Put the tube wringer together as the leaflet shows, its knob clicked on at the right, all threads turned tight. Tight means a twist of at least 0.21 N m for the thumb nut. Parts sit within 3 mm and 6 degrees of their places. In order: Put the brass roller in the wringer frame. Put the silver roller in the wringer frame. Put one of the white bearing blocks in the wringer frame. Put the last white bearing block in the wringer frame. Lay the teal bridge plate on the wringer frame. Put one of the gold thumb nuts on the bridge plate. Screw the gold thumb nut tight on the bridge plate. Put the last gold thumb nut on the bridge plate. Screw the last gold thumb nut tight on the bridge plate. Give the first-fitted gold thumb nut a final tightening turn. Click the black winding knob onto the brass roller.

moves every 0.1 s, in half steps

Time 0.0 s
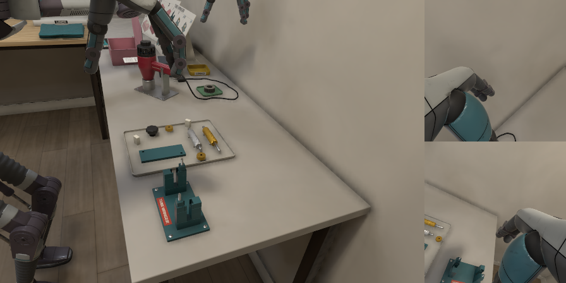C534 R468541367501600501599499515119t521486652i530630654m506630655e361499280 L512546507500600500401500486119t522514652i530370654m506370654e412546573

hold
B496497506
B485491520
B472482539
B462474553
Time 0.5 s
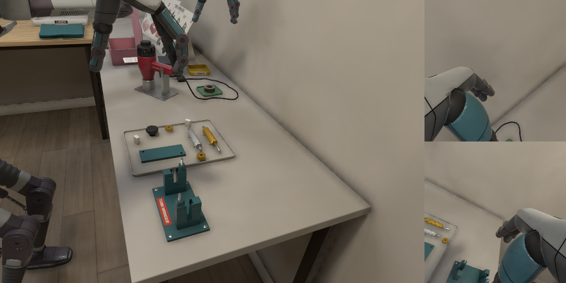C534 R467542374500600500597500523119t521486652i530630654m506630655e364499279 L501547517499600499402499478119t522514652i530370654m506370654e399546574

B457471559
B459473555
B468479544
B482487526
hold
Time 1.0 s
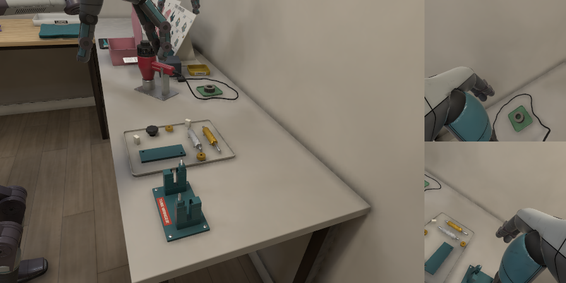C534 R459541383501600501593499537119t521486652i530630654m506630655e376498275 L470544530501600500407501463119t522514652i530370654m506370654e358546572

hold
hold
hold
hold
hold
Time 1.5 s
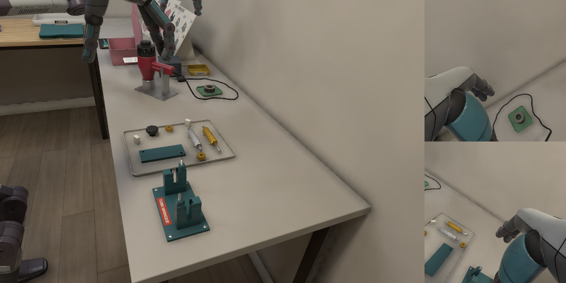C534 R461541385501600501593499537119t521486652i530630654m506630655e376498275 L472546531500600499407500463119t522514652i530370654m506370654e359546572

hold
hold
hold
hold
R508512512t500503501i500497501m500497500
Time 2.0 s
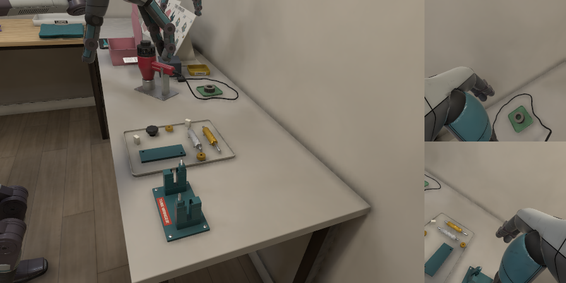C534 R461541385501600501593499537119t521486652i530630654m506630655e376499275 L472546531500600499407500463119t522514652i530370654m506370654e359546572

R518526524t500506501i500494501m500493500
R528542541t500509501i500491501m500491500
R537550550t500510500i500490500m500490500
R540554553t500510500i500490500m500490500
R539554551t500510500i500490500m500489500
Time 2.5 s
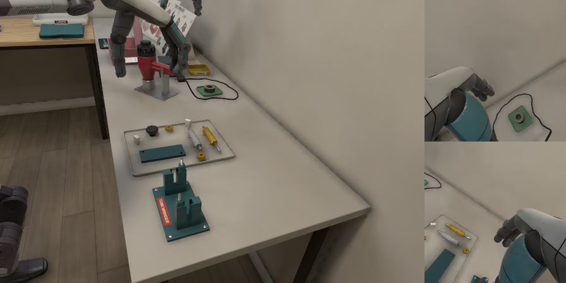C534 R468552395500600500593500537096t522500653i530616655m506617654e384487286 L472546531500600500407500463119t522514652i530370654m506370654e359546572

R537554550t500510500i500490500m500489500
R539552551t500511500i500490500m500489500
R539554551t500511500i500490500m500489500
R538554553500502498500t500511500i500490500m500489500
R538554553t500510500i500489500m500489500
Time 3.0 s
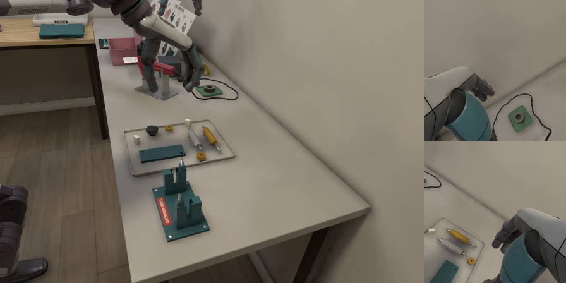C534 R479568410500600500593500537059t522518653i530598655m506597655e399478303 L472546530500600500407500463119t522514652i530370654m506370654e359546572

R538554553t500509500i500489500m500490500
R539552551t500509500i500494500m500495500
R539552551t500508500i500494500m500495500
R541554551t500503500m500496500
R541554551t500498500i500498500m500499500
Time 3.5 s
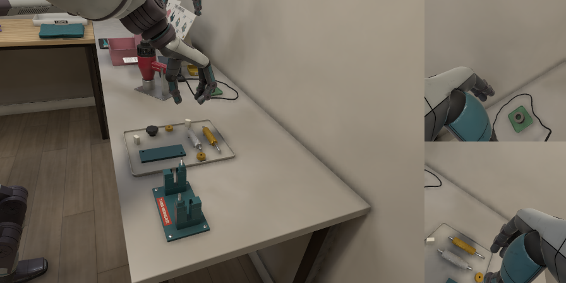C534 R489582424500600500593500537038t522528653i530586655m506587655e414478321 L472546530500600500407500463119t522514652i530370654m506370654e359546572

R538554553t500505499i500495499m500498499e555542548
R538552553t500501500i500500499m500499500e559568531
R541554549t500502500i500499500e557570532
R541552549i500502500e552566537
R537556550e547566538
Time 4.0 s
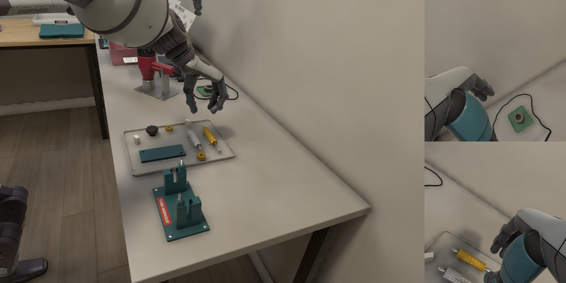C534 R498595437500600500593500537036t521530653i530585654m506586654e428492333 L472546530500600500407500464119t522514652i530370654m506370654e359545572

R535558548i500501500e544570536
R528566534e537570528
R516572520e529562520
R509564506e520546514
R504548501
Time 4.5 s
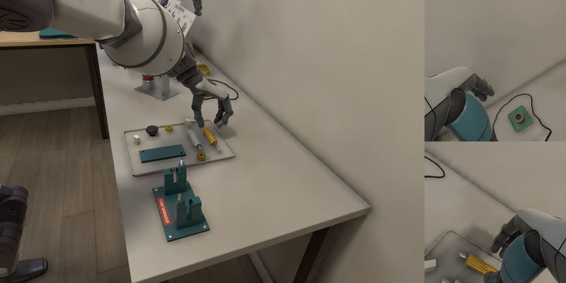C534 R504614445500600500593500537036t522530653i530586654m506586654e437507340 L472546530500600500407500463119t522514652i530370654m506370654e359546572

R500526498
hold
R500500500500500500500
hold
hold
hold
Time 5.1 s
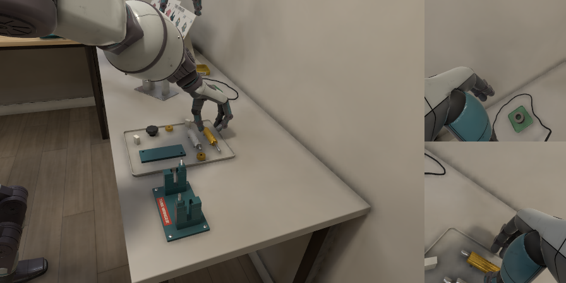C534 R504616445500600500593500537036t522530653i530586654m506586654e438509341 L472546530500600499407500463119t522514652i530370654m506370654e359546572

R502504500
R502508500
R502512500
R500512500500502500500
R500512500
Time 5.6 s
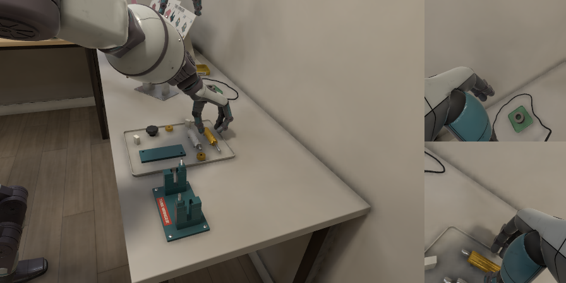C534 R505618445500600500593500536036t522530653i530586654m506586654e438510342 L472546530500600499407500463119t522514652i530370654m506370654e359546572

R500512500
R502512500
R502512500
R502510502
R502512502
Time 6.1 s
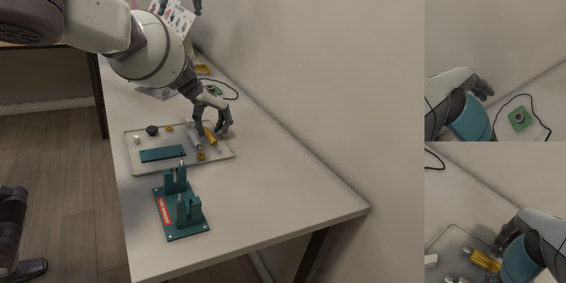C534 R505622446500600500593500536036t522530653i530586654m506586654e439512342 L472546530500600500407500463119t522514652i530370654m506370654e359546572

R500512500
R500512500
R500512500
R500512500
R500510500
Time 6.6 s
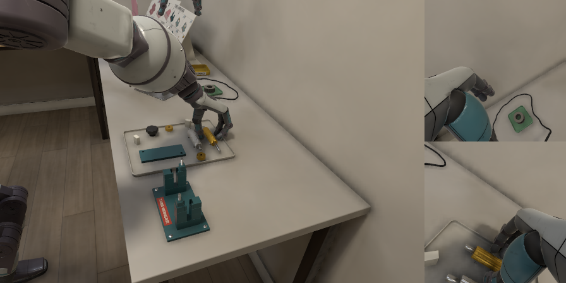C534 R505625446500600500593500536036t522530653i530586654m506586654e440514343 L472546530500600499407500463119t522514652i530370654m506370654e359546572

R500510500
R500512500
R500500500
hold
hold
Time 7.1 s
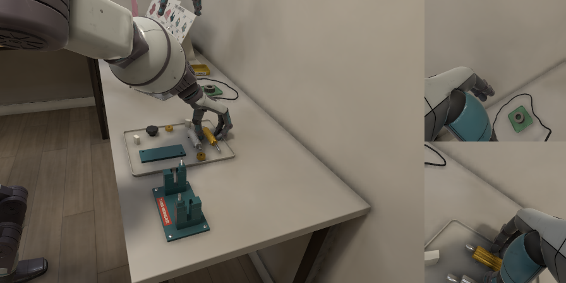C534 R505626446500600500593500536036t521530653i530586654m506586654e440514343 L472546530500600499407500463119t522514652i530370654m506370654e359546572

hold
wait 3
Rt500502500i500499500m500498500
Rt500504500i500496500m500495500
Rt500504500i500496500m500495500
Rt500504500i500496500m500495500
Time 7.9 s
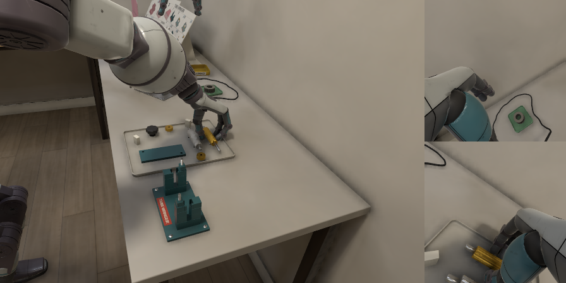C534 R505626446500600500593500536030t522533653i530584654m506583655e440514343 L472546530500600499407500463119t522514652i530370654m506370654e359546572

Rt500504500i500496500m500495500
Ri500496500m500495500
Rt500503500i500495500m500495500
Rt500499500i500495500m500500499
Rt500501500i500499500m500498499
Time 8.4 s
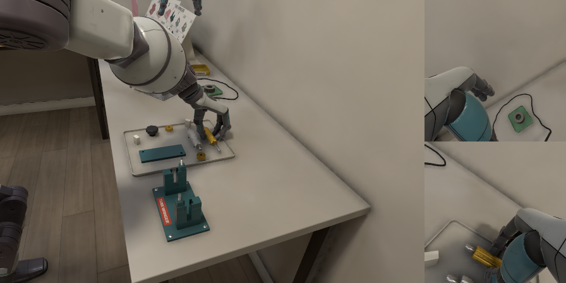C534 R505625446500600500593500536021t522536653i530578655m506578655e440514344 L472546530500600499407500463119t522514652i530370654m506370654e359545572

Rt501514496i500492497m500494497
Rt502527491i500485494m500490496
Rt503534487i500480492m500488495
R500496500
R500480500i499480492m501488495
R500456498e492482488
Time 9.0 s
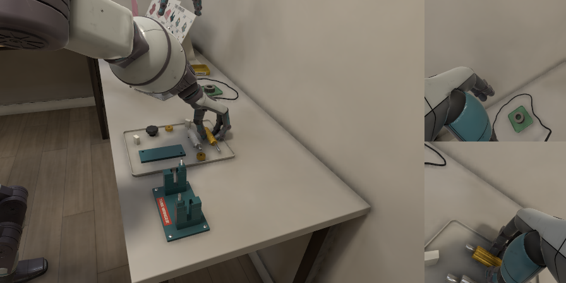C534 R505625446500600500593500536018t522539653i530576654m505577654e440513343 L472546530500600499407500463119t522514652i530370654m506370654e359546572

R499424496e486488467
R493402482e479482453
R488396457
R485406432
R480432410e448466414
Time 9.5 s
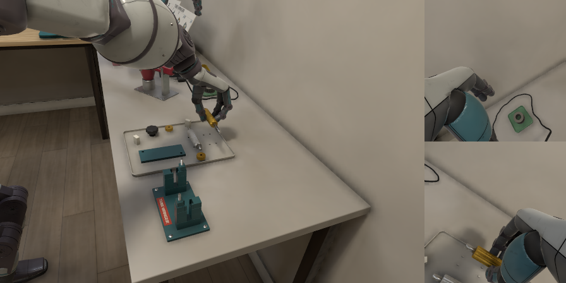C534 R503602437501600500593499536017t522539653i529576654m506577654e432506329 L472546531500600499407500464119t522514652i530370654m506370654e359545572

R477456395
R474468386
R473474382
R474476380
R474476380
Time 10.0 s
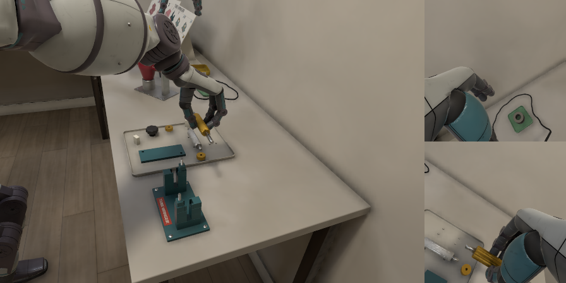C534 R497593407501600501593499536017t522539653i529576654m506577654e415508301 L472546530500600499407500464119t522514652i530370654m506370654e359546572

R473474382e418548401
R473474382e417566407
R473476382
R475484385
R478518410
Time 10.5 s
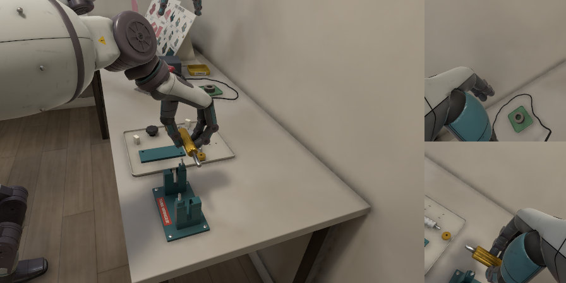C534 R491587379501600501593499536017t522539653i529576654m506577654e392525277 L472546530500600499407500464119t522514652i530370654m506370654e359546572

R486552440
R494560470
R500546490498500502500
R500524500
hold
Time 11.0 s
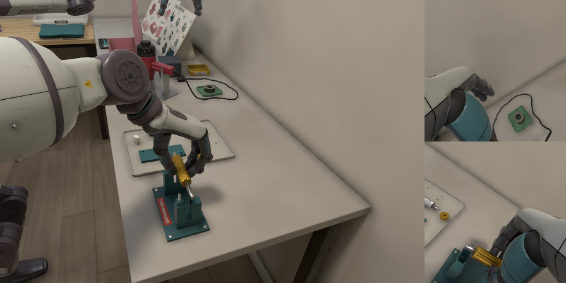C534 R488599368500600500593500536017t522539653i529576654m506577654e387533273 L472546531500600499407500463119t522514652i530370654m506370654e359545572

hold
hold
R500510498498500500500
R500524498496500499500
R498532498496502499500
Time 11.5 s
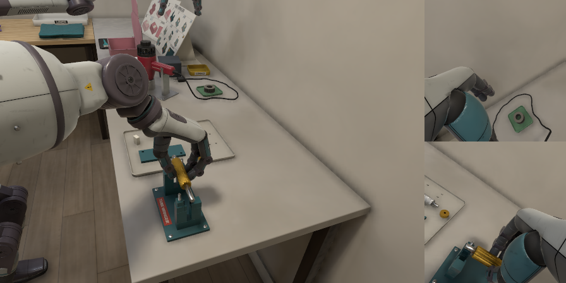C534 R488601367500600498593500536017t522539653i529576654m506577654e387533273 L472546530500600500407500463119t522514652i530370654m506370654e359545572

R498534498496502497500
R498538498496502497500
R498542500
R500546500
R500548500
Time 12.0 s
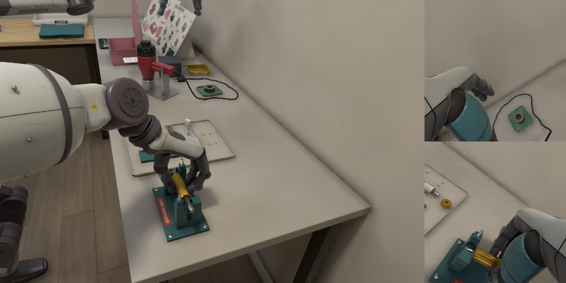C534 R488612367502600496594500535017t521539653i529576654m506577654e389532274 L472546531500600500407500463119t522514652i530370654m506370654e359545572

R500546498
R500536498
R500518498
hold
hold
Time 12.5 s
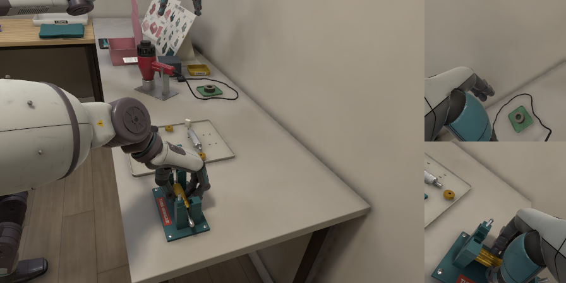C534 R488620367502600496594500535017t521539653i529576654m506577654e391531276 L472546531500600499407500463119t522514652i530370654m506370654e359545572

hold
R498502500t502517495i500490497m500494498
Rt500501500i500499500m500499500
Rt500499500i500501500m500501500
R500500500
Rt500500499i500500499m500500499
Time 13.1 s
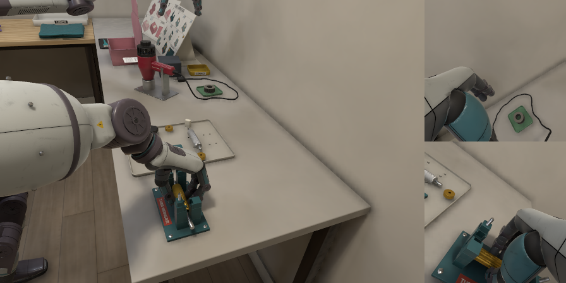C534 R488621367501600496594500534022t521536653i529578654m506579655e391532276 L472546530500600499407500463119t522514652i530370654m506370654e359545572

Rt500500499i500501500m500501500
Rt500496500i500504500m500505500
Rt500495500i500506500m500505499
Rt500496501m500503500
Rt500499500i500501500
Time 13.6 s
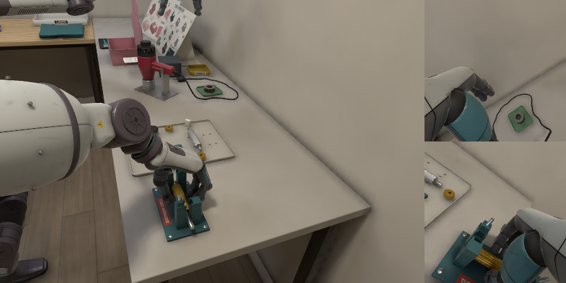C534 R488621367502600496594500534031t521532653i529584654m506584654e391531276 L472546530500600499407500463119t522514652i530370654m506370654e359545572

R500488500t500498501i500502501m500503501
R500470500m500502500
R500442500m500502500
R500412500
R500392508e487498491
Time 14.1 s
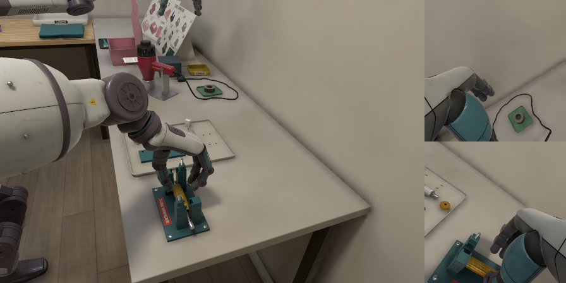C534 R488606367502600496594499534036t521530654i529586655m506586655e388532274 L472546530500600499407500464119t522514652i530370654m506370654e359545572

R501386525e505480505
R503418556e534452525
R507468595500498502500e565424552
R510508622e587418575
R510524629502500500500
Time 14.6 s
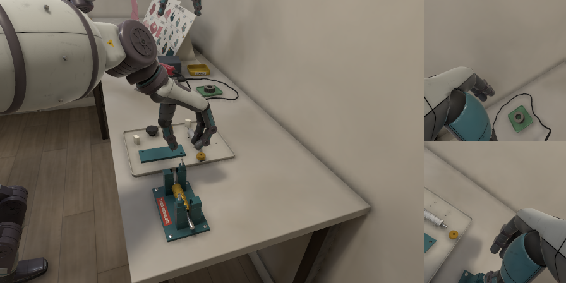C534 R489594389501600496594501535036t521530654i529586655m506586655e400518284 L472546530500600500407500463119t522514652i530370654m506370654e359546572

R508524628
R507524626504498501500
R507522626
R507524626e574478605
R507532624502500498500e568490604
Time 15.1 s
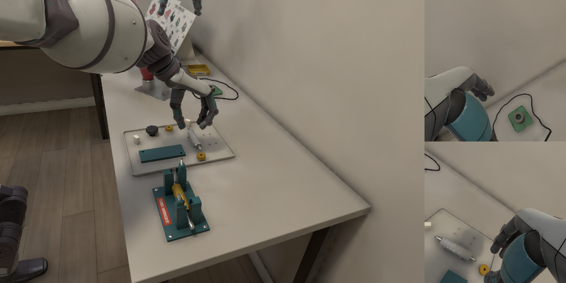C534 R491600423500600498593501536036t521530654i529586655m506586655e422505311 L472546530500600500407500463119t522514652i530370654m506370654e359545572

R507548616504500499500
R506568591
R505592554
R503592523
R501572504
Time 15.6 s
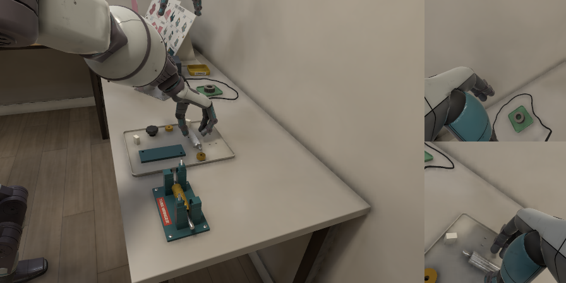C534 R492621441500600499593501536036t521530654i529586655m506586655e436511333 L472546531500600500407500463119t522514652i530370654m506370654e359545572

R500540498
R501516496
R500502498
hold
hold
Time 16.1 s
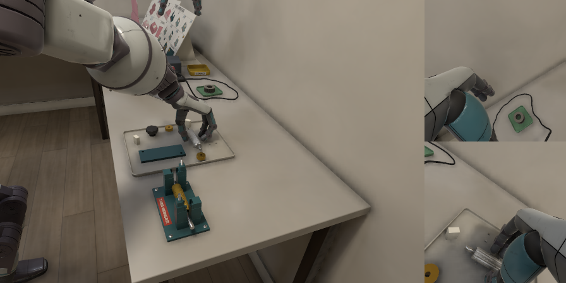C534 R492624441500600500593500536036t521530654i529586655m506586655e437514334 L472546531500600499407500463119t522514652i530370654m506370654e359545572

R500504500t501503500i500499500m500499500
R500506500t501507498i500496499m500498499
R500506500500498500500t500502500i500498500m500498500
R500504500t500504500i500498500m500499500
R500504500t501512497i500492498m500496499
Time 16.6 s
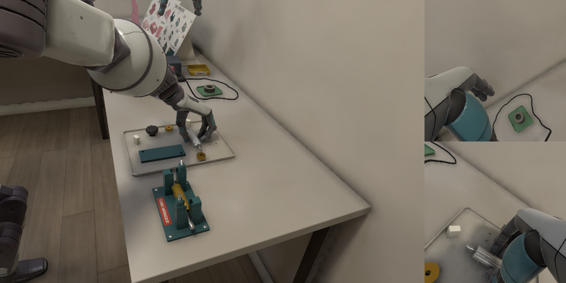C534 R492625441500600500593500537028t521535653i529582655m506584654e437514334 L472546530500600499407500463119t522514652i530370654m506370654e359545572

Rt500501500i501498500m500497500
Rm500496501
Ri500502501m500496501
Rt500498500m500495500
Rm500494499
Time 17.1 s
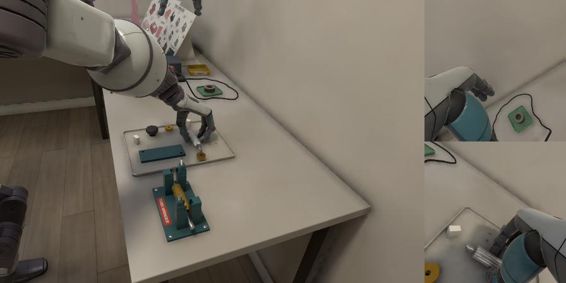C534 R492625441500600500593500537025t521535653i530582655m506579655e437514334 L472546530500600499407500463119t522514652i530370654m506370654e359545572

Rt501512497i500492498m500496498
Rt502525493i500483495m500492496
Rt504533488i500478492m500489495
R500496500m501488495
R500478500m501487494e496498491
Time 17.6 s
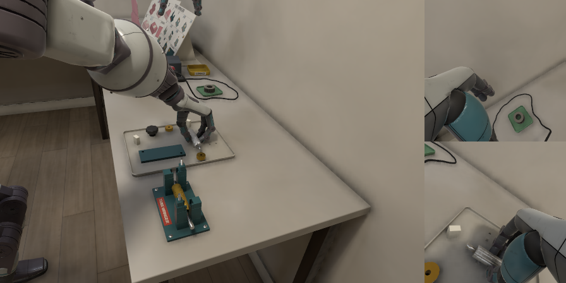C534 R492625441500600500593500537017t522540652i530578654m506578654e437514334 L472546530500600499407500463119t522514652i530370654m506370654e359545572

R500456498e489480483
R500424492e480458478
R498398479e470450465
R496396448
R495410417
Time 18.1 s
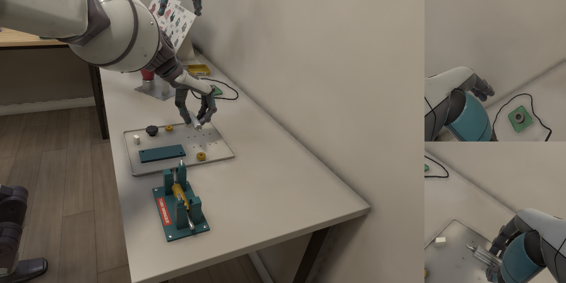C534 R492603433501600500593499537017t522540652i531578654m506578654e430506325 L472546531500600499407500463119t522514652i530370654m506370654e359546572

R496438391502500502500
R495462376
R494478370e423532386
R492480370e420546392
R492480370e415554397
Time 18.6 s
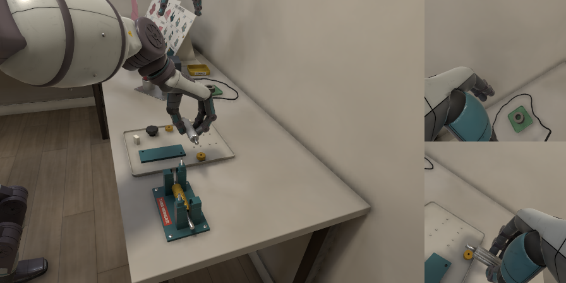C534 R490593400500600501593499537017t522540652i531578654m506578654e410510295 L472546530500600499407500464119t522514652i530370654m506370654e359546572

R492478370e411562404
R492480370e410574412
R493490374e415584425
R496528401
R498564432
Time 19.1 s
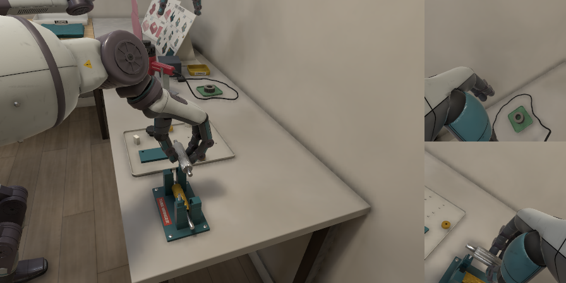C534 R488594370500600501593499537017t522540652i531578654m506578654e388530274 L472545530500600500407500464119t522514652i530370654m506370654e359546572

R499572465
R500554490
R500528500
hold
hold
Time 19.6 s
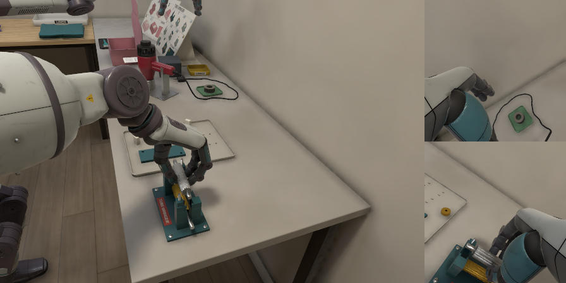C534 R488604367500600500593500537017t522540652i531578654m506578654e386534273 L472546531500600499407500463119t522514652i530370654m506370654e359546572

R500500500
R500502500
R500510500498500500500
R498522502
R498532502498498500500
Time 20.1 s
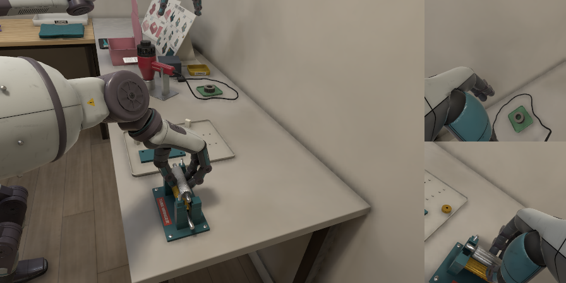C534 R488607367500600499593500537017t522540652i531578654m506578654e387533273 L472546530500600499407500463119t522514652i530370654m506370654e359546572

R498538500
R500534498
R500530500
R498516500
hold
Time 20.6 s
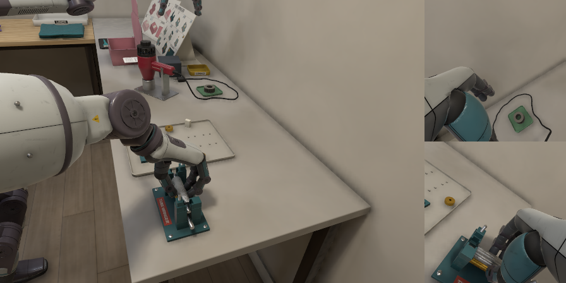C534 R488615367500600499593500537017t522540652i531578654m506578654e388533274 L472546530500600500407500463119t522514652i530370654m506370654e359546572

hold
hold
R500500500t501516495i499490497m500493498
Rt499500500i500499500m500499500
Rt500499500i500501500m500501500
hold
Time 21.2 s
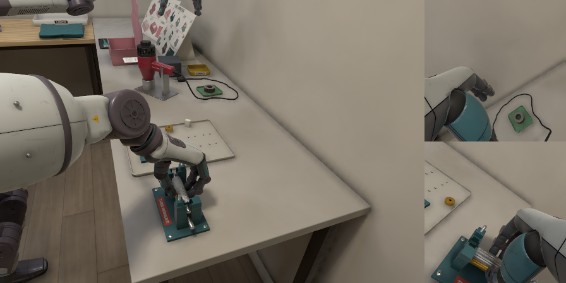C534 R488615367500600499593500537021t522538653i530580654m506579655e388533274 L472546530500600499407500463119t522514652i530370654m506370654e359546572

Rt500500499i500501500m500501500
hold
Rt500497500i500503500m500504500
Rt500496500i500504499m500504499
Ri500502499
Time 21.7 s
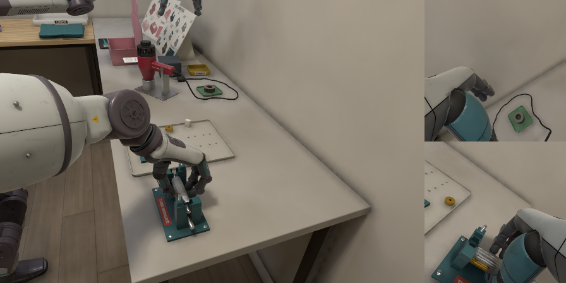C534 R488615367500600499593500537028t522535652i530583654m506583654e388533274 L472546530500600499407500463119t522514652i530370654m506370654e359546572

Rt500498501i500501501m500501500
R500488500t500499501
R500470502t500499501
R500454502i499500500
R500452500
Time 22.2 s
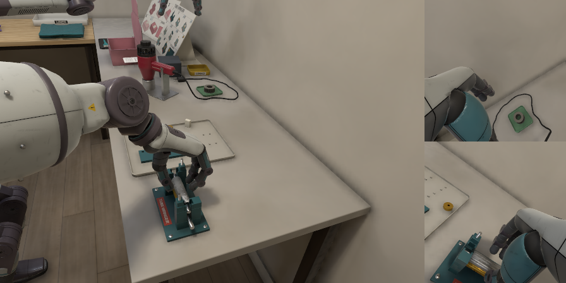C534 R488608367501600499593500537031t521533653i530584655m506584654e387533273 L472546530500600499407500463119t522514652i530370654m506370654e359546572

R500462500
hold
hold
hold
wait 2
Rt500495501i500507501m500495497
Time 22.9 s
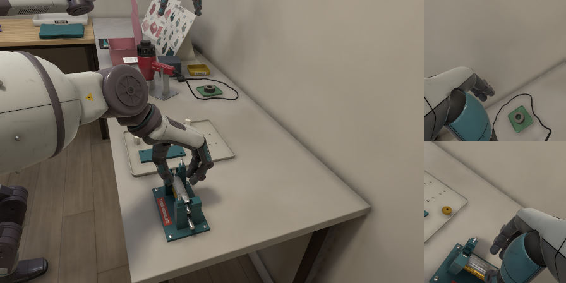C534 R488604367500600499593500537031t521533653i530584655m506584654e387533273 L472546530500600499407500463119t522514652i530370654m506370654e359546572

Rt499481503i497522503m501480483
Rt500469501i494536500m502474464
Rt500462498i493534497m502479451
Rt501472496i495522495m502491460
Rm501497481
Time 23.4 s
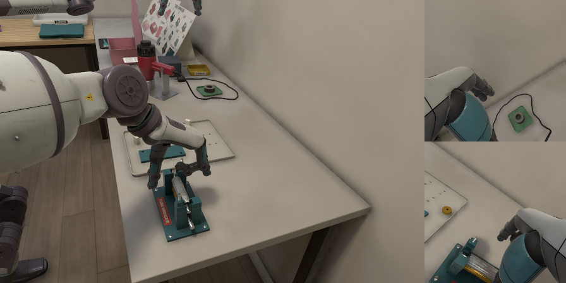C534 R488604367500600499593500537078t521492653i522626654m508555601e387533273 L472546530500600499407500463119t522514652i530370654m506370654e359546572

Rm500499493
Rm500500496
Ri500501500
hold
R500498500t500504501i500495502
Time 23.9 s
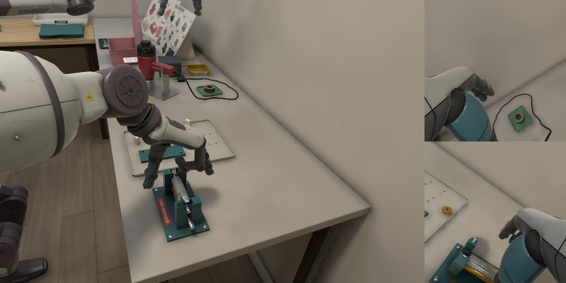C534 R488604367500600499593500537085t522487652i522630653m509554593e387533273 L472546530500600499407500463119t522514652i530370654m506370654e359546572

R500486500t500508501i500488502
R500466500t500510501
R496446507t500510500i500492500
R488432520500498500500t500510500i500493500
R475448542500494500500t500511500i500491500
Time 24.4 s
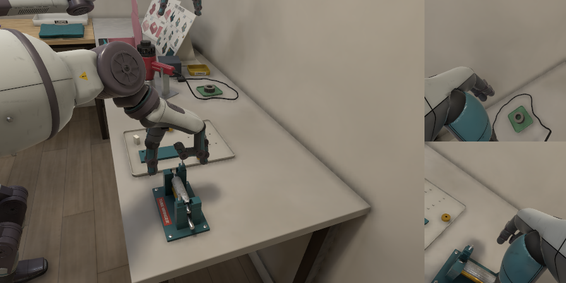C534 R487596368501600499593500537065t522499653i522616655m509554593e386532273 L472546530500600499407500463119t522514652i530370654m506370654e359546572

R461478561500492498500t500511500i500490500e514486509
R454502572500490498500t500511500i500490500
R452512576502490498500t500511500i500489500
R454512576502490498500t500510500i500489500
R452512576502490498500t499509500i500489500
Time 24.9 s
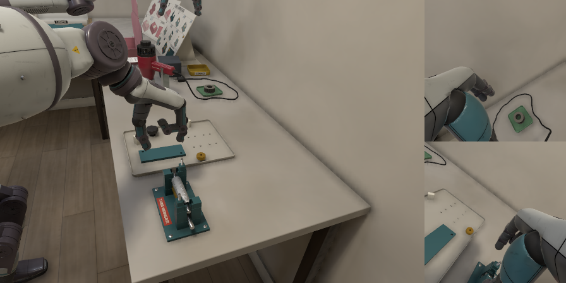C534 R476592385502600500589498545040t522516653i522599655m509554593e392526276 L472546530500600500407500463119t522514652i530370654m506370654e359546572

R452512574502490498500t500509500i501490500
R452514574502490498500t500509500i501490500e535472530
R454514574502490498500t500509500i500495500e538474532
R454514574504488499500t500508500i500495500
R454512576504488499500t500503500i500495500
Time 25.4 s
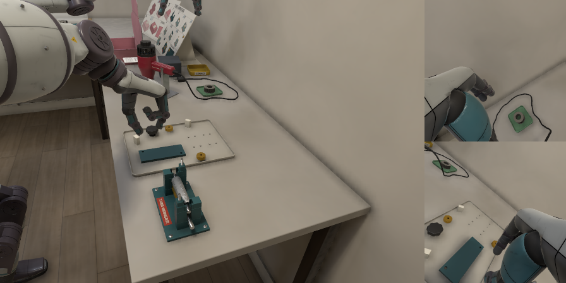C534 R464596406504600501585496553019t521530653i522586655m509554593e401518285 L472546530500600500407500463119t522514652i530370654m506370654e359546572

R452512574502490498500i500498500
R454514574502490498500t500509498i501491498m500500498
R454518574502490498500t500502500i500499500m500500501e550480555
R458532567502492498500t500504499i500495499m500501500e551494558
R464550558502492498500t500497501i500503501m500500501e550508553
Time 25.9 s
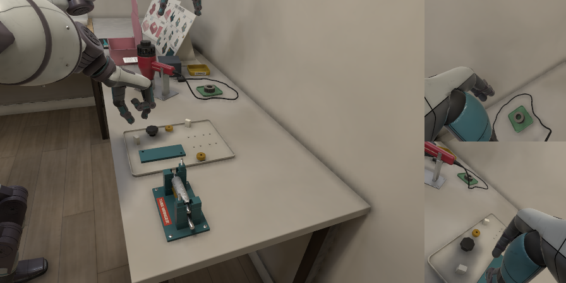C534 R450601428506600504579493561010t521537653i523579654m509554593e415511300 L472546531500600500407500463119t522514652i530370654m506370654e359546572

R475568540
R485580523502496500500
R494574509
R498558502
R500534500
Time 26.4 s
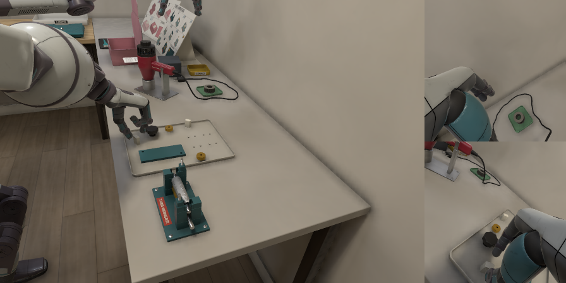C534 R446618434505600504577493563013t521535653i523581655m509554593e424518309 L472546531500600500407500463119t522514652i530370654m506370654e359546572

hold
hold
hold
hold
R498504498t500504500i500497500
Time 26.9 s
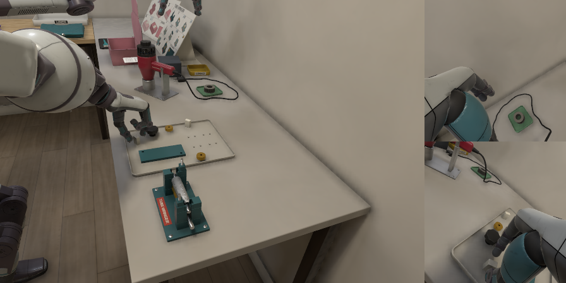C534 R446621434506600505577493563013t521535653i523581655m509554593e424519309 L472546530500600499407500463119t522514652i530370654m506370654e359546572

R498506498502500498500t500504499i500497499
R498508500t501508498i501493498m500500498
Rt500503500i500498500m500501500
R500504500t500502501i500499501m500500501
Rt499501501i500499501
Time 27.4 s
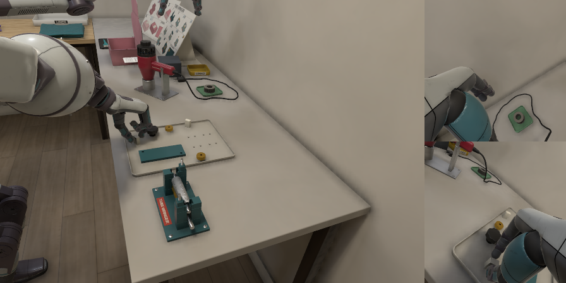C534 R446623434506600506577491563004t522541653i524577655m509554593e424521309 L472546530500600499407500463119t522514652i530370654m506370654e359546572

Rt499504500i500496500
Rt499505500i500495500
Rt500505500i500496500
Rt500502499i500498499
Rt501507497i501493497m500500497
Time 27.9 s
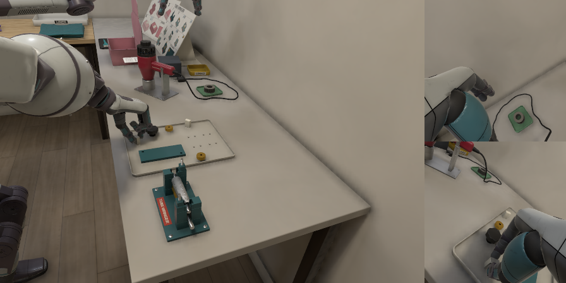C534 R446623434506600506577491563000t521544653i524573655m509554593e424521309 L472546530500600499407500463119t522514652i530370654m506370654e359546572

R500500500t502512496i502488496m500499496
Rt502513496i502487496m500499496
R500496500m500500496
R500482500m500500496
R500460498t502513496m500500496
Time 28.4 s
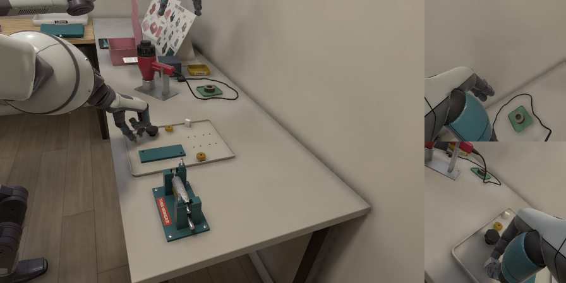C534 R446620433506600506577491563000t521545653i524572654m509554586e424520308 L472546530500600499407500463119t522514652i530370654m506370654e359546572

R503428495500504500500m500500496
R507406487500514500500
R521402468500534500500m500500496e469464473
R533412448500556502500e473472480
R545440432500574502500e487476495
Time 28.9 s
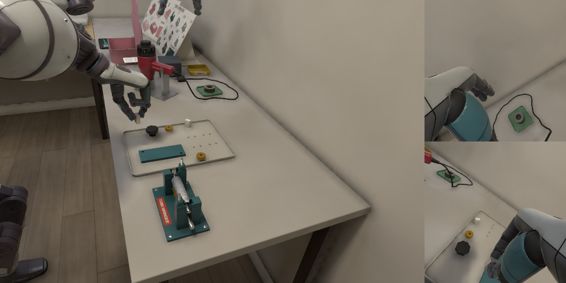C534 R451597425507600505593492537000t521545653i524572654m509554581e417511302 L472545530500600499407500463119t522514652i530370654m506370654e359545572

R552466425498582500500m500501498e502482511
R555482423498586500500e512484521
R555486423498586500500e516480530
R553484423496586499500e520482533
R553484421496586499500
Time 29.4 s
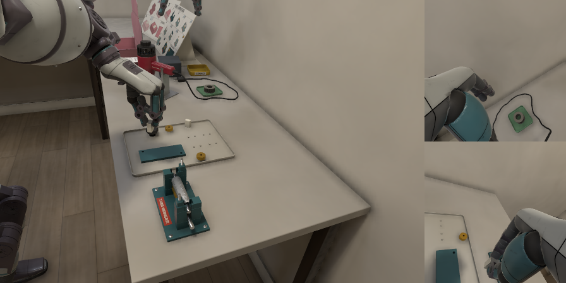C534 R465592404507600500592493461000t521545653i524572654m509555579e418507305 L472546531500600499407500463119t522514652i530370654m506370654e359546572

R555486421496586499500
R555486421496586499500
R555486421496586499500
R552494425496582499500e515460544
R543524439496568499500e517458548
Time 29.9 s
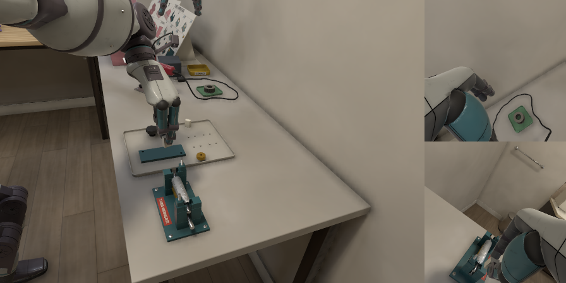C534 R477589385505600496546494411000t521545653i524572654m509555579e421502312 L472546530500600500407500463119t522514652i530370654m506370654e359545572

R531552457496548499500e522488541
R515564475496526499500
R508550491
R502528498
R498508500500500500500
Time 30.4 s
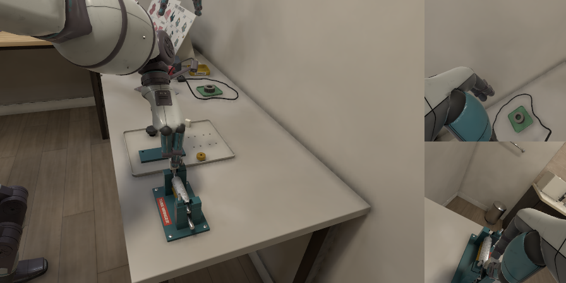C534 R482601379504600493524492403000t521545653i524572654m509555579e425503318 L472546530500600500407500463119t522514652i530370654m506370654e359546572

hold
hold
Rt502516495i502485495m500501500
R502506502500500502500t503523491i504478491
R503508505500502502500t503524491i504477491
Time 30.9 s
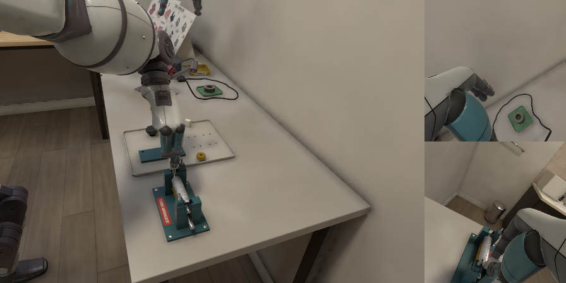C534 R482601380503600493524493403000t521545653i524572654m509556579e425503318 L472546530500600499407500463119t522514652i530370654m506370654e359546572

R503510507498502502500t503524491
R503510507498502502500i504476490
R503510505
R502510500
R500512500
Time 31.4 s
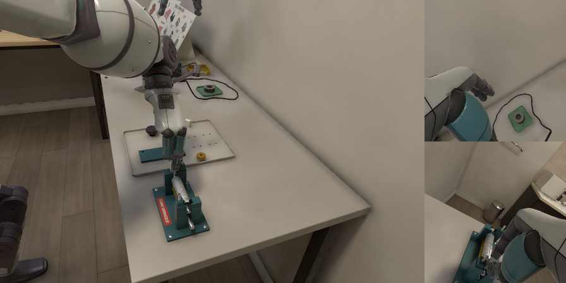C534 R482604381502600492523492403000t521546653i524571654m509556579e427503321 L472546531500600499407500463119t522514652i530370654m506370654e359546572

R500512500
R500512500
R500512500
R500512500
R500510500
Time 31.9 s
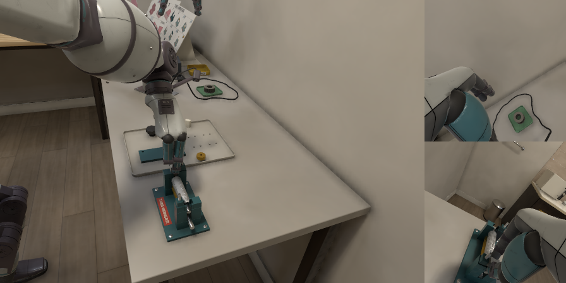C534 R482607381502600492523492403000t521546653i524571654m509556579e428505322 L472546530500600499407500463119t522514652i530370654m506370654e359546572

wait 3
Rt503517494i503483494
Rt501505499i501495499
Rt500499500i500501500
hold
Rt500499500
Ri500500499
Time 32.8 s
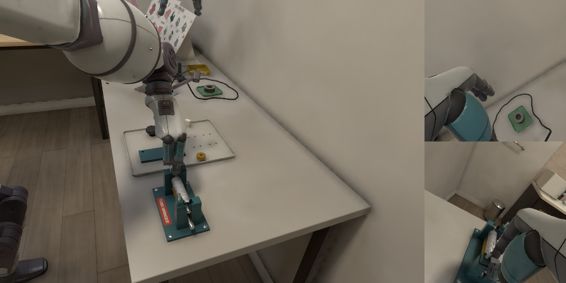C534 R482608381502600492523492403001t521543653i524574655m509556579e428505322 L472546530500600499407500463119t522514652i530370654m506370654e359546572

Rt500497500i499503500
Rt501493500i499507500m500500502
Rt501493500i499507500m500498508
Ri499503500m500499506
R500496500t500498500i500501500m500497506
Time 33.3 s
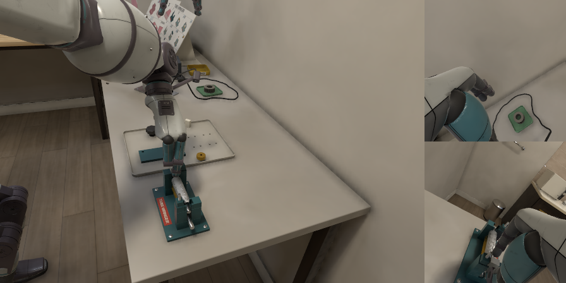C534 R482608381502600492523492403011t521536653i523581655m509554586e428505322 L472546530500600499407500463119t522514652i530370654m506370654e359546572

R500480500t500498500i500501500m500498505
R500458502m500499504
R500428510500492500500t500499500e484474489
R501416525500480500500m500501502e482468490
R502442558500454502500e491470504
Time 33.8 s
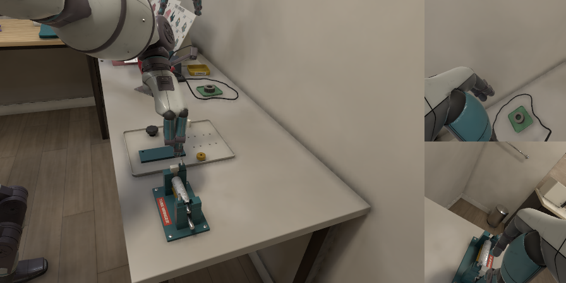C534 R483593384503600493533492406012t521535653i523582655m509553591e425499320 L472546530500600499407500464119t522514652i530370654m506370654e359545572

R502482590500428502500m500501502
R503504607500416500500m500501502
R502514609502414500500
R503516607502414500500
R503516605502414500500
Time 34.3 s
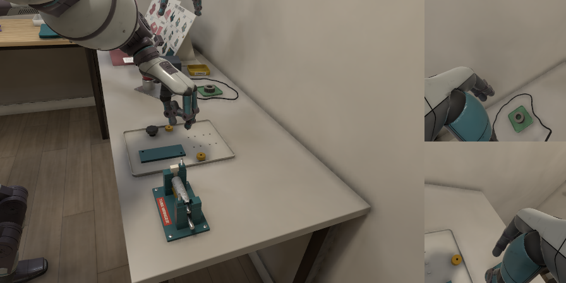C534 R483594410506600495585492449013t521535653i523582655m509554593e426495325 L472546531500600499407500463119t522514652i530370654m506370654e359545572

R503514607504414501500e505514497
R502514609504414501500
R505516607504414501500
R505516607506414501500
R505516607506414501500
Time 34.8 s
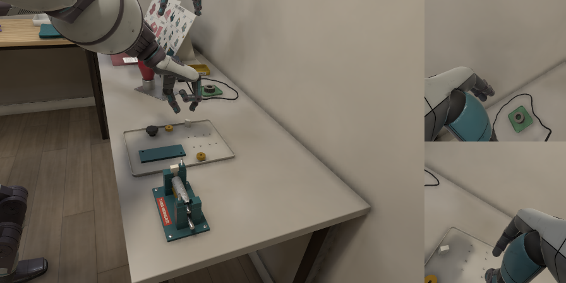C534 R484597441507600501595493532013t521535653i523582655m509554593e429497329 L472546530500600500407500463119t522514652i530370654m506370654e359545572

R503520605504414501500
R504534599504420501500
R504550589505428503500e528512561
R503574564505448503500e535558540
R503592537504470501500e537604510
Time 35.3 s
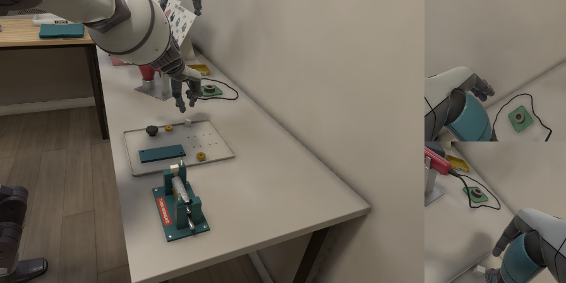C534 R485610464504600505559494580013t521535653i523582655m509554593e436501342 L472546531500600499407500463119t522514652i530370654m506370654e359545572

R501588513504486501500e526598491
R502562500
R498532500
R498512502
hold
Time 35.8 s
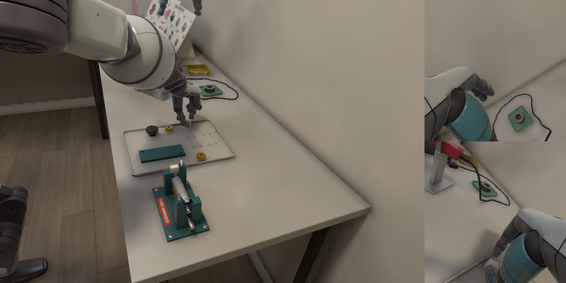C534 R485621465504600507556492582013t521535653i523582655m509554593e440515342 L472546530500600500407500463119t522514652i530370654m506370654e359545572

hold
hold
hold
R500500498
hold
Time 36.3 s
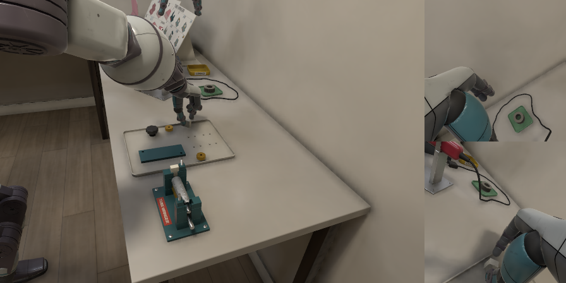C534 R485621464503600507557492582013t521535653i523582655m509554593e440515342 L472546530500600499407500463119t522514652i530370654m506370654e359545572

hold
hold
R500504500t500501500
R500506498498500498500t500503500i500496500
R502506498i500498500m500500499
R502504500t500500501i500501500m500501500
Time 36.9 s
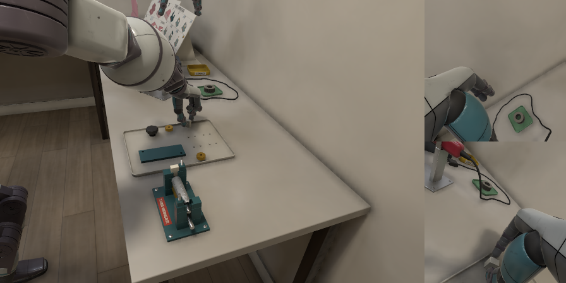C534 R485622464504600506556492582009t521537653i523579655m509554593e440516342 L472546530500600499407500463119t522514652i530370654m506370654e359545572

Rt500502500i500498500
Rt500505500i500496500
R500500500t500506500
Rt500505500i501496500
Rt500505500i501496500
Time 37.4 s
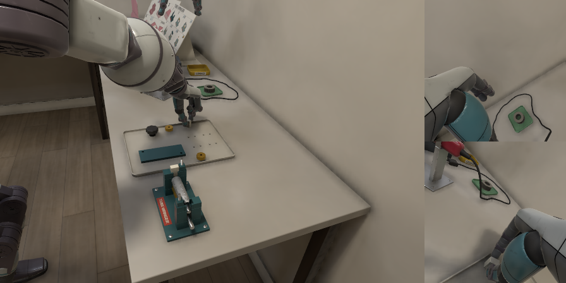C534 R485623464504600506556492582002t522542653i524576655m509555593e440516342 L472546530500600499407500463119t522514652i530370654m506370654e359545572

Rt500505500i501496500
Rt500502500i500498500
Rt500504498i500496498m500500499
Rt501509497i501491497m500499496
R500498500t501514495i502487496
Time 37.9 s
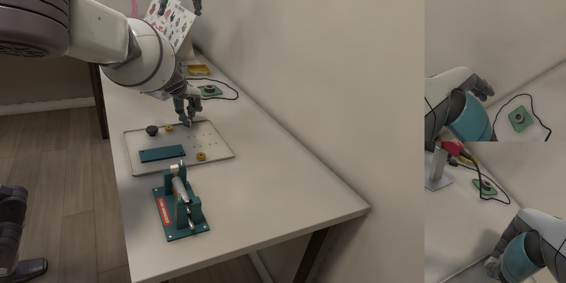C534 R485623464504600506556492582000t522545653i524573654m509555592e440516342 L472546530500600499407500463119t522514652i530370654m506370654e359545572

R500482500m500500496
R500460500500502500500m500500496
R499430494500504500500m500500496
R500408482500510500500i502487496m500500496
R501404455500526500500m500500496e468460446
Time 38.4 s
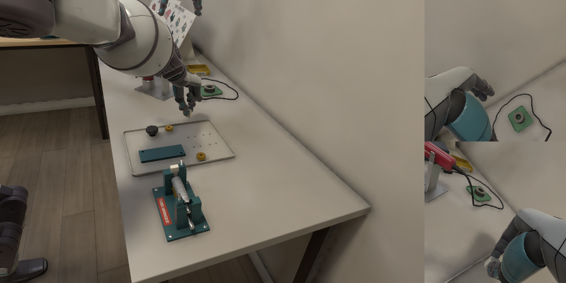C534 R485609462505600507560492580000t521546653i524573655m509554585e437508338 L472546531500600499407500463119t522514652i530370654m506370654e359545572

R503416425500546500500e464478429
R506444399500560500500m500500496e461492421
R509464386500570500500e462498425
R509484379498574500500e468508436
R509488379498576500500m500501498e472504449
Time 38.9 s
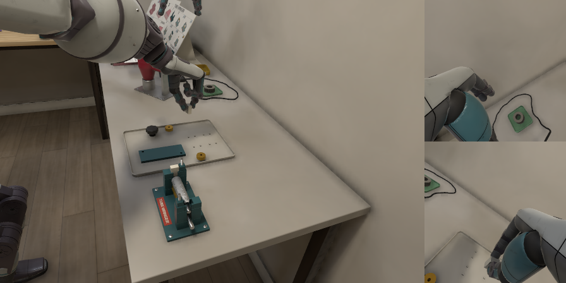C534 R487595436507600504593492537000t521546653i524573655m509554580e427506318 L472546530500600499407500464119t522514652i530370654m506370654e359546572

R509490377498576500500e474502458
R509488377498576500500
R509490377496576499500
R509490377496574499500
R509492377496576501500
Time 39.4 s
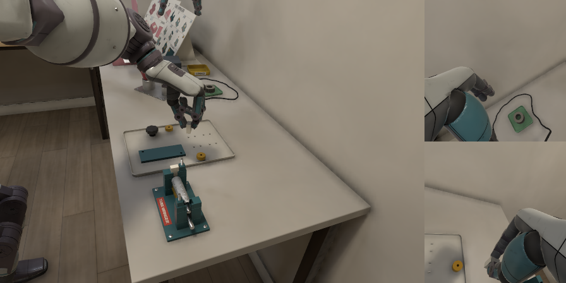C534 R489592403508600500595492469000t521546653i524573655m509555578e420507307 L472546530500600499407500464119t522514652i530370654m506370654e359546572

R509490377496576501500e488506481
R509490377496576501500e488510479
R509492375498576502500
R511490376498576500500
R510498380496572501500
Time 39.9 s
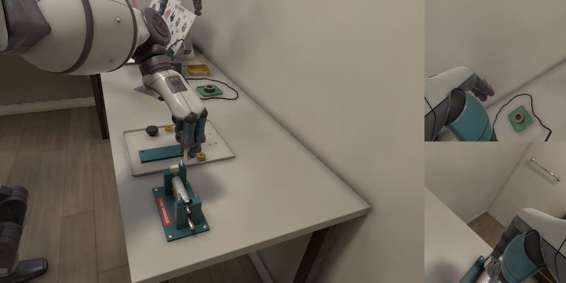C534 R491589370506600496553494416000t521546653i524573655m509555578e415510301 L472546530500600499407500463119t522514652i530370654m506370654e359546572

R509526406496558501500
R507558438496540501500
R504564468496520501500e515528507
R502552490498506500500e511518506
R500528498e505510503
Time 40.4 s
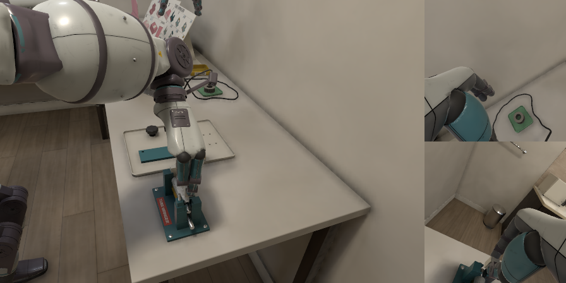C534 R493601355503600493524493403000t521546653i524573655m509555578e416515300 L472546530500600500407500463119t522514652i530370654m506370654e359546572

hold
R498500500
hold
hold
hold
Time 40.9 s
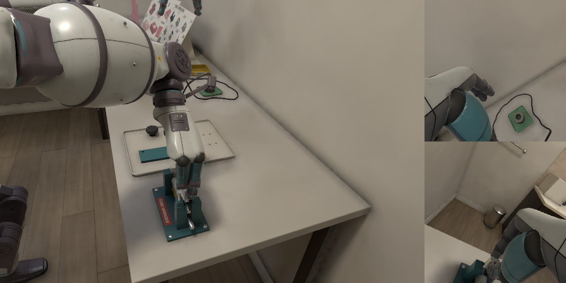C534 R493602355503600493525492403000t521546653i524573655m509555578e416515300 L472546530500600499407500463119t522514652i530370654m506370654e359546572

hold
R500500502
hold
hold
hold
R500500500500502500500t503519493i503481492m500500501
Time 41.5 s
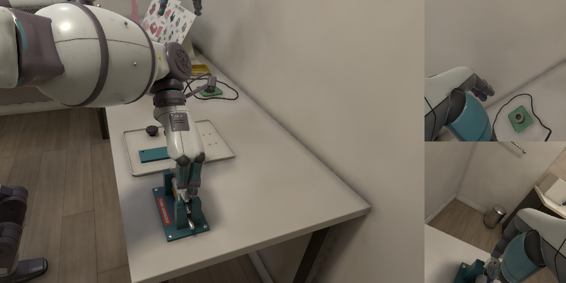C534 R493602355503600493524492403000t521546653i524573655m509555578e417515300 L472546530500600499407500463119t522514652i530370654m506370654e359546572

R500504498498502502500t504523491i504477490
R498506498498502502500t504524491i504476490
R498508498498504502500
R498508498496504499500m500500499
R500510498
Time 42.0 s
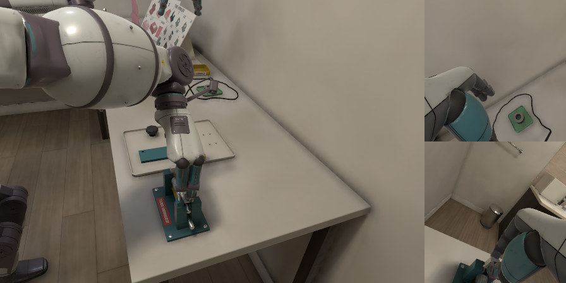C534 R492603354503599490522490403000t521546653i524572654m509555579e418515302 L472546530500600500407500463119t522514652i530370654m506370654e359546572

R500510500
R500510500
R500512500
R500514500
R500514500
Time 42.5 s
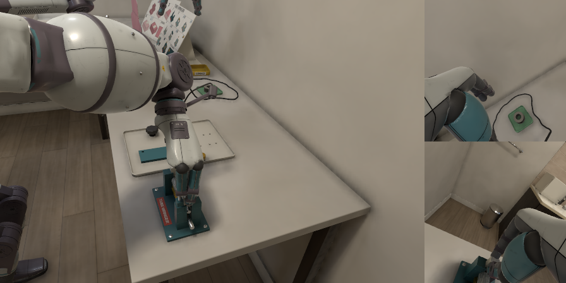C534 R492607355503599490522490403000t521546653i524572654m509555578e419516303 L472546531500600499407500463119t522514652i530370654m506370654e359546572

R500512500
R500510500
R500506500
hold
hold
Rt503519494i503483494
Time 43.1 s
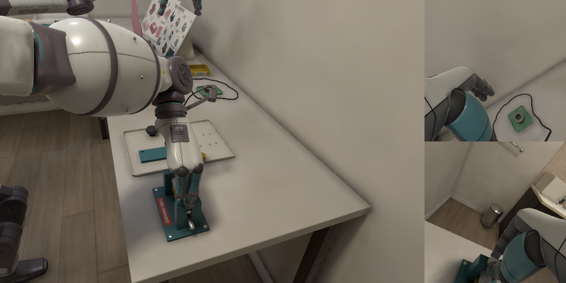C534 R492608355503599490522490403000t521546653i524572654m509555578e419516303 L472546530500600499407500463119t522514652i530370654m506370654e359546572

Rt502508498i501497499m500500502
Rt501481504i499519504
Rt499464504i497545502m500500507
Rt497448500i498552498m499500508
Rt500465498i499534495m499500507
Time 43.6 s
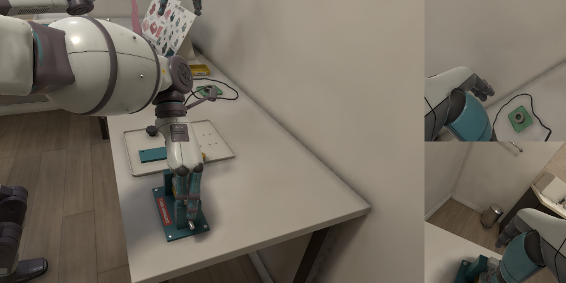C534 R492608355503599490522490403036t521524657i522605658m509555583e419516303 L472546530500600499407500464119t522514652i530370654m506370654e359546572

Rt502477497i500515496m500500507
Rt502480495m500499506
Rt501482494
Rt500493498
Rt500504501i500499500
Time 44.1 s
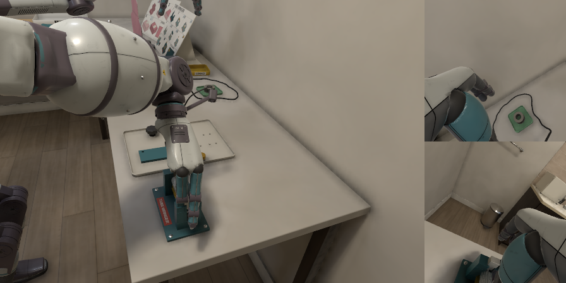C534 R492608355503599490522490403089t522481650i522626654m508554593e419516303 L472546531500600499407500463119t522514652i530370654m506370654e359546572

R500486500t499510504i499496501
R500466500t500511502i500494500
R499438506t500511501i500493499
R494416517500500502500t500510500i500492499e491456504
R483434552502498502500t500510500i500491500e507450528
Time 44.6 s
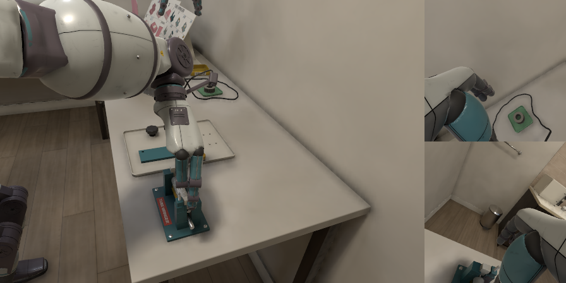C534 R492596356503600490522490403066t522498653i522614655m508554593e417511303 L472546530500600500407500464119t522514652i530370654m506370654e359545572

R471478590504496501500t500511500i500491500e526472544
R465516611504494503500t500511500i500489495e541496557
R464528617504492503500t500510496i501490489
R462532617505494503500t501510489i501495492
R460530616505494503500t501509486i501497492
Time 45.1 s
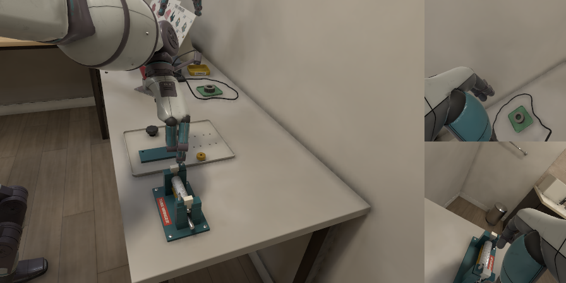C534 R483598384502600494527494404040t522516649i523598646m508554593e427506318 L472546531500600500407499463119t522514652i530370654m506370654e359545572

R462528615505494503500t501505499i500498501m500500499e543500580
R462530617506492501500t499497503i500499498m500500499e540506582
R463540613506494501500t500500496i500499497m500501500e540514586
R466550607505494503500t501508492i501495498m500500499
R473568580505496503500t501515492i501489499m500500496
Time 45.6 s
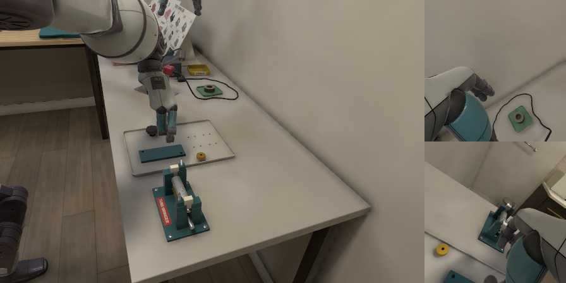C534 R473606412501600497532497405035t523520642i523595642m508555593e438508342 L472546530500600500407500463119t522514652i530370654m506370654e359546572

R484588548504496501500t500498499i500502500m500499500
R492586519t500494500i500505498m500500502e519546528
R497564504
R500534498t500497500
R500512500502500500500
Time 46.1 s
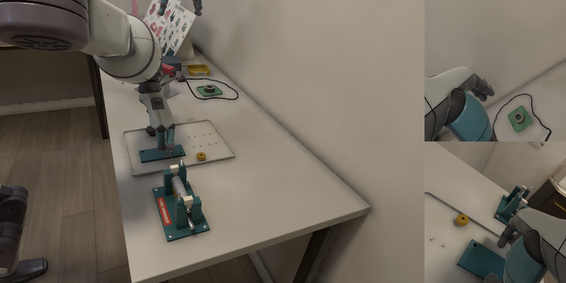C534 R470625421500600499534499406033t524521638i524595640m508554593e442517351 L472546530500600500407500463119t522514652i530370654m506370654e359546572

hold
hold
R500510500
R500520502
R497524504
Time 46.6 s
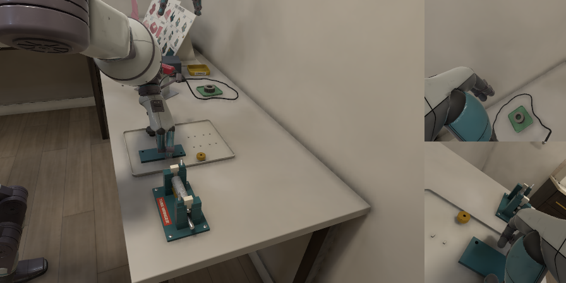C534 R470628422500600500534500406034t524520639i524596640m508554593e443518352 L472546530500600499407500463119t522514652i530370654m506370654e359546572

R497518504
hold
R500504500500502500500
Rt500502497
R500504500500500500500t501505495
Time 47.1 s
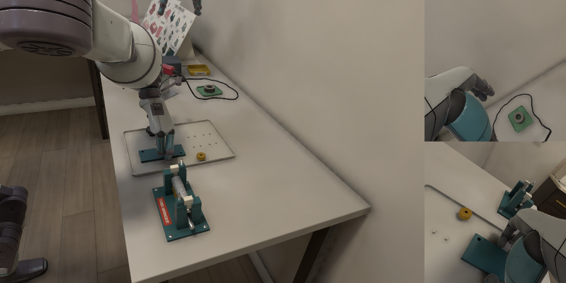C534 R470630422500600500533500406034t523521638i524596640m508554593e443519353 L472546530500600500407500463119t522514652i530370654m506370654e359546572

hold
Rt500504498
Rt499499502i500497499
Rt500501502i501494499m500500497
Rm500499496
R500500500m500500496
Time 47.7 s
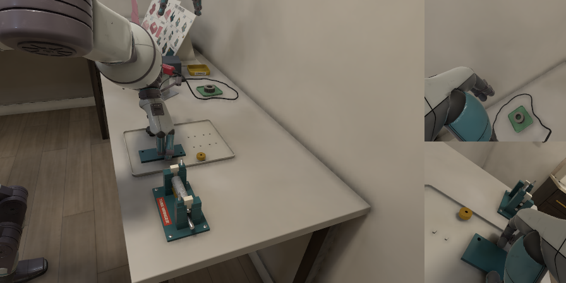C534 R470630422500600500534500406030t524524635i524594639m508554591e443519352 L472546530500600499407500463119t522514652i530370654m506370654e359546572

Rt500503500i500497499m500500496
R500500500
hold
R500498500
hold
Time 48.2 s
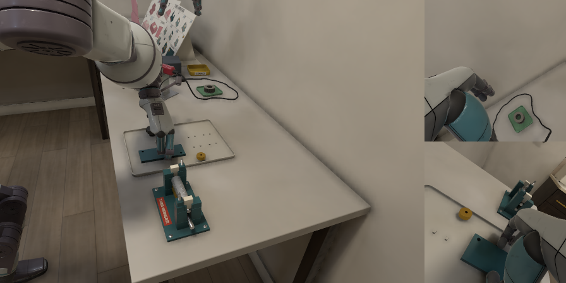C534 R470630422500600500534500406029t524524636i524593639m508554586e443519352 L472546531500600499407500463119t522514652i530370654m506370654e359546572

R500498500
R500498500t501502499
R500498500
R500498500t500503499
Rt500503499i500498500m500500499
Rt500504498i500497499m500500498
Rm500500498
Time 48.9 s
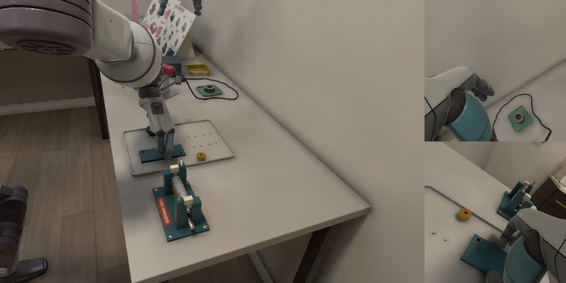C534 R469629422500600500534500406028t524525635i524593639m508554585e443519352 L472546530500600499407500463119t522514652i530370654m506370654e359546572

Rt500505499i500495499m500501498
R500496500m500501498
R500480500t501506499i501494499m500500497
R500460500i501493498m500500497
R501432496500496500500t501507498e488468479
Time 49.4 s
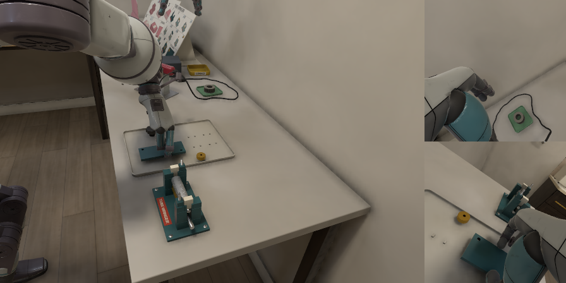C534 R470625422500600500534500406028t525525635i524593639m508555581e442516351 L472546530500600499407500463119t522514652i530370654m506370654e359546572

R502412490500492500500i501492498m500501498e481456463
R508404473500480500500e472452445
R515412456500464500500e463454423
R519430439500448500500e450464394
R524446425500438500500e439484371
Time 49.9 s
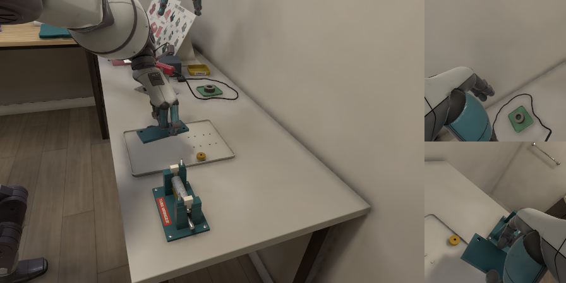C534 R473603413500600500557500418029t525525635i524593639m508556580e434505333 L472546531500600499407500464119t522514652i530370654m506370654e359545572

R525460419500434500500e429502361
R525470417500432500500e419522357
R525474419500430500500
R525474419500430500500
R527474420502430500500
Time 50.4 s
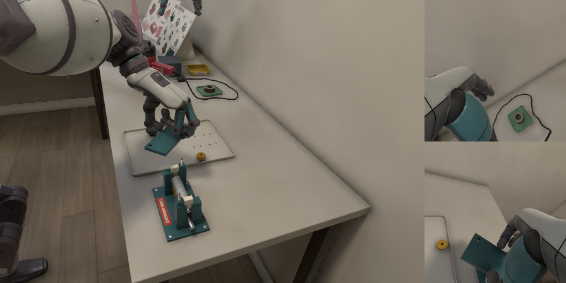C534 R479594392500600499595499468029t525525635i524593639m508556580e412511296 L472546530500600499407500464119t522514652i530370654m506370654e359545572

R527476420502432498500
R525476419502434498500
R526480424502436500500
R521508437502446500500
R518544453502460500500
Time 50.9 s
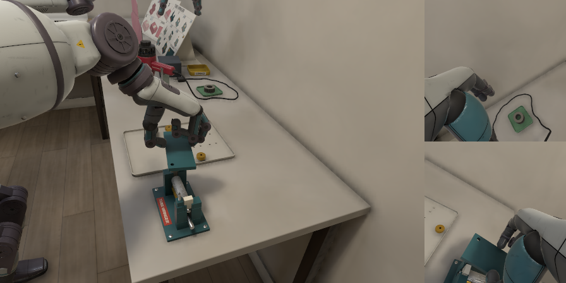C534 R486589372501600500597499526029t525525635i524593639m508556580e388530274 L472545530500600499407500464119t522514652i530370654m506370654e359545572

R510558473502476500500
R504550491
R500530500t499508497i501493498m500500499
hold
hold
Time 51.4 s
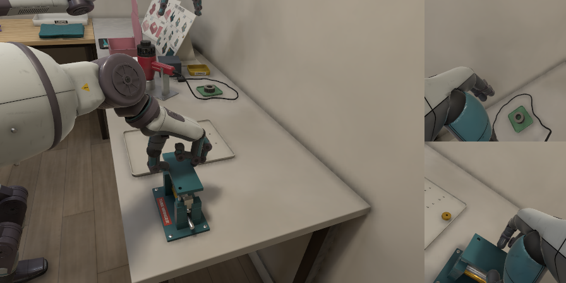C534 R487600368501600501593499536029t524526635i524593639m508556579e386534272 L472546531500600499407500463119t522514652i530370654m506370654e359545572

hold
R500502500500500498500
R498504500501500496500
R496506497501500494500
R496506497501500494500
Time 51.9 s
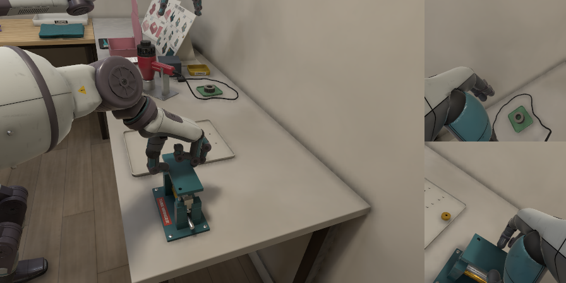C534 R487601368504600501593496536028t524526635i524594639m508556579e385536272 L472546530500600499407500463119t522514652i530370654m506370654e359545572

R498508500501502496500
R500510500
R502508500500500498500
R500502500
hold
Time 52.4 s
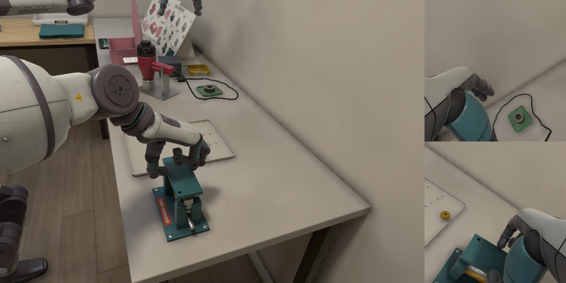C534 R487603368506600502593494535028t524526635i524594639m508556579e384537271 L472546530500600499407500463119t522514652i530370654m506370654e359545572

hold
hold
hold
R502506500
R502514500502498502500
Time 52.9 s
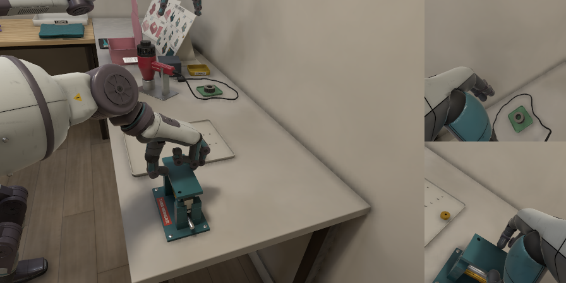C534 R487603368506600502593494535028t524526635i524594639m508556579e384537271 L472546530500600499407500463119t522514652i530370654m506370654e359545572

R500518500
R500516500
R500512500
hold
hold
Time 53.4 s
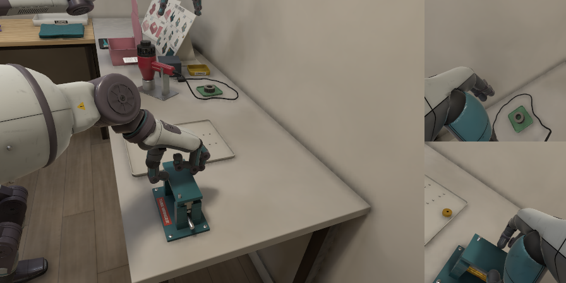C534 R487606368505600503593494536029t525525635i524594639m508556579e384537271 L472546530500600499407500463119t522514652i530370654m506370654e359545572

Rt500504499i500496499
Rt501500500i500499500
Rt500499501i500501501
Rt499499502i500501502
Rt499499503i499502503
Rt498499503i499502504
Rt498498505i499503506
Rt498498504i499502505
Rt498499502
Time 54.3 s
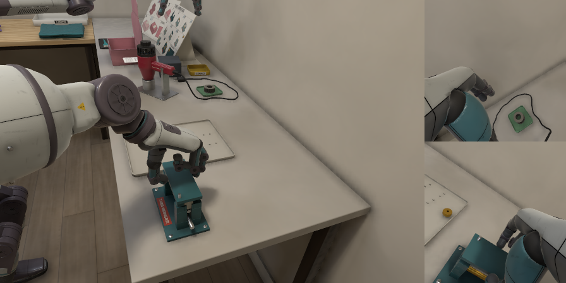C534 R487607368505600503593495536034t522522641i522598647m508556579e384537271 L472546530500600499407500463119t522514652i530370654m506370654e359545572

Rt501499501i500499499
R500490500t501497502i500499498m500499506
R500474500
R501450506i500500499m500499505
R503424515t500499500m500499505
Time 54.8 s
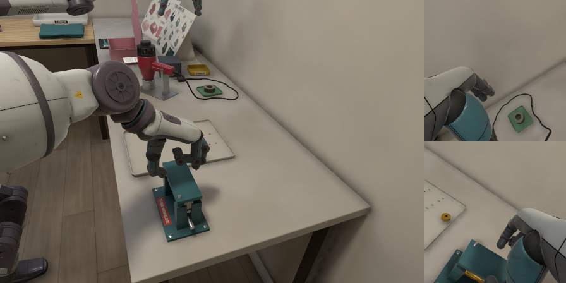C534 R487601369505600503593494536036t522520643i522597645m508555584e384536271 L472546530500600499407500463119t522514652i530370654m506370654e359545572

R512436543498500502500t501502494i501498495m500500509e538462522
R520482580t502503492i502496492m500500507
R527524606497500504500t502504492i502496492
R532538613497500504500t501504495i501496495
R530544612i500496498
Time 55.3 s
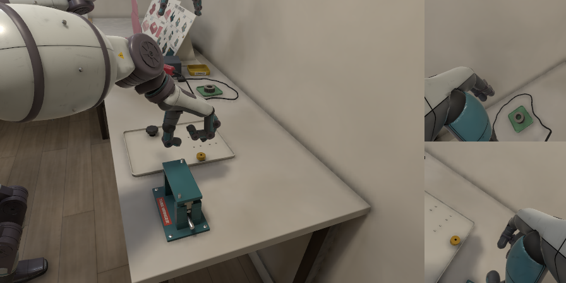C534 R492598389502600501593498536028t524524634i525592636m508554593e403520286 L472546531500600500407500463119t522514652i530370654m506370654e359546572

R526544610500502502500t500499502i500499500
R524552603500502502500t500502500i501497499m500500498e584474597
R524566593500500502500t500500499i500499500m500500501e577496593
R518584569t499500500i500498499m500500501e562518576
R512594541t500501499i500501500e544534552
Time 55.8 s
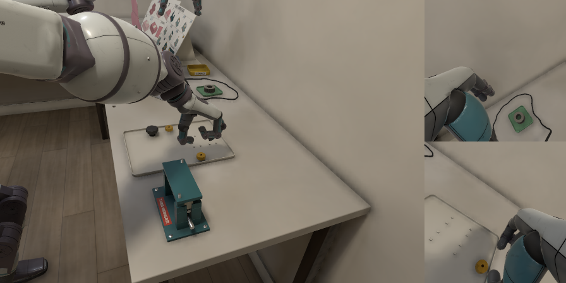C534 R498614415499600499593501536025t524526634i525589635m508554593e425514311 L472546531500600500407500463119t522514652i530370654m506370654e359545572

R505588515t500501500
R500564502
R501536496
R498516498
hold
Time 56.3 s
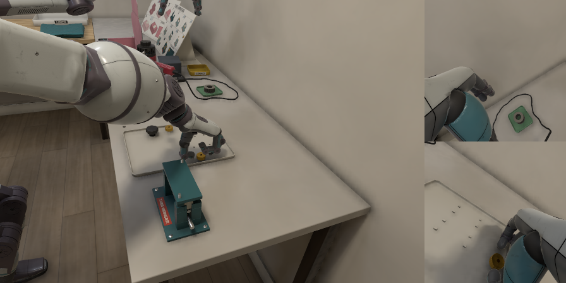C534 R499629417500600500593500536025t524527634i525590635m508554593e429520316 L472546530500600500407500464119t522514652i530370654m506370654e359545572

hold
hold
R503504496t500504500i500497500
R503508495t500501500i500499500
R501510494t500504499i500497499m500500498
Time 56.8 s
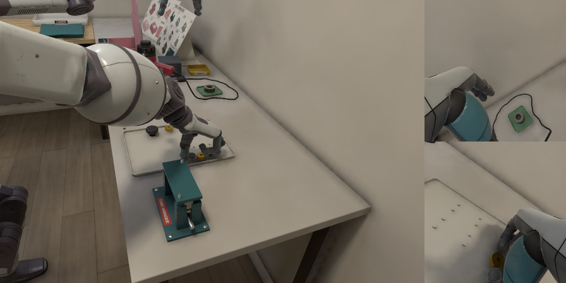C534 R499630417500600500593500536022t524529634i525588635m508554593e429521316 L472546530500600499407500463119t522514652i530370654m506370654e359545572

R501506496t500502500i500498501m500501500
R501502496t500503500i500496501m500500501
R500500498t500503500i500496500m500500501
Rt500503500i501495500
Ri501495500
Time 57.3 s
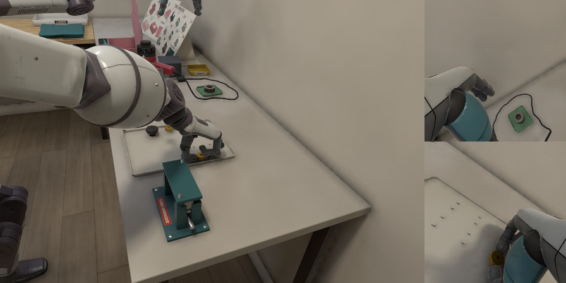C534 R499630416500600500593500536015t524533633i526582635m508554593e429521315 L472546530500600499407500463119t522514652i530370654m506370654e359545572

Rt500502500i501495500
Rt500503500i501495500
Rt500499500i500499500
Rt500502498i500497498m500500498
Rt501505497i501494497m500499496
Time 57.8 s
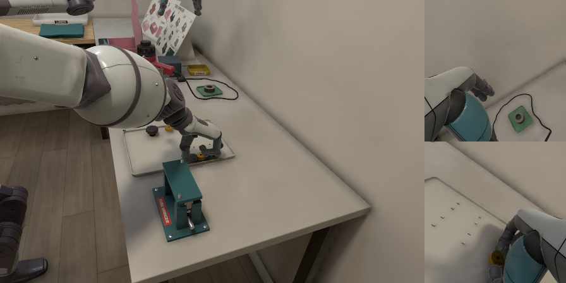C534 R499630416500600500593500536012t524534633i526578635m508554592e429521315 L472546530500600499407500463119t522514652i530370654m506370654e359545572

R500498500t501508497i501493497
R500482500t501506498m500500496
R500460500t500507498i501492497m500500496
R497430495m500500496
R495408487t501507498m500500496
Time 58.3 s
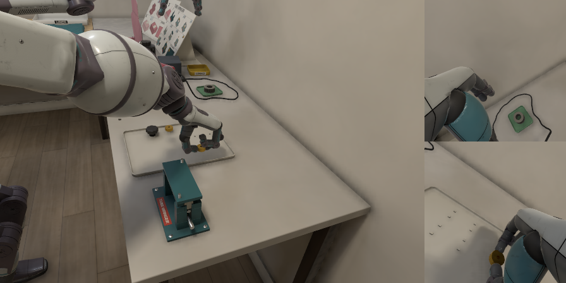C534 R499620415500600500593500536009t524536633i526577635m508554585e427517313 L472546531500600499407500463119t522514652i530370654m506370654e359545572

R490394467m500500496e457468450
R482396447e444480433
R475412423m500500496
R470428406
R468440397
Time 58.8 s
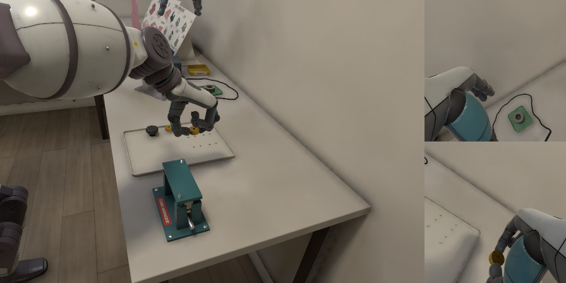C534 R493596397501600500593499536009t524536633i526577635m509554580e411514294 L472546530500600499407500464119t522514652i530370654m506370654e359546572

R468454397m500502499
R473494415
R480536439500500502500
R490554467
R498546489
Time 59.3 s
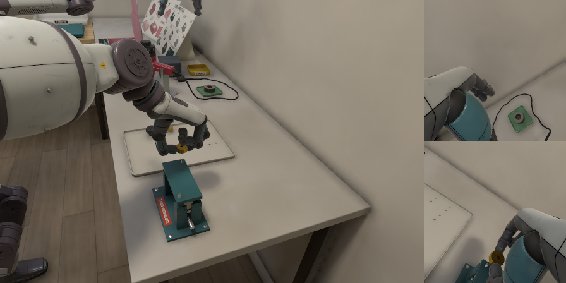C534 R488599381501600501593499536010t524536633i526577635m508556579e395525279 L472546530500600500407500463119t522514652i530370654m506370654e359546572

R500526500
Rt501504499i501495499m500500499
Rt501503499i501496499
Rm501500500
Rm500500501
hold
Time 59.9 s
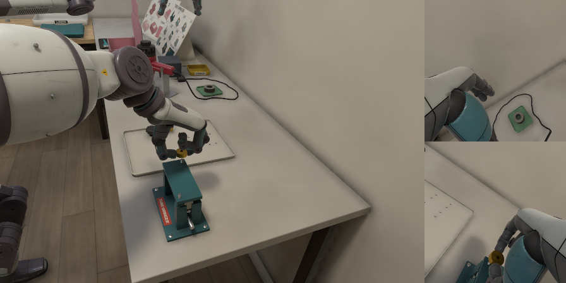C534 R488601380500600500593500536011t524536633i527578636m509556578e396525279 L472546530500600500407500463119t522514652i530370654m506370654e359546572

R502502502500500498500
R500504502502500498500
R500506500504500499500
R500508500505500497500
R500510500
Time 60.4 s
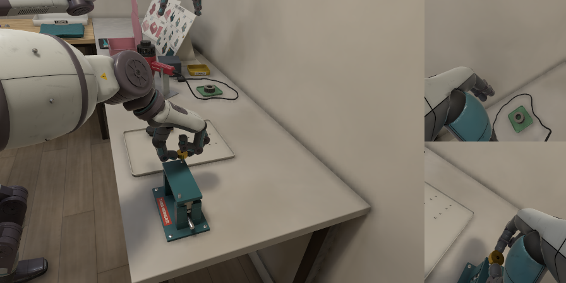C534 R488603381502600503593497536011t524536633i527578636m509556579e395527279 L472546530500600499407500463119t522514652i530370654m506370654e359546572

R500510500
R502510500
R500512500
R500510500
hold
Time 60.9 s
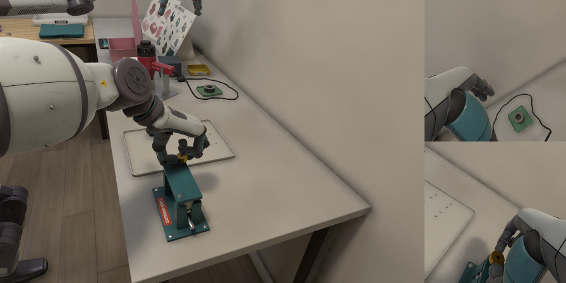C534 R488605381503600503593496536011t524536633i527577635m509556579e395527279 L472546530500600500407500464119t522514652i530370654m506370654e359546572

R500500500t501505499i501494498
hold
hold
Rt501505498
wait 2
Rt500502499i500497499
Rt500500501i500499500
Rt500499500i500501500
Rt500499500
Rt500499500i500501500
Rt500498500i500501500
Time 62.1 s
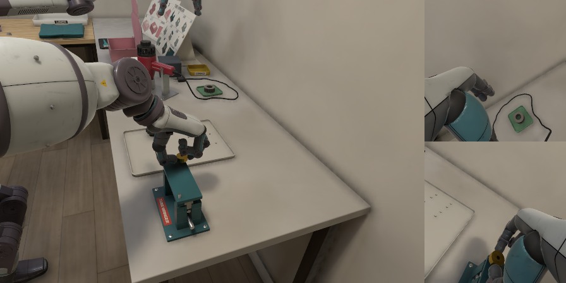C534 R488605381502600503593497536013t524534634i527579636m509556579e395527279 L472546530500600499407500463119t522514652i530370654m506370654e359546572

Rt500494501i499505499m500500501
Rt500495499i499506499m500499506
Rt500499500m500498509
Rt500502499m500499509
R500494500t500498500i499504500m500500507
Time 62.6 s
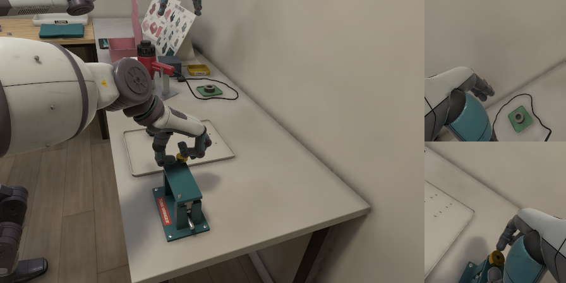C534 R488605381502600503593497536019t524530633i526585635m509554588e395527279 L472546530500600499407500463119t522514652i530370654m506370654e359546572

R500482500t500494500i499507500
R496474501t498491506i498509505m500500503
R490474500498500502500t496490512i497510511
R484482499497500504500t497490515i498507513
R482494498497500504500t500492512i499504511
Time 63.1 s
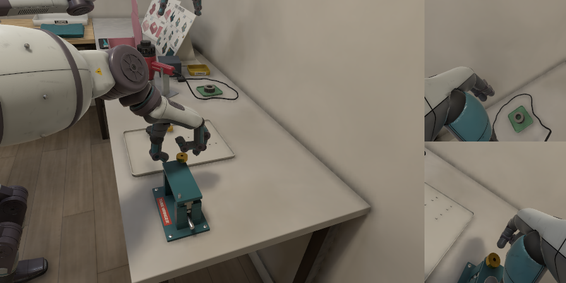C534 R486600381501600502593498536039t521517645i522599646m509554593e394527278 L472546530500600499407500463119t522514652i530370654m506370654e359546572

R484504499497500504500t501496507
R488508498498500502500t500498503i499503504
R488506487t500498501
R482504470t500500499
R473502462t500500499
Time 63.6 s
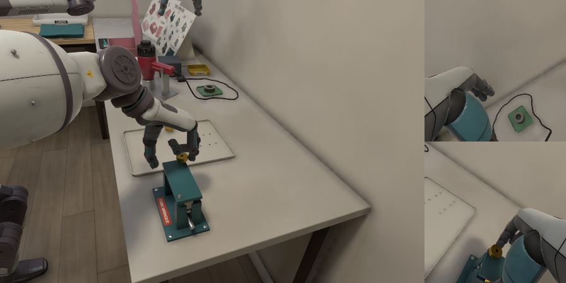C534 R482601378500600500593500536046t522512652i521604654m509554593e390530275 L472546531500600499407500463119t522514652i530370654m506370654e359546572

R464500468
R459500490i501496499
R458500514t500500501
R468500534t499500501i502494500
R483500552i502495500
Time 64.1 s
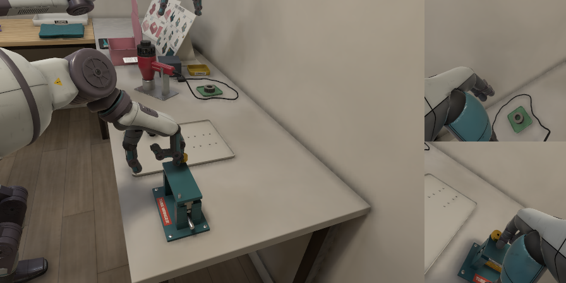C534 R474601373501600501594499534045t521512652i521602652m509554593e383537270 L472545529500600500407500464119t522514652i530370654m506370654e360546572

R510502549t499500500
R534504535i501506501
R543504511i500508501
R544502485t501500500i499508501
R529500467i498507500
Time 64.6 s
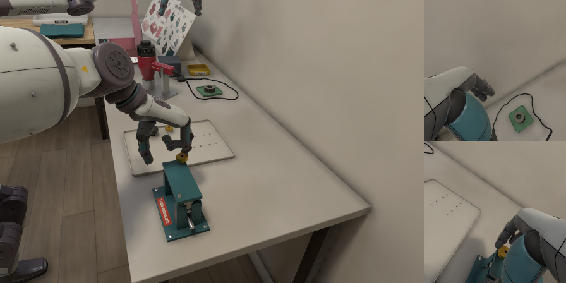C534 R480601382500600500593500536046t520513652i523603654m509554593e392528276 L472546531500600499407500463119t522514652i530370654m506370654e359546572

R510500459
R490500461t501500500
R469500471i499497500
R461500492i500495500
R459500512t499500500i501493500
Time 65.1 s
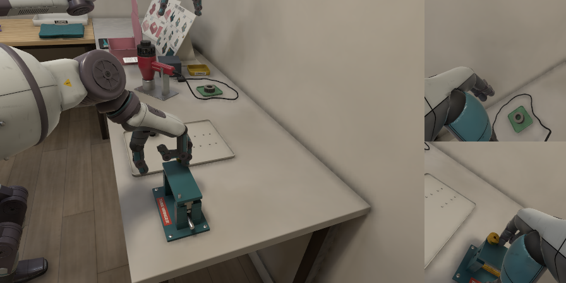C534 R477601373500600501594499535049t522513652i520610653m509554593e383537271 L472546530500600499407500464119t522514652i530370654m506370654e359546572

R469500532t498500500i502492500
R483500552i502491500
R508502553i501499500
R533504537e547458530
R545504511i500507501
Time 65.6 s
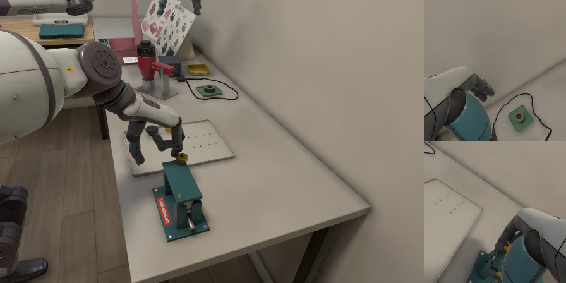C534 R474601381501600500594499535042t520513652i522595653m509554593e390530275 L471545531500600500407500463119t522514652i530370654m506370654e359546572

R544504487t501500500i499509501
R529502467i498509500
R511500457i498504499
R490500461t501500500
R471500472i499497500
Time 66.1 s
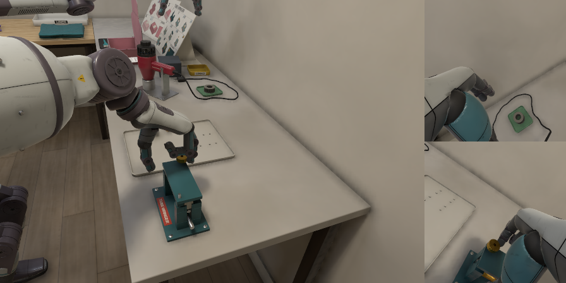C534 R481601376500600500593500536048t521513652i521608653m509554593e387533273 L472546530500600499407500464119t522514652i530370654m506370654e359546572

R461500490i500496500
R461498512t499500500i501493501
R469498532t500499500i501491501
R483500552i502491501
R507502555t501500500i501498500
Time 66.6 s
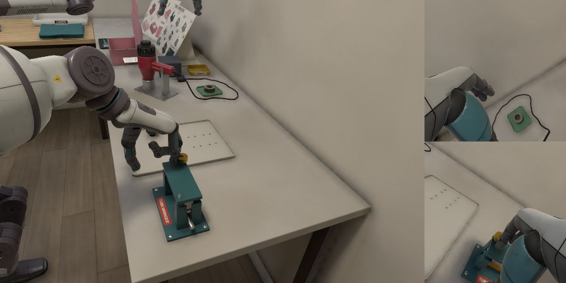C534 R473601375501600501594499533044t521512652i521599653m509554593e385535271 L472545529500600500407500464119t522514652i530370654m506370654e359546572

R533504539i500504500
R545504511i500507500
R544502485t499500500i499509500
R529502467i499508500
R511500457i498504500
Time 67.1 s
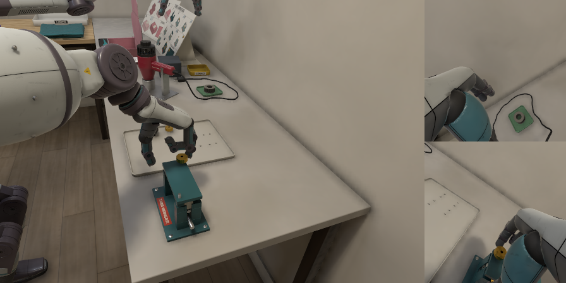C534 R480601381500600500593500536046t521512652i523604653m509554593e391529276 L472546531500600499407500463119t522514652i530370654m506370654e359546572

R490500459i498500500
R471500472i499497500
R461500492i500495500
R461498512t499500500i501493500
R469498532i501492500
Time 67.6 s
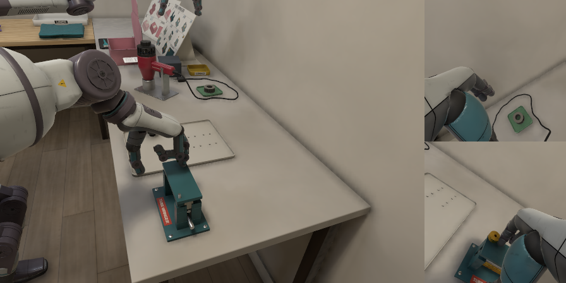C534 R475601373501600500594499534048t520512652i520608653m509554593e382538270 L472546530500600500407500464119t522514652i530370654m506370654e359546572

R484500550i502492500
R510500551
R533502537i500504501
R545504511i500507501
R544502487i499509501
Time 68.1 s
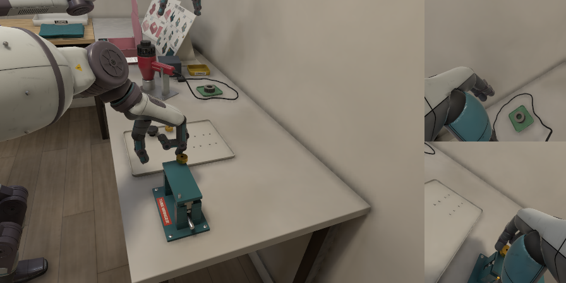C534 R477601383500600500593500536043t520512652i523597653m509554593e391528276 L472546531500600499407500463119t522514652i530370654m506370654e359546572

R532502476t501500500i498508500
R516502483t502500500i498504499
hold
Ri499499500
hold
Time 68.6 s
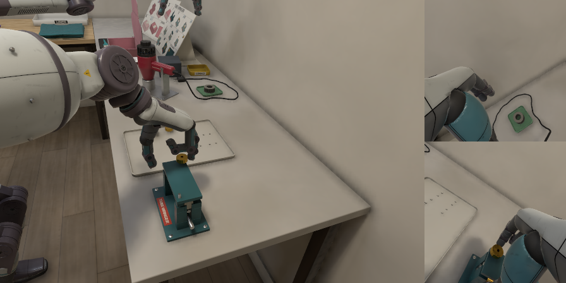C534 R481601379500600500593500536048t521512652i521606653m509554593e391528276 L472546530500600500407500464119t522514652i530370654m506370654e359546572

Rt499500500i500498500
R499500496i500498500
R498500481i501497500
R492500468t501500500
R478500469t501500500i501496500
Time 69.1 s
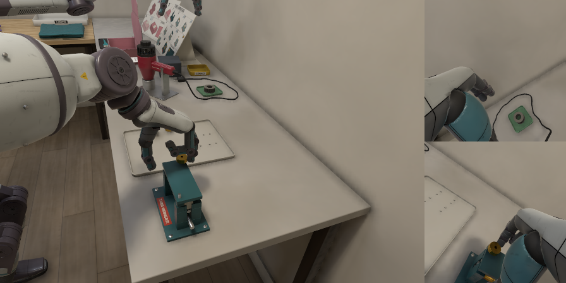C534 R481601376500600500593500536048t521512652i521607653m509554593e388531274 L472546531500600499407500463119t522514652i530370654m506370654e359546572

R464500478
R457500499t498501500i501493500
R461498523i502492500
R477498542t500500499i502493500
R498498551t501500500e540464523
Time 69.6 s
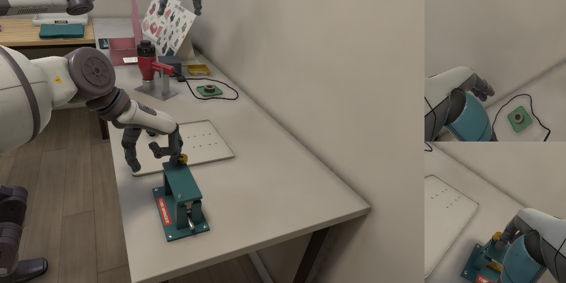C534 R472601376501600501594499535043t520513652i521597653m509554593e384536271 L472545530500600500407500464119t522514652i530370654m506370654e359546572

R515490548i501503501e543456527
R525484538500494502500t501500500i500504497e539454527
R529480516500474500500t501504494i501499491e519466516
R529488500500454500500t502508486i502495486e502486502
R530492492502444500500t502510482i502493486e500498500
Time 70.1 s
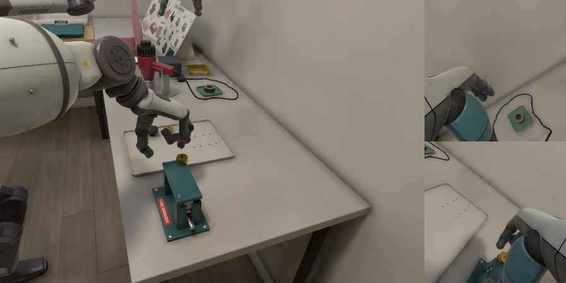C534 R478598384500600499586500551036t523518646i523595643m509554593e391527276 L472546531500600499407500463119t522514652i530370654m506370654e359546572

R533498490502440502500t502509487i501497492
R534508493502440500500t501504494i501497497
R532516494502442500500t500503499i501497500
R532516494502444500500i500497500
R526514495500440500500
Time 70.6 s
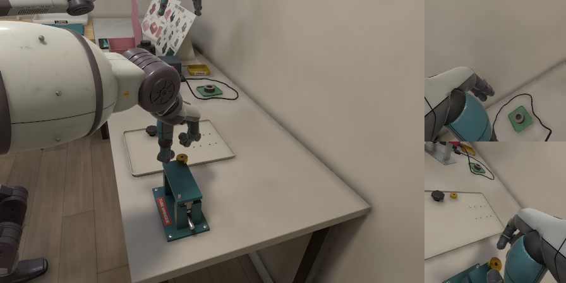C534 R486599382500600500552500585025t524526633i525590636m509554593e397523281 L472546531500600500407500463119t522514652i530370654m506370654e359546572

R513514499500436500500t500500499i500497499m500500499
R504514503502432500500t500501500i500500499m500501500
R499514504502424502500i500501500m500500501
R499516504500412502500m500500501
R499518504500404502500
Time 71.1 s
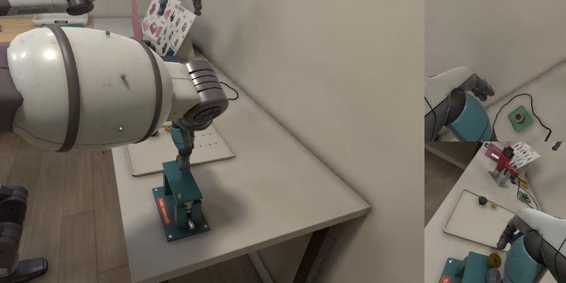C534 R488603382501600501482500598023t524528634i525589635m509554593e411521293 L472545530500600500407500463119t522514652i530370654m506370654e359546572

R499516504498398502500
R497512504498406502500t500502500i500497500
R498506502498444502500t500505500i500495500
Ri501495500
Ri501495500
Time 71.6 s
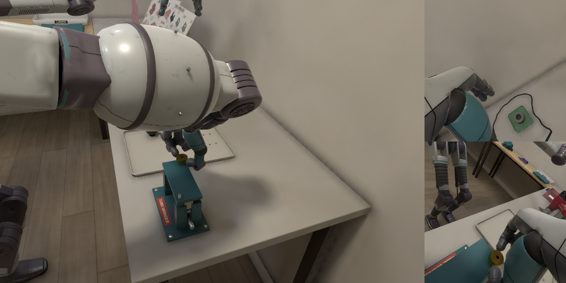C534 R488606383500600501428500570018t524531634i525585635m509554593e423521307 L472546531500600499407499463119t522514652i530370654m506370654e359546572

Ri501495500
R500500500t500501500i500495500
Rt500502500i500495500
Rt500503500i500499500
Rt500504500i500501500
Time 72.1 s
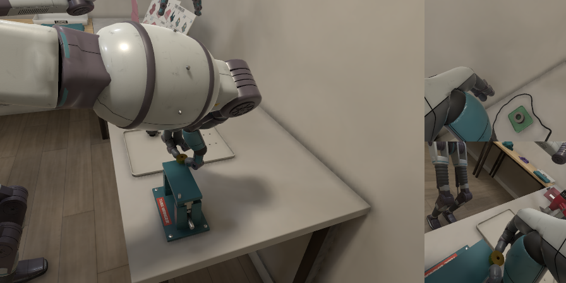C534 R488606383500600500428500570012t524534634i526579636m509554593e424520308 L472546531500600499407500463119t522514652i530370654m506370654e359546572

Rt500504498i501495498m500500498
Rt501511495i502487494m500499496
Rt502517491i504480490
Rt502518491m500500496
Rt502519491i503481490m500500496
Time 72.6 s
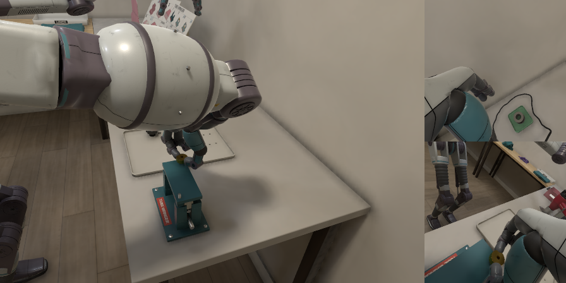C534 R488606383500600500428500570008t524537633i528577635m509554589e424520308 L472546531500600499407500463119t522514652i530370654m506370654e359546572

Rm500500496
Rm500500496
R500498500500498500500m500500496
hold
Rm500500496
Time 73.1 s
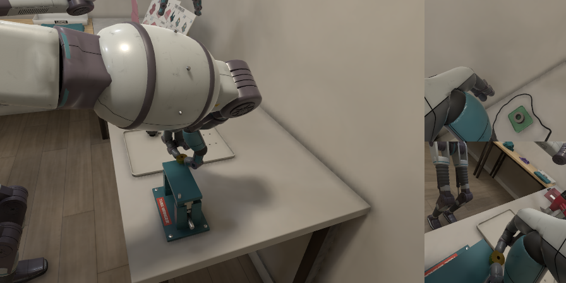C534 R488606383500600500428500569008t524537633i526577635m509554583e424520308 L472546530500600499407500463119t522514652i530370654m506370654e359546572

hold
hold
R500496498m500502498
hold
hold
R500496498500520500500
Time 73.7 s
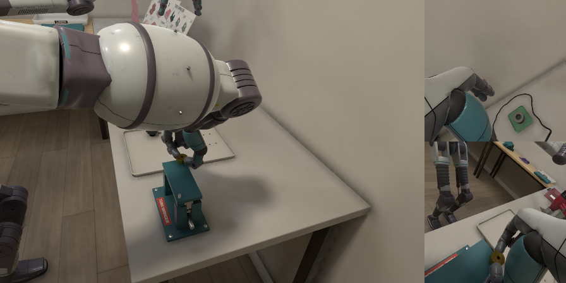C534 R488606383500600500429500570009t524537633i526577635m509556578e424520308 L472546531500600499407500463119t522514652i530370654m506370654e359546572

R500496498500542500500
R500498498500562498500e458512444
R500498498500576498500
R500498498500588498500
R500498498502592498500
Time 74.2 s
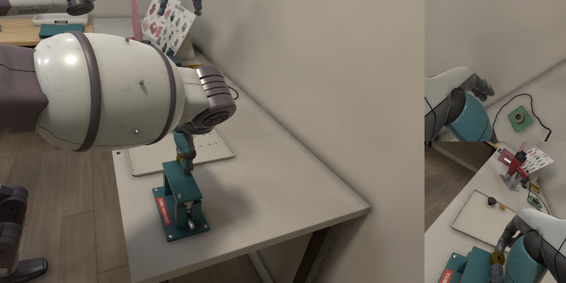C534 R488606382500600499487501599008t522537633i526576634m509556578e412522294 L472546530500600499407500464119t522514652i530370654m506370654e359546572

R500498498502586498500
R500498498500576498500
R500498498500570498500t507519492
R500498498500564498500
R500498498500558498500
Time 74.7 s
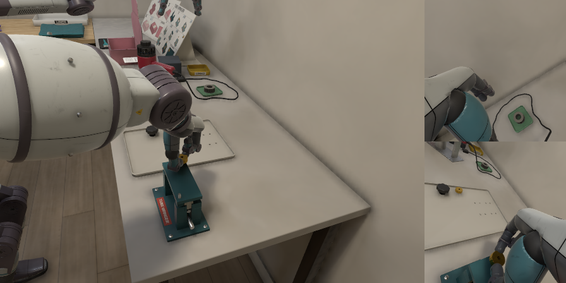C534 R488606382499600500546501589009t522537633i527576634m509556578e400522283 L472546531500600499407500463119t522514652i530370654m506370654e359546572

R500498500500554498500
R500498500500542498500
R500498500500528498500e489502492
R500498500500520498500
R500498500500520500500
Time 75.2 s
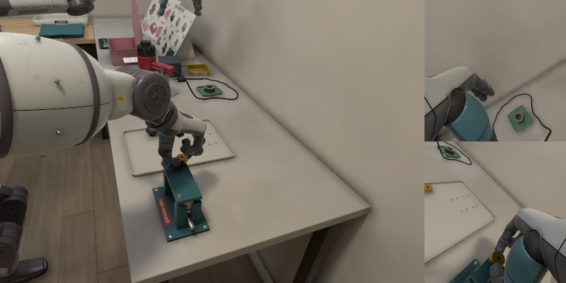C534 R488606381500600501574499567009t523537633i527576634m509556578e397522281 L472546530500600499407500463119t522514652i530370654m506370654e359546572

R500498502498520500500
R500498502498518500500e500510498
R500498500500518500500
R500498500500520500500
R500498500500520500500
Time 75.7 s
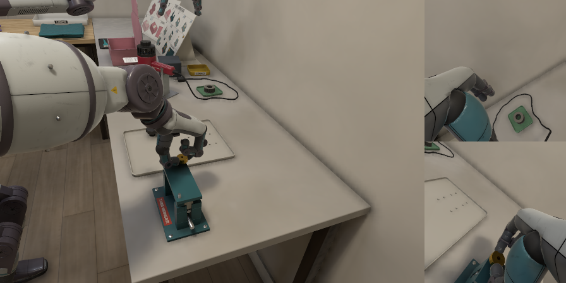C534 R488606381500600500584500554009t522537633i527576634m509556578e396523280 L472546530500600500407500463119t522514652i530370654m506370654e359546572

R500498500500520500500
R500498500498520500500
R500498500498522500500
R500498502500522498500
R500500500500494500500t507520491i503482492
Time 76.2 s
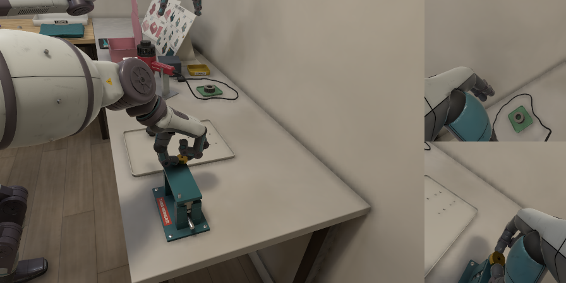C534 R488606381500600501592499539009t521537633i527576634m509556578e397522281 L472546530500600499407500463119t522514652i530370654m506370654e359546572

hold
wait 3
Rt504512495i502489495
Rt501502499i501498499
Rt500499500i500500501
Ri499500500
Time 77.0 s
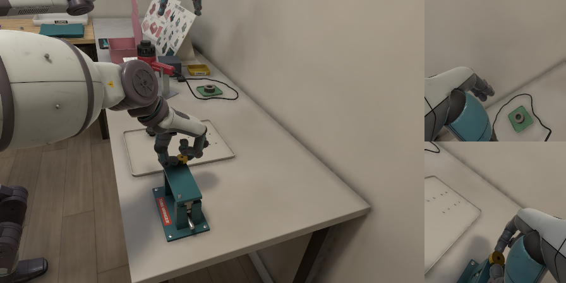C534 R488606381500600501589500545011t522535633i527578636m509556578e397522280 L472546530500600499407500463119t522514652i530370654m506370654e359546572

Rt500499500i499500500
Rt501499499i500500499
Rt501496499i500503499
Rt501492501i499509499m500499506
Rt502494500i499510499m500499507
Rt501499500i499505500m500500507
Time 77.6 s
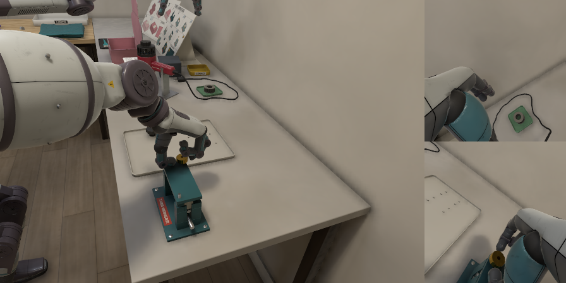C534 R488606381500600500589500545020t523529633i526584635m509555582e397522281 L472546530500600499407500463119t522514652i530370654m506370654e359546572

R500492500t501503500i500500501m500500507
R500474500m500500507
R498450508m500499505
R495426525500506500500
R487432552500514500500t500499500m500500501
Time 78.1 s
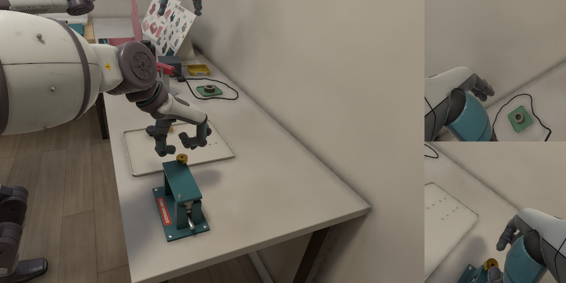C534 R488596383500600501590500543019t524531633i525586635m509554592e396519281 L472546530500600500407500464119t522514652i530370654m506370654e359546572

R478472589498522500500t500501499i500497499e553438558
R472514617498528500500t500499500i500499500e580432588
R472532627498530500500t500501500e592434611
R472532627500530500500
R468530624500530500500
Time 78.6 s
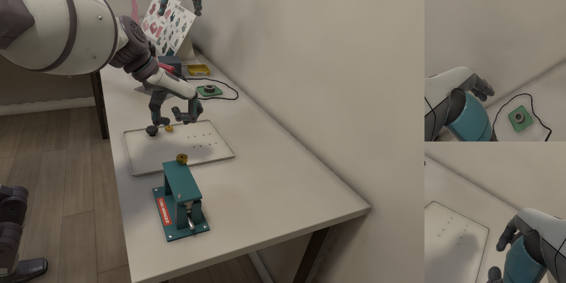C534 R480597412499600500598501520018t524531633i525585635m509555593e416503305 L472546531500600500407499463119t522514652i530370654m506370654e359546572

R468528624500530498500
R468530624500530498500
R469536622500530500500e569492653
R472546617500528500500
R476564599500524498500e554540636
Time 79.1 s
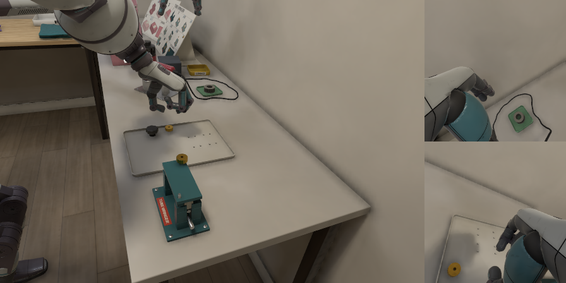C534 R472605442499600500600501495018t524531633i525585635m509555593e435497346 L472546531500600500407500463119t522514652i530370654m506370654e359546572

R482588566500516498500e549590580
R491596533500508500500e541624529
R498578508e526610495
R500548498e513570488
R498524498e504534491
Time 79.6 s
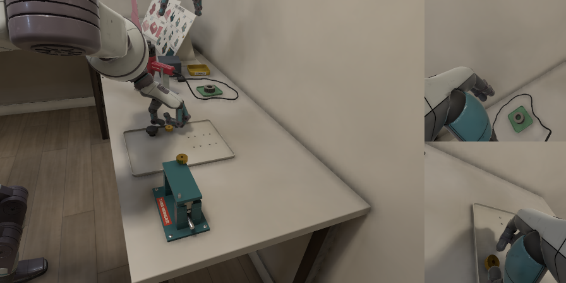C534 R469627454499600499599501484018t524531633i525585635m509555593e444521356 L472546530500600500407499464119t522514652i530370654m506370654e359546572

Re501508496
hold
hold
hold
hold
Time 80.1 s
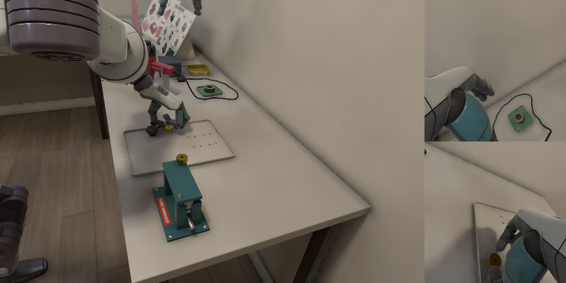C534 R469628455500600499599500485018t524531633i525585635m509555593e444522355 L472546531500600499407500463119t522514652i530370654m506370654e360546572

R500502498
R500502498
hold
hold
R500506500
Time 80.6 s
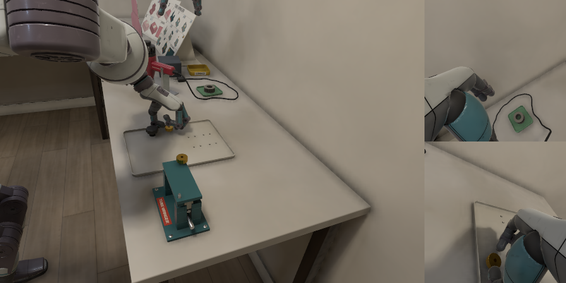C534 R469628454500600500599500485018t524531633i525585635m509555593e444523355 L472546530500600499407500463119t522514652i530370654m506370654e360546572

R498510502
R497510504502500500500
R497508504t500501500i500498500
Rt500505500i501495500
R500502500i501495500
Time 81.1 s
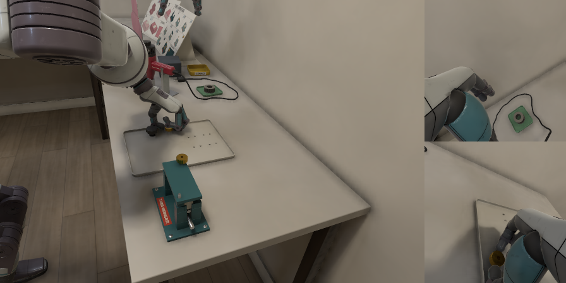C534 R469630455499600500599501485014t524534633i526581635m509555593e445524356 L472546530500600499407500463119t522514652i530370654m506370654e360546572

Ri501495500
Rt500500501i500495500
Rt500499499i500498499
Rt501502498i501496498m500500497
Rt501507497i501494497m500499496
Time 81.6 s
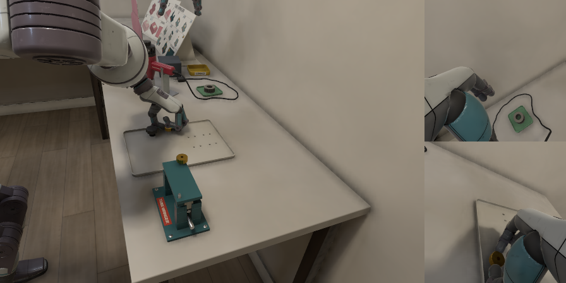C534 R469630455499600500599501485011t524535633i527578635m509555591e445524356 L472546530500600499407500463119t522514652i530370654m506370654e360546572

R500496500m500500496
R500478500t500508498i501492497m500500496
R500454498m500500496
R502422490m500500496
R503400476500498500500t501508497m500500496e479450451
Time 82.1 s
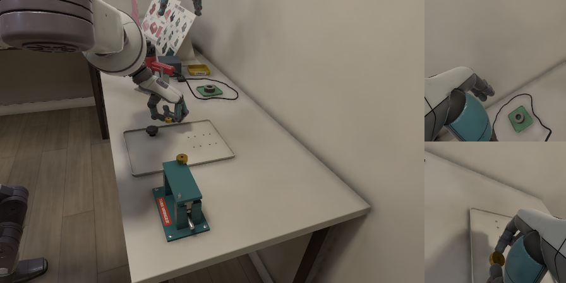C534 R469618454500600501599500485009t524536633i526577635m509554584e443518353 L472546531500600499407500464119t522514652i530370654m506370654e360546572

R509398447500492500500m500500496e468454416
R515414415500488500500e456462387
R519442388500484500500m500501497e444486364
R523464376500482500500e434506354
R525476370500482502500e424522352
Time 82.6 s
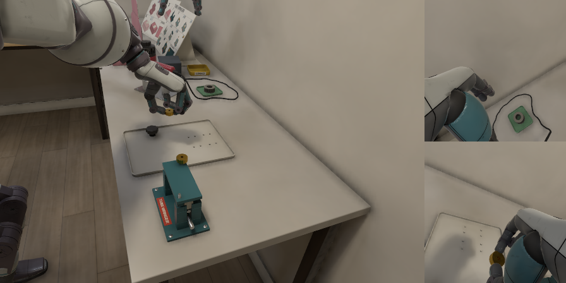C534 R474601427501600501600499498010t524536633i526577635m509555579e430512322 L472546530500600499407500464119t522514652i530370654m506370654e359546572

R524478372500482502500
R524478372500482500500
R522480372500482500500
R522480372500482500500
R524478372500482500500e400560402
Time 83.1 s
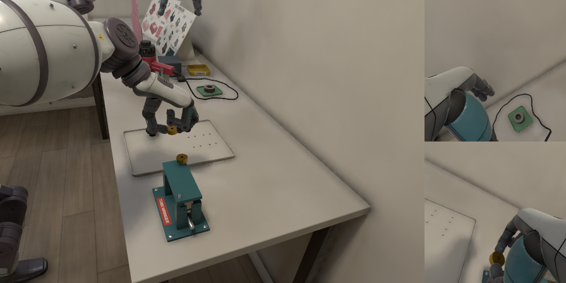C534 R481595393501600501599499515010t524536633i526577635m509555579e406521288 L472546530500600499407500464119t522514652i530370654m506370654e359546572

R525478370500482500500e399566414
R525480370500482500500e405568427
R524480372500480500500
R523484376500480500500
R521514398500484500500
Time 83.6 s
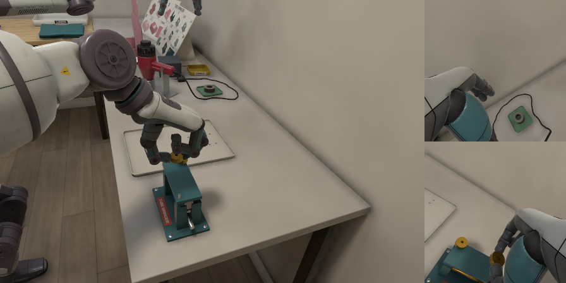C534 R487590359501600502595498532010t524536633i526577635m509555579e381539270 L472546530500600499407500464119t522514652i530370654m506370654e359546572

R515546426500490500500
R508560461498494502500
R503552486
R500528500
hold
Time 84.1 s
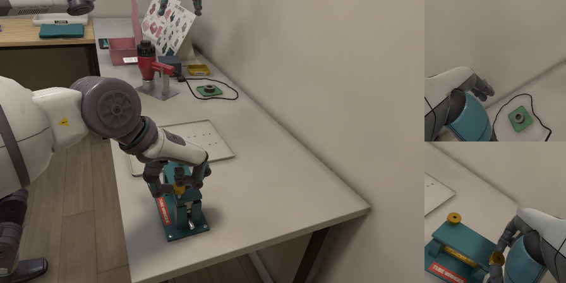C534 R489602351500600501593499536010t524536633i526577635m509555579e376544267 L472546531500600499407500463119t522514652i530370654m506370654e359546572

hold
hold
hold
hold
R502500502
R501498504
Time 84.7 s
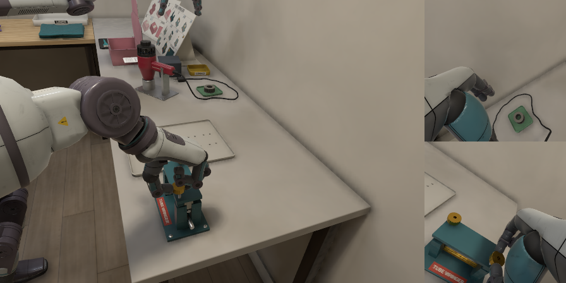C534 R489602351501600501593499536010t524536633i526577635m509555579e376543267 L472546530500600499407500463119t522514652i530370654m506370654e359546572

hold
Rt502508498m500500499
hold
hold
R500502500500500498500
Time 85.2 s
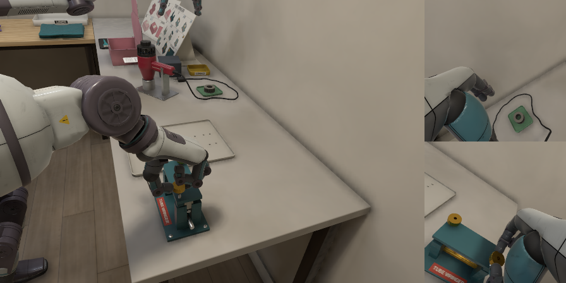C534 R489601352501600500593499536010t524536633i526577635m509555578e377543268 L472546530500600499407500463119t522514652i530370654m506370654e359546572

R500508498501500496500
R500510498
R500510498
R500512500
R500512500
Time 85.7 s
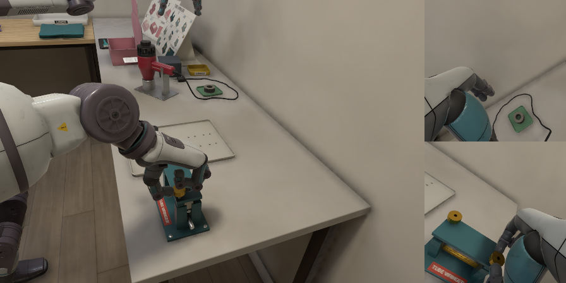C534 R489604351502600501593498536010t524536633i526577635m509555578e376544267 L472546530500600499407500463119t522514652i530370654m506370654e359546572

R500512500
hold
R500498500
hold
hold
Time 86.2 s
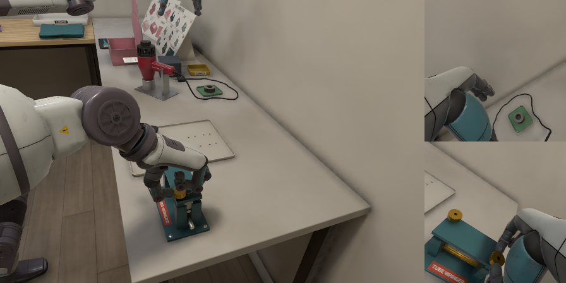C534 R489605351502600501593498536010t524536633i526577635m509555578e376544267 L472546530500600499407500463119t522514652i530370654m506370654e359546572

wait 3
R498500502t501505498i501494498
Rt500502499i500498499
Rt500499500i500500499
Ri500501500
Rt500499500
R500500500t500499500i500501500
Rt501496501i500503500
Rt500495500i499506499m500499505
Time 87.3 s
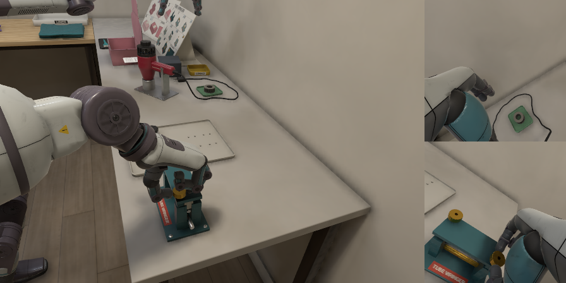C534 R489605351502600501593498536014t524534633i526581636m509555578e376544267 L472546530500600499407500463119t522514652i530370654m506370654e359546572

Rt500497500m500498508
Rt500500499i500502500m500499510
R500498500t500499500i500502500m500500508
R500488500t500495500i499505500m500501506
R498478500t500492502i499508502
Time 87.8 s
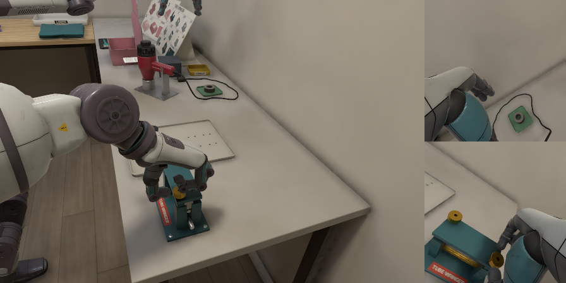C534 R489603351502600501593498536023t524528633i525589635m509554592e376544267 L472546530500600499407500463119t522514652i530370654m506370654e359546572

R492474498t497490508i498509507
R484478497500500502500t496490513i497509512
R482490496499500504500t498491515i497510515
R484502497t500493511
R488508498
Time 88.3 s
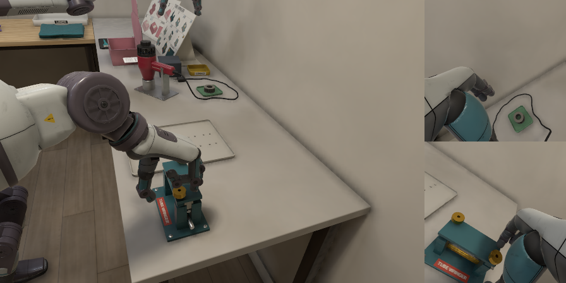C534 R485600351501600501593499536046t521513652i521604653m509554592e373546266 L472546530500600499407500463119t522514652i530370654m506370654e359546572

R487508491t500497502
R483506474t500499500
R477502461t500500499
R468500465i500499500
R459500479i500495500
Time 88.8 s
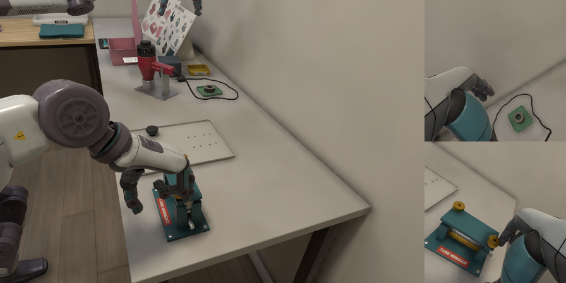C534 R480601344501600501593499536049t521512652i520609653m509554592e365553264 L472546531500600499407500463119t522514652i530370654m506370654e359546572

R456500503i502492500
R462498527t499500500i502491500
R479500545t500500501
R502502547
R527502538i501502500
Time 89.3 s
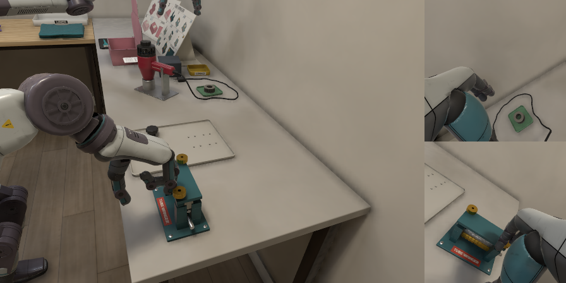C534 R474601351501600500594499535043t521512653i522597653m509554592e363554263 L472545531500600499407500463119t522514652i530370654m506370654e359546572

R541502521i501504501
R544502495t499501500i500507501
R536500475t500500499i499508500
R521500459i497508500
R499502455
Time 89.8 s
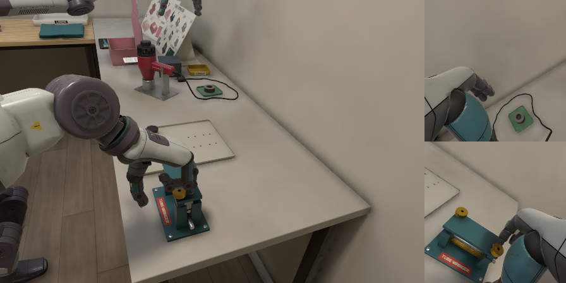C534 R482601348500600500593500536049t521512652i522609653m509554592e369550265 L472546531500600499407500463119t522514652i530370654m506370654e359546572

R477502463i498497500e463526490
R461500480i498494499e459524490
R456500503i500492500
R464498525t498500500i501491500
R481500545i501492500
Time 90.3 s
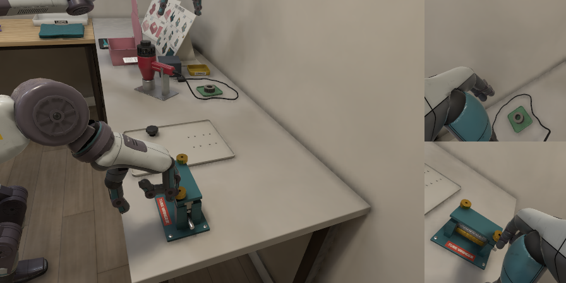C534 R473601345501600501594499534045t520512652i521600653m509554592e360556263 L472545530500600500407500464119t522514652i530370654m506370654e359546572

R502502549
R525502538i500502500
R539502518i500505501
R544502495t502500501i500507501
R538502475i498509500
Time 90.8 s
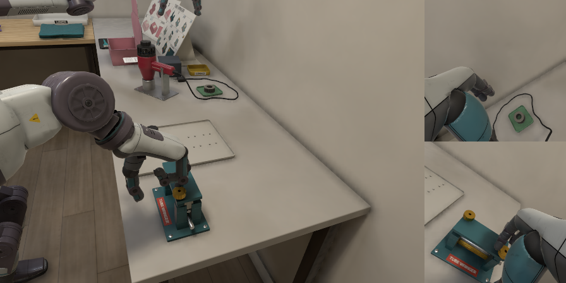C534 R480601352500600500593500537045t520512652i524600654m509554592e370549265 L472546531500600499407500463119t522514652i530370654m506370654e359546572

R521502459t502500500i497509500
R501502453i497502500
R477500463i498498500
R462498478i499494500
R458498504t499500500i500493500
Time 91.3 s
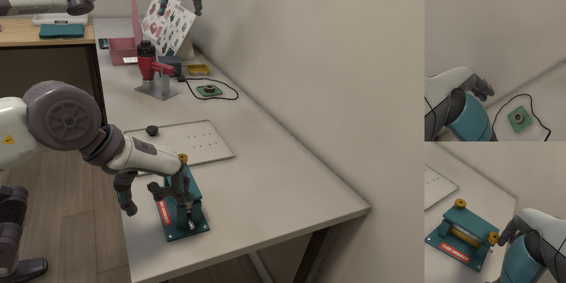C534 R477601343501600501594499535049t522512652i520609653m509554592e363555263 L472546530500600500407500464119t522514652i530370654m506370654e359546572

R464500525t498500500i501492500
R481500545i501494500
R502500549i500499500
R525502538
R539502518i500505500
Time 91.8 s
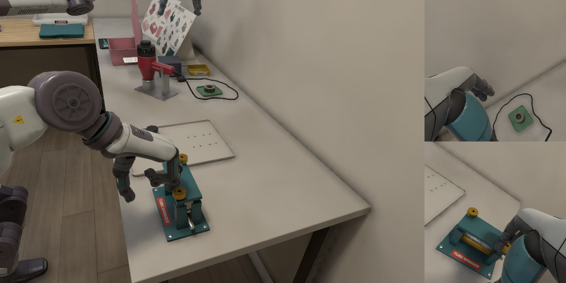C534 R475601352501600500593499536042t520512652i522596653m509554592e366553264 L472546531500600499407500463119t522514652i530370654m506370654e359546572

R544502495t501500500i500508500
R538502475i499510500
R521502457t502500500i497509500
R501502453i496502500e471514490
R477500463
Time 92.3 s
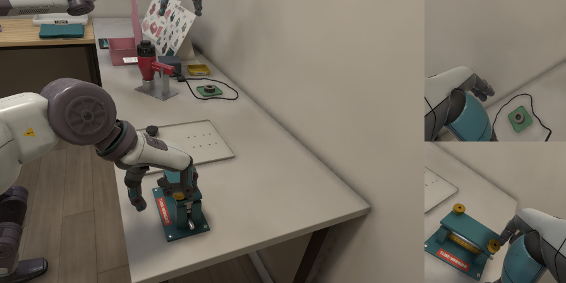C534 R481601345500600501593499536049t522512652i520609653m509554592e367551264 L472546530500600499407500464119t522514652i530370654m506370654e359546572

R461500480i499495500
R458498506t499500500i500494500
R466498528i501492500
R481500545t498500500i501494500
R502500549i500499500
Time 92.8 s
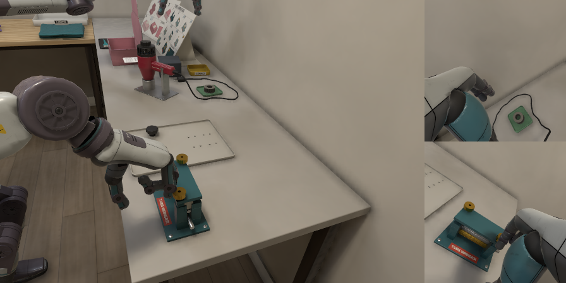C534 R473601348501600501594499535044t520512652i521599653m509554592e362555263 L472545530500600500407500464119t522514652i530370654m506370654e359546572

R525502538
R541502521i500504500
R544502495t501500500i500508500
R539502479i499509500
R525502479t502500500i497509500
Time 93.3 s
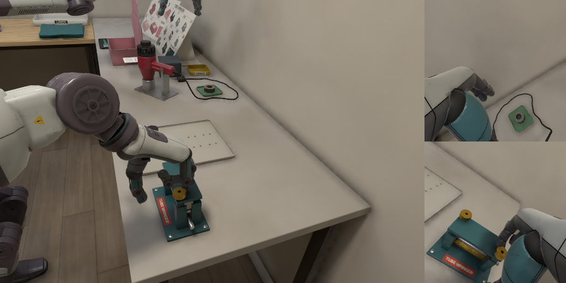C534 R481601351500600500593500537047t520512652i523604653m509554592e370549265 L472546531500600499407500463119t522514652i530370654m506370654e359546572

hold
R501498496i498500500
Ri499498500
R502496502i499497501
R507492504t499500500i500496501
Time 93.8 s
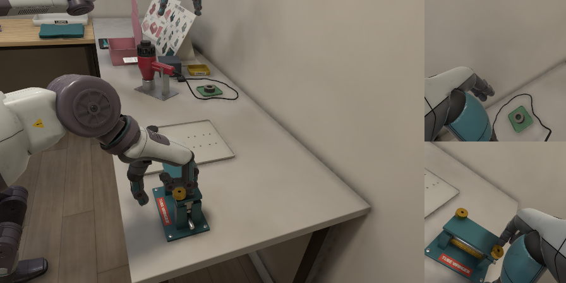C534 R482601350500600500593499536048t522512652i520608653m509554592e370549265 L472546530500600499407500464119t522514652i530370654m506370654e359546572

R515486505500494500500t500501499i501496500
R517484506500468500500t500504494i501497500
R516488503500442500500t502509486
R516494501500430500500t502509483
R518502504502426500500t502508488
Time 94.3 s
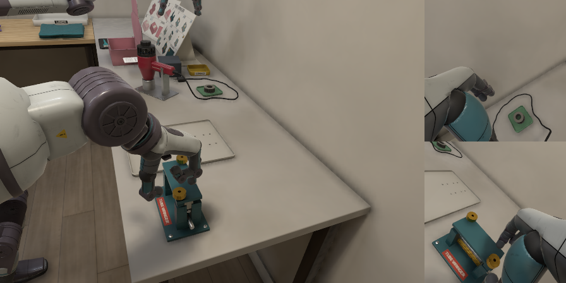C534 R487598351501600500571500571035t524523636i521603654m509554592e375545267 L472546530500600500407500463119t522514652i530370654m506370654e359546572

R517512506502426502500
R515518505502426502500i500499500
R509518504502424500500t500507498i501490499m500500499
R504516503500422500500t500498500i501499497m500500501e569456541
R502516502500416502500t500499500i501498491m500500501e575462550
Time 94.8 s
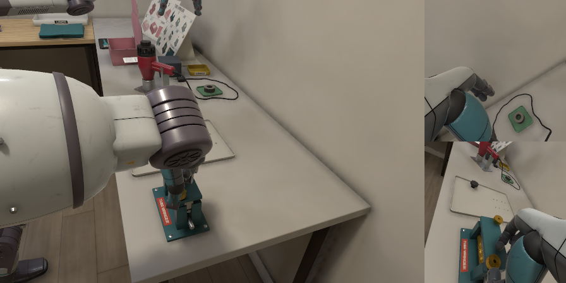C534 R489601352501600500515499599027t524529633i522597652m509554592e390533275 L472546530500600500407500463119t522514652i530370654m506370654e359546572

R499520504500406502500i502498487
R499520504500400502500i503493486
R499516504500394502500i501497492
R499510504497408504500i501496496
R498504502497450504500t499495503i500496499
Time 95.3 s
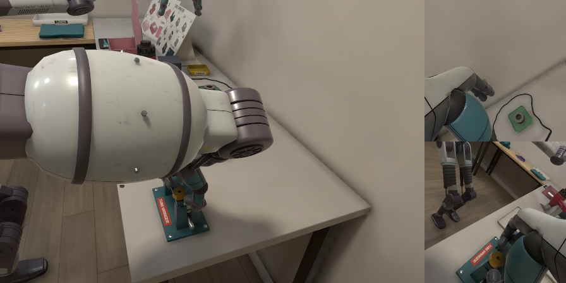C534 R489606353501600502433499574026t524527633i524592636m509554593e412524293 L472546531500600500407500463119t522514652i530370654m506370654e359545572

R498502500498484502500
R497502495i501495500
Ri501495500
Ri500495500
Ri500495500
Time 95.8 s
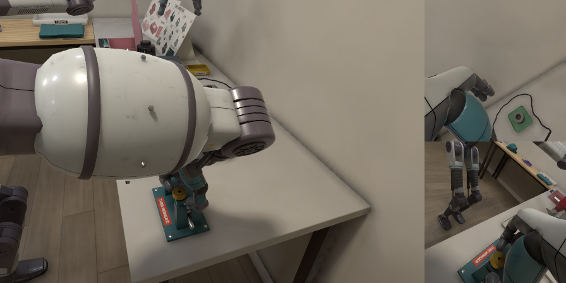C534 R489606353501600501428500569027t523522636i526584635m509554593e414524295 L472545530500600500407500464119t522514652i530370654m506370654e359546572

Ri500495500
Ri501495500
Ri501495500
Ri500495500
Rt501505498i501497498m500500499
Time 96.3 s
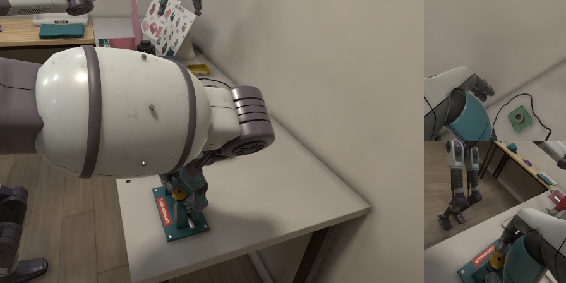C534 R489606353500600501428500569023t524522636i526577636m509554593e414524295 L472546530500600499407500463119t522514652i530370654m506370654e359546572

Rt501512496i502491495m500500496
Rt502519494i503485491
Rt502518495i503483491m500500496
Ri503484491m500500496
Rt501515494i504479490m500500496
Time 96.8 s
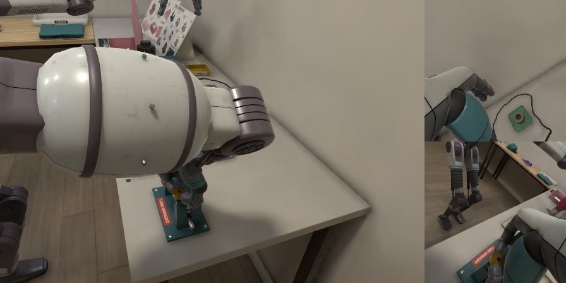C534 R489606353500600501428500569010t525535633i527576635m509555587e414524295 L472546531500600499407500463119t522514652i530370654m506370654e359546572

Rt501516493i504478489m500500496
Ri504477489m500500496
Rt501516492i504477488m500500496
hold
R501502494498508500500m500501497
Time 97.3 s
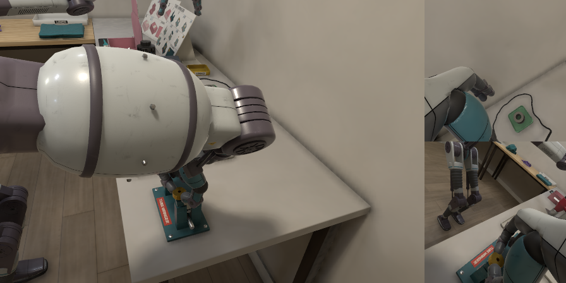C534 R489606354500600501428499570010t526535634i528575636m509555581e414524295 L472546531500600499407500463119t522514652i530370654m506370654e359546572

R503502495498526500500
R503504495498546500500
R503504495498566498500
R503504495498582498500
R501504494500590498500
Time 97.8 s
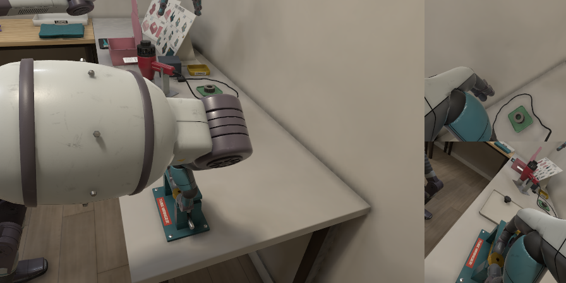C534 R489606353500600500475500597010t526535634i528575636m509556579e404527286 L472546531500600499407500464119t522514652i530370654m506370654e359546572

R502504492500592498500
R501504494500590500500
R501506494498584500500
R499506494498578498500
R501504496498574498500
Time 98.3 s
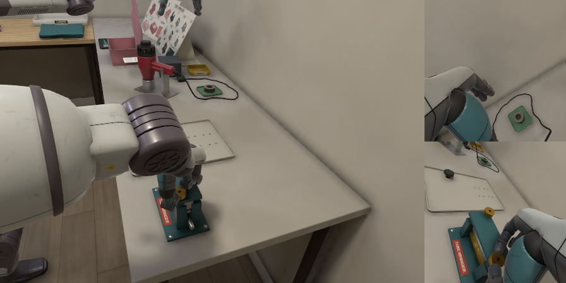C534 R490606352500600500544500590009t525535633i528574636m509556579e385536272 L472546531500600499407500464119t522514652i530370654m506370654e359546572

R501504496500572498500
R501504496500570498500
R499504496500568498500
R499504496498568498500
R499504496498570500500
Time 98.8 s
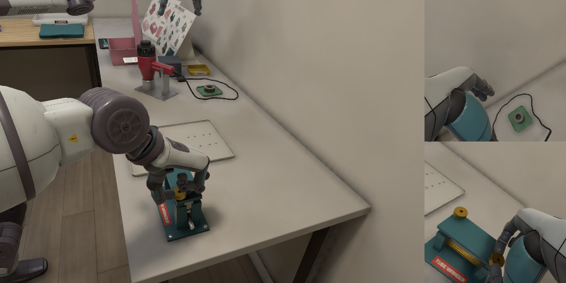C534 R490606352500600501589500546009t525535633i528574636m509556579e377543268 L472546531500600499407500463119t522514652i530370654m506370654e359546572

R499502496498572500500
R499502496498574498500
R499502496498580498500
R499502496498584500500e556456528
R499502496498590500500
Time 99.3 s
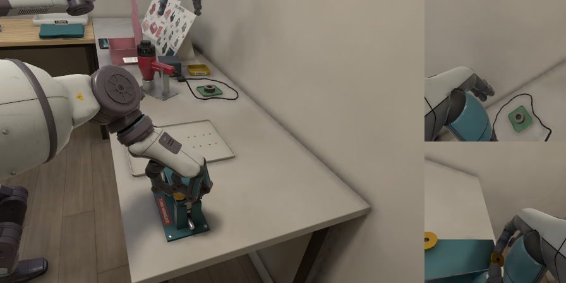C534 R489606351501600501595500469009t525535633i528574636m509556579e385537271 L472546531500600499407500463119t522514652i530370654m506370654e359546572

R498502498498594500500e585444554
R498500498498594502500
R498502498498598502500
R498500498498598502500
R498500498500596502500
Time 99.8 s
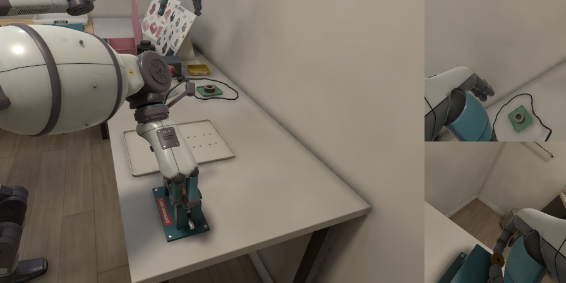C534 R488606351502600501538500408009t522535634i528574636m509556579e406523287 L472546531500600499407500463119t522514652i530370654m506370654e359546572

R498500498499594504500
R498500498499574504500
R500500498500488500500
Rt509516492i503479487m500500499
R497500495
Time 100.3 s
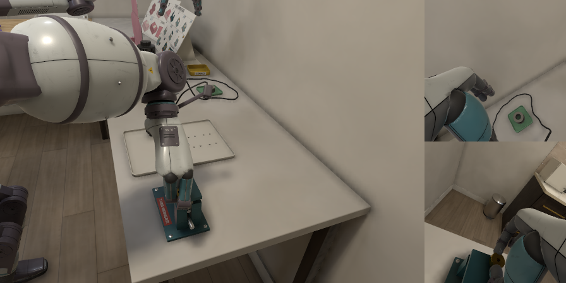C534 R488606351502600501519500402009t522535634i527574636m509556579e412519294 L472545530500600499407500464119t522514652i530370654m506370654e359546572

hold
hold
R498500498502510500500
R498500498502520500500
R498500498500522500500
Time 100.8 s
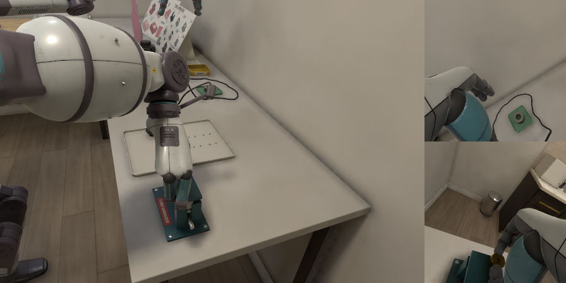C534 R488606351503600501511501401009t522535634i527574636m509556578e413519295 L472546531500600499407500463119t522514652i530370654m506370654e359546572

R498500500500518502500
hold
R498500498
hold
hold
R500500500500500500500
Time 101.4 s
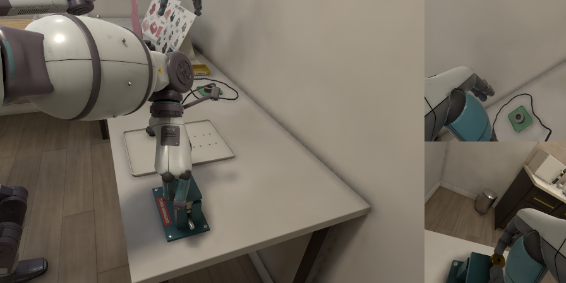C534 R488606351502600500506500400009t521535634i527574636m509556578e414518297 L472546531500600499407500463119t522514652i530370654m506370654e359546572

hold
hold
hold
R500500500500500500500
hold
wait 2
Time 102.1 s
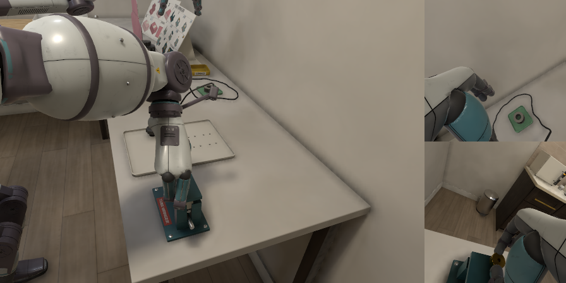C534 R488606352503600500508500400009t522535634i527574636m509556578e414518296 L472546530500600499407500463119t522514652i530370654m506370654e359546572

Rt507516494i504480488
Rt504508497i502490495
Rt500500499i500499500
Rt500499500i499500500
Ri499500500
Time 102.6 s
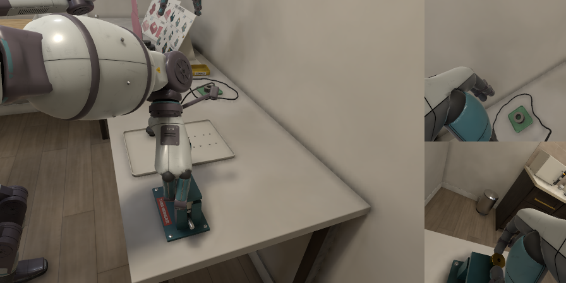C534 R488606352503600500507500400012t521533634i527576637m509556578e414518297 L472546530500600499407500463119t522514652i530370654m506370654e359546572

Rt501499499
Rt501498499i500501499
Rt501494501i499505499m500500502
Rt503492500i499512498m500499507
Rt503494500i499510499
Rt502500499i500504499m500500507
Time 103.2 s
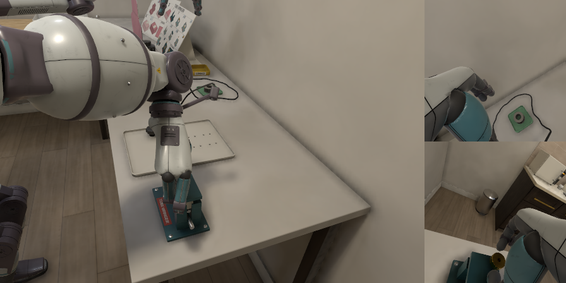C534 R488606352503600500507500400025t524525634i525587635m509555585e414518297 L472546530500600499407500463119t522514652i530370654m506370654e359546572

R500486500502502500500t501500499i500502500m500500507
R498466500t500501500m500500507
R499460516502478502500t500501500
R500470541500438502500t500502500
R500484561500408502500t500502500
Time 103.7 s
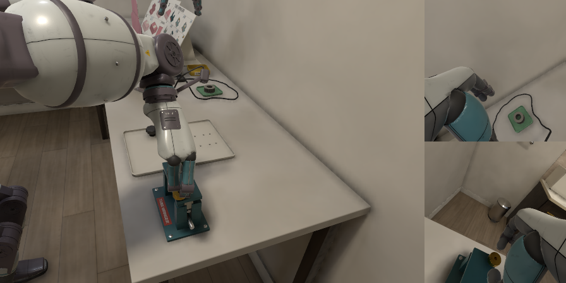C534 R488599357501600501535501406023t524527633i525588635m509555593e412516295 L472546530500600499407500464119t522514652i530370654m506370654e359546572

R500494571500392500500e465516462
R499500573502386500500t500501500e458530455
R499502573502386500500
R500506569502394500500
R499514563502404498500
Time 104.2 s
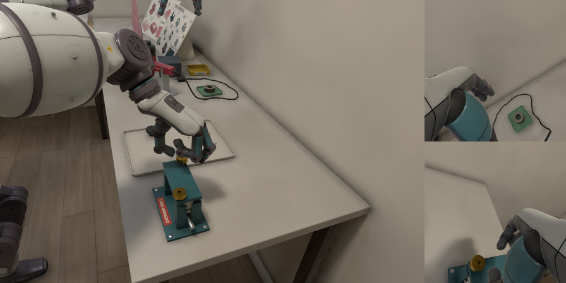C534 R488599376499600499598501479022t524529633i525588635m509555593e403520286 L472546530500600499407500464119t522514652i530370654m506370654e359546572

R499528545504432499500
R500540520504468499500
R501536504t500503500i500497500
Rt500505500i500495500
R500502500
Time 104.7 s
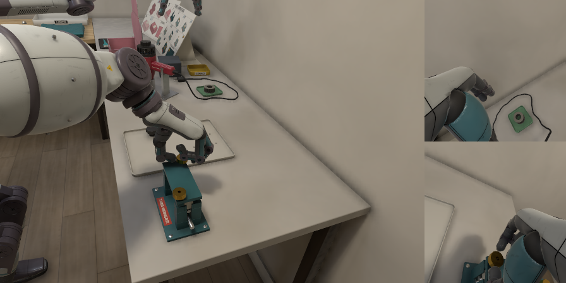C534 R488606380499600500600501501017t524532633i525584635m509555593e402523284 L472546530500600499407500463119t522514652i530370654m506370654e359546572

Ri500495500
Rt500497500i500496500
Ri500495500
Ri500495500
Ri500495500
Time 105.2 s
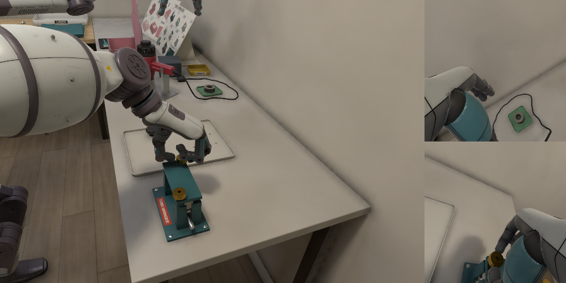C534 R488606381500600501600500501016t524530633i526577635m509555593e402523284 L472546530500600499407500463119t522514652i530370654m506370654e359546572

Rt500501500i500501500
Rt501506499i501496498m500500499
Rt501513496i502489495m500499496
Rt502518493i504483491
Rt501517493i503483491m500500496
Rt501519492i503480490m500500496
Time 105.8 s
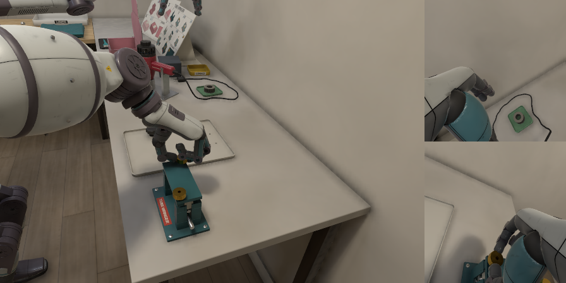C534 R488606380500600501600500501010t525535632i528576635m509554589e401523284 L472546530500600499407500464119t522514652i530370654m506370654e359546572

Rt501519493m500500496
Rm500500496
Rm500500496
hold
Rm500500496
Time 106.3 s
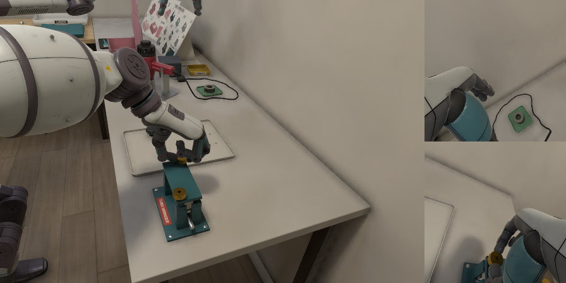C534 R488606380500600501600500500009t525535633i528576635m509554582e401523284 L472546530500600500407500463119t522514652i530370654m506370654e359546572

R500500502500518500500
R498500500500546500500e531484529
R498500500500556500500m500502499
R498500500498554502500
R498500498498538502500
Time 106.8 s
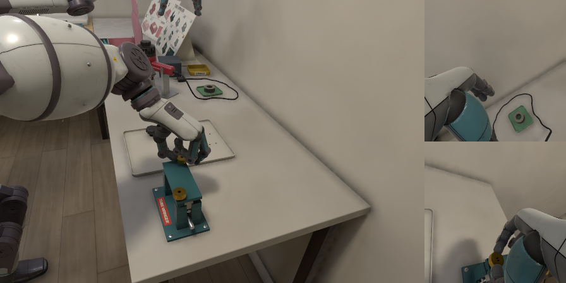C534 R487606381501600501595500470009t521536633i528576636m509555579e409519291 L472546531500600499407500463119t522514652i530370654m506370654e359546572

Rt507518491i502480488
hold
hold
R500502500500506502500
R500500500500528502500
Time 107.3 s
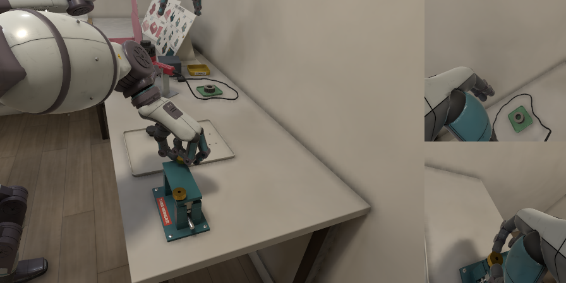C534 R487606380500600500591500458009t522536633i532575636m509556579e411518293 L472546530500600500407500463119t522514652i530370654m506370654e359546572

R500500500500548502500e536484542
R500500500500552502500
R500500500500544502500t508518492i499480488
R500500500500528500500
hold
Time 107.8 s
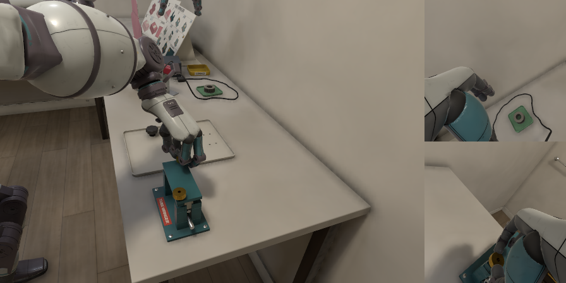C534 R487606381501600501570500429010t521536633i526576636m509556579e418514303 L472546531500600499407500463119t522514652i530370654m506370654e359546572

R497500495
hold
R498500498500500500500
Rt509519491i504480488
hold
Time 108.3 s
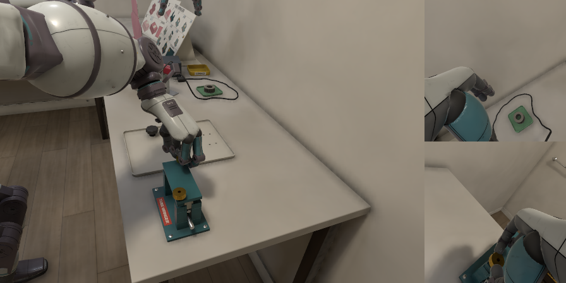C534 R487606381501600500570499429010t523536633i528576636m509556579e418514302 L472546531500600499407500464119t522514652i530370654m506370654e359546572

hold
Ri498480487
hold
Rt504514494i498481488
Rt503505498i501494497
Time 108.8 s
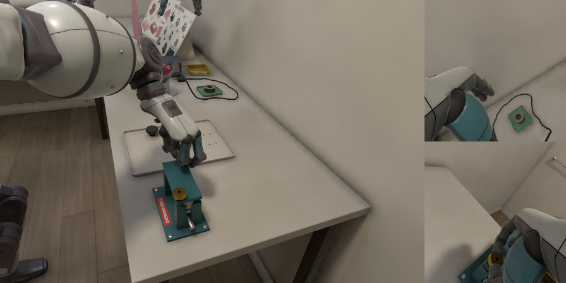C534 R487606381501600500570500428010t524536633i530575636m509556579e418514302 L472546531500600499407500463119t522514652i530370654m506370654e359546572

Rt502499500i505499500
Ri506499500
Rt501499500i502500500
R504500503t501499499i501501499
Rt500497500i499505499m500499503
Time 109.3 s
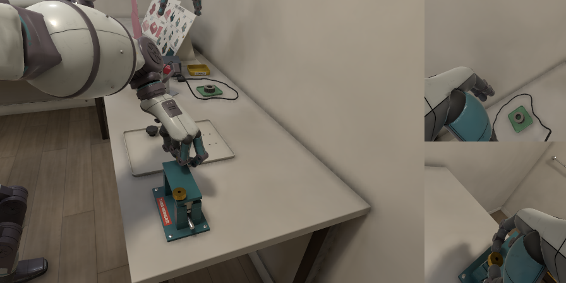C534 R487606381501600501569500428012t525534634i534576636m509556579e418514303 L472546530500600500407500463119t522514652i530370654m506370654e359546572

Rt500493501i498510499m500499506
Rt499492501i494509499m500500507
Rt499497499i496505500m500500508
R500498500t499500499i496502500m500500507
R500482498500502502500t499498499i496505500m500499505
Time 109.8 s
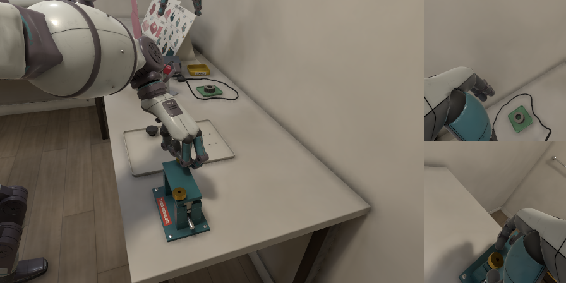C534 R487605381501600501569500428024t524526633i528587635m509555589e418514303 L472546530500600499407500463119t522514652i530370654m506370654e359546572

R498462500499500504500t498495504i496507502m500499503
R494436511497492505500t499495504
R486424530493482507500t500498502
R474450568481460512500t501500499e520460541
R461494602472438519500e542460574
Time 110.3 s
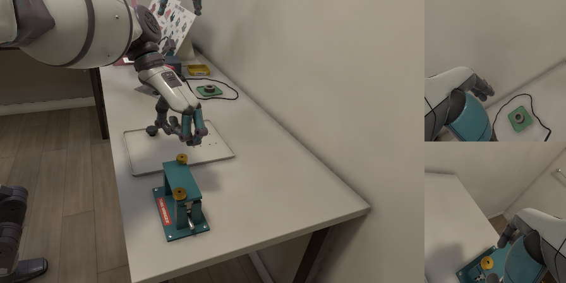C534 R484591387495600494579500439031t524522636i524593637m509554592e418507306 L472545530500600500407500464119t522514652i530370654m506370654e359546572

R455522621465428519500e555460601
R452528623462426515500e554460615
R448526622461426510500e550464623
R445528619462428504500e549488618
R443528617464428499500e549522608
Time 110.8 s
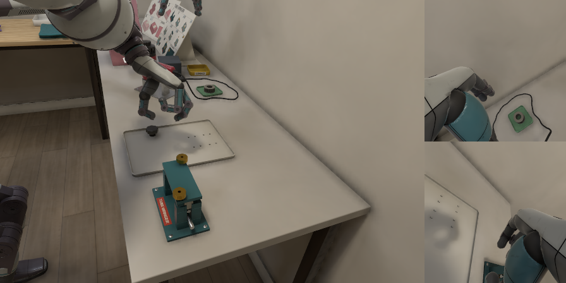C534 R472597415499591459600500496031t524522636i524593637m509554592e433498337 L472546531500600499407499463119t522514652i530370654m506370654e359546572

R444532615464428495500e550558594
R444544611468430489500e547574591
R451558598472438486500e542588584
R464576568482456488500e535610556
R480590537491476494500e525624526
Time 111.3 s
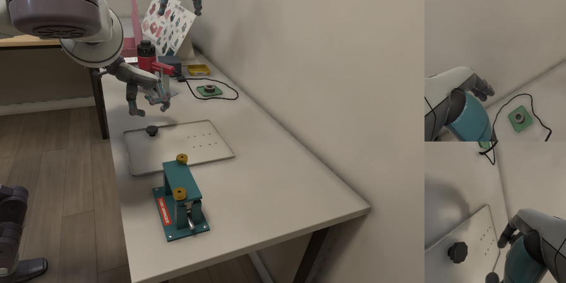C534 R459609445539573443582500557031t524522636i524593637m509554592e444518360 L472545531500600499407500463119t522514652i530370654m506370654e359546572

R492582511496490497500e514608503
R500558500e506572493
R504526499
hold
hold
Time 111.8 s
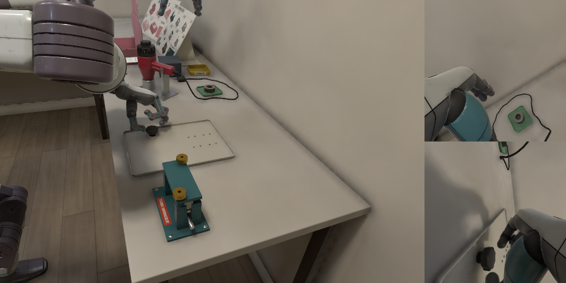C534 R458623446542571444580500560031t524522636i524593637m509554592e446534361 L472546530500600500407500464119t522514652i530370654m506370654e359545572

hold
R498512498t500502498i500499498
R496520497500498500500t500503499i500498499
R496522497t500501498i500499498e501522494
R498516498t500503500i500497500
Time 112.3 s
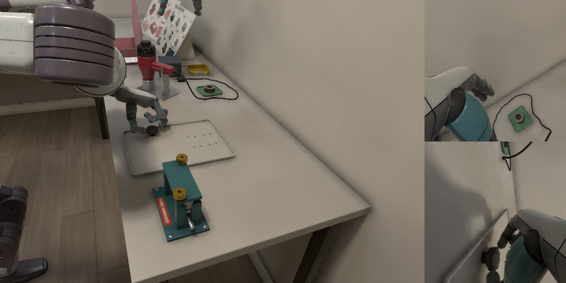C534 R457625446543571444579500561028t524524634i524592636m509554592e446536361 L472546530500600500407500463119t522514652i530370654m506370654e359545572

R498510498t500509499i501492498m500500497
Rt500502500i500498500m500500501
Rt500501499i500498500
Rt501503499i501495499m500500501
Rt501512496i502487495m500500497
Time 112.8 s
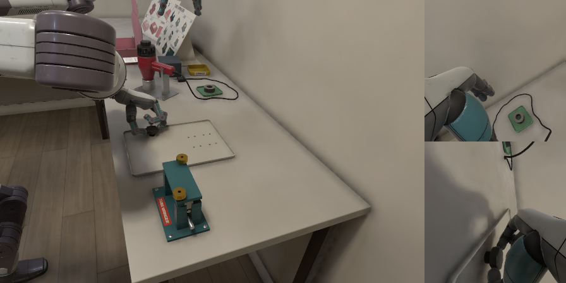C534 R457627446543571444579500561021t524529633i525587635m509554593e446538361 L472546530500600499407500463119t522514652i530370654m506370654e359546572

Rt502519494i504481492m500499496
Rm500500496
R500498500t502520494i503481493m500500496
R500482500t502520493m500500496
R500460500m500500496
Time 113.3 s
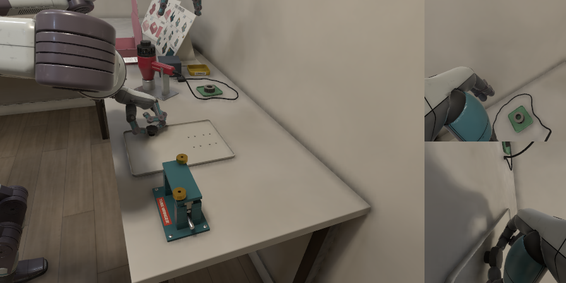C534 R457625446543571444579500561018t524531633i526585635m509554586e446537361 L472546530500600499407500463119t522514652i530370654m506370654e359546572

R503426495502500500500m500500496
R508402483505500503500e487448446
R518398455514504511500m500500496e473452392
R530412423523506519500e453456350
R542438396532508523500e428444322 Le502500500
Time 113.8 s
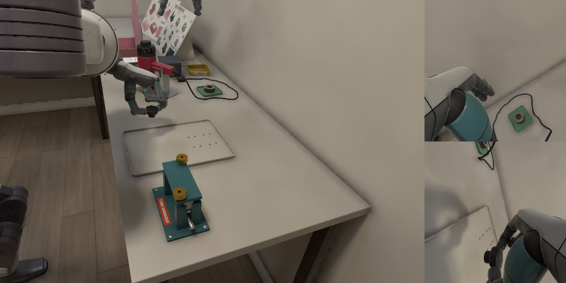C534 R460603437537579451580500560018t524531633i525585635m509554580e440525339 L472546531500600499407500463119t522514652i530370654m506370654e359546572

R548458385536510526500m500502499e407434317
R544474386538508526500e395452335
R542478394536508526500
R542482394536508524500
R545486389538508524500
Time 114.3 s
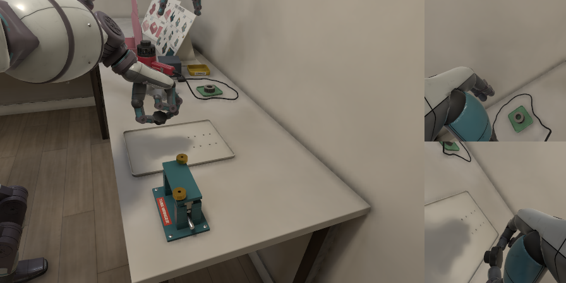C534 R471595409514597478584500554018t524531633i525585635m509556579e414519296 L472546531500600499407500463119t522514652i530370654m506370654e359545572

R549486383540510525500
R550482378542510525500
R548482375542510525500
R548482375542508523500
R550484376544508523500
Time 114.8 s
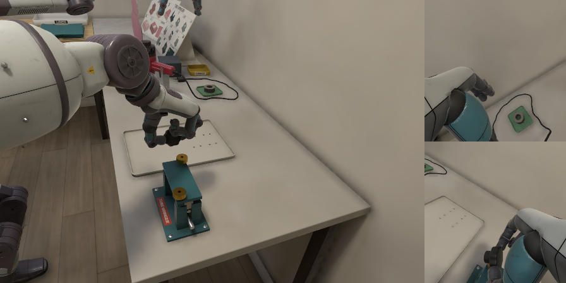C534 R483591378492598516588500547018t524531633i525585635m509556579e387535273 L472546530500600499407500464119t522514652i530370654m506370654e359545572

R550486376544510523500
R548488377545510521500
R546492377545508521500
R545512383543508519500
R541546398540508516500
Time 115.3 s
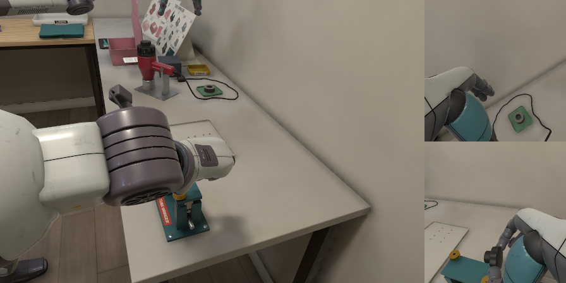C534 R496588346477580555592500539018t524531633i525585635m509556579e378542268 L472546530500600500407500463119t522514652i530370654m506370654e359545572

R530584424530506512500
R518610461517504508500
R508620489
R499618504e538500522
R496602511e531508517 Le502504498
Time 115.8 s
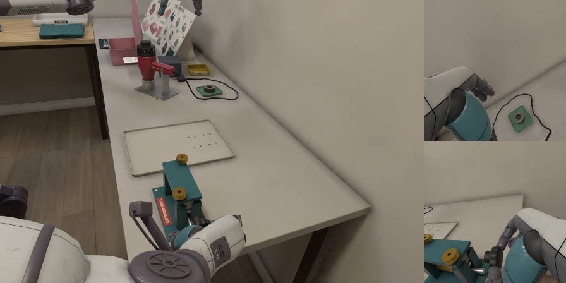C534 R500615336474570566593500537018t524531633i525585635m509556579e387540273 L472546530500600500407500463119t522514652i530370654m506370654e359545572

R492572519e518514512
R491538523e505510505
R493516515e498510502
hold
hold
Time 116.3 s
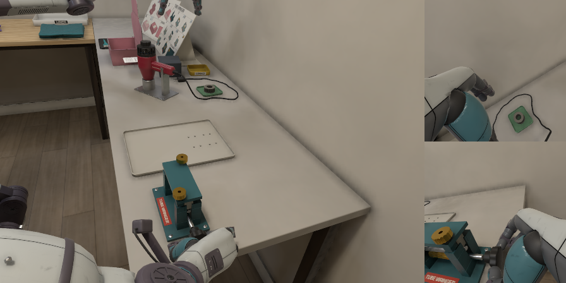C534 R499626339474570566593500536018t524531633i525585635m509556579e389543274 L472545530500600500407500463119t522514652i530370654m506370654e359545572

hold
hold
R497498504502502500500
R494498509
R494498511
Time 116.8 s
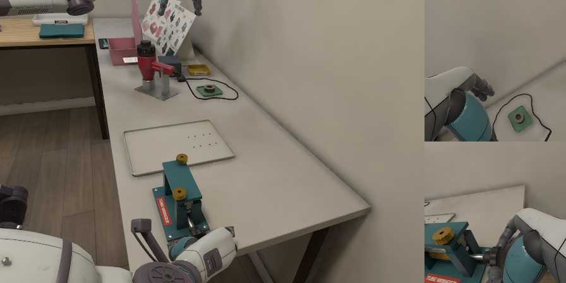C534 R499626340475570567594500535018t524531633i525585635m509556579e388543274 L472546530500600499407500463119t522514652i530370654m506370654e359546572

R496500511
R496500511
R496500511
hold
hold
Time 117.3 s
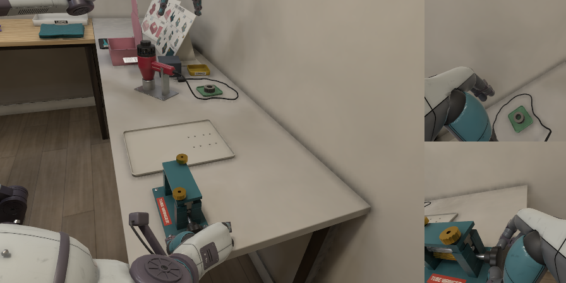C534 R497626343475570567594500535018t524531633i525585635m509556579e388543273 L472546530500600499407500463119t522514652i530370654m506370654e359546572

hold
hold
R499500506
R496500509
R496500511
R496500511
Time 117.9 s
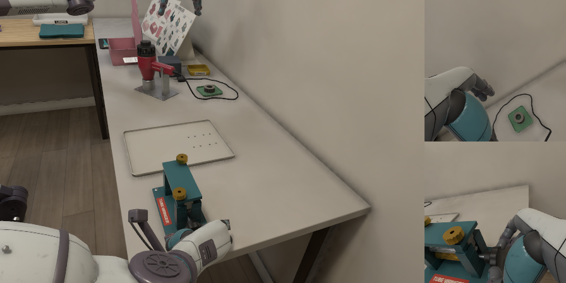C534 R497626344475570567594500535019t524531633i525585635m509556579e387543273 L472546530500600499407500464119t522514652i530370654m506370654e359546572

R496500511
R495500515
R494500519
R491500523
R491500525
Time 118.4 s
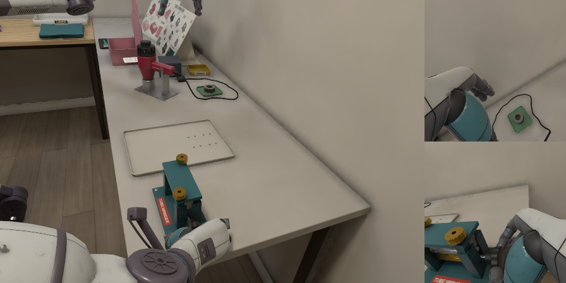C534 R496626345475570567594500534018t522531632i525585634m509556579e387543273 L472546530500600500407500464119t522514652i530370654m506370654e359546572

R500498500
R502500500500498500500
R499500504
hold
hold
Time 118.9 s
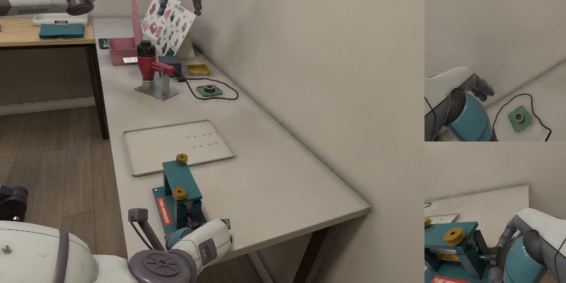C534 R497626345475569568594500535019t523531633i525584635m509556579e387543273 L472546531500600499407500463119t522514652i530370654m506370654e359546572

hold
R502500502
R503500496500498500500
R504500493
R506500489
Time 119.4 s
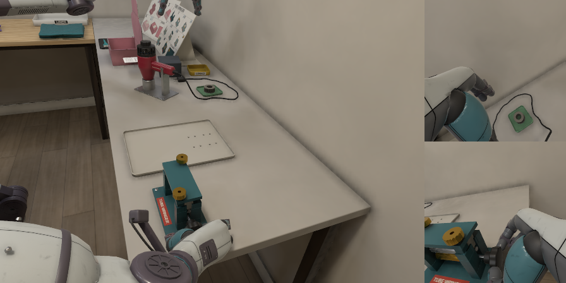C534 R497626344474569567593500536019t524531633i525584635m509556579e388543273 L472546531500600499407500463119t522514652i530370654m506370654e359546572

hold
hold
R500500500
hold
hold
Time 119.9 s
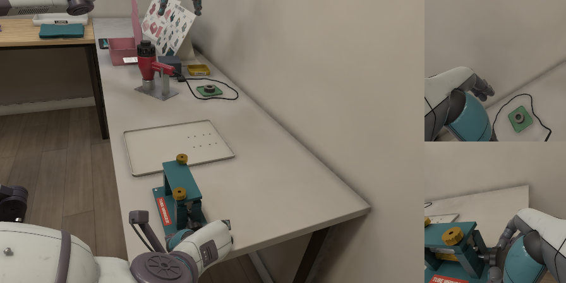C534 R497626344475569567593500536019t524531633i526584635m509556579e388543273 L472546530500600499407500463119t522514652i530370654m506370654e359546572

hold
R500500500t501520492m500500499
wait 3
Rt501519493i503482492
Rt500509497i501491497
Rt501500500i500499500
Rt500499500i500501500
hold
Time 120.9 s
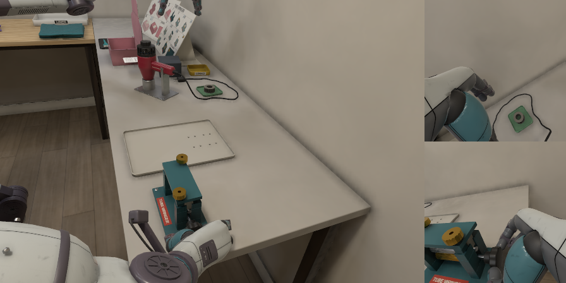C534 R497626344475569567593500535021t524530634i525586635m509556578e388543273 L472546530500600499407500463119t522514652i530370654m506370654e359546572

Rt500499500
Rt500498500i500501500
Rt500494500i499505500m500500502
Rt499491503i499509502m500499507
Rt500494503i499507502m500498509
Rt500499501i499503501m500499509
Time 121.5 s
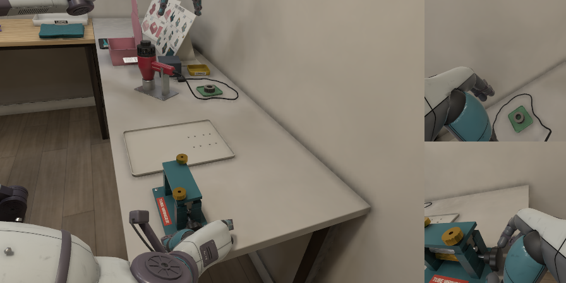C534 R497626344474569567593500536033t523521636i524594637m509554585e388543273 L472546530500600499407500463119t522514652i530370654m506370654e359546572

R504492491m500500507
R510480473i500499500
R511458455494500499500m500500503
R508436442489500496500
R498418438481500492500
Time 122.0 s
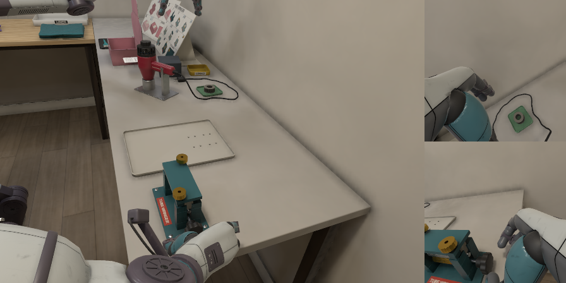C534 R499618336476572565593500535031t524522636i524594637m509554593e384542271 L472546530500600499407500463119t522514652i530370654m506370654e359546572

R485414442473500490500
R483426454473500490500
R486446467481500492500
R494470480489498496500
hold
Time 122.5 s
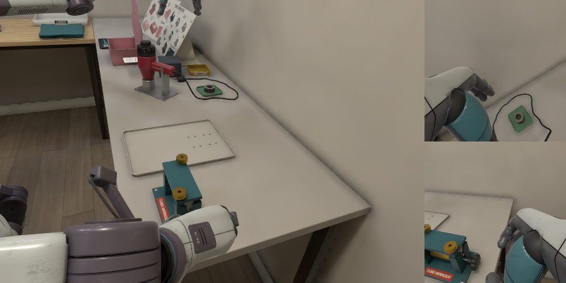C534 R496602324482584551594499535031t524522636i524594637m509554593e372544266 L472545531500600499407500463119t522514652i530370654m506370654e359546572

hold
hold
hold
hold
hold
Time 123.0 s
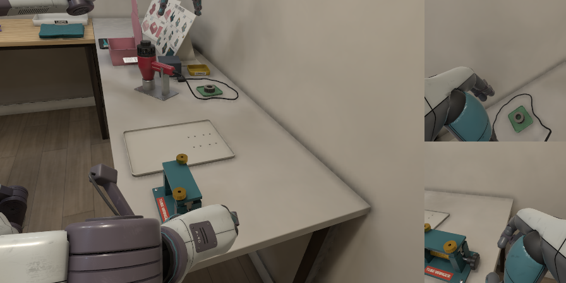C534 R496601324481585550593500536031t524522636i524594637m509554593e372544266 L472546530500600499407500463119t522514652i530370654m506370654e359545572

R500500500
hold
hold
hold
hold
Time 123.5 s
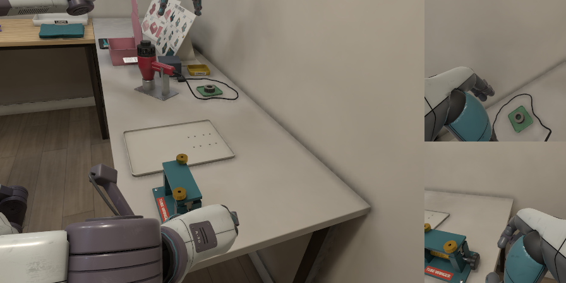C534 R496601324481585550593500536031t524522636i524594637m509554593e372544266 L472546530500600499407500463119t522514652i530370654m506370654e359546572

hold
hold
hold
hold
hold
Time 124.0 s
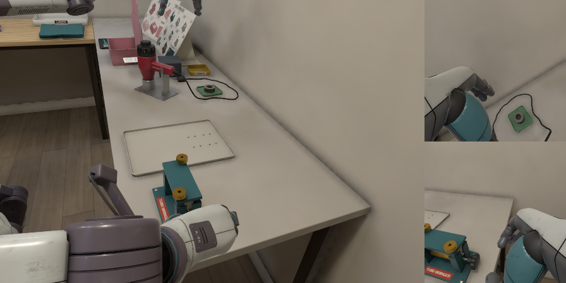C534 R496601324481585550593500536031t524522636i524594637m509554593e372544266 L472546530500600499407500463119t522514652i530370654m506370654e359546572

done
